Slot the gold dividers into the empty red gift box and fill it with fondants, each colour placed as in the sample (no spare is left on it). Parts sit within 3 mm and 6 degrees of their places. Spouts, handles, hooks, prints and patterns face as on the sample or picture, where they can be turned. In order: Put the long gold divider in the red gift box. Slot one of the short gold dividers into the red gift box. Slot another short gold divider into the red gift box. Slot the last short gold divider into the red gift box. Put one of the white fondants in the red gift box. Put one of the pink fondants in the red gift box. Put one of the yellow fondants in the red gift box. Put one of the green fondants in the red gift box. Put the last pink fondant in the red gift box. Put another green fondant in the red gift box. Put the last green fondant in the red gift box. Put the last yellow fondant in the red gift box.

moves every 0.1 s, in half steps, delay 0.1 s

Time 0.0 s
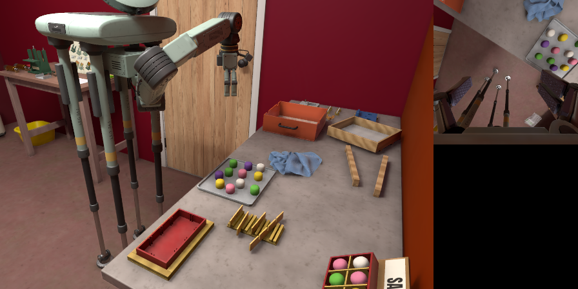C526 R515578530502600503503503400120e460544461

hold
B499498501
B497492504
B495484508
B493477512
B491471515
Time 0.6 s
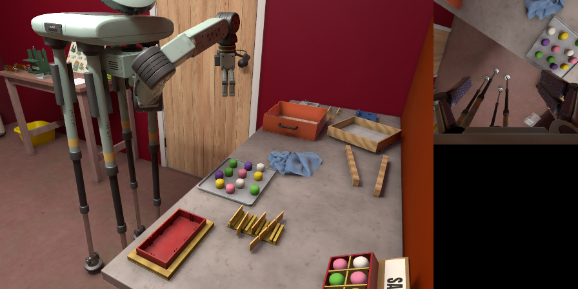C526 R511578529502600503505503400120e457544459

B489466517
B488463518
B487461520
B487461520
B489464518
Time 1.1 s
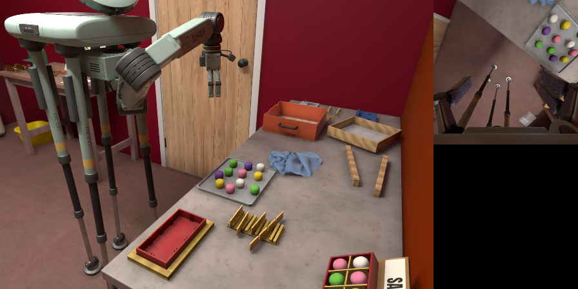C526 R496578525502600503512503401120e447544451

B490467517
B491472514
B492478511
B495486507
B498493504
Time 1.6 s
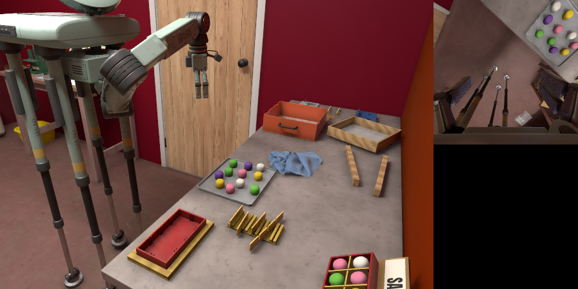C526 R486578522502600503517503401120e441544446

hold
hold
hold
hold
R503500494499504499500
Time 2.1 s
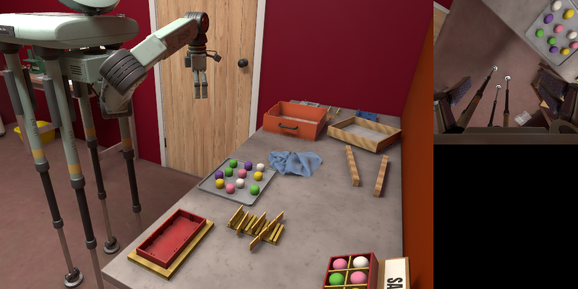C526 R486578522502600503517503401120e441544445

R504500487496510499500
R510500470492520494500
R519500453487530493500
R524500442486534491500e487504493
R526500438486534491500e496512490
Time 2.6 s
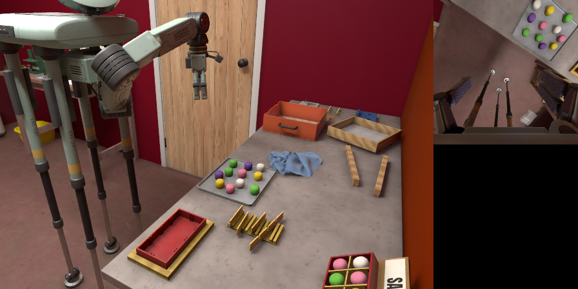C526 R490578513507600494496494400120e436542445

R527500436486534491500e484498496
R526500435484534493500
R526500435483534491500
R526500435484534490500
R524502436486534491500
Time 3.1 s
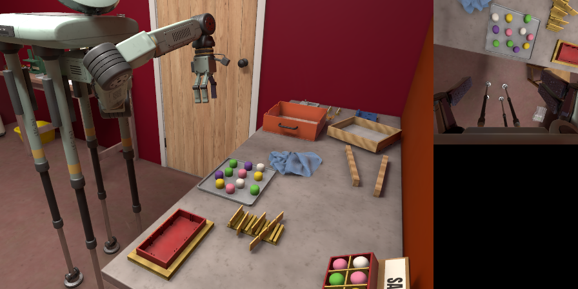C526 R497579495509597478463482409120e431539444

R524506436486534491500e497500500
R526516438483534491500e511518492
R527524436483534491500e509512494
R526526435484534490500e501500501
R523524438486534491500
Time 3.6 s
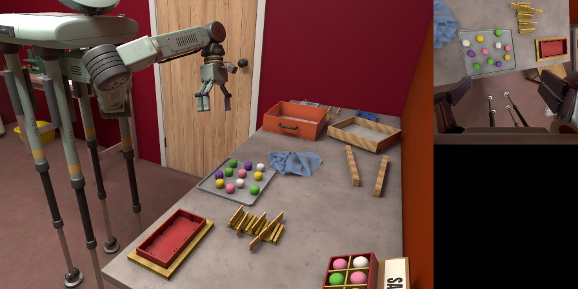C526 R504583477506592462434475429120e431540444

R523526438486534491500
R524526436484534490500
R526526435483534491500
R526526438483534491500
R524526439484534490500
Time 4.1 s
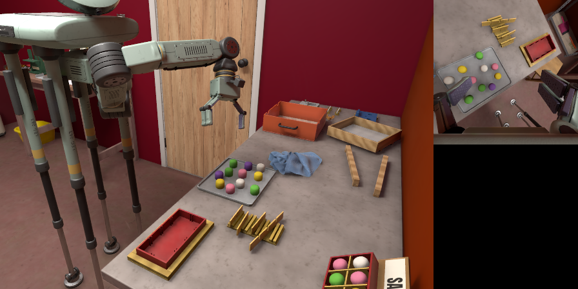C526 R511590460498585448414472458120e434539446

R524526436484534490460
R526526435486534491460
R526526438486534491460
R524528436484534490460
R524528436484534490465
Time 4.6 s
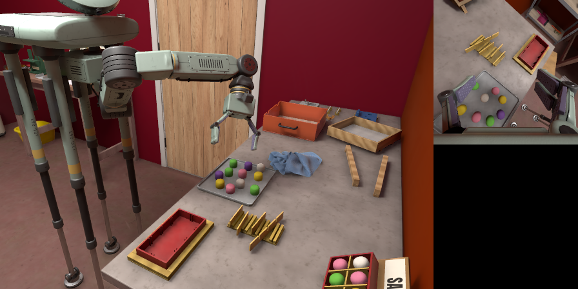C526 R517598442485578439403476493101e442542447

R524526439486534491500
R524526439484532493500
R524526439484532493500
R524528439484534490500
R526528438484534490500
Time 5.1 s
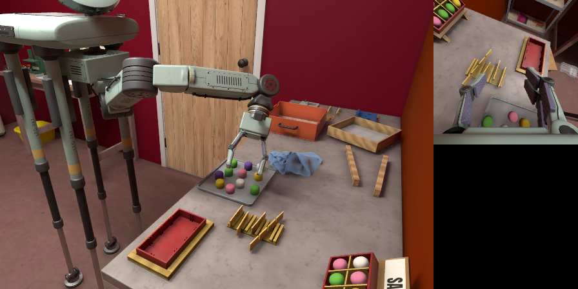C526 R524605425470571436405485528075e453550449

R524528439486532491500
R523528444486534491500
R519526453486532491500
R513524470486528491500
R507520487489520494500
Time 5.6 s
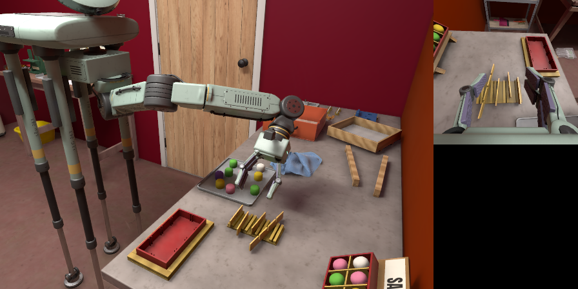C526 R529612411456565439418497557075e466562453

R503514497494510497500
hold
hold
R500502500500500500500
hold
hold
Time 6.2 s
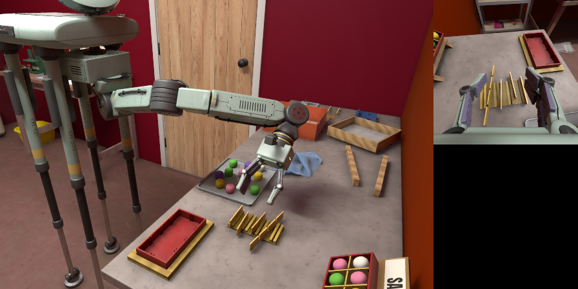C526 R529614411453564439421500561075e468564454

R503502500500500500460
R506506497500502500460
R514514494500502500460
R523524489500502500460
R531530486500504500460
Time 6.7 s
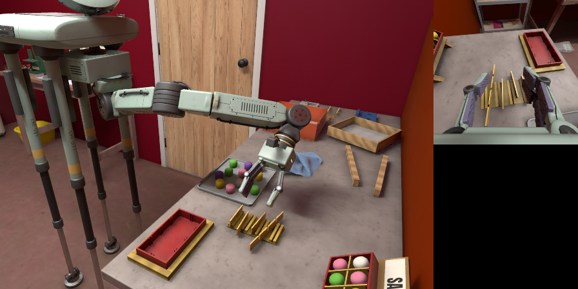C526 R531616410453564440421500562058e472567456

R533532485500504500460
R531530486500502500467
R527526487499502499500
R518516493499502499500
R510508496
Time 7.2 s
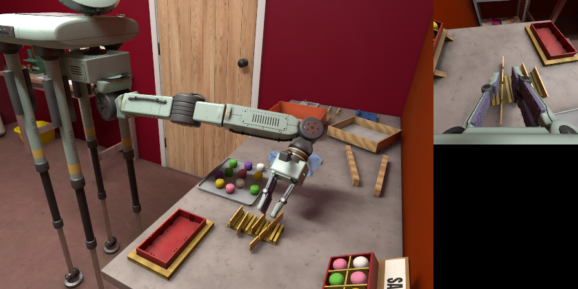C526 R539624406450565442424500565014e483579467

hold
hold
hold
hold
R501504501
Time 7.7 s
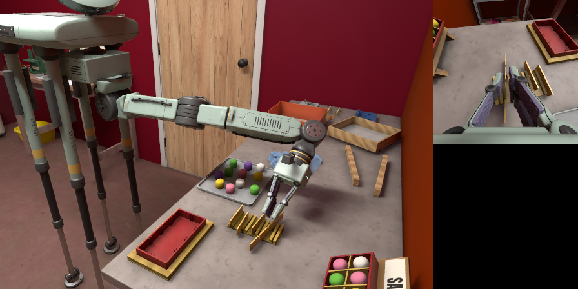C526 R540624406450565442424500565012e484580468

R501508501
R503520500499500501500
R501530499
R500530500
R500522500
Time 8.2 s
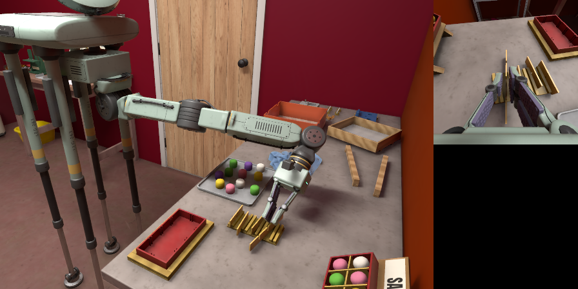C526 R540630406450564442424500565012e485583469

hold
R501504501
hold
R500502500500500500488
hold
R500500500
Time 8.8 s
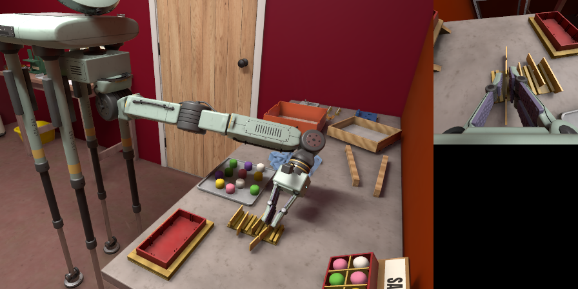C526 R540632406450564441424500565011e485584470

hold
hold
hold
hold
hold
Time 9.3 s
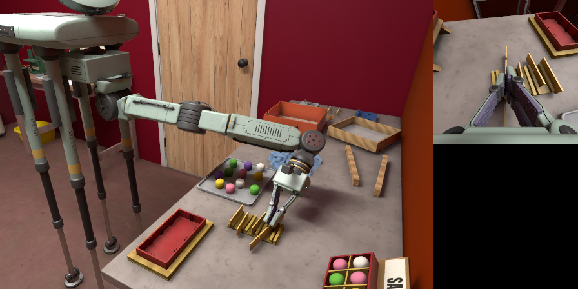C526 R540632406450564441424500565002e485584469

R500498500
R500492500
R500484500
R500470500
R500460500
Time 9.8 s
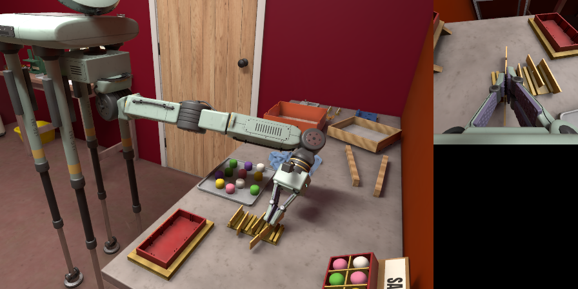C526 R540629406450564441424500565001e485582469

R500464500
R500478500
R500490500
hold
hold
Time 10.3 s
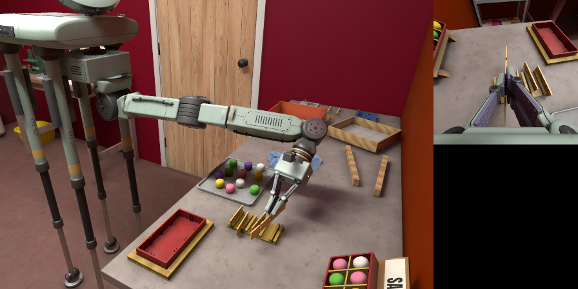C526 R540622406450564441424500565001e485580470

hold
R490502499
R475502497500498500500
R452500494503496500500
R431498493503494500500
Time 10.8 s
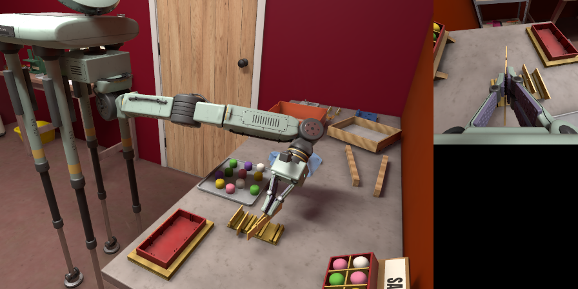C526 R535623405451564440422500563001e476574460

R418498491503494500500
R401500491501494501500
R391502490503494503500
R390500488503492503500
R387502488504492501500
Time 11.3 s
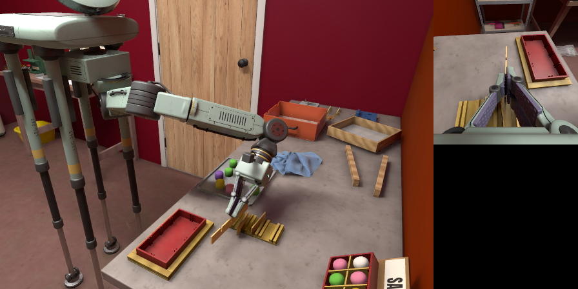C526 R509623403456564437418499557001e448560441

R387504488504492501500e388468464
R390506488503494503500
R398506488501494501500
R415506491501494501500
R448502496501496501500
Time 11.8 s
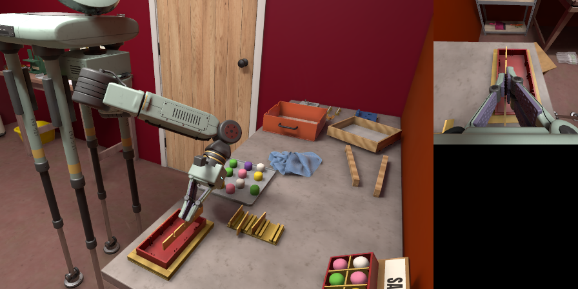C526 R481624400460564435413497550001e421552435

R475502497
R493500499
hold
hold
hold
R501500499504498499500
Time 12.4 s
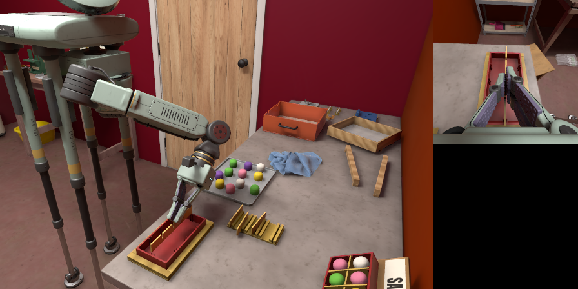C526 R478624400460564435413497550001e418551435

R501502496506498497500
R499504496507498496500
R497504497507498496500
R496502496504498499500
R497500494
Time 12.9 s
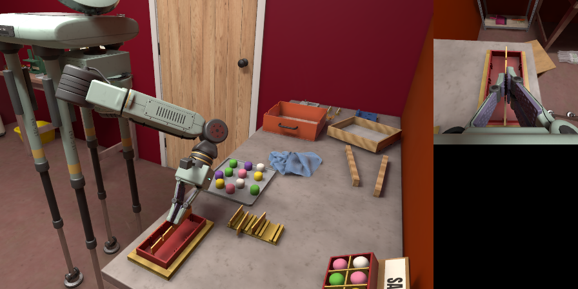C526 R477625399463569438412496548001e415551435

R499502496497500503500
R500506500494500503500
R501508501492500503500
R501508501493500504500
R500504500
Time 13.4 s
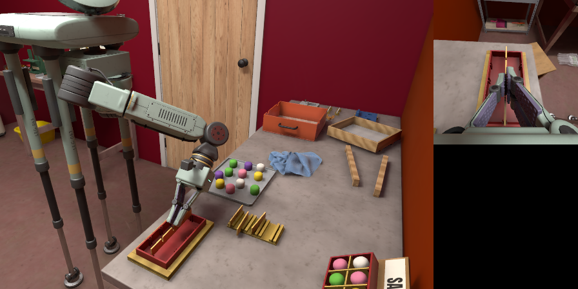C526 R477626399461565434412496548001e418552435

hold
hold
R500506500
R500512500
R500520500
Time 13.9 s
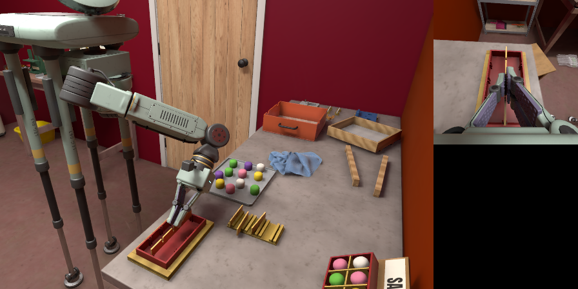C526 R477627399461565434412496548001e418553434

R501526501
R501522501
R501514501
hold
hold
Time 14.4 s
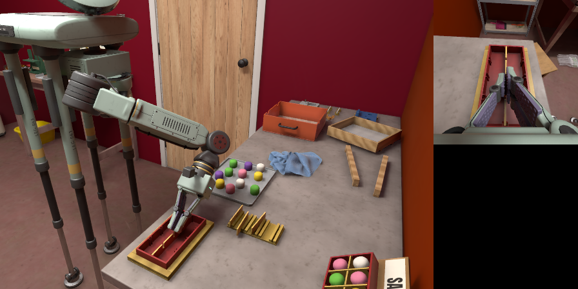C526 R478631399461564434412496548001e420555434

hold
R500506500501500499510
R500506500501500499506
hold
hold
R499490501
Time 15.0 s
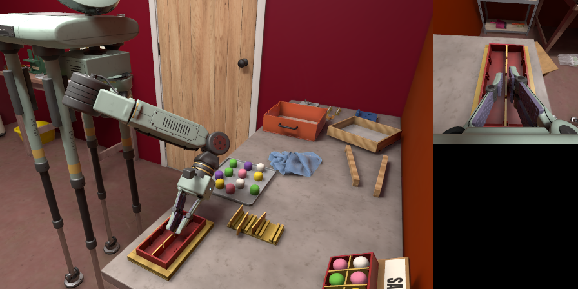C526 R478632399461564434412496548012e419555434

R500476500
R500464500
R500458500
R510468501
R528484506500502500500
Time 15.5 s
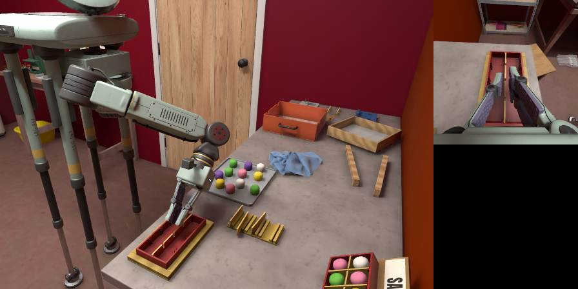C526 R478624399461564434412496548012e418551435

R555496513500504500500
R583500519499506499500
R602500523499506499500
R606502525499504499500
R607502526499504499500
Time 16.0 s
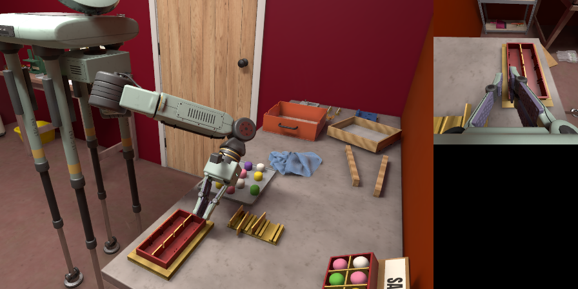C526 R500623404459565436415497552012e439557438

R610502526497506497500
R606504525497506497500
R606508525499504499500
R593508520499504499500
R569504516497502497500
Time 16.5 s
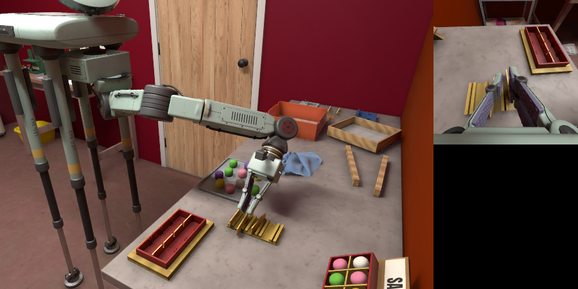C526 R528625411455565438418498557012e467568451

R541500507
R516500501
hold
hold
hold
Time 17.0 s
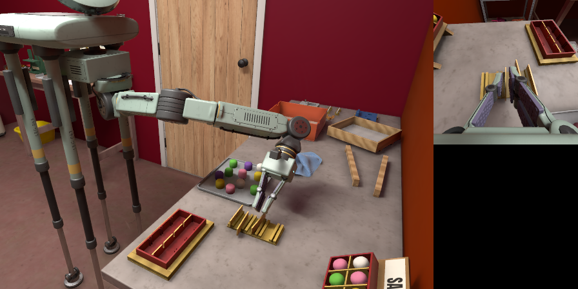C526 R534625412456564437418500557012e472570455

R501502499
R501506499
R500518500
R500526500
R500528500
R500524500
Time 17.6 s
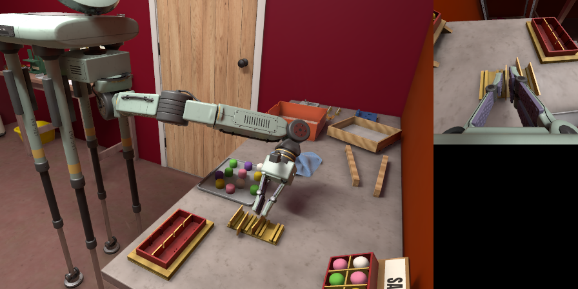C526 R534629412456564437418500557012e472573455

R500514500
hold
R500500500
R500500500500500500488
hold
hold
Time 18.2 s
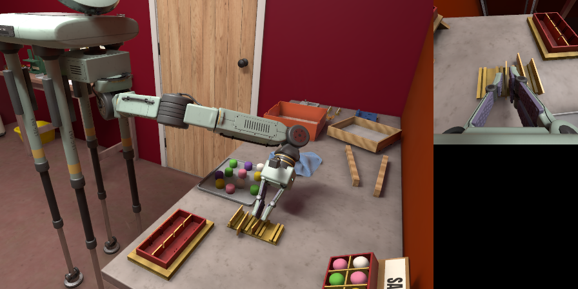C526 R534631412456564437418500557010e473574455

hold
hold
hold
hold
hold
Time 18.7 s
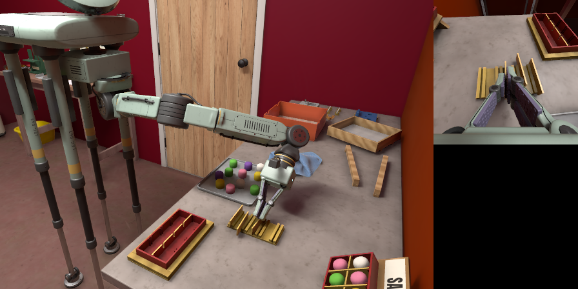C526 R534631412456564437418499557002e473574455

R501498499
R501492499
R501482499
R501468499
R501460499
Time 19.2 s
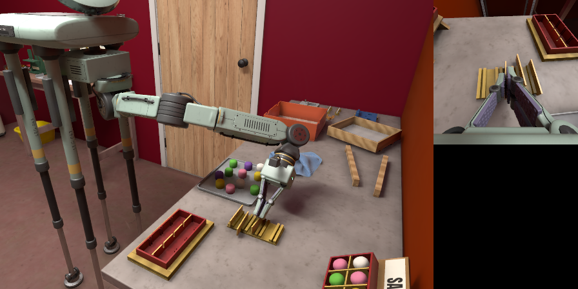C526 R534629412456564437418499557001e472572455

R500466500
R500476500
hold
R500498500
hold
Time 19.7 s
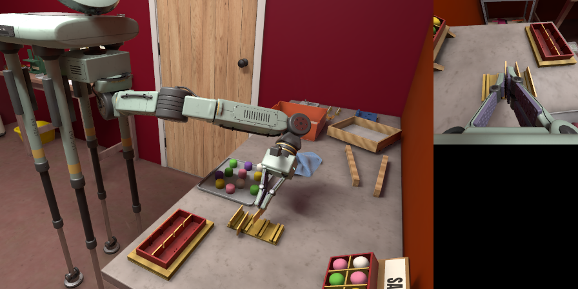C526 R534622412456564437418500557001e472569455

hold
R496500499500496500500
R489500494500490500500
R473500487500478500500
R458498483500468500500
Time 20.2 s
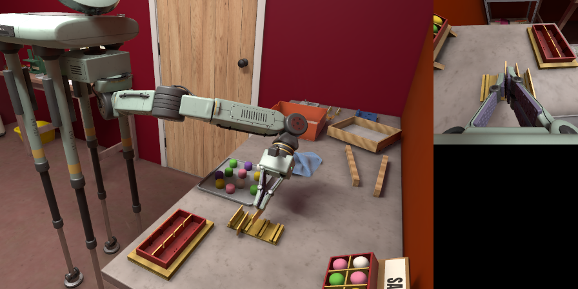C526 R531622411462564433413500550001e466566451

R448500479501464501500
R446500480501464501500
R446500480501464501500
R446500480501464501500e400478461
R446502480501462501500e391504456
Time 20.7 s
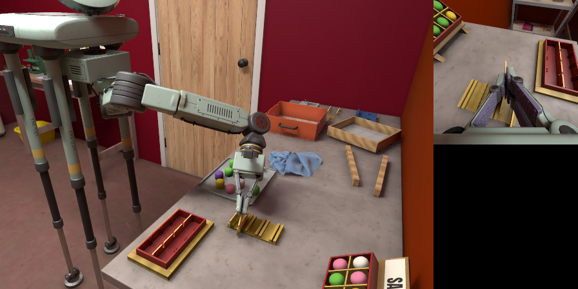C526 R517622405486564424402499517001e440555439

R446502480501462501500e384520457
R446500480499462501500e381532463
R445498479499462501500e378524474
R445500479500462500500
R446500480500462500500
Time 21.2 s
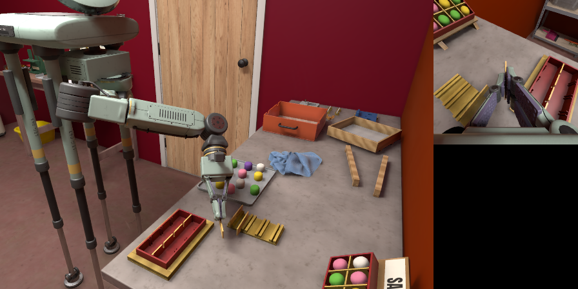C526 R502622400513564424402498481001e408560431

R448500481500462500500e380520507
R448500481501464501500e378534511
R446502480500464500500
R445500479499462501500
R448500481499462501500
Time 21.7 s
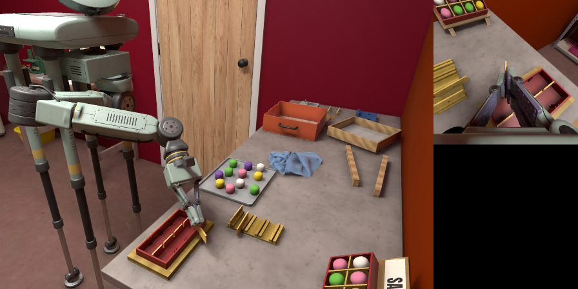C526 R487622394538564433414497448001e376564436

R448502481501462501500
R445504481501462501500e416486552
R445506481500462500500
R446508483500462500500e438490548
R451508484500464500500e450506538
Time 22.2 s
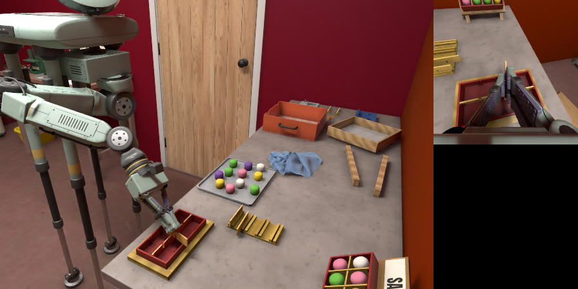C526 R473624390559564451438497422001e355562449

R462504484500472500500e465514524
R477500491499480501500e479514513
R492500497499488501500e493508504
hold
hold
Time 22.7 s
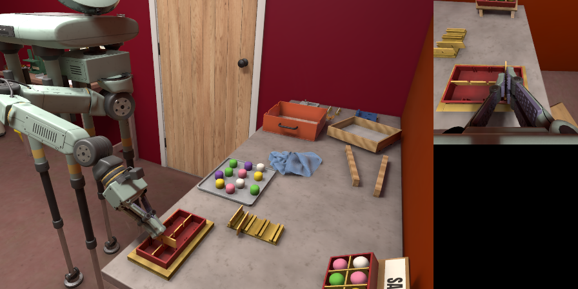C526 R467624387566564461451497413001e349564453

hold
R500504500503500506500
R500506500506500511500
R503504497507500513500
R506504497506500511500
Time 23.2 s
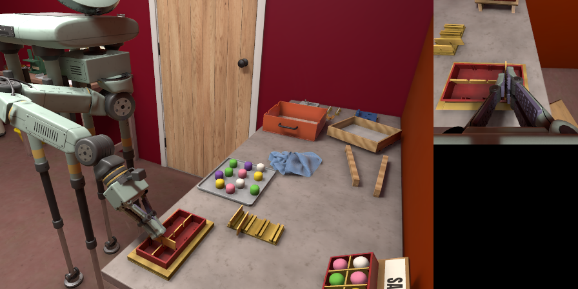C526 R467625387562570463451497413001e352562451

R506504497504500507500
R506502497501500501500
R501502499497500494500
R499504501493500490500
R499506501493500487500
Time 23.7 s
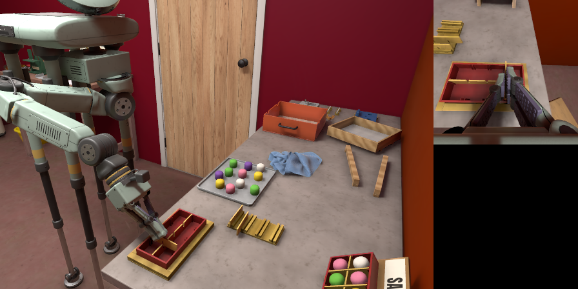C526 R468626387562569463451496413001e352562451

R499506501494500489500
R500504500496500493500
hold
R503502500
hold
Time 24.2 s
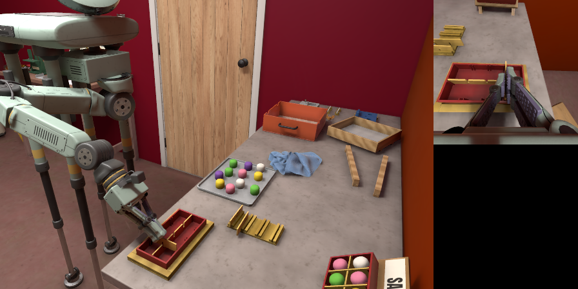C526 R467626387565565460451496413001e350565452

hold
R501506501
R500512500
R500520500
R499526501
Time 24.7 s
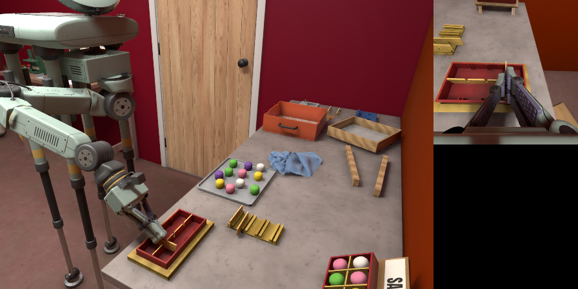C526 R468628387566564460451496413001e350566452

R499530501
R500530500
R500524500
R500528500
hold
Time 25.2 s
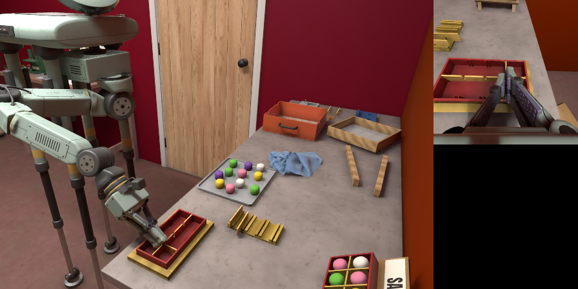C526 R467631388566564460451495413001e350569451

hold
R500518500
R500508500e503492500
R500506500e504490499
hold
hold
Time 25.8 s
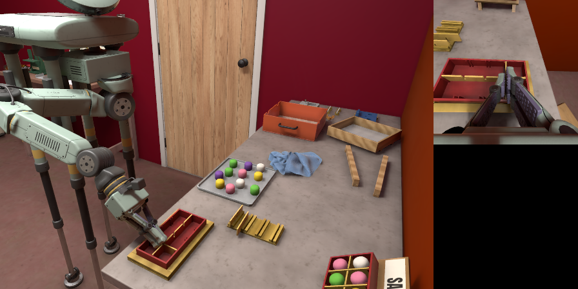C526 R467631387566564460451496413001e350568451

hold
R500506500501500501510
R500506500501500501506
hold
R501504501
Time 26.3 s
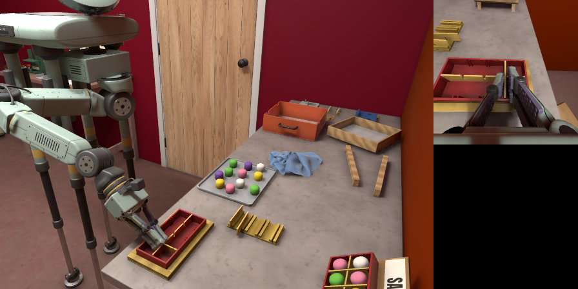C526 R467632387566564460451496413011e349568451

R501502501
R500488500
R501472499
R501460499
R501460501
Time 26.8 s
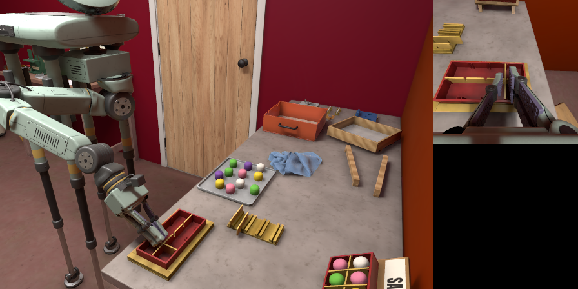C526 R468626387566564460451496413012e350564452

R507476504501508501500e503492500
R518492507500516500500e509512489
R532502513500526500500e520524475
R542500517501534499500e534530463
R547498519500538497500e548530455
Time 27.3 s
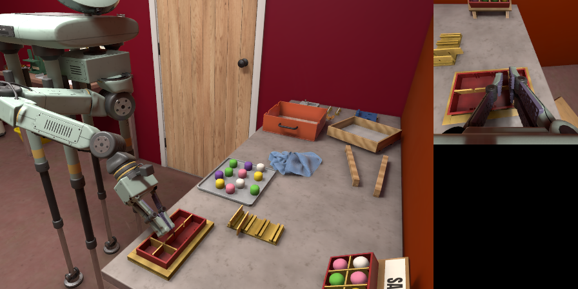C526 R474623390557565450436497423012e354567448

R549498519499538499500
R551500520500538500500
R549502521501538499500
R548500523500540497500
R547500521499538499500e608480464
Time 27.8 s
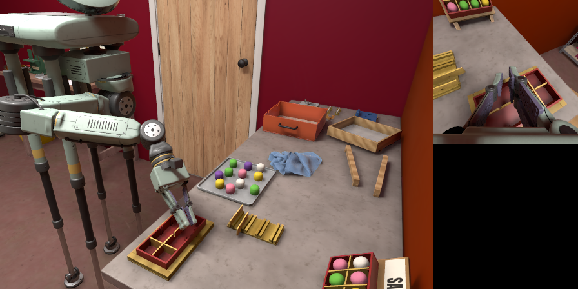C526 R487623396537564432413498451012e375572435

R548500520500538500500e615470471
R548500520500538500500
R547502521501538499500
R547500521501538499500
R549500521500538500500
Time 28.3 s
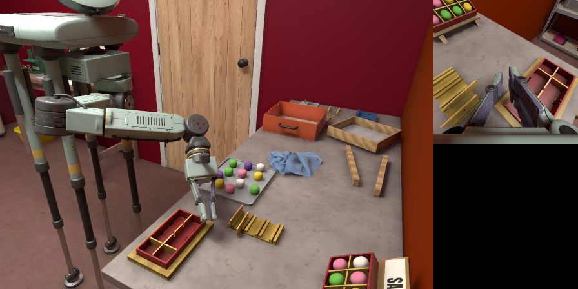C526 R500623401512564424401499484012e406569429

R547502521500538500500
R548502523501538499500e612502513
R548502523500538500500e610482526
R548502523500536500500e609472536
R548506523500536500500e606472544
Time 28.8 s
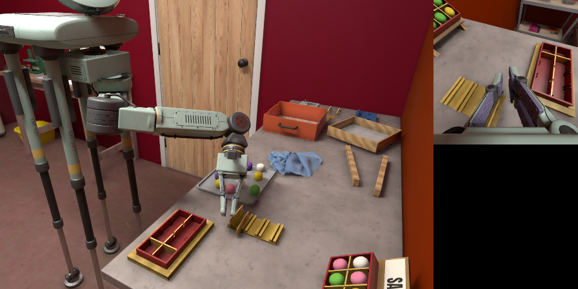C526 R513624408484564425402499520012e436567434

R544506521501536499500e599484546
R540506520501534499500e582496543
R528504514500524497500e559502531
R514500509499512499500
R504500501500506500500
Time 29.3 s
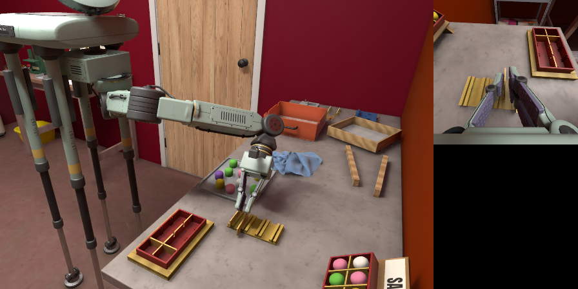C526 R522625412466564431410500545012e455566443

hold
hold
hold
R500504500500498500500
R500510500
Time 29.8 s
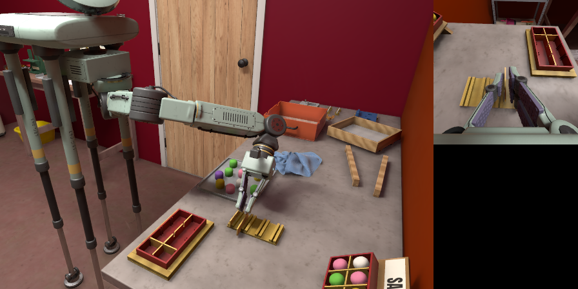C526 R522625412465564432411500545012e456566443

R500522500e503500503
R501530499e507494507
R501528499e506496506
R500522500e504504501
Re501506499
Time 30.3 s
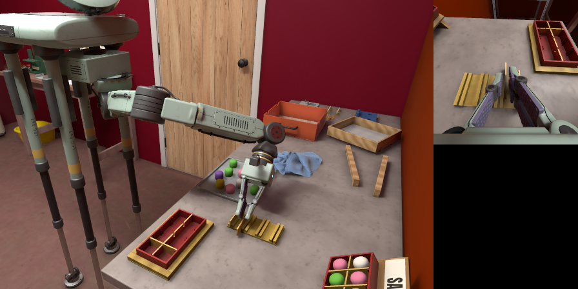C526 R522632412466564432411500545012e457566444

R501502501
hold
R500502500500500500488
hold
hold
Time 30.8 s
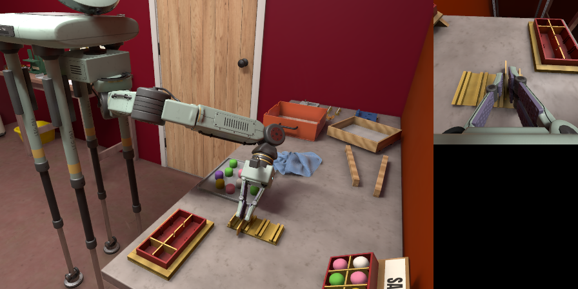C526 R522632412466564432411500545004e458567444

hold
hold
hold
hold
hold
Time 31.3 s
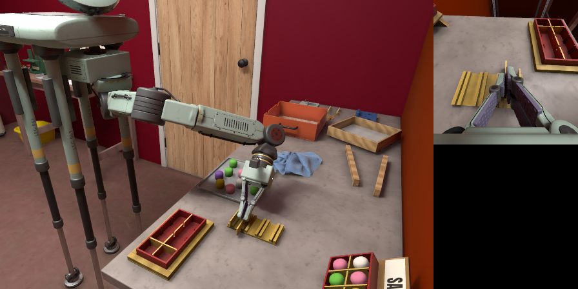C526 R522632412466564432411500545002e457567444

R500498500
R500492500
R500482500
R500470500
R500462500
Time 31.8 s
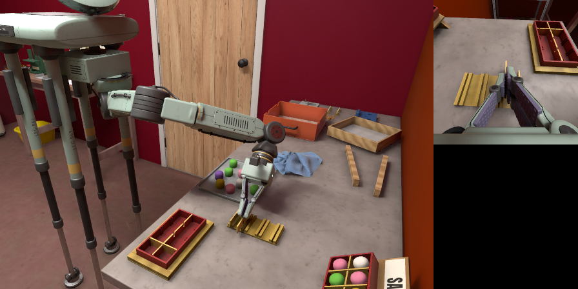C526 R522628412466564432411500545001e457565444

R500466500
R500478500
R500490500
R500496500
hold
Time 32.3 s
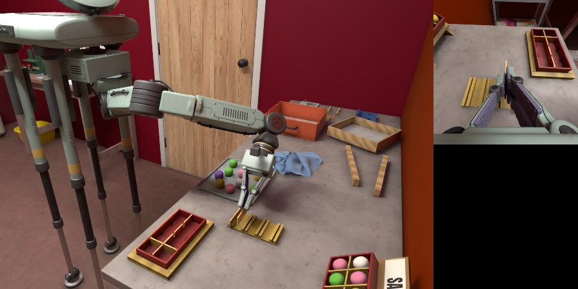C526 R522623412466564432411500545001e456562445

hold
R496500499500494500500
R490500499500488500500
R477500491500478500500
R468500487500470500500
R460500486500464500500
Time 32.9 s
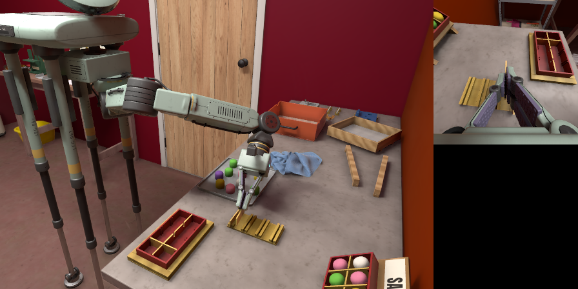C526 R519623411474564428406500533001e447557441

R456500487501462501500e411482470
R455500486501464501500e401508463
R455502486501464501500e396524463
R458500486499464501500e395522471
R456500487499462501500e390524477
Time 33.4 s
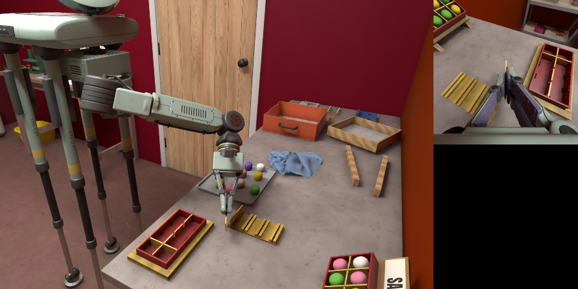C526 R507623407500564423400499499001e420558432

R456498487500462500500e387516488
R455500486500462500500
R455500486499462501500
R456500487499462501500
R458500488501464501500
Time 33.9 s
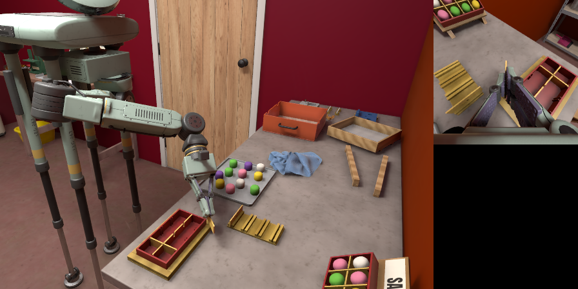C526 R495623403527564428407498463001e390560433

R458500488501464501500e391518526
R456500487500462500500e390536531
R455502486500462500500
R455502486500462500500
R456506490500462500500
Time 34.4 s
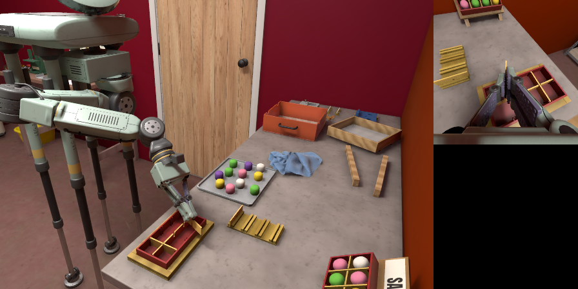C526 R483623400550564441425497434001e363564443

R455508488500462500500e438482551
R458508488501462501500e447490544
R469504491500470503500e465496530
R482500493499480501500e482498515
Re489506506
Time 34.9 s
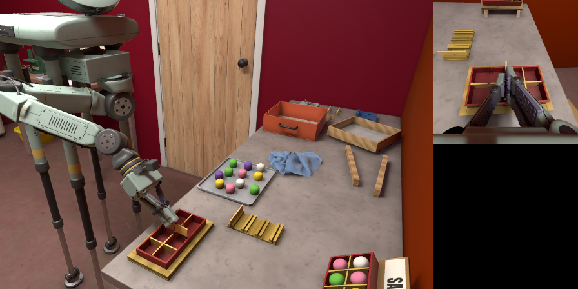C526 R473624397565565460449497414001e351562452

R499502499500496500500
Re496514499
R500500500500500500500
hold
hold
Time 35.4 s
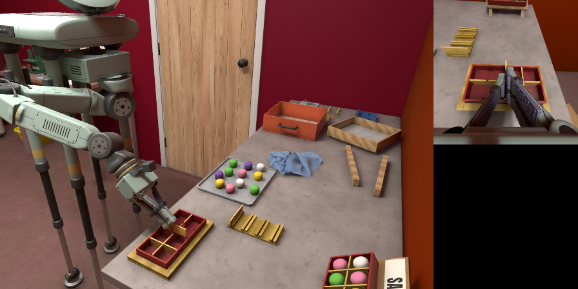C526 R472624397566565462452497412001e350564452

R500502500501500504500
R500502500504500510500
R503502497507500513500
R506502497506500511500e520494486
R507502496504500507500e507514487
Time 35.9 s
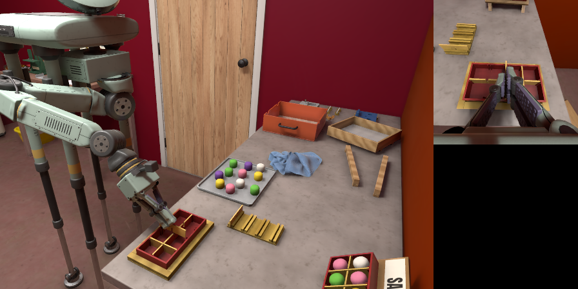C526 R473625397561570464452496412001e353561450

R506502497501500501500e501524490
R501504499496500496500
R497504500493500490500
R496506501493500487500
R497506503494500489500
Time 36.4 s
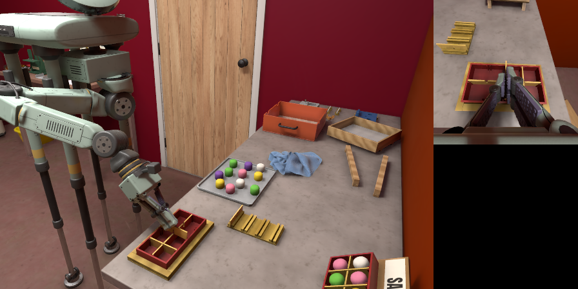C526 R473626396563568462452496412001e351568450

R499504501496500493500
hold
hold
R499506501
R499510501
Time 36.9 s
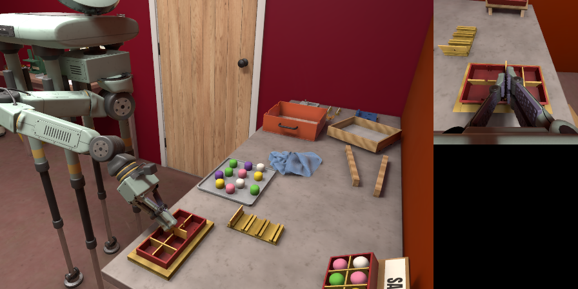C526 R473626397566564461452496412001e349570451

R499518501
R499526501
R499530501
R500532500
R500526500e506510494
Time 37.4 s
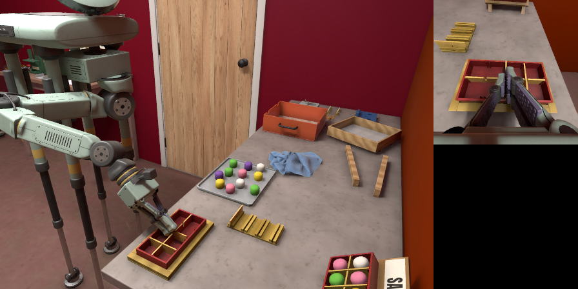C526 R472632397566564461452496412001e348575451

R500522500
hold
hold
R500512500
R500502500
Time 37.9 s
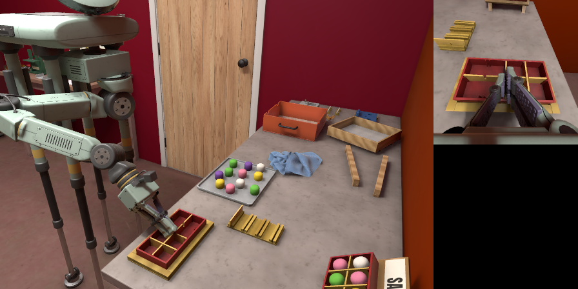C526 R473632397567563460452495412001e348575451

R499500501
hold
R500500500501500501500
hold
hold
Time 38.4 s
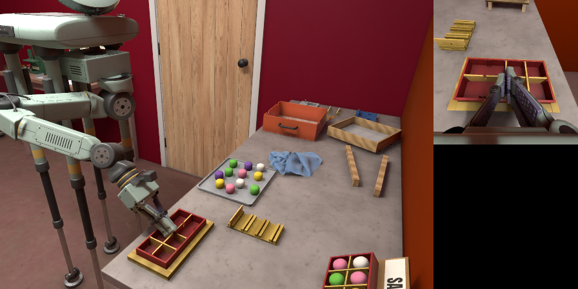C526 R472632397566564461452496412001e349574451

R500502500500500500510
R500502500500500500506
hold
hold
R503498500
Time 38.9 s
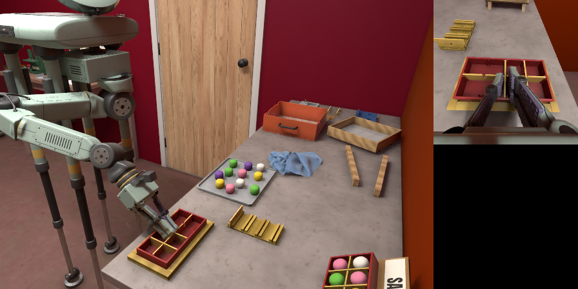C526 R472632397566564461452496412012e348574451

R501484499
R501470499
R499462499
R500460500500502500500
R507474504500508500500e508476500
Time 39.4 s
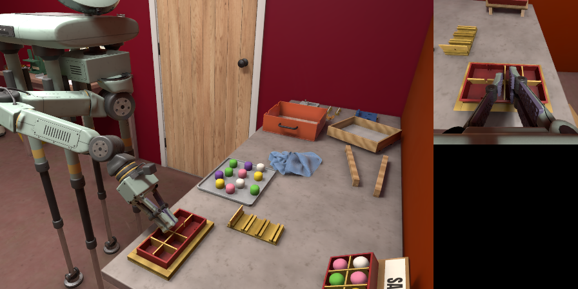C526 R472624397566564461452496413012e349568452

R516492507500516500500e516498487
R525500511500526500500
R535500516501534499500
R538500516501538499500
R540500517500538500500
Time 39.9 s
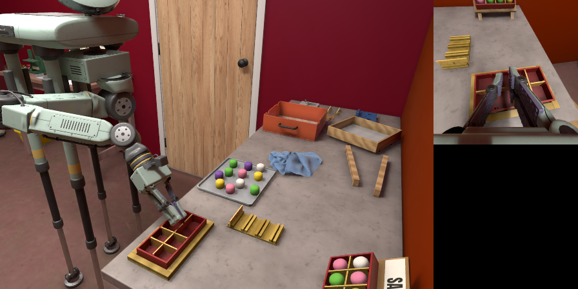C526 R480623400554564446431497427012e357573444

R541500519499538499500
R540498517500538497500e589498454
R540500517501538499500
R538500519500538500500
R540500520500538500500
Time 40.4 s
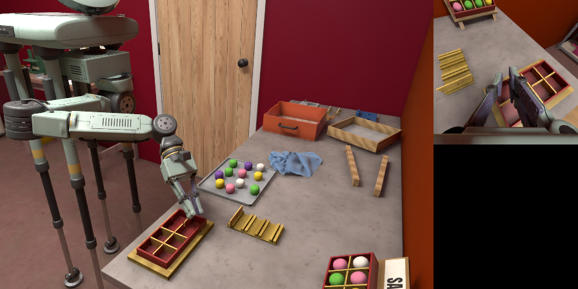C526 R490623405533564430410498456012e382573432

R540500520500540500500
R538502519500540500500
R538502519500538500500e613498492
R538502519500538500500e610476503
R540500520500538500500e610456515
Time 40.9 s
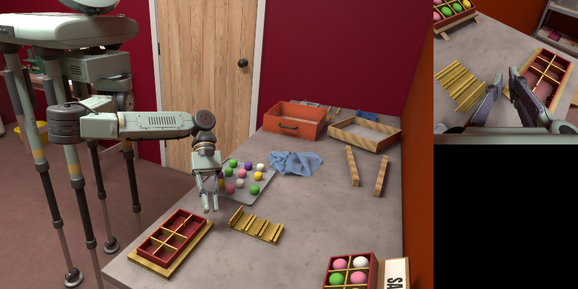C526 R501623410506564423400498491012e413572428

R538500521501538499500e603460522
R537500520501536499500e599474526
R538502519500536500500e593474532
R538504519500538500500e595474539
R538506521501538499500e590486540
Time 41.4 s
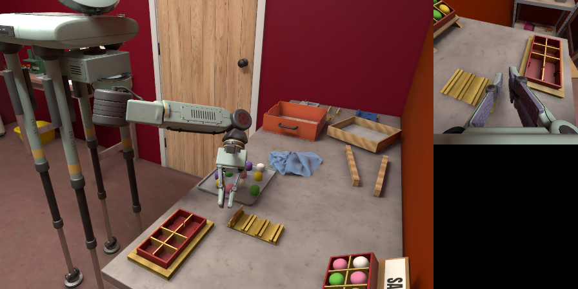C526 R511624416479564426403499526012e440563436

R538506521501536499500e583494541
R530506516501530499500e569502536
R521502510499522499500e547500527
R511502506499512499500e525490520
R503500503500504500500e508486511
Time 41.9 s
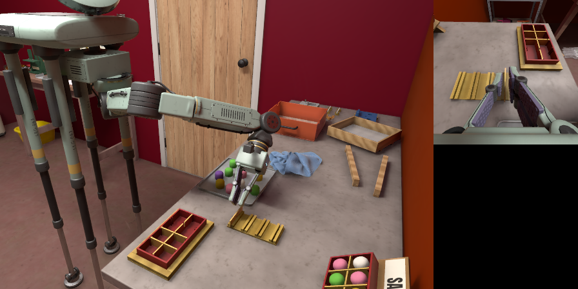C526 R519625420462564433413500549012e456562445

hold
hold
hold
R501506499
R503512497
R501524499
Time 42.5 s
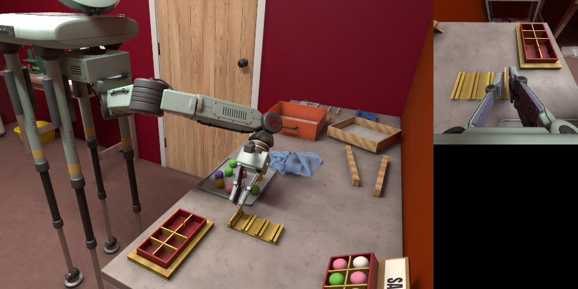C526 R519625420462564433413500550012e457562445

R500532500
R499528499500498500500
R499520499
R500510500
R501504501
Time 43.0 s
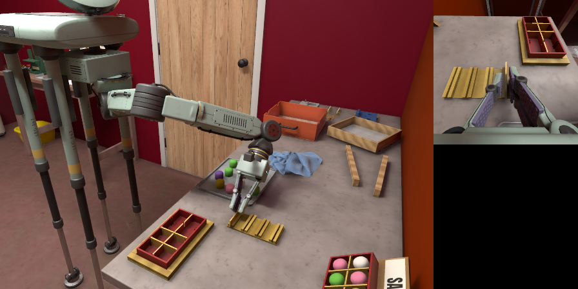C526 R519632419462564433413500549012e457565445

hold
R500502500501500499488
hold
hold
R503502500
hold
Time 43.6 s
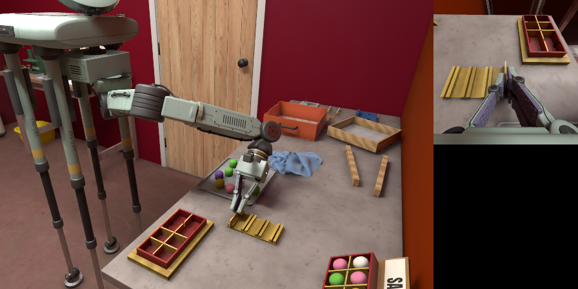C526 R518632419462564434413500549002e457565445

hold
hold
hold
R503500500
R503494500
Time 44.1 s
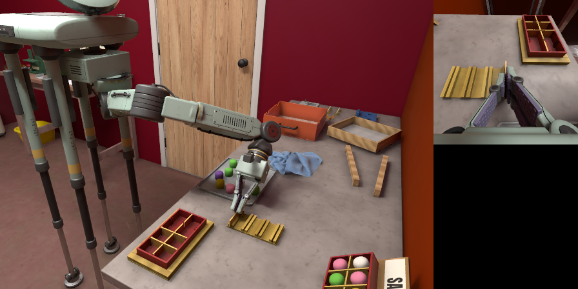C526 R518632419462565434413500549001e457565445

R503484500
R501468499
R501458499
R500464500
R500478500
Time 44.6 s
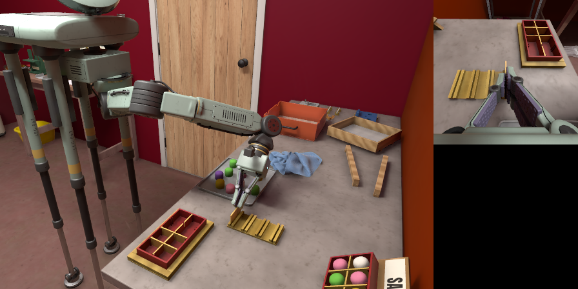C526 R519625419463565433413500549001e456561445

R500490500
hold
hold
hold
R496500499500496500500
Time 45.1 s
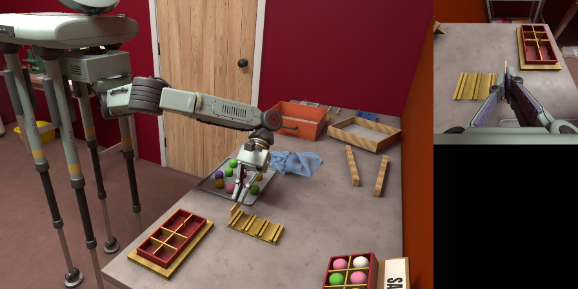C526 R519623419463565434413500549001e456560445

R492500497500490500500
R482500493500478500500
R473500490500468500500
R466500489499464501500
R465500487500464503500
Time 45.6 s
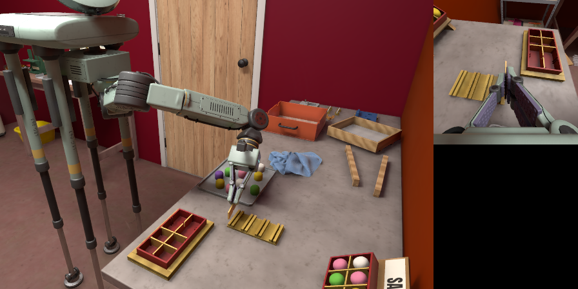C526 R513623417478564426404500528001e444554441

R466500489501464501500e418492471
R466500489501464501500e411522461
R463502489500462500500e401536460
R466500489500462500500e400536467
R466498489499462501500e398520480
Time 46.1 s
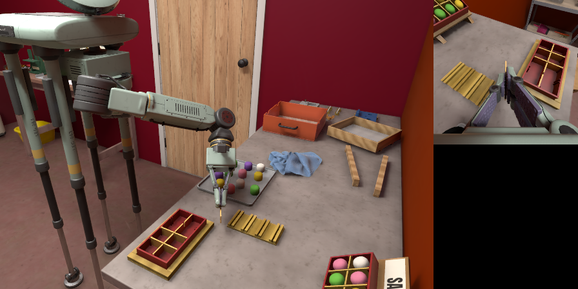C526 R504623414505564424400499493001e419558432

R466500489499462501500e398518488
R465500487499462501500e391528492
R465500487500462500500
R466500489500464500500
R465500490500462500500
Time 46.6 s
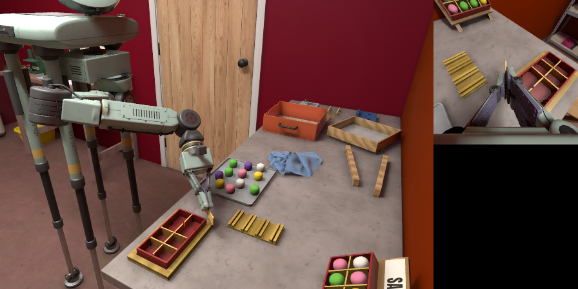C526 R494623411531564429409498458001e390562432

R465500490500462500500
R465500490500462500500
R465502490501462501500
R465504490501462501500
R465506490499462501500e429484548
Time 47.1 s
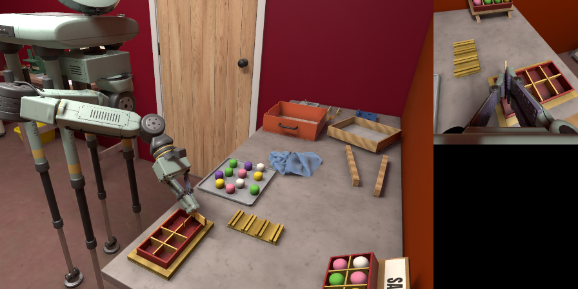C526 R485623408553564445429497429001e364563442

R465508490499462501500e436490546
R469504491500466500500e448502538
R479502493501474499500e466492528
R489502497500484500500e490484516
R496502499e497490506
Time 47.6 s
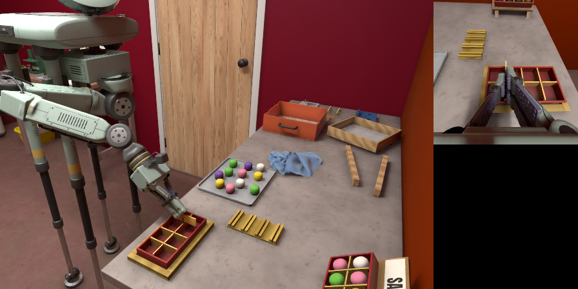C526 R478624406566564461451497413001e353560451

Re503496500
hold
hold
hold
R501500501503500506500e510494496
R503502500506500511500e516486493
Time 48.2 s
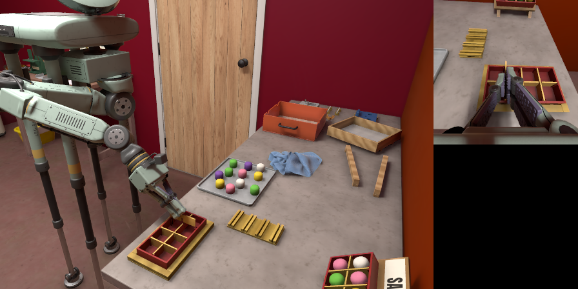C526 R478625406565565461451497413001e354559451

R504504499507500513500e521486490
R506504497506500511500e521492487
R507502496e511504489
R506500497e501520490
R501502499499500496500e484538496
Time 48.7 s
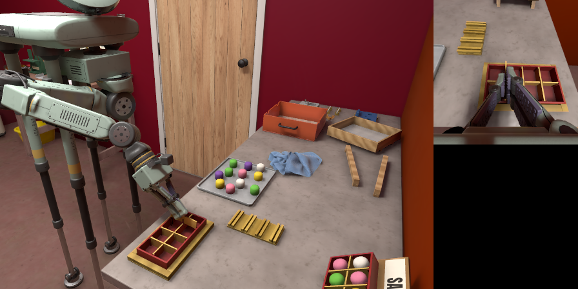C526 R479625406560572464452496413001e357559448

R499504501496500490500e475548500
R496508501493500487500
R497508503493500487500
R499504501496500493500
hold
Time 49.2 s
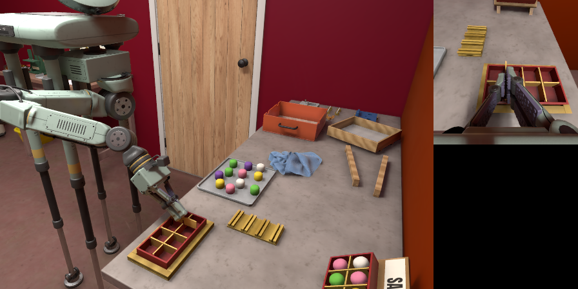C526 R478626406566564461451497413001e351570449

hold
R500504500
R500510500
R499520501
R499528501
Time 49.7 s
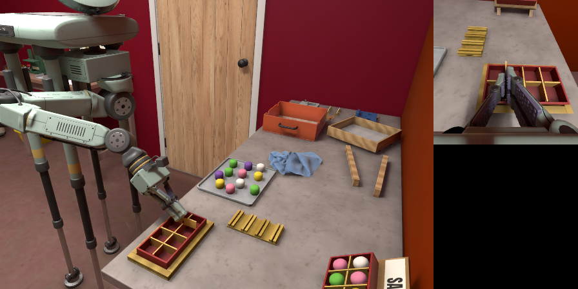C526 R478627406566564461451496413001e351572449

R499532501
R500532500
R500524500
R500524500501500501500
hold
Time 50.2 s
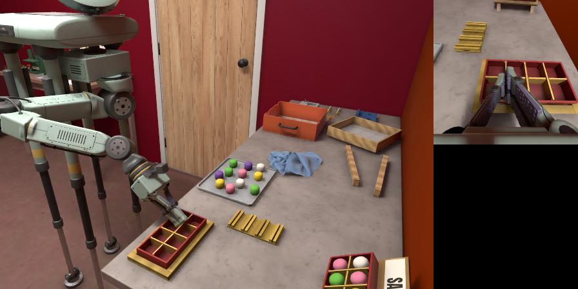C526 R478632406566563460451496413001e351576448

R499522499
R500512500e504490499
R500504500
R500500500
hold
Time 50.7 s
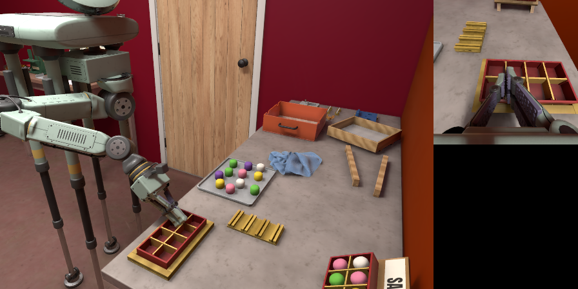C526 R478632406566564461451496413001e351574449

hold
R500502500500500500510
R500502500500500500506
hold
hold
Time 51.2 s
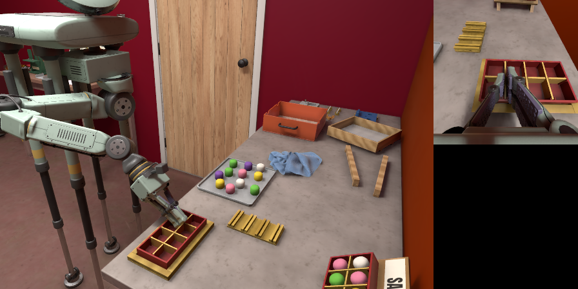C526 R478632406566564460451496413011e351574449

hold
R501494499
R501484499
R501472499
R500462500
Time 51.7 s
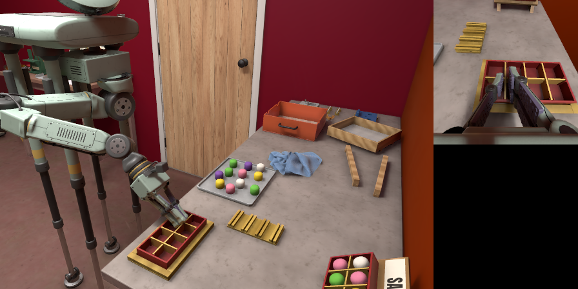C526 R478629406566564461451496413012e351572449

R503460506499494504500
R510464513496488507523
R521476521493482513500
R530488533491474517500e528478486
R532496538490470518500e528492480
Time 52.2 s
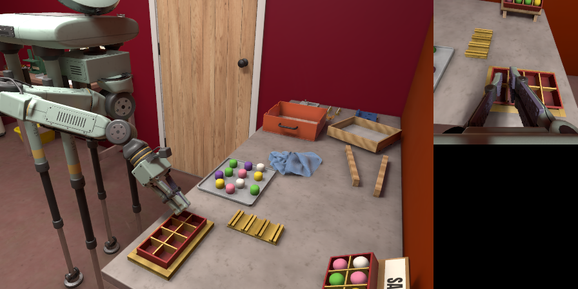C526 R481621410565568465462490408020e356561449

R534500540490470518500e531496478
R535498541489470520500e537508472
R535500541489470520500e538504473
R535498541489468520500
R535498541489468520500e548486478
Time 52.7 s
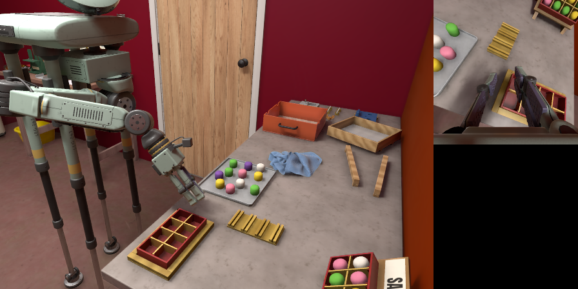C526 R491620421560576476492476403035e366560442

R537498543490470518500e548510472
R535500541490470518500e552508473
R534500540489470520500
R537498543489470520500e561490479
R537498543490470518500e562512475
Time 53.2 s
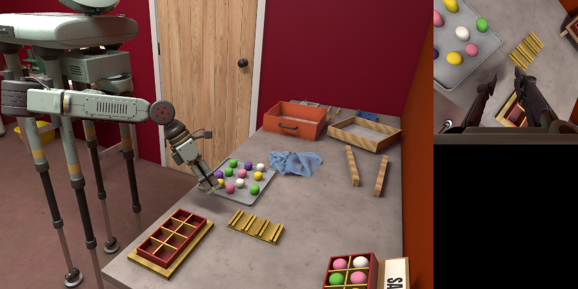C526 R500620432551584484525467409035e381559436

R537498543490470518500e569508479
R535500541489470520500
R535500541489470520500
R535500541490470518500e572500490
R537500543490470518500e578516488
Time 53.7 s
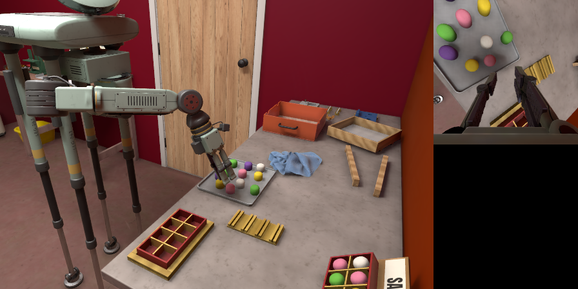C526 R510619444539591488556467424035e400558432

R537504543489470520500e579506495
R538508544489470520500e582494503
R532512538489472517500
R527516533490474516500
R518512521494482511500
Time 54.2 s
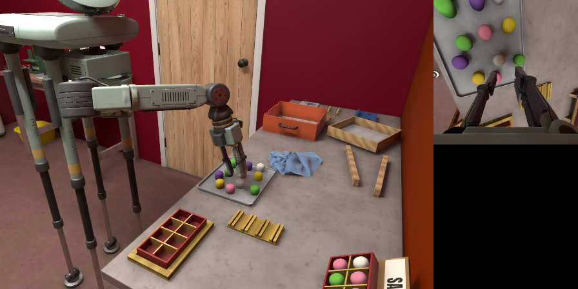C526 R520622455526596488580472446035e421558433

R508506511497492506500
hold
R500500500
hold
hold
R501508501500498500500
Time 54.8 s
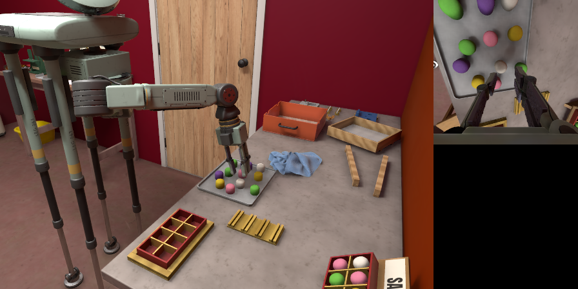C526 R522623457522597487584474452035e423558433

R500516503
R500526503500498500500
R499530501
R499530501
R499528501500500500495
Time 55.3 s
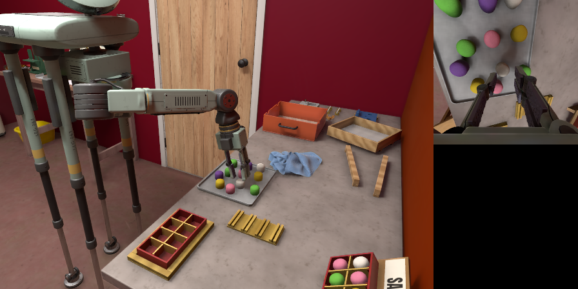C526 R521629458523597487584474453035e424561432

R499520501
R500510500
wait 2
R500500500
hold
R500500500500500500497
R500494500
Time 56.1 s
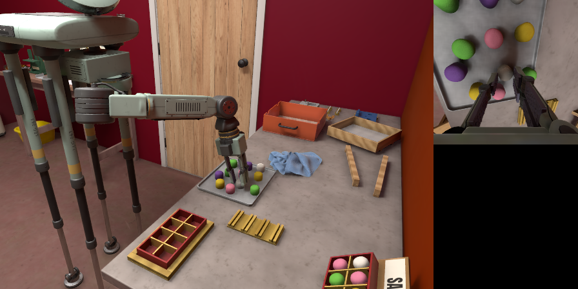C526 R521632458522597487584474453030e424562432

R500486500
R500472500
R500460500
R500462500
R500472500
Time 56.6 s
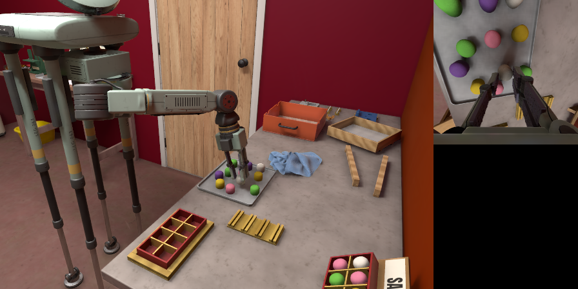C526 R521626458523597488584474453027e423559433

R500486500
hold
hold
hold
R500498500
R500494497
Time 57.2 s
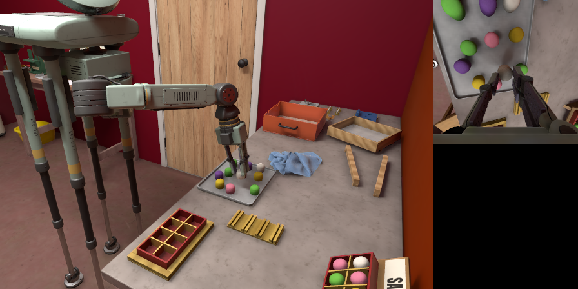C526 R521623458522597488584474453027e423558433

R496492490501500501500
R486492477503500503500
R469496452503500506500
R454500428504500510500
R442500411506502511500
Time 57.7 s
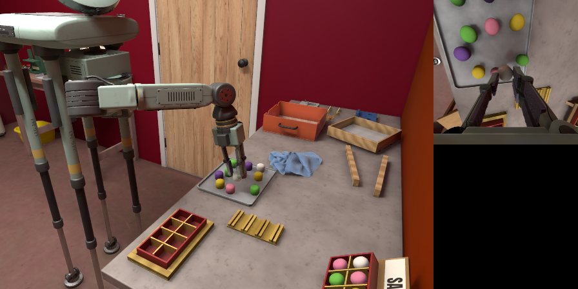C526 R515621448518598490585479452027e416559432

R440500408506502511500
R441500406506500511500
R440502405507500513500
R440504405507500513500
R440504405506500511500
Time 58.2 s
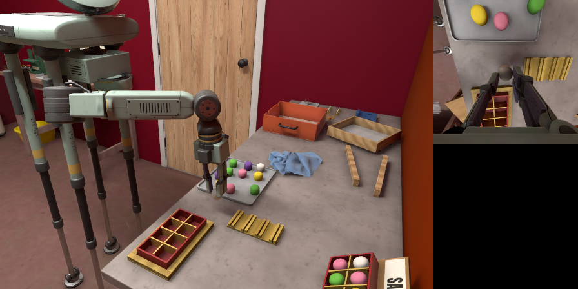C526 R499622422508600497587492451027e404562431

R445504413504500510500
R451504422503502511500
R468504450503500508500
R483502474501500504500
R493500490
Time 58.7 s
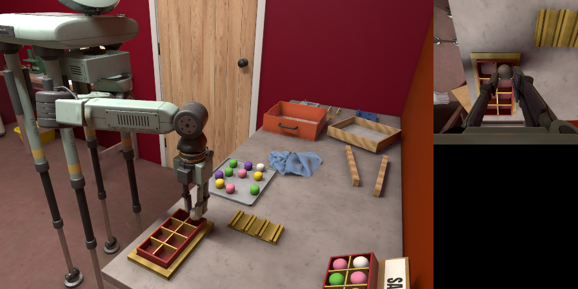C526 R488623406500600501587500451027e401564430

R500498497
hold
hold
hold
hold
R500510503
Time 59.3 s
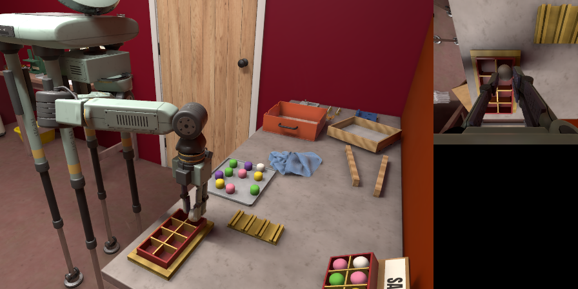C526 R488622405500600500587500451027e401564430

R500520506
R499530504
R499534501
R499528501
R500514500
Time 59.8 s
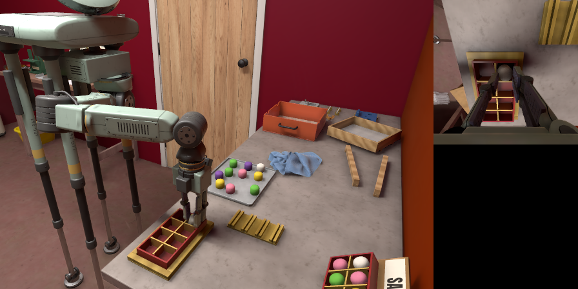C526 R488630406500600500587500450027e400567429

R500504500
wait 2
R500500500500500500503
hold
R500498500
hold
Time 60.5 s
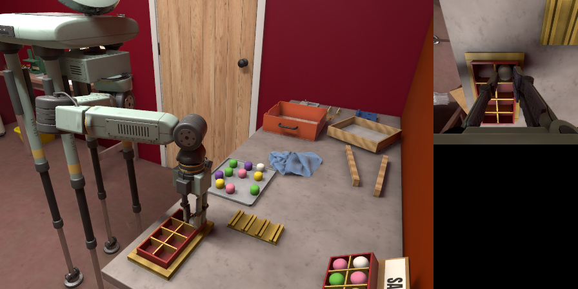C526 R488630406500600500587500450030e400568429

hold
hold
hold
R500500500500500500492
hold
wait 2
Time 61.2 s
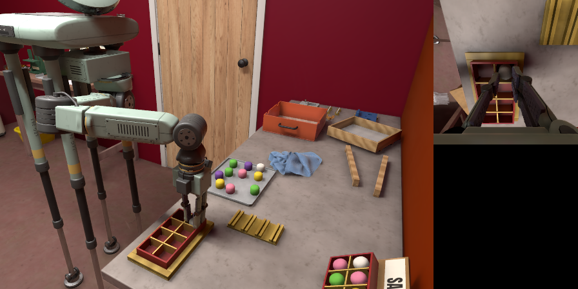C526 R487629406500600500587500450022e400567429

R500500500499500501506
hold
hold
hold
R500496500
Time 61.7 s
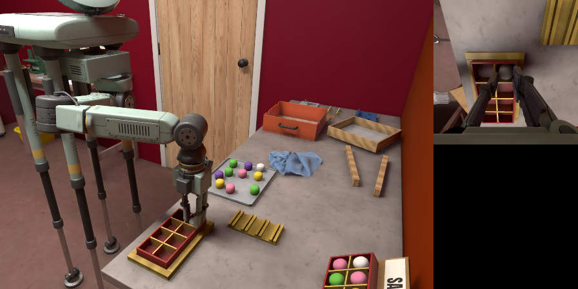C526 R488629406500600500587500450028e400567429

R500488500
R503480506501498499500
R508478514500498497500
R520482534497496494507
R536492562496492490500
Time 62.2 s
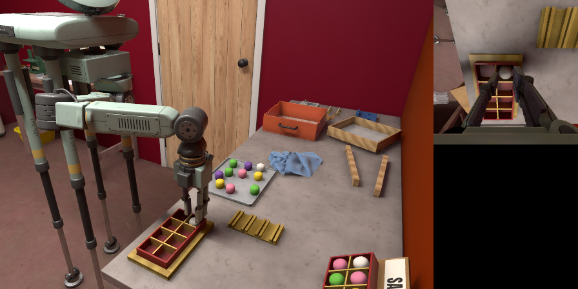C526 R490625410502600499588498452029e400565430

R551496585494490486500
R556498594494488486500
R556500596494488486500
R556500596494490486500
R555500592496490484500
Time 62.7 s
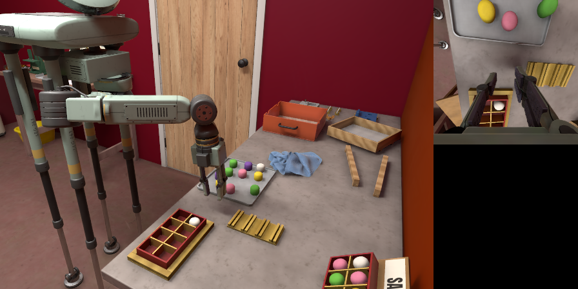C526 R504625434515599494591484462035e405564430

R551500585496488484500
R539502568496490487500
R522500540
R511500517500498497500
R504500504
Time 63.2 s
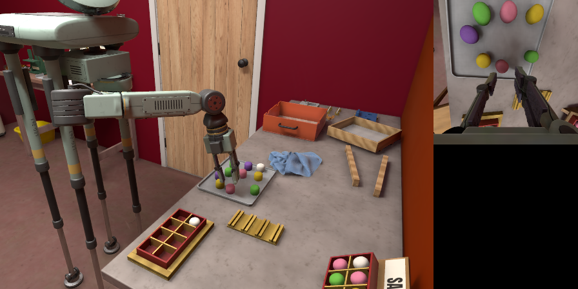C526 R513625449524597492591475468035e411563430

hold
hold
hold
R499506501
R499512501499500499500
R499518501
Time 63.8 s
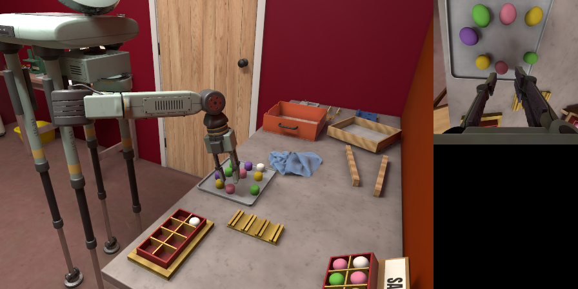C526 R513626450524597492591474469035e411564430

R497524503
R497524503
R500520500500498500493
R500514500
R500510500
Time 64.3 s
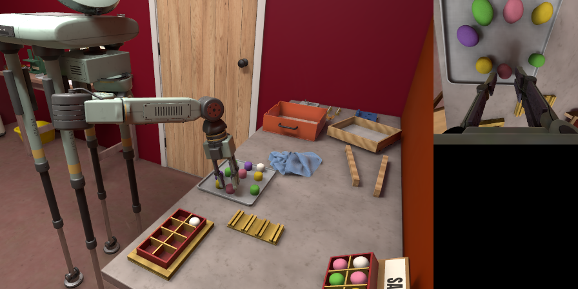C526 R513631450525597492592474469032e411566429

hold
hold
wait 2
R500500500500500500497
R500494500
R500486500
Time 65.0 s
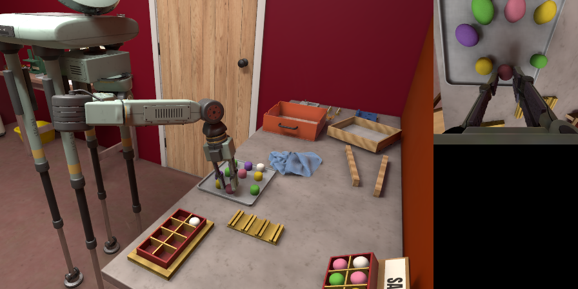C526 R513632450525597492592474470028e411566429

R500470500500500500497
R499460499
R500462500
R500472500
R500486500
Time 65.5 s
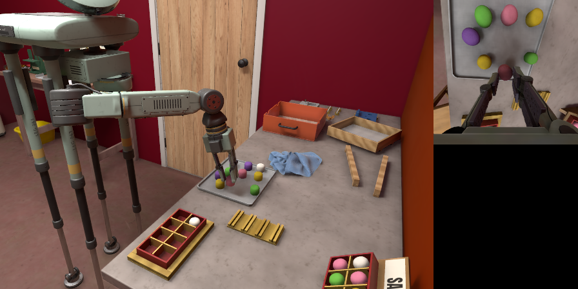C526 R513623450525596492592474470026e410562430

hold
hold
R500498500
R499494499
R496492490501502501500
R489494477503504503500
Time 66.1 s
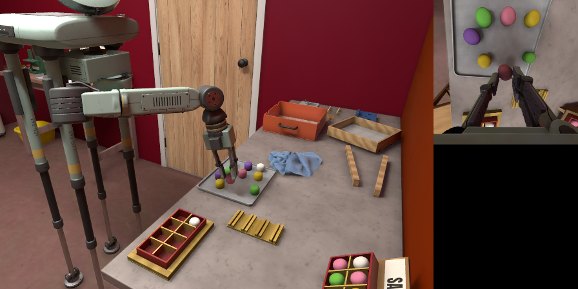C526 R512621449524597492592474469026e410562431

R473496450504506507500
R458498423504508510500
R448500408504508513500
R445502405504508513500
R445502405504508513500
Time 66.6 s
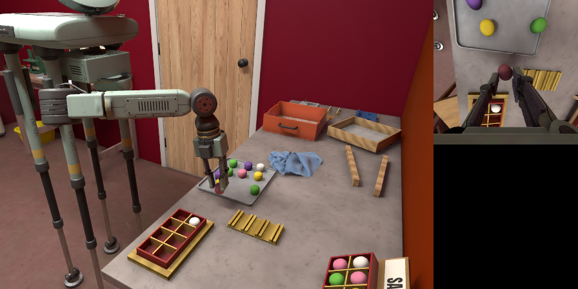C526 R501621429515599495591484462026e401563430

R447502404504508513500
R445502402504510513500
R445504402504510513500
R449506412504508513500
R458504426503508511500
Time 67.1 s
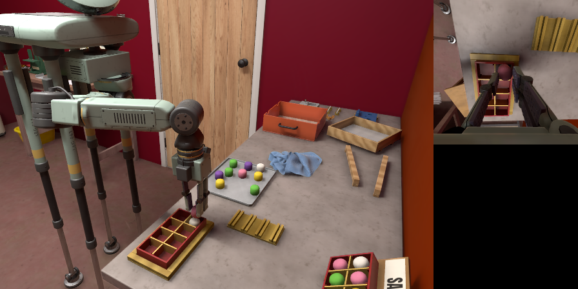C526 R486622403503600499589497454026e398565430

R475502452501506507500
R489500477
R496500493
hold
hold
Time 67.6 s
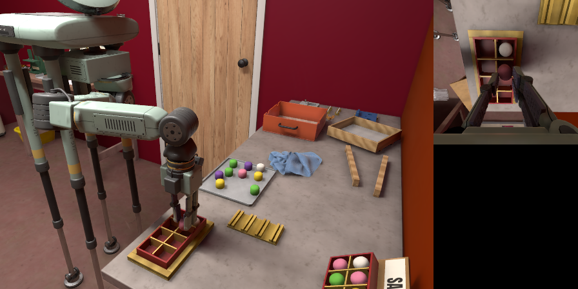C526 R482622396500600500588500452026e398565430

hold
hold
R501508501500502500500
R501518501
R500528500
R499532501
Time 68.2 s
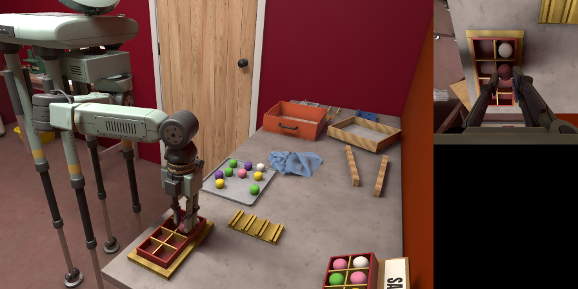C526 R482626397500600500587500451026e398567430

R499524501
R499512501
R500504500
R500502500
hold
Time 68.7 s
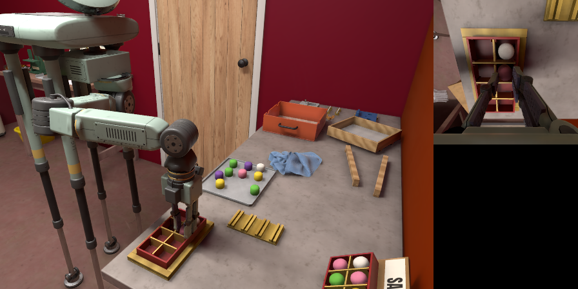C526 R482629397500600500587500451026e398569429

hold
R500500500501500501504
hold
R500500500500500500500
hold
R500500500500500500491
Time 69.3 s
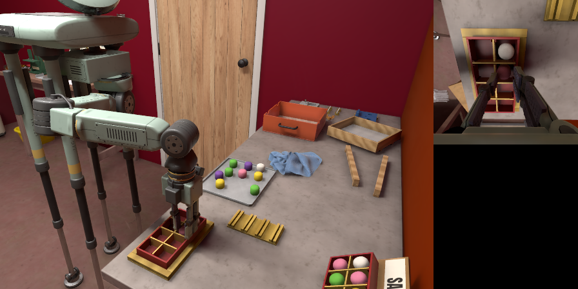C526 R482629397500600500587500451030e398569429

hold
hold
hold
hold
hold
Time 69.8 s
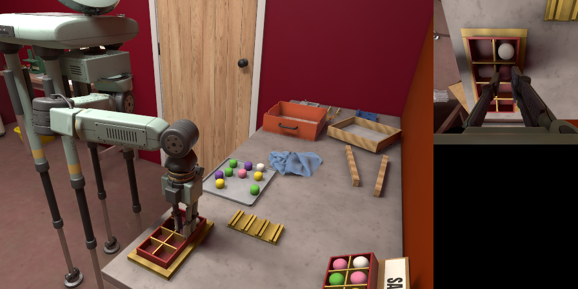C526 R482629397500600501587501451021e398569429

R500500500500500500507
hold
hold
hold
R500496500
R500488500
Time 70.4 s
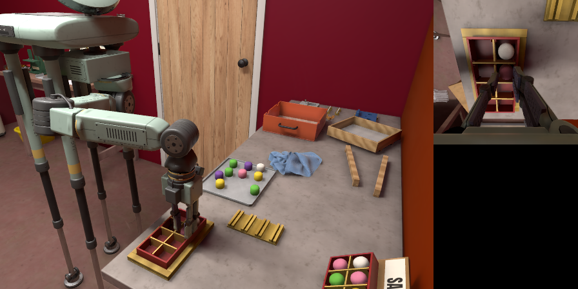C526 R482629397500600501587501451028e398569429

R501482504
R506478514499500499500
R514482537496500496507
R525490568494500491500
R532498592496500490500
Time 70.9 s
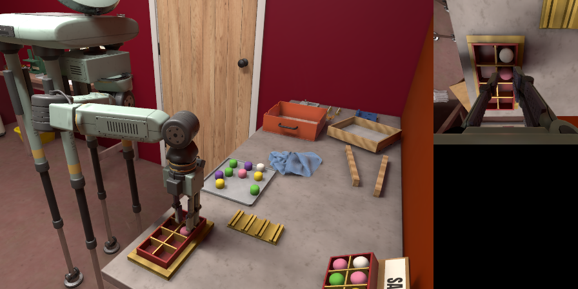C526 R484625403502600498587497451033e396566430

R536500602496500490500
R536500602494500489500
R538498606496500487500
R538500606496500487500
R538502603494500489500
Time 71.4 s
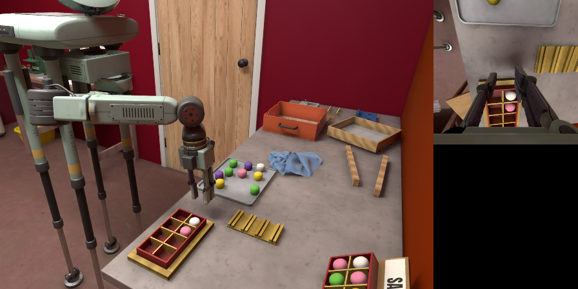C526 R494625430512599493586486451035e397562431

R539502602496500490500
R536502599496500490500
R529502584496500490500
R518500555499500493500
R510500527
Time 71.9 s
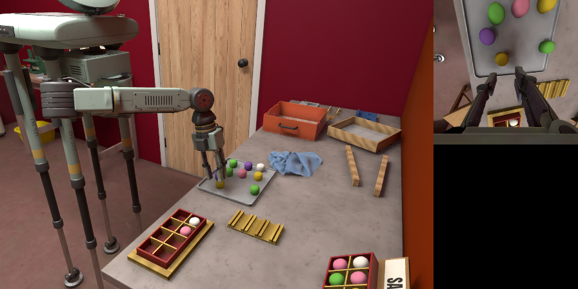C526 R503625455521597487584475452035e406558432

R506500509501500499500
hold
R499500499
hold
R500504500
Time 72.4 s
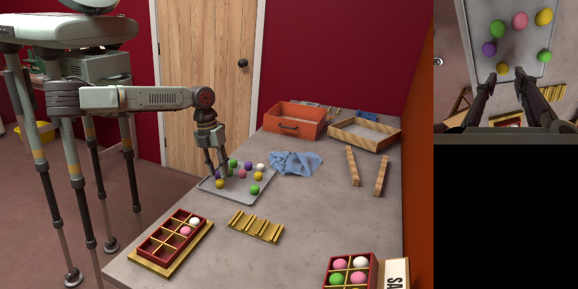C526 R504625457522597488584475452035e407558432

R500508500499498499500
R500514500
R499520499
R500524500
R500524500
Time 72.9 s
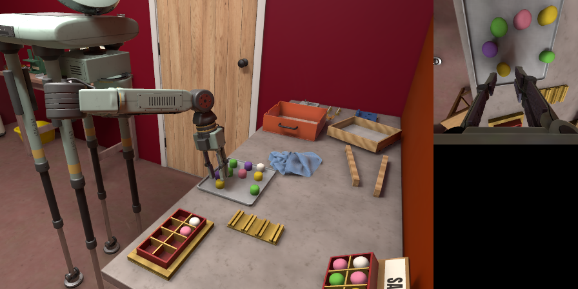C526 R504629457523596487584474453035e407560431

R500518500500500500494
R500510500
R500504500
hold
hold
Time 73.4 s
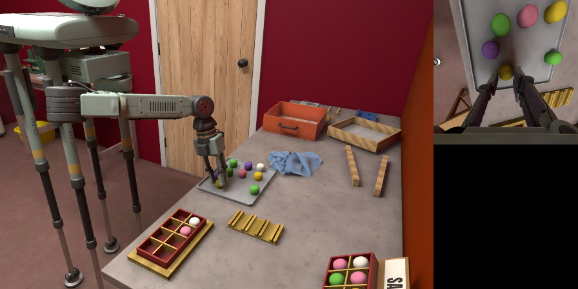C526 R504632457523596487584474453029e407561431

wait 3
R500500500500500500497
R500498500
R500492500
R500478500
R500464500
R500460500
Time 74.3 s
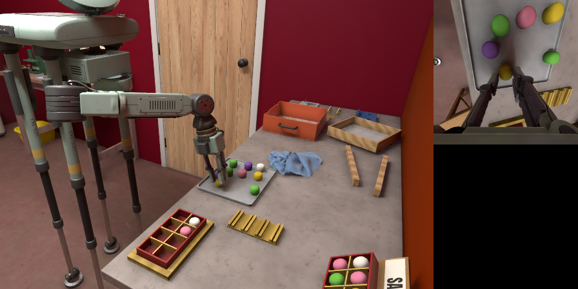C526 R504629457523596487584474453027e407559431

R500466500
R501480499
R500492500
R500498500
hold
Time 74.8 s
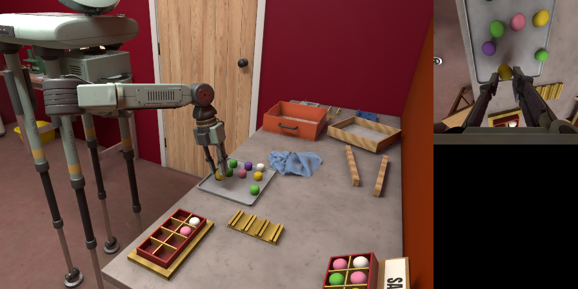C526 R504623457523596487584474453027e406557432

hold
R500498500
R499494499
R496492490500500503500
R490494476501500504500
R480496446503500506500
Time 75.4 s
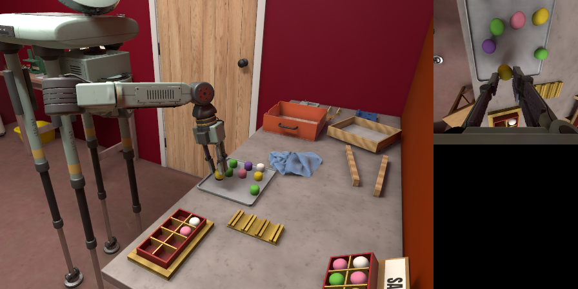C526 R503621455521597488585475453027e405557432

R471498419504500507500
R464500404506502509500
R461502398506500509500
R458502395504500510500
R459500397504500510500
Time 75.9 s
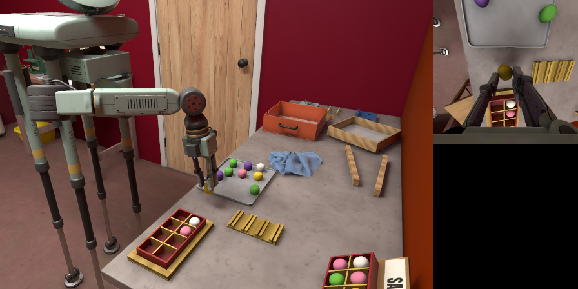C526 R493621429514599493586484452027e394562432

R461500398504500510500
R461502398504500510500
R459502397504502510500
R459502397504502510500
R464504401501500510500
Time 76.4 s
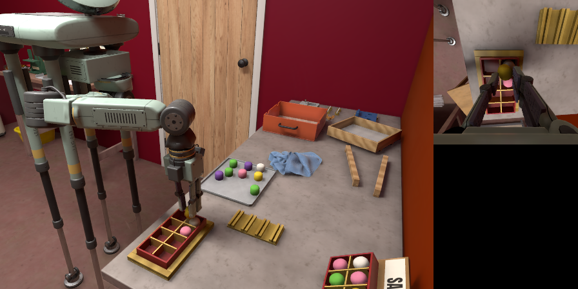C526 R482622401505600499587495451027e394565431

R468504411501500510500
R478504441501500507500
R487502467
R496500487499500501500
hold
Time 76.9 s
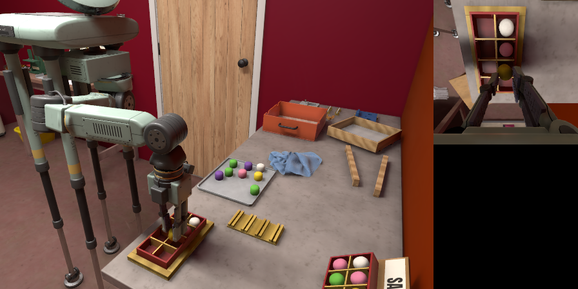C526 R477622387500600501587500451027e397567430

hold
hold
hold
R503508500
R503516500
R501526501
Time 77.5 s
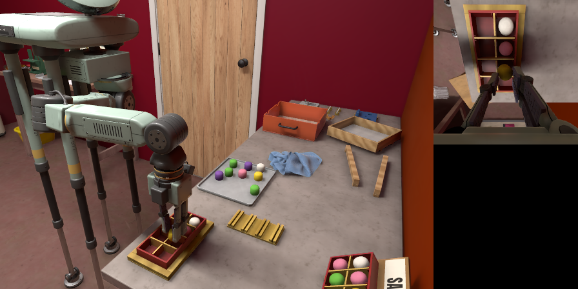C526 R477624387500600500587500451027e398568430

R499530501
R499526501
R499514501
R500504500
hold
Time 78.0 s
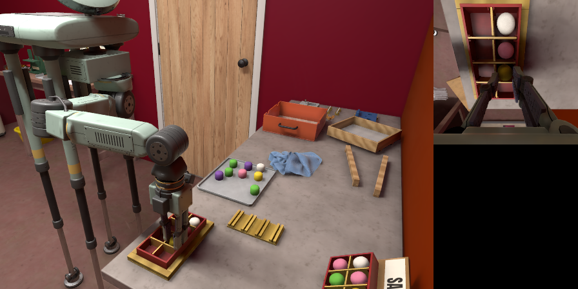C526 R477629387500600500587500451027e397570429

hold
hold
R500502500
hold
hold
hold
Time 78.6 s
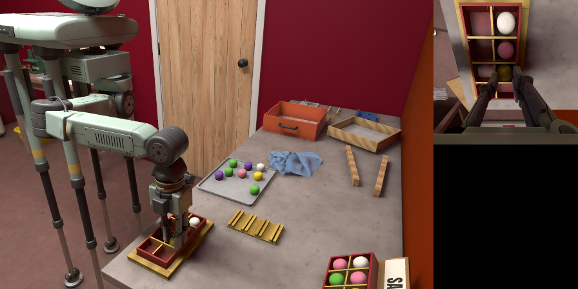C526 R477630387500600500587500451027e397570429

R499500501500500500503
hold
R500500500500500500495
hold
hold
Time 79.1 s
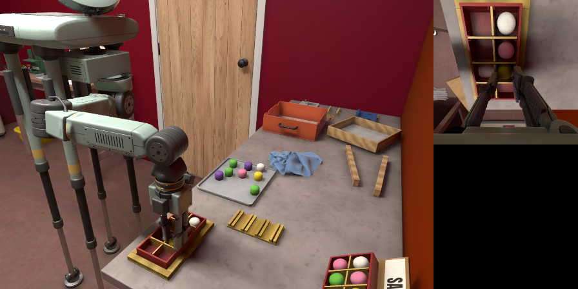C526 R477630387500600500587500451023e397570429

hold
R500500500500500500505
hold
hold
hold
R500496500
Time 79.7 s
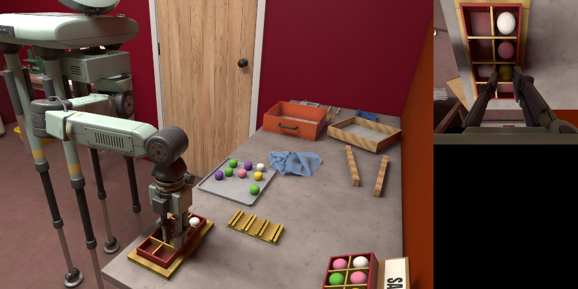C526 R477630387500600500587500451029e397570429

R500488500
R504480504
R511476511
R528482531499500496506
R549492555496500493500
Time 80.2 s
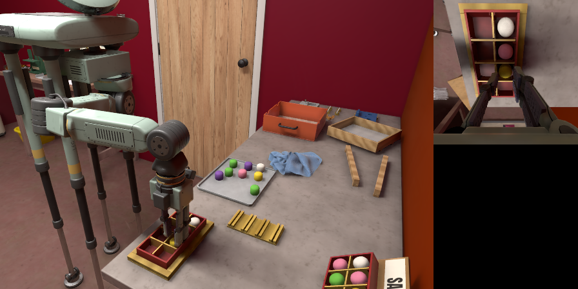C526 R479625389500600500587500451029e398568430

R565498571496500493500
R573500580496500493500
R573500582496500490500
R573498582496500490500
R575498584496500490500
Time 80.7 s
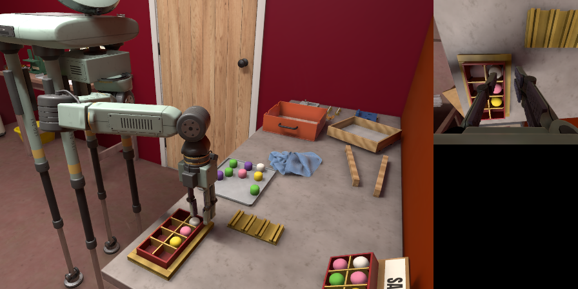C526 R497625410508600495587491451035e404566430

R573500582496500490500
R573502582497498492500
R573500582497500492500
R575500581496500490500
R572502581496500490500
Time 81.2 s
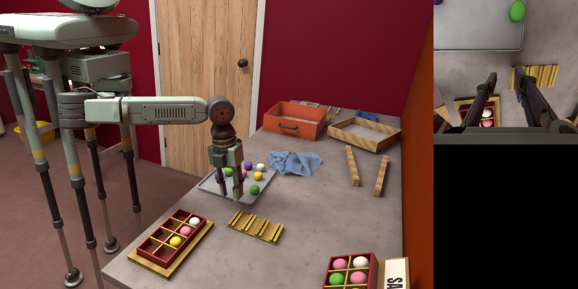C526 R517625432516598491586482451035e419564431

R568502577496500490500
R556502565496500493500
R539500543497500494500
R520500520
R504500504
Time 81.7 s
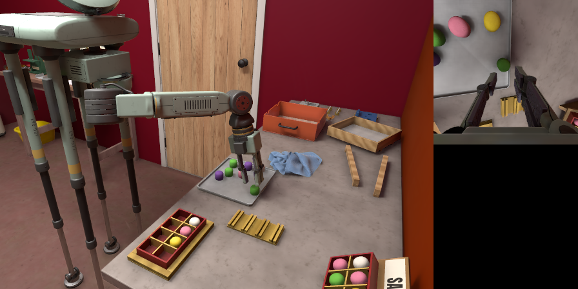C526 R532625449522597487584475452035e431563433

hold
hold
R500506500500498500500
R500512500
R501520501
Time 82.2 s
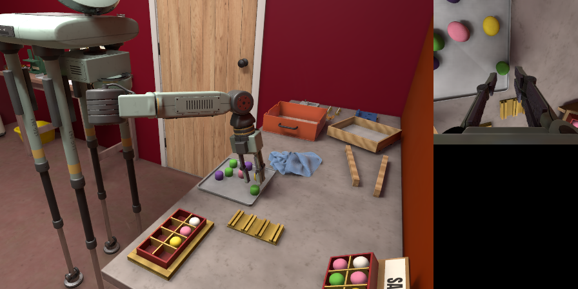C526 R532626449522597487584474453035e431564433

R501522501
R501522501
R500520500501500499494
R500514500
R499508499
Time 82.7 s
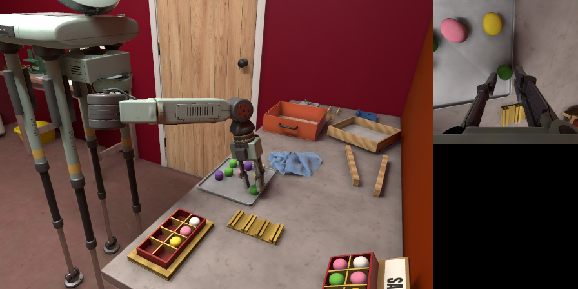C526 R532632449523597488584474453031e431566432

hold
hold
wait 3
R500500500500500500497
R500498500
R500492500
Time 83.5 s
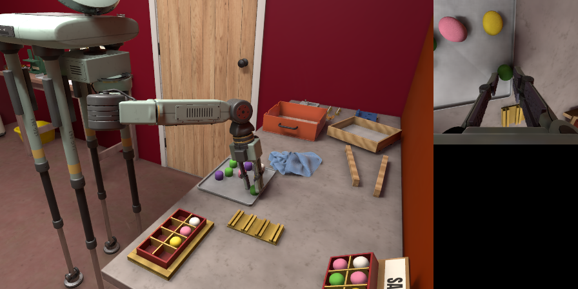C526 R532632449523597488584474453028e431566432

R500478500
R500462500
R500458500
R500466500
R500480500
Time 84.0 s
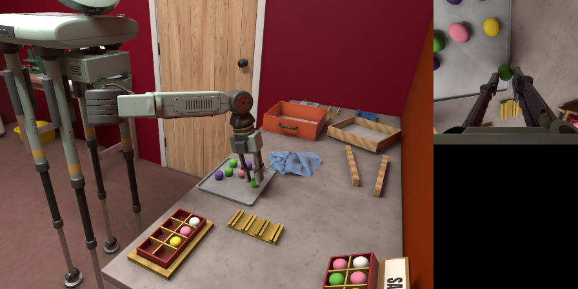C526 R532624449523597488584474453026e431563433

R500492500
hold
hold
R500498500
R499494499
R494492491
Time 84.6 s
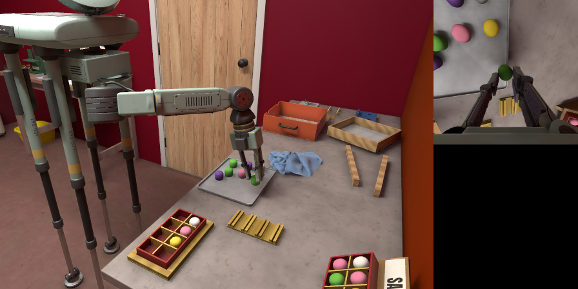C526 R532622449523597488584474453026e431562434

R483492480500500503500
R463496457501500504500
R445500433504500507500
R431502419506500509500
R430500418504500507500
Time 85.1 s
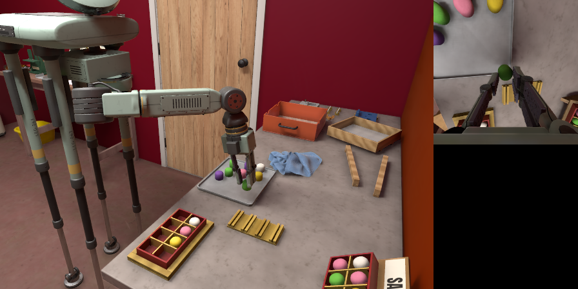C526 R521621435518598491585479452026e420563431

R430500415503500508500
R428500413503500508500
R427502415503500508500
R427500415504502510500
R428500413506502509500
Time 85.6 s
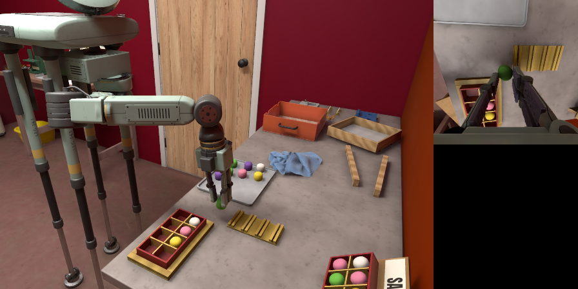C526 R501621412511599494587487451026e405565430

R428500413504500507500
R427502415503500508500
R428502416503500508500
R428504416503500508500
R432506420503500508500
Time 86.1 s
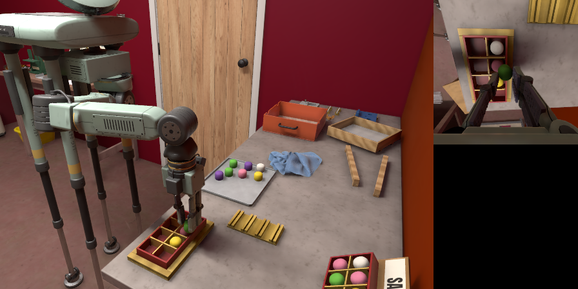C526 R482622389504600499587495451026e398567430

R441504432503500508500
R458502449501500507500
R479500473
R493500490
hold
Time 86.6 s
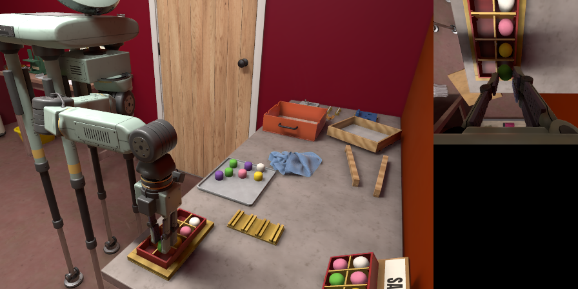C526 R472622378500600501587500451026e398568429

hold
hold
hold
R501508501
R501518501
R499528501
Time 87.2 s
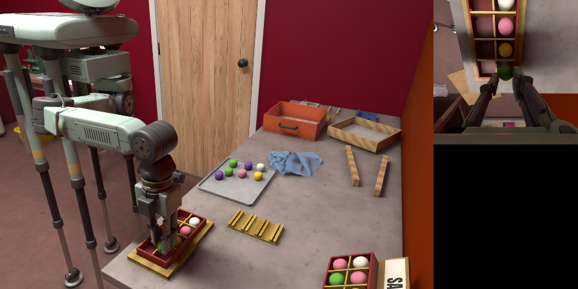C526 R472624378500600500587500451026e398569429

R499532501
R499524501
R500514500
R500506500
hold
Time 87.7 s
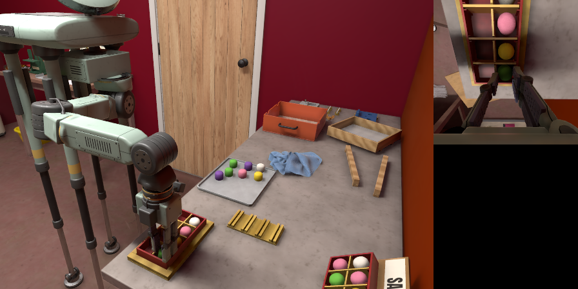C526 R472630378500600500587500451026e397571429

hold
hold
R500500500501500499504
hold
R500500500500500500496
R500500500499500501494
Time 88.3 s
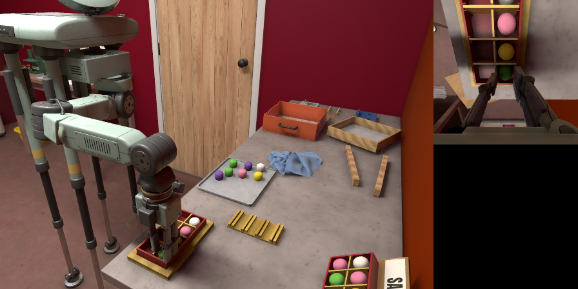C526 R472630378500600501587500451031e397572429

hold
hold
R500500500501500499504
hold
R500496500
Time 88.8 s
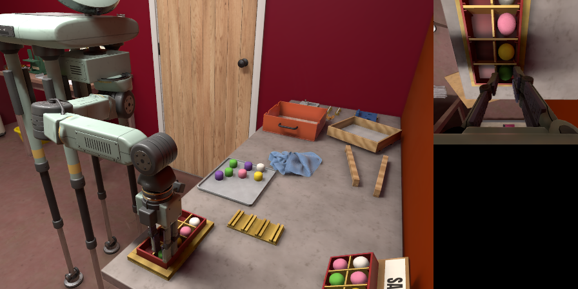C526 R472630378500600501587500451028e397571429

R500488500
R503480506499502501500
R508478514497502500500
R520482534497504497506
R534490562497510494500
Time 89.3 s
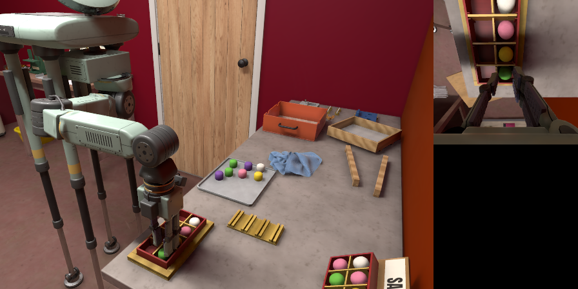C526 R474625382501600499586499449030e396569430

R546496586497512494500
R550500594496512496500
R552500598496512496500
R553500599496512493500
R555500601496512493500
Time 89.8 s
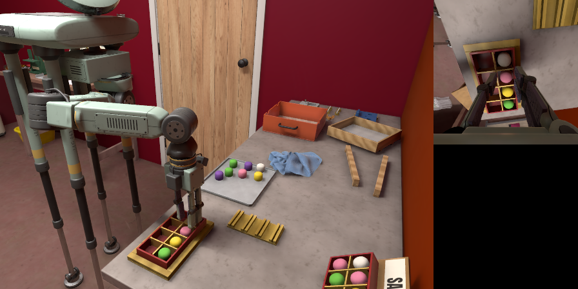C526 R487625407506600494580492440034e396565431

R553500596497512494500
R553500596497512494500
R553500596497512494500
R552498595497512494500
R553500599496512493500
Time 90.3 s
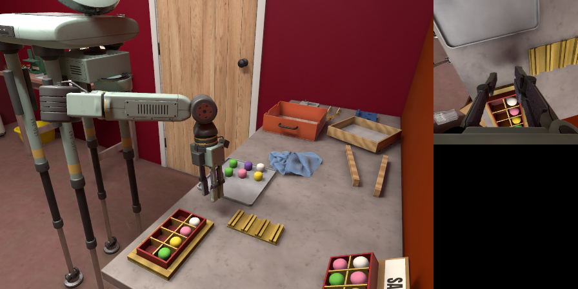C526 R502625434509599489572485432034e406560431

R552500598496512493500
R552500598497512494500e571512500
R553500599497512494500e581522502
R553504596496512496500
R550502594494512494500
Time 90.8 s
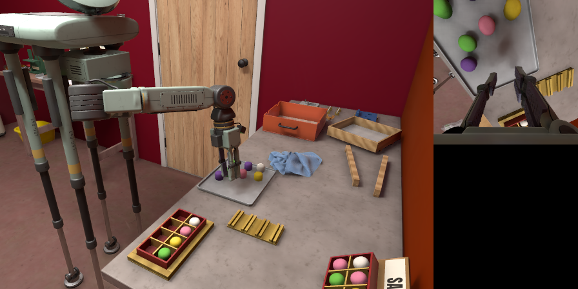C526 R516625460513598483562479425034e427560433

R546502586496512493500
R536500568497510494500
R521500538e538510510
R508500514e516520499
hold
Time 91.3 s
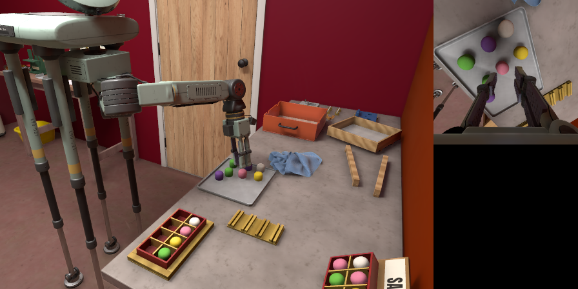C526 R524625475514597479556475421034e441560438

R500500500
hold
hold
R500506500
R500512500499502499500
R501518499
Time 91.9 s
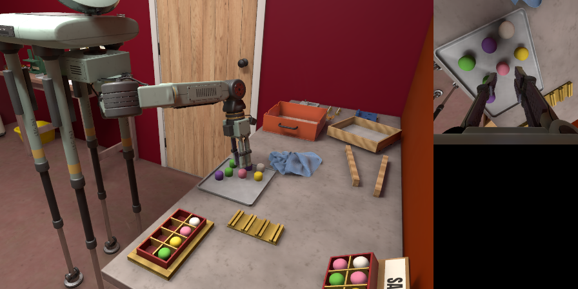C526 R524626475515597479556474421034e441560437

R500522500
R499522499
R499520499500498500495
R500514500
R500506500
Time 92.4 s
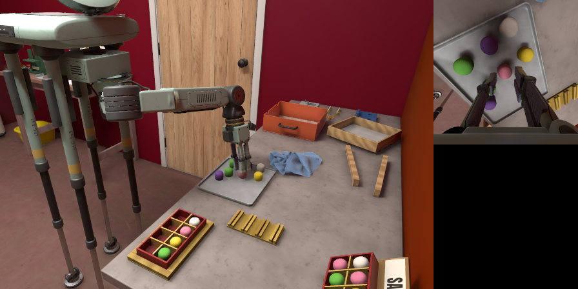C526 R524632475515597479556474422032e441563437

R500502500
hold
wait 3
R500500500500502500497
hold
R500496500
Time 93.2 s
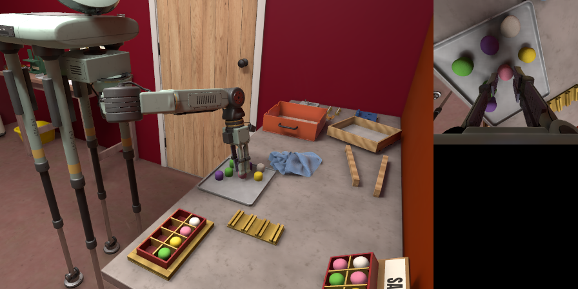C526 R524632475515597479556474421028e441563437

R500490500
R501478499
R500464500
R500462500
R500468500
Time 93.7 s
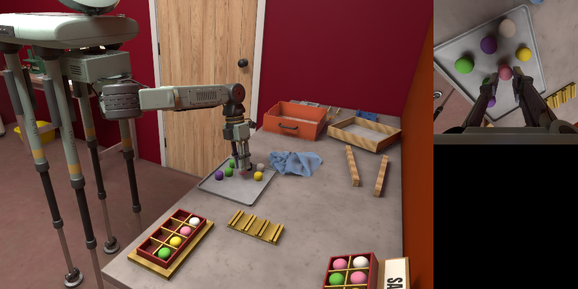C526 R524626475515596479556474421027e440559438

R500480500
R500490500
R500498500
hold
hold
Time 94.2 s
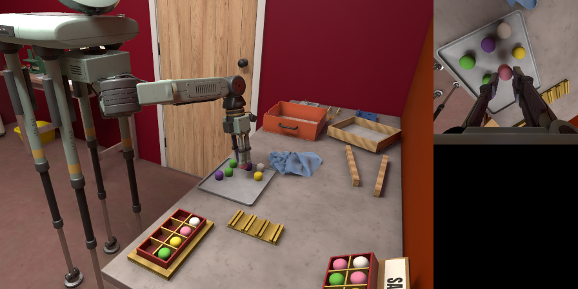C526 R524623475515597479556474421027e440558438

hold
R500498500
R499494499
R494492491501498501500
R485494479503494503500
R468498453504490504500
R451498430506486506500
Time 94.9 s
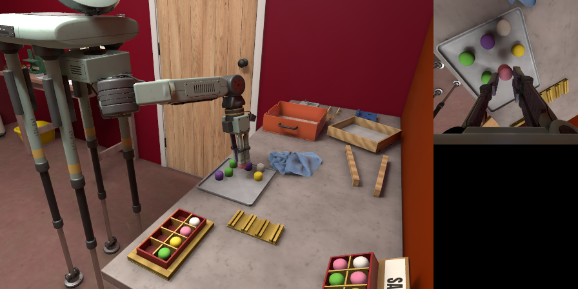C526 R522621472514597480558476423027e434559436

R440498416507484507500
R437500413507482507500
R437502411506482509500
R435502409506484509500
R437500411506484509500
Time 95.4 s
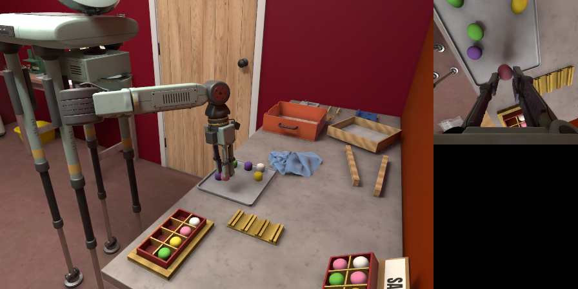C526 R505621448510599489571485432027e410564430

R435500409506484509500
R434502408507484510500
R434502408507482510500
R435504412506482509500
R440506416506484509500
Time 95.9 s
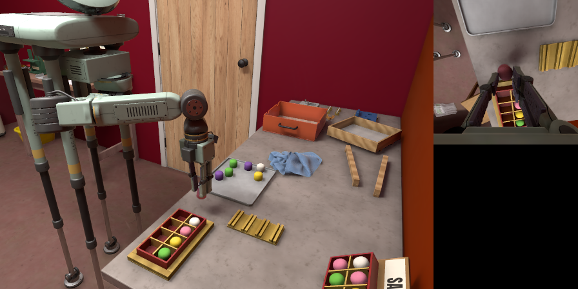C526 R487622424504600497582495443027e394569430

R454504436504488507500
R471502456503490506500
R486500480
R497500494
hold
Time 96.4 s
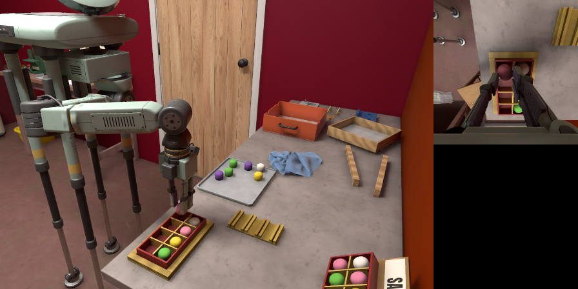C526 R478622411500600501587500451027e391570430

hold
hold
hold
R499508499500498500500
R497518497
R497528500
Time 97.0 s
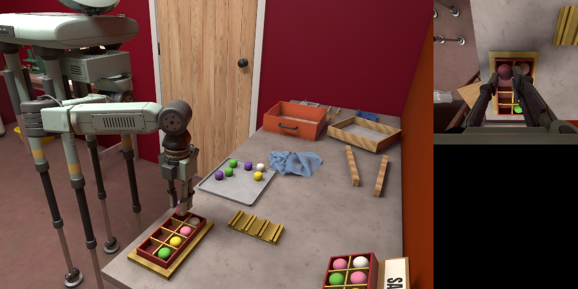C526 R478624411500600500587501451027e390571430

R497532503
R499524501
R499512499499500499500
R500506500
hold
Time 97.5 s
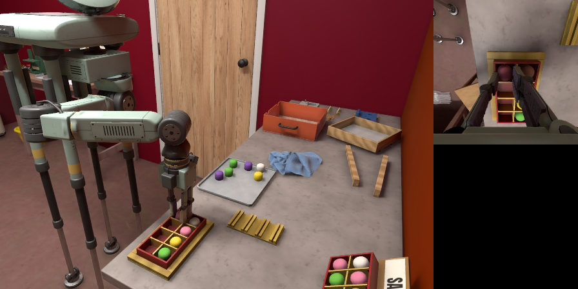C526 R478630411500600500587500451027e389574430

R500500500
hold
R500500500500500500503
hold
R500500500500500500493
R500500500500500500494
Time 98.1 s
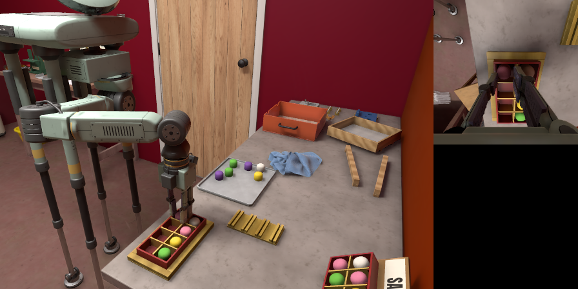C526 R478629411500600500587500451030e389574430

R500500500
hold
R500500500500500500504
hold
hold
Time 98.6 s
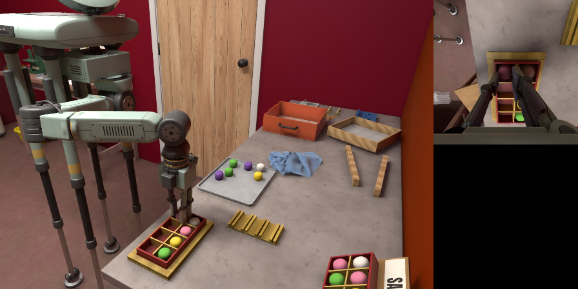C526 R478629411500600500587500451028e389574430

R500492500
R501484501
R506478509
R513478521500500497507
R527486550497500494500
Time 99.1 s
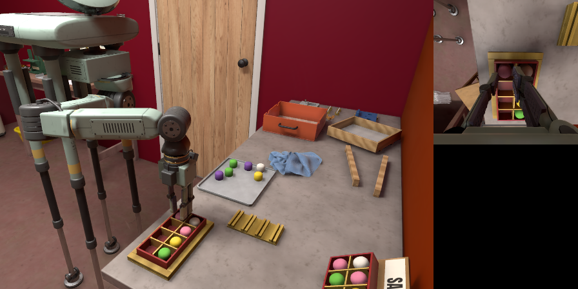C526 R479626413501600500587499451028e390572430

R542496577496500493500e514500497
R551500591494500491500e525504494
R553500596496500490500e531500494
R553498599496500490500
R552500598496500490500
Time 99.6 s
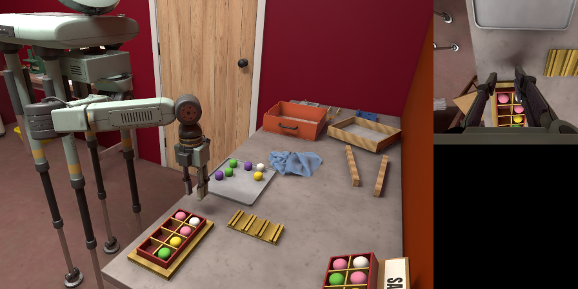C526 R491625434508600495587490451035e397570429

R555500598496500490500
R553500596497500492500
R553500599497500492500
R553502596496500490500
R553504594496498490500
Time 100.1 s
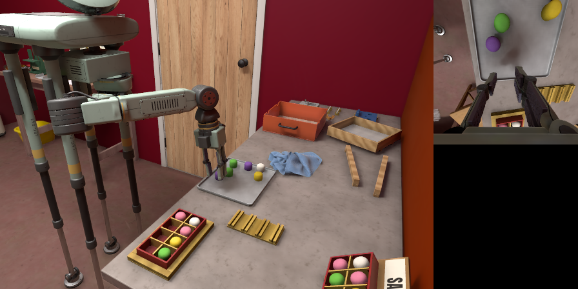C526 R505625461516598490586481452035e415566430

R546502584496498490500
R532500558
R518500533499500496500
R507500513
R500500503501500499500
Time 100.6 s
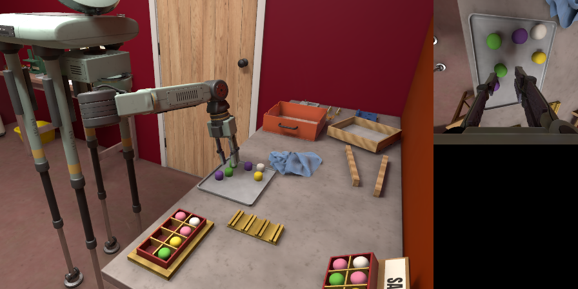C526 R515625478522597487585474453035e428564432

hold
hold
R497500497
R492500494
R490506493
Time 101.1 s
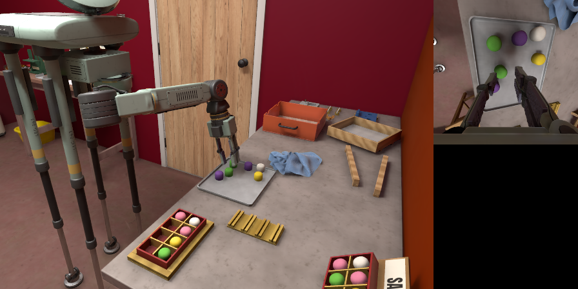C526 R514625477523597488584474453035e426564432

R492512494
R496518496
R499522499
R500524500
R500520500500500500494
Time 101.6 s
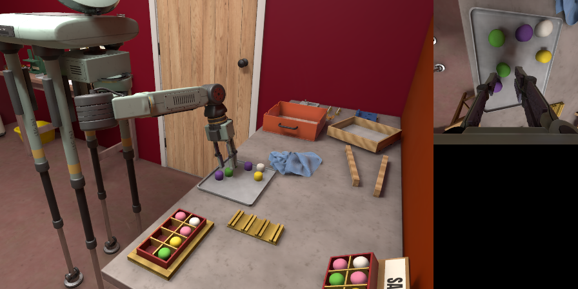C526 R512629476523597488585474453035e425567431

R500514500
R500506500
R500502500
hold
hold
hold
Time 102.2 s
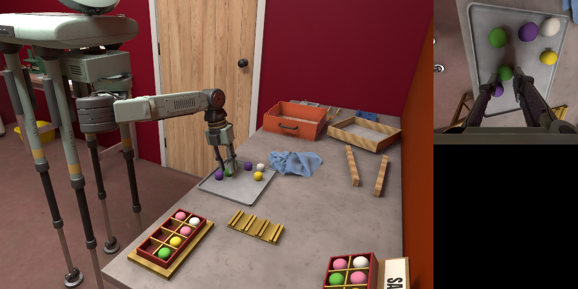C526 R512632476523597488585474453029e426567431

hold
R500500500500500500497
hold
R500496500
R500490500
R500480500
R500464500
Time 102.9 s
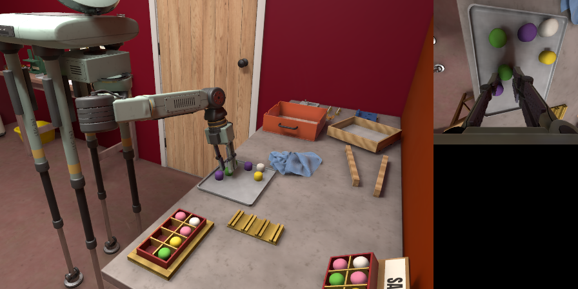C526 R512630476523597488585474453027e425566431

R500460500
R500466500
R500480500
hold
R500498500
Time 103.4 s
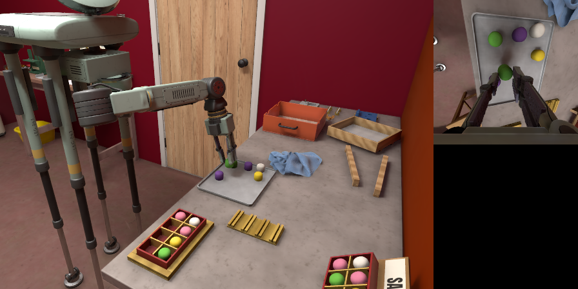C526 R512623476523597488584474453027e425563432

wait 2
R500498500
R500496497
R496494490
R487494479501500501500
R473496450503500506500
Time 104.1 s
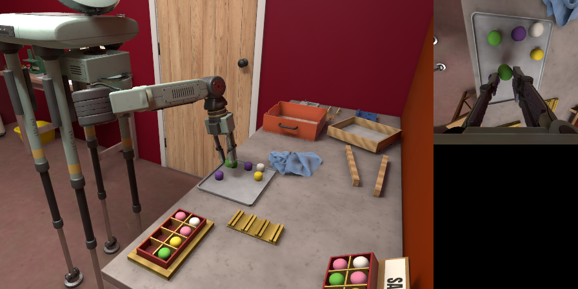C526 R512622475522597488585475453027e422563431

R459498422504500507500
R451498405506500509500
R448500402504500510500
R450502404503500508500e435520497
R448502402503500508500e439524498
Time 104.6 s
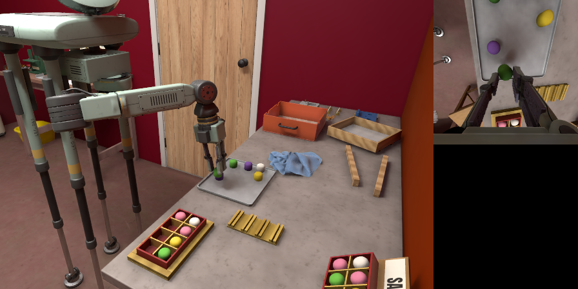C526 R500621452515598492586483452027e403568429

R448500402504500510500e448518501
R448500402504502510500e453508504
R448500402503502508500
R448502402503500508500
R448504402503500508500
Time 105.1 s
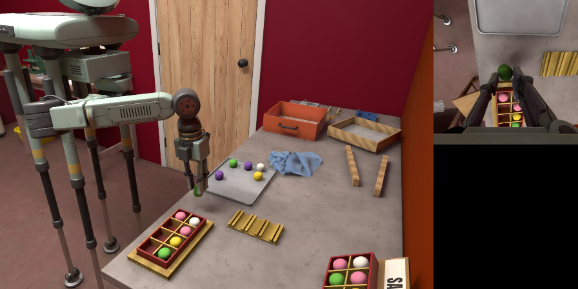C526 R485621426508600496587492451027e390571430

R451504405503500508500
R455504415503500508500
R461504426503500508500
R476502453
R492500480
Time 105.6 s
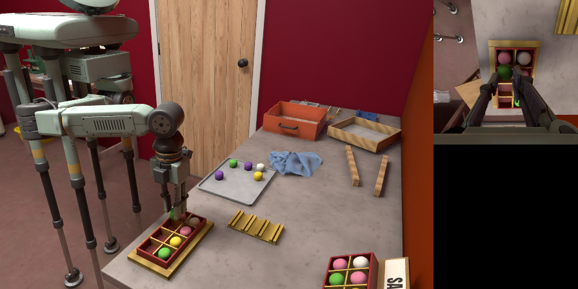C526 R473622403501600501587500451027e388572430

R497498494499500501500
hold
hold
hold
hold
R503510500
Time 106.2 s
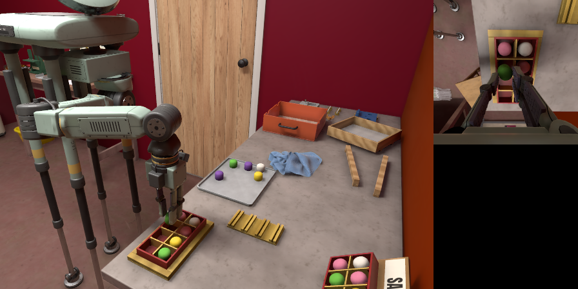C526 R473622401500600500588500452027e388572430

R504520501
R501528501
R499532501
R499526501
R500514500
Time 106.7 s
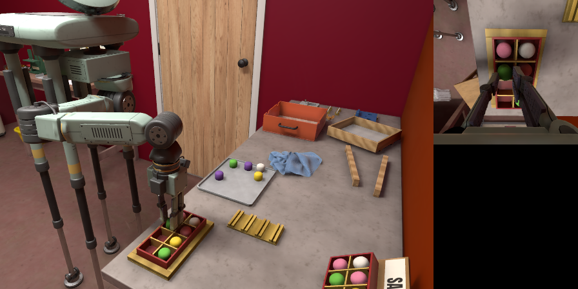C526 R473629402500600500587500452027e387575430

hold
hold
hold
R500500500500500500503
hold
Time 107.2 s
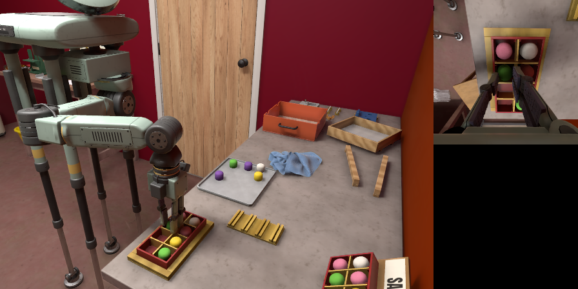C526 R473630402500600500587500452029e387576430

R500500500500500500493
R500500500500500500494
hold
hold
R500500500500500500504
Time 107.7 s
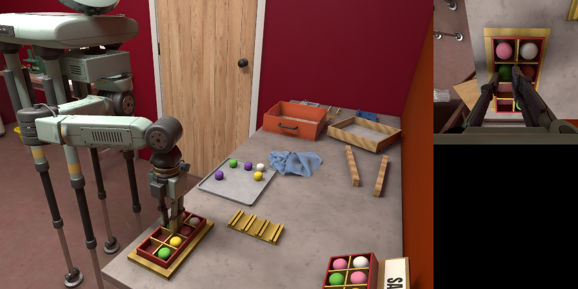C526 R473630402500600500587500452024e387576430

hold
hold
hold
R500496500
R500488500
R503480506
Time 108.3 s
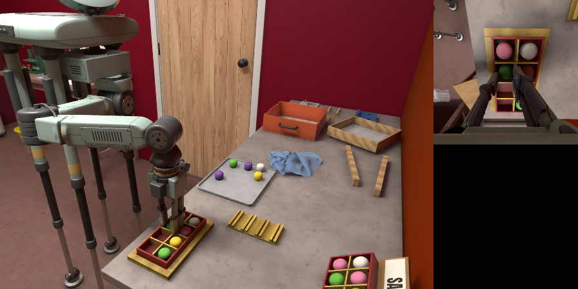C526 R473628402500600500587500452028e387575430

R507476516499500499500
R517482537499500496507
R531490565497500494500
R542498585497500494500
R548500596497500494500
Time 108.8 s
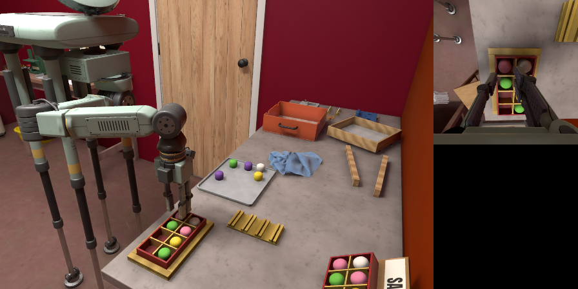C526 R479625415503600498587496452035e388573430

R549500601497500492500
R549500601497500492500
R549500601499500493500
R549500598497500494500
R549500601497500492500
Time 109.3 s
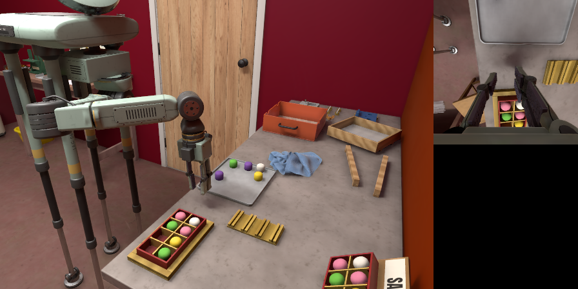C526 R493625442510599494587489452035e398570429

R549500601497500492500
R549500601497500492500
R549500598497500494500e575492502
R548500596499500493500
R548500599497500492500
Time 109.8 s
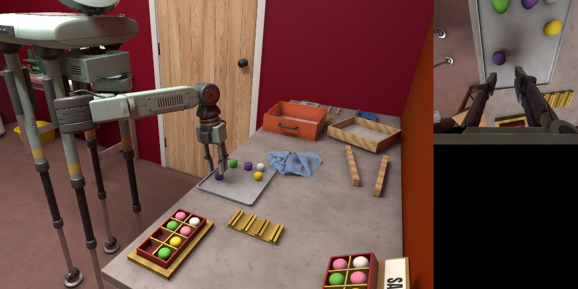C526 R506625469516598490586481452035e418566430

R546502598496500493500
R545502594497498494500
R539502577499498493500
R524500547
R510500521500500497500
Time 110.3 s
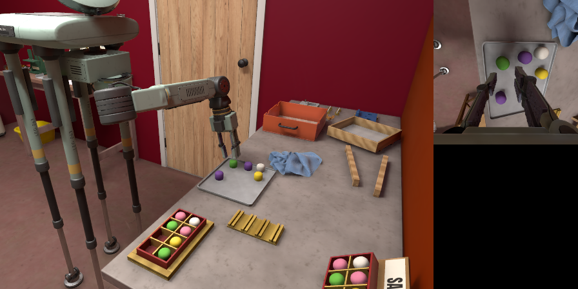C526 R517625491522597487585475453035e438562436

R503500508
hold
hold
hold
R501506499
R501512499
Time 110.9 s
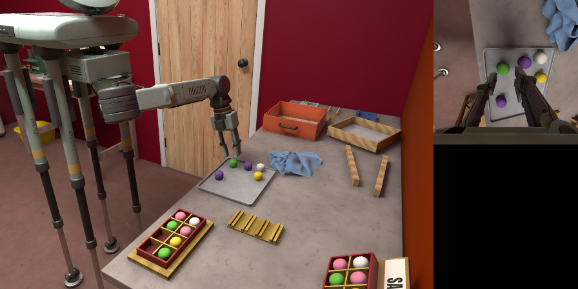C526 R517625492522597488585474453035e439563436

R501518499
R501522499
R501522499
R500520500500500500494
R500514500
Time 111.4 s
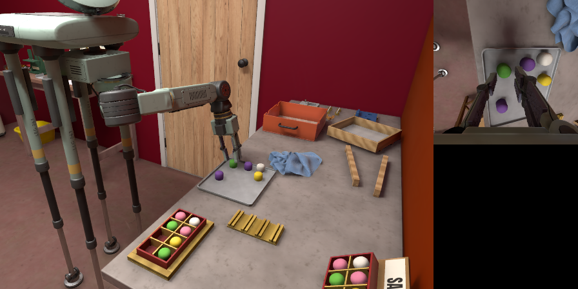C526 R517631492522597488585475453035e440565436

hold
R500502500
hold
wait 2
R500500500500500500497
hold
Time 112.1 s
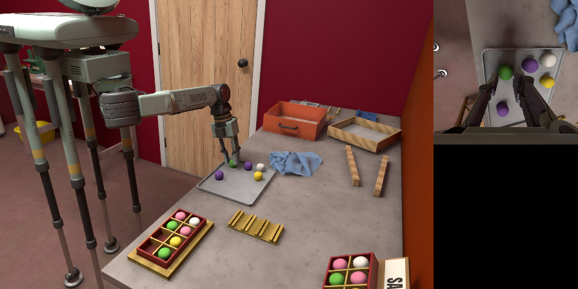C526 R517632492522597488585474453028e440565435

R500496500
R500492500
R500480500
R500464500
R500458500
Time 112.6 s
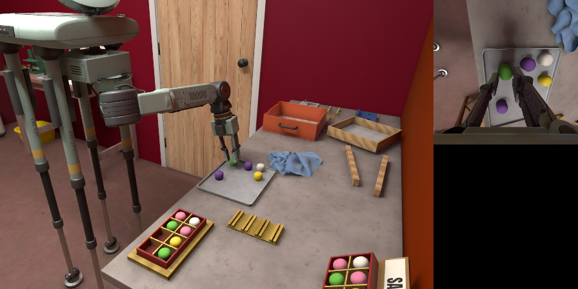C526 R517628492522597488585474453027e439563436

R501466499
R500480500
R500492500
hold
hold
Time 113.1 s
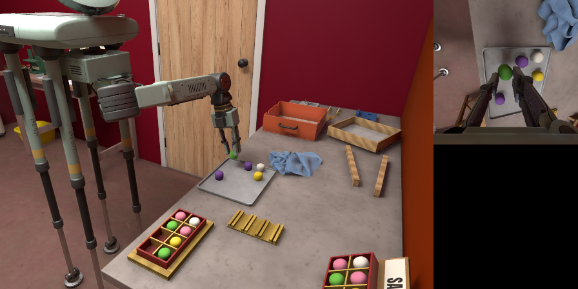C526 R517622492522597488585474453027e439561436

hold
R500498500
R499496499
R496492490
R489492477501500501500
R475496449503500503500
R462500422503500506500
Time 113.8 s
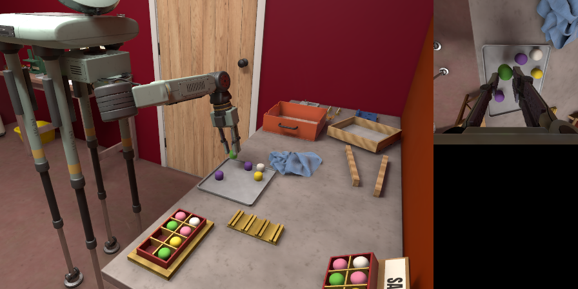C526 R516621488522597488585475453027e433562434

R454500408504500507500
R451500402504500507500
R451500402503500506500
R451502402501500507500e422524490
R452500401501500507500
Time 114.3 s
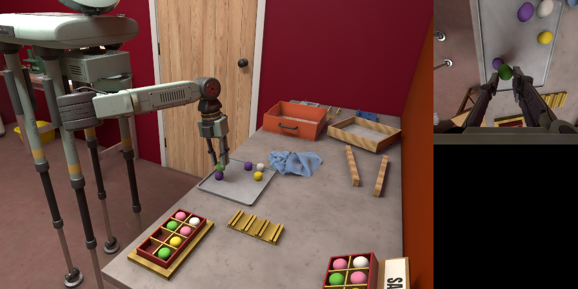C526 R503621462516598492586482452027e409567429

R452500404503502508500
R450500398503502508500
R450500401503500506500
R451500399503500506500
R451500402501500507500
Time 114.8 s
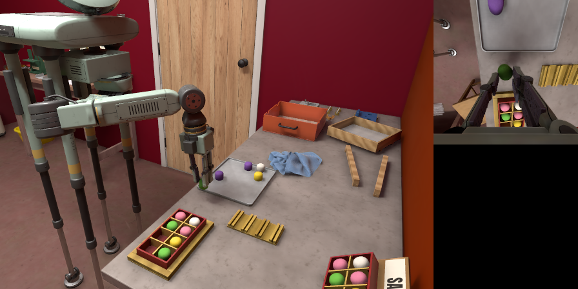C526 R489621435510599496587489452027e392571430

R451500399501500507500
R451502399501500507500
R451504399503500508500
R451504402503500508500
R454504408501502507500
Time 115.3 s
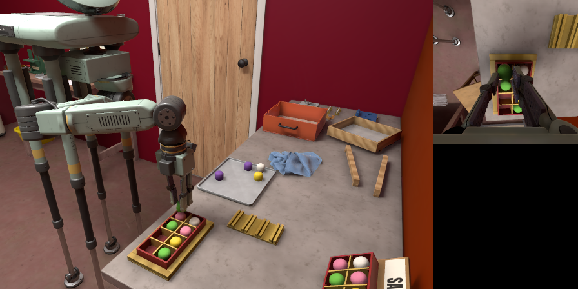C526 R476622408504600499587496452027e386573431

R458504418500502506500
R472502443500500503500
R486500469500500503500
R496500490
hold
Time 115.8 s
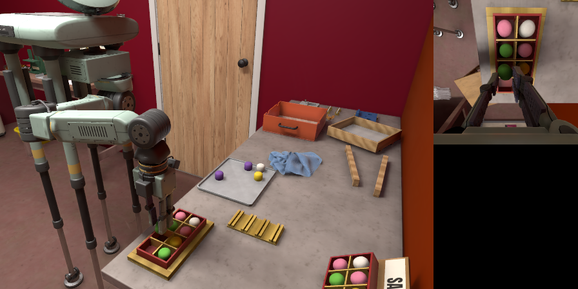C526 R467622392500600501587500451027e387573430

hold
hold
R503508500
R503518500500498500500
R500528500
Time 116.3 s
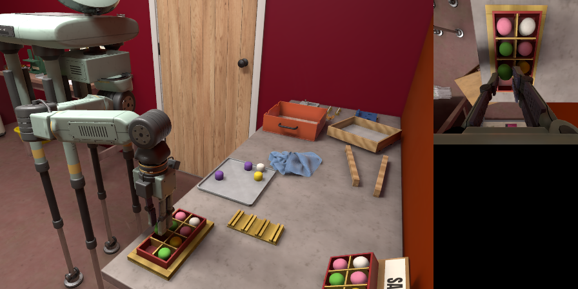C526 R468623392500600500587500451027e387574430

R499532501
R500524500
R500514500
R500506500
hold
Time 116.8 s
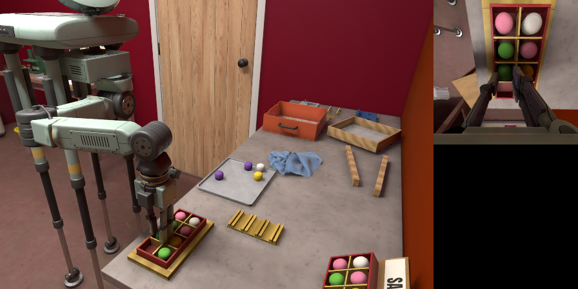C526 R468629392500600500588500452027e386577430

hold
R500500500500500500504
hold
R500500500500500500493
R500504500500500500490
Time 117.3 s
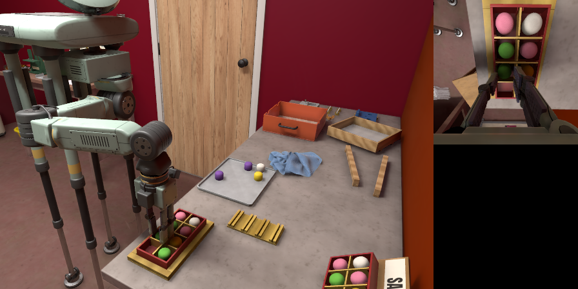C526 R468629392500600500588501452031e386577430

hold
hold
hold
hold
R500500500500500500509
hold
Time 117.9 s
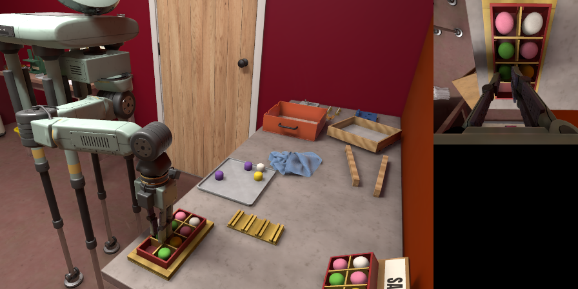C526 R468629392500600501587501452022e386577430

hold
hold
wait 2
R500490500
R501482501
R506476509
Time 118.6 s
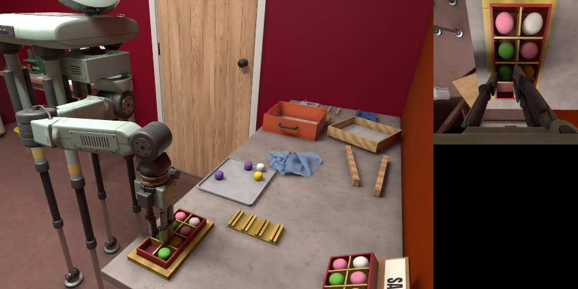C526 R468628392500600501587501452030e386576430

R511476523
R527484550
R539494574
R541500575
R532500561
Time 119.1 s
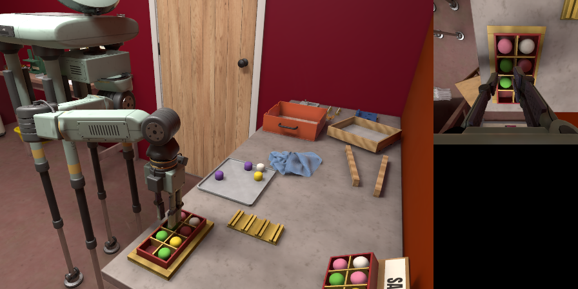C526 R474624405499600500588501452030e389573430

R520500537
R508500514500502497500
R501500501
R499500499500500500500
hold
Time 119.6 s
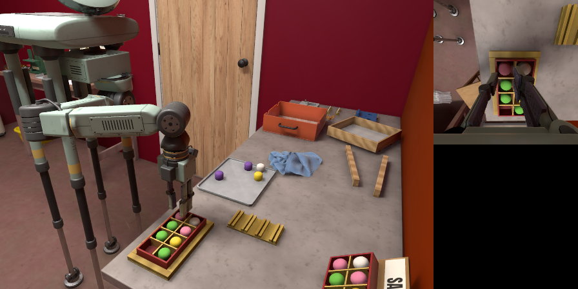C526 R478624411501600500587499451030e390573430

R500500500
hold
R499506501
R497514500503500500500
R497522500
R500524500
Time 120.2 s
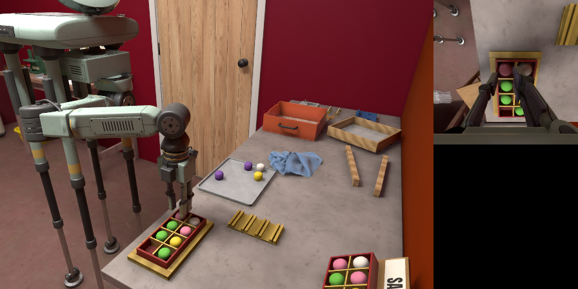C526 R477626411500600501587500451030e389574430

R500518500
R501510499
R501504499
R503502500
hold
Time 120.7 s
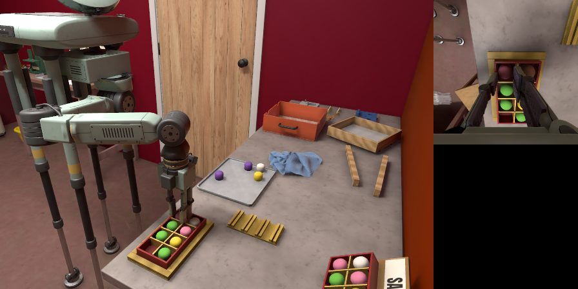C526 R478629411500600501587500451030e389576429

hold
hold
R500500500500500500493
hold
hold
hold
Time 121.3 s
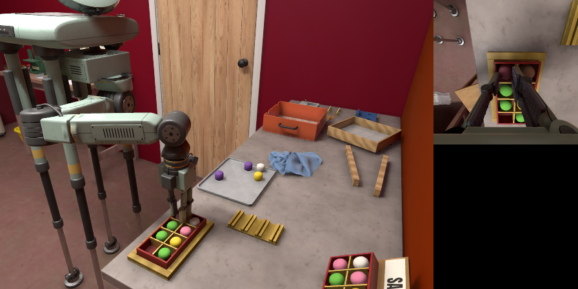C526 R478630411500600501587500451023e390576429

R500500500500500500505
hold
hold
hold
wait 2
R500492500
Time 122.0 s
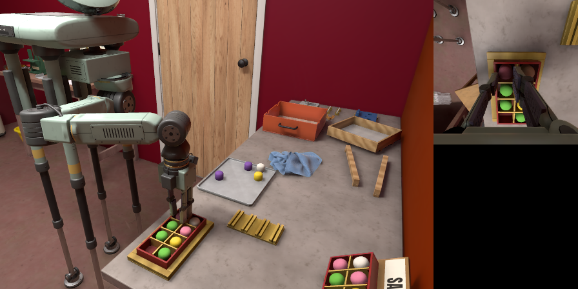C526 R478630411500600501587500451028e390576429

R501482501
R507476507499500499500
R518478518497500497506
R541486538496500496500
R562496560497500494500
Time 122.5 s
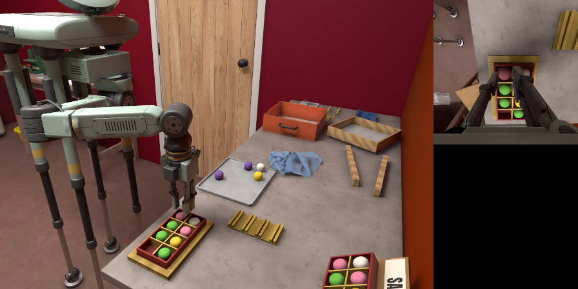C526 R482625416502600499587498451033e392573429

R576500574496500493500
R580500578496500490500
R580498578496500490500
R579498580496500490500
R577500578496498490500
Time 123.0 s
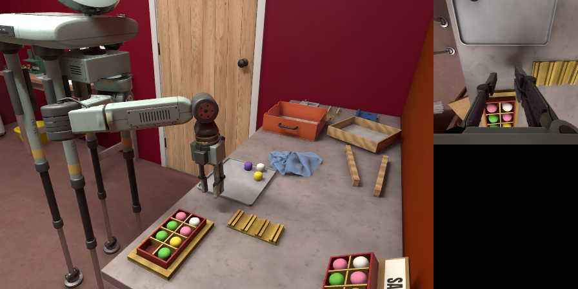C526 R503624436510599495587489451034e408571428

R579500577496498490500
R580500578494500491500
R579500577494500491500
R579502580496500490500
R576502574496500490500
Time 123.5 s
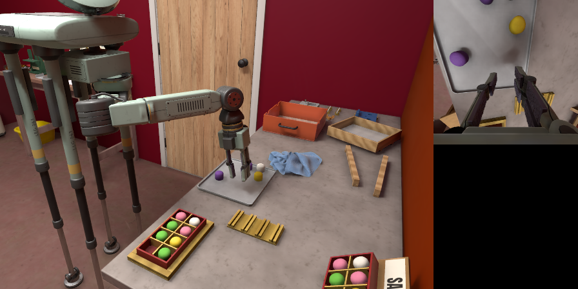C526 R525625458517598490586480453034e430569432

R570502568497500492500e572504522
R558500555497500492500
R532500533
R514500514
R503500503
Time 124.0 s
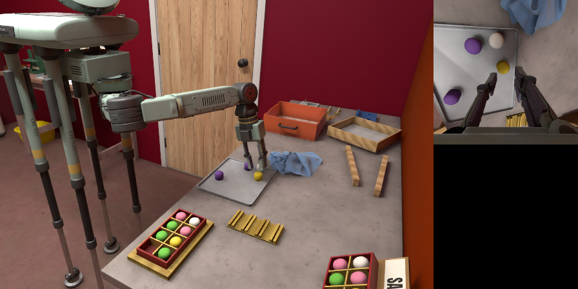C526 R538625470522597488584475453034e444569436

hold
R500500500
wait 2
R500506500499498499500
R501512499
R501518499
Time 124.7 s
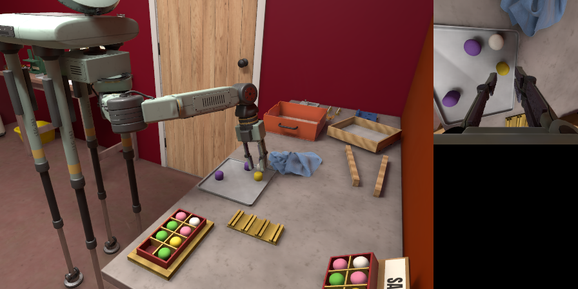C526 R538626470523596487585474454034e443569436

R500524500
R500524500
R500520500500500500495
R501514501
R500508500
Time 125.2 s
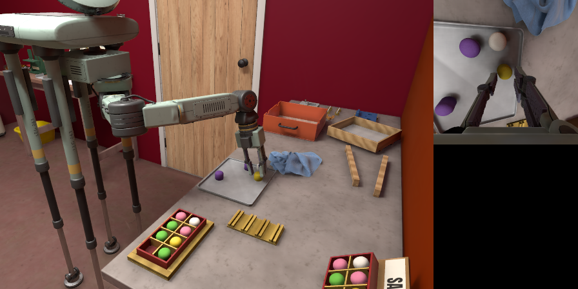C526 R538632470523596487585474454029e444572436

hold
hold
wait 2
R500500500500500500497
hold
R500494500
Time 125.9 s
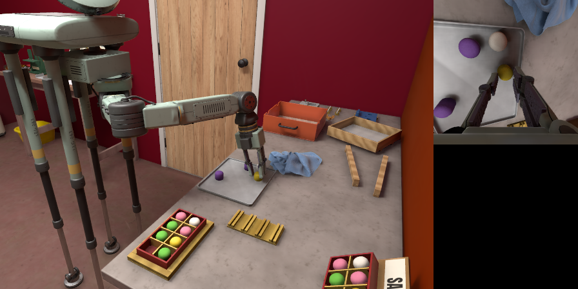C526 R538632470523596487585474454028e444572435

R500486500
R500470500
R500460500
R500462500
R500472500
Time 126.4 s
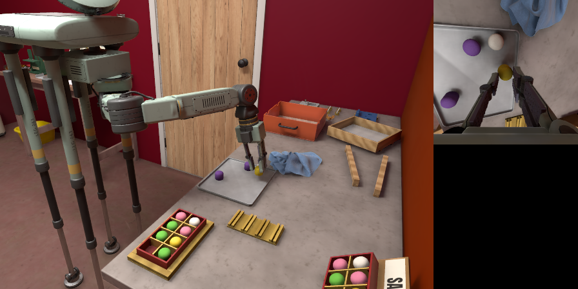C526 R538624470523596487585474454027e443568436

R501486501
R501496501
hold
hold
R500498500
R499494499
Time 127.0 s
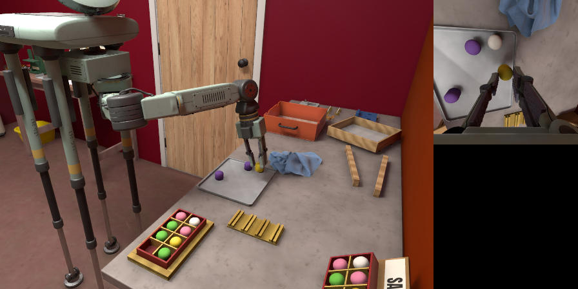C526 R538622470523596487585474454027e443567436

R493492490501500501500
R483492480
R463496457501500504500
R442498433503500506500
R431500422503500506500
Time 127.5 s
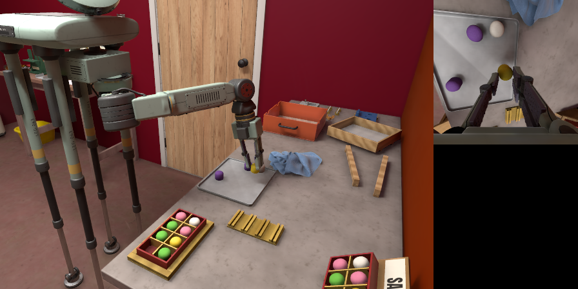C526 R530621461521597489585477454027e434567433

R428500416503500506500
R428500416504500507500
R428500416504502507500
R427500415503502508500e428516490
R427500418503500508500e432514494
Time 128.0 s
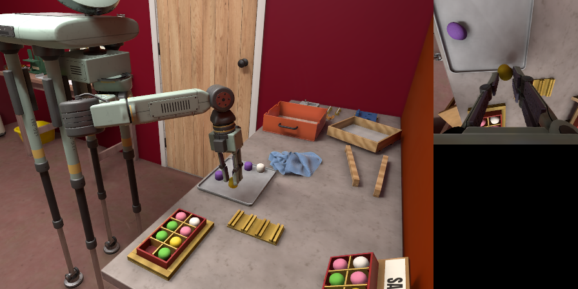C526 R511621438515599492586483452027e413570429

R428502416504500507500
R425502413503500506500
R427500415501500507500
R430500418503500508500
R428500416503500508500
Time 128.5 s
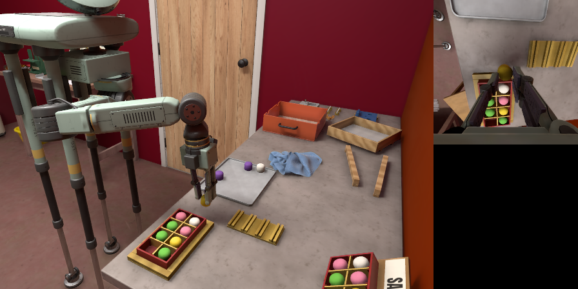C526 R491621415509599496587490452027e396572429

R428502416501500507500
R428502416503502506500
R430504418503502506500
R428504419503500508500
R431504422501500507500
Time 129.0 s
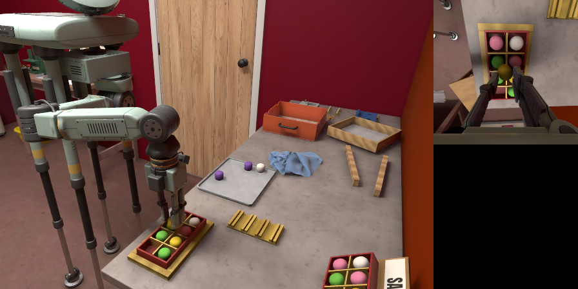C526 R471622392503600499587497452027e388573430

R448502439501500504500
R466502460501500504500
R485502482
R496500496
hold
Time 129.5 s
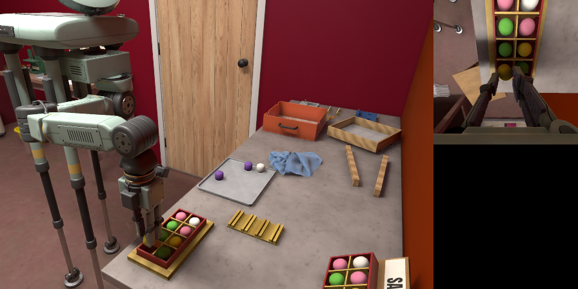C526 R462622383500600501588500452027e387573431

hold
hold
R501508499
R503518500499502501500
R501530501
R500532503500500500500
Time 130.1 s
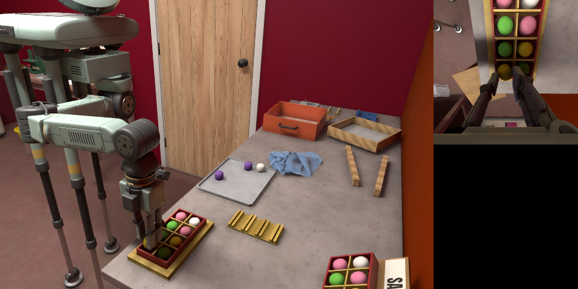C526 R463626383500600500587500451027e387575430

R499524501
R499514501
hold
hold
hold
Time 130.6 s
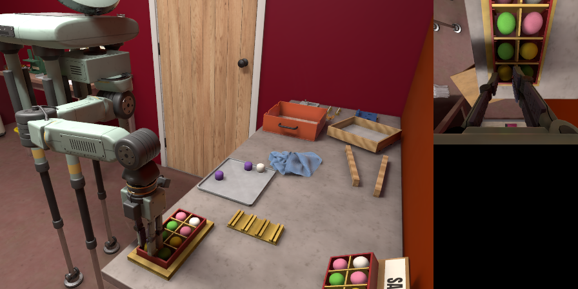C526 R462630383500600500587500451027e386577430

R500500500500500500503
hold
R500500500500500500493
R501500499500500500493
hold
R500500500
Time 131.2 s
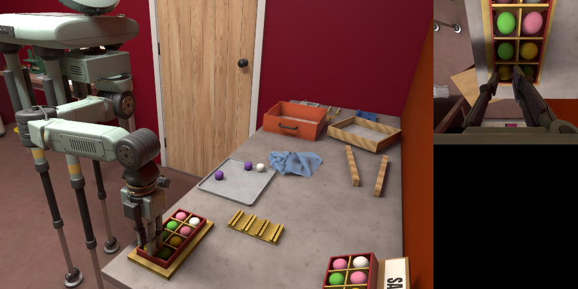C526 R463629383500600500587500451023e386577430

R499500501500500500505
hold
hold
hold
R501496499
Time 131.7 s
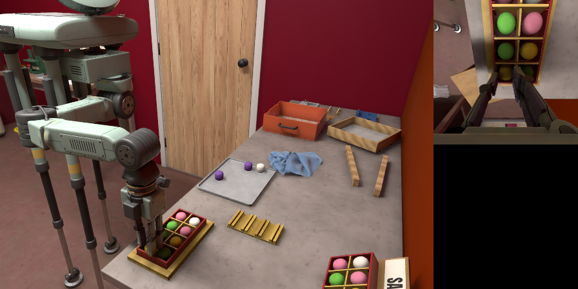C526 R462629383500600500587500451028e386577430

R500488500
R500472500
R500452503
R504440510500500500540
R510434521500500500540
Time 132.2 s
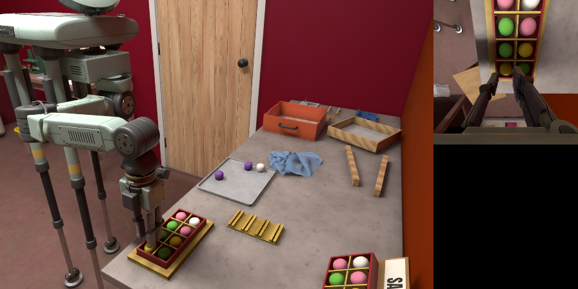C526 R463620384500600500587500451029e387572431

R514436531500500500540
R514442534500500500540
R515456533500500500538
R515474530
R511488526503500500500
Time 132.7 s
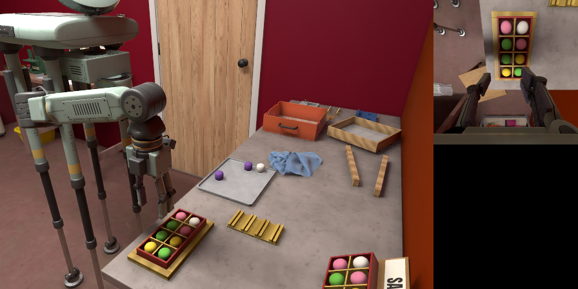C526 R467606392500600499587500451068e388565432

R506496514
R503500506
hold
hold
hold
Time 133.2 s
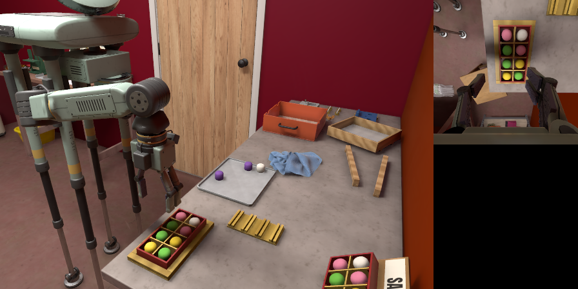C526 R468606395500600500587500451080e388564432

R500500500
hold
hold
hold
hold
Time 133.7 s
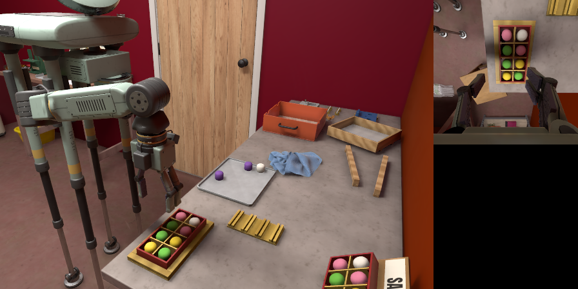C526 R468606395500600500587500451080e388565432

hold
hold
hold
hold
hold
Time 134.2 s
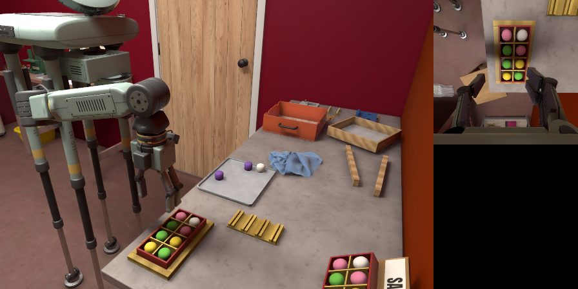C526 R468606395500600500587500451080e388565432

done
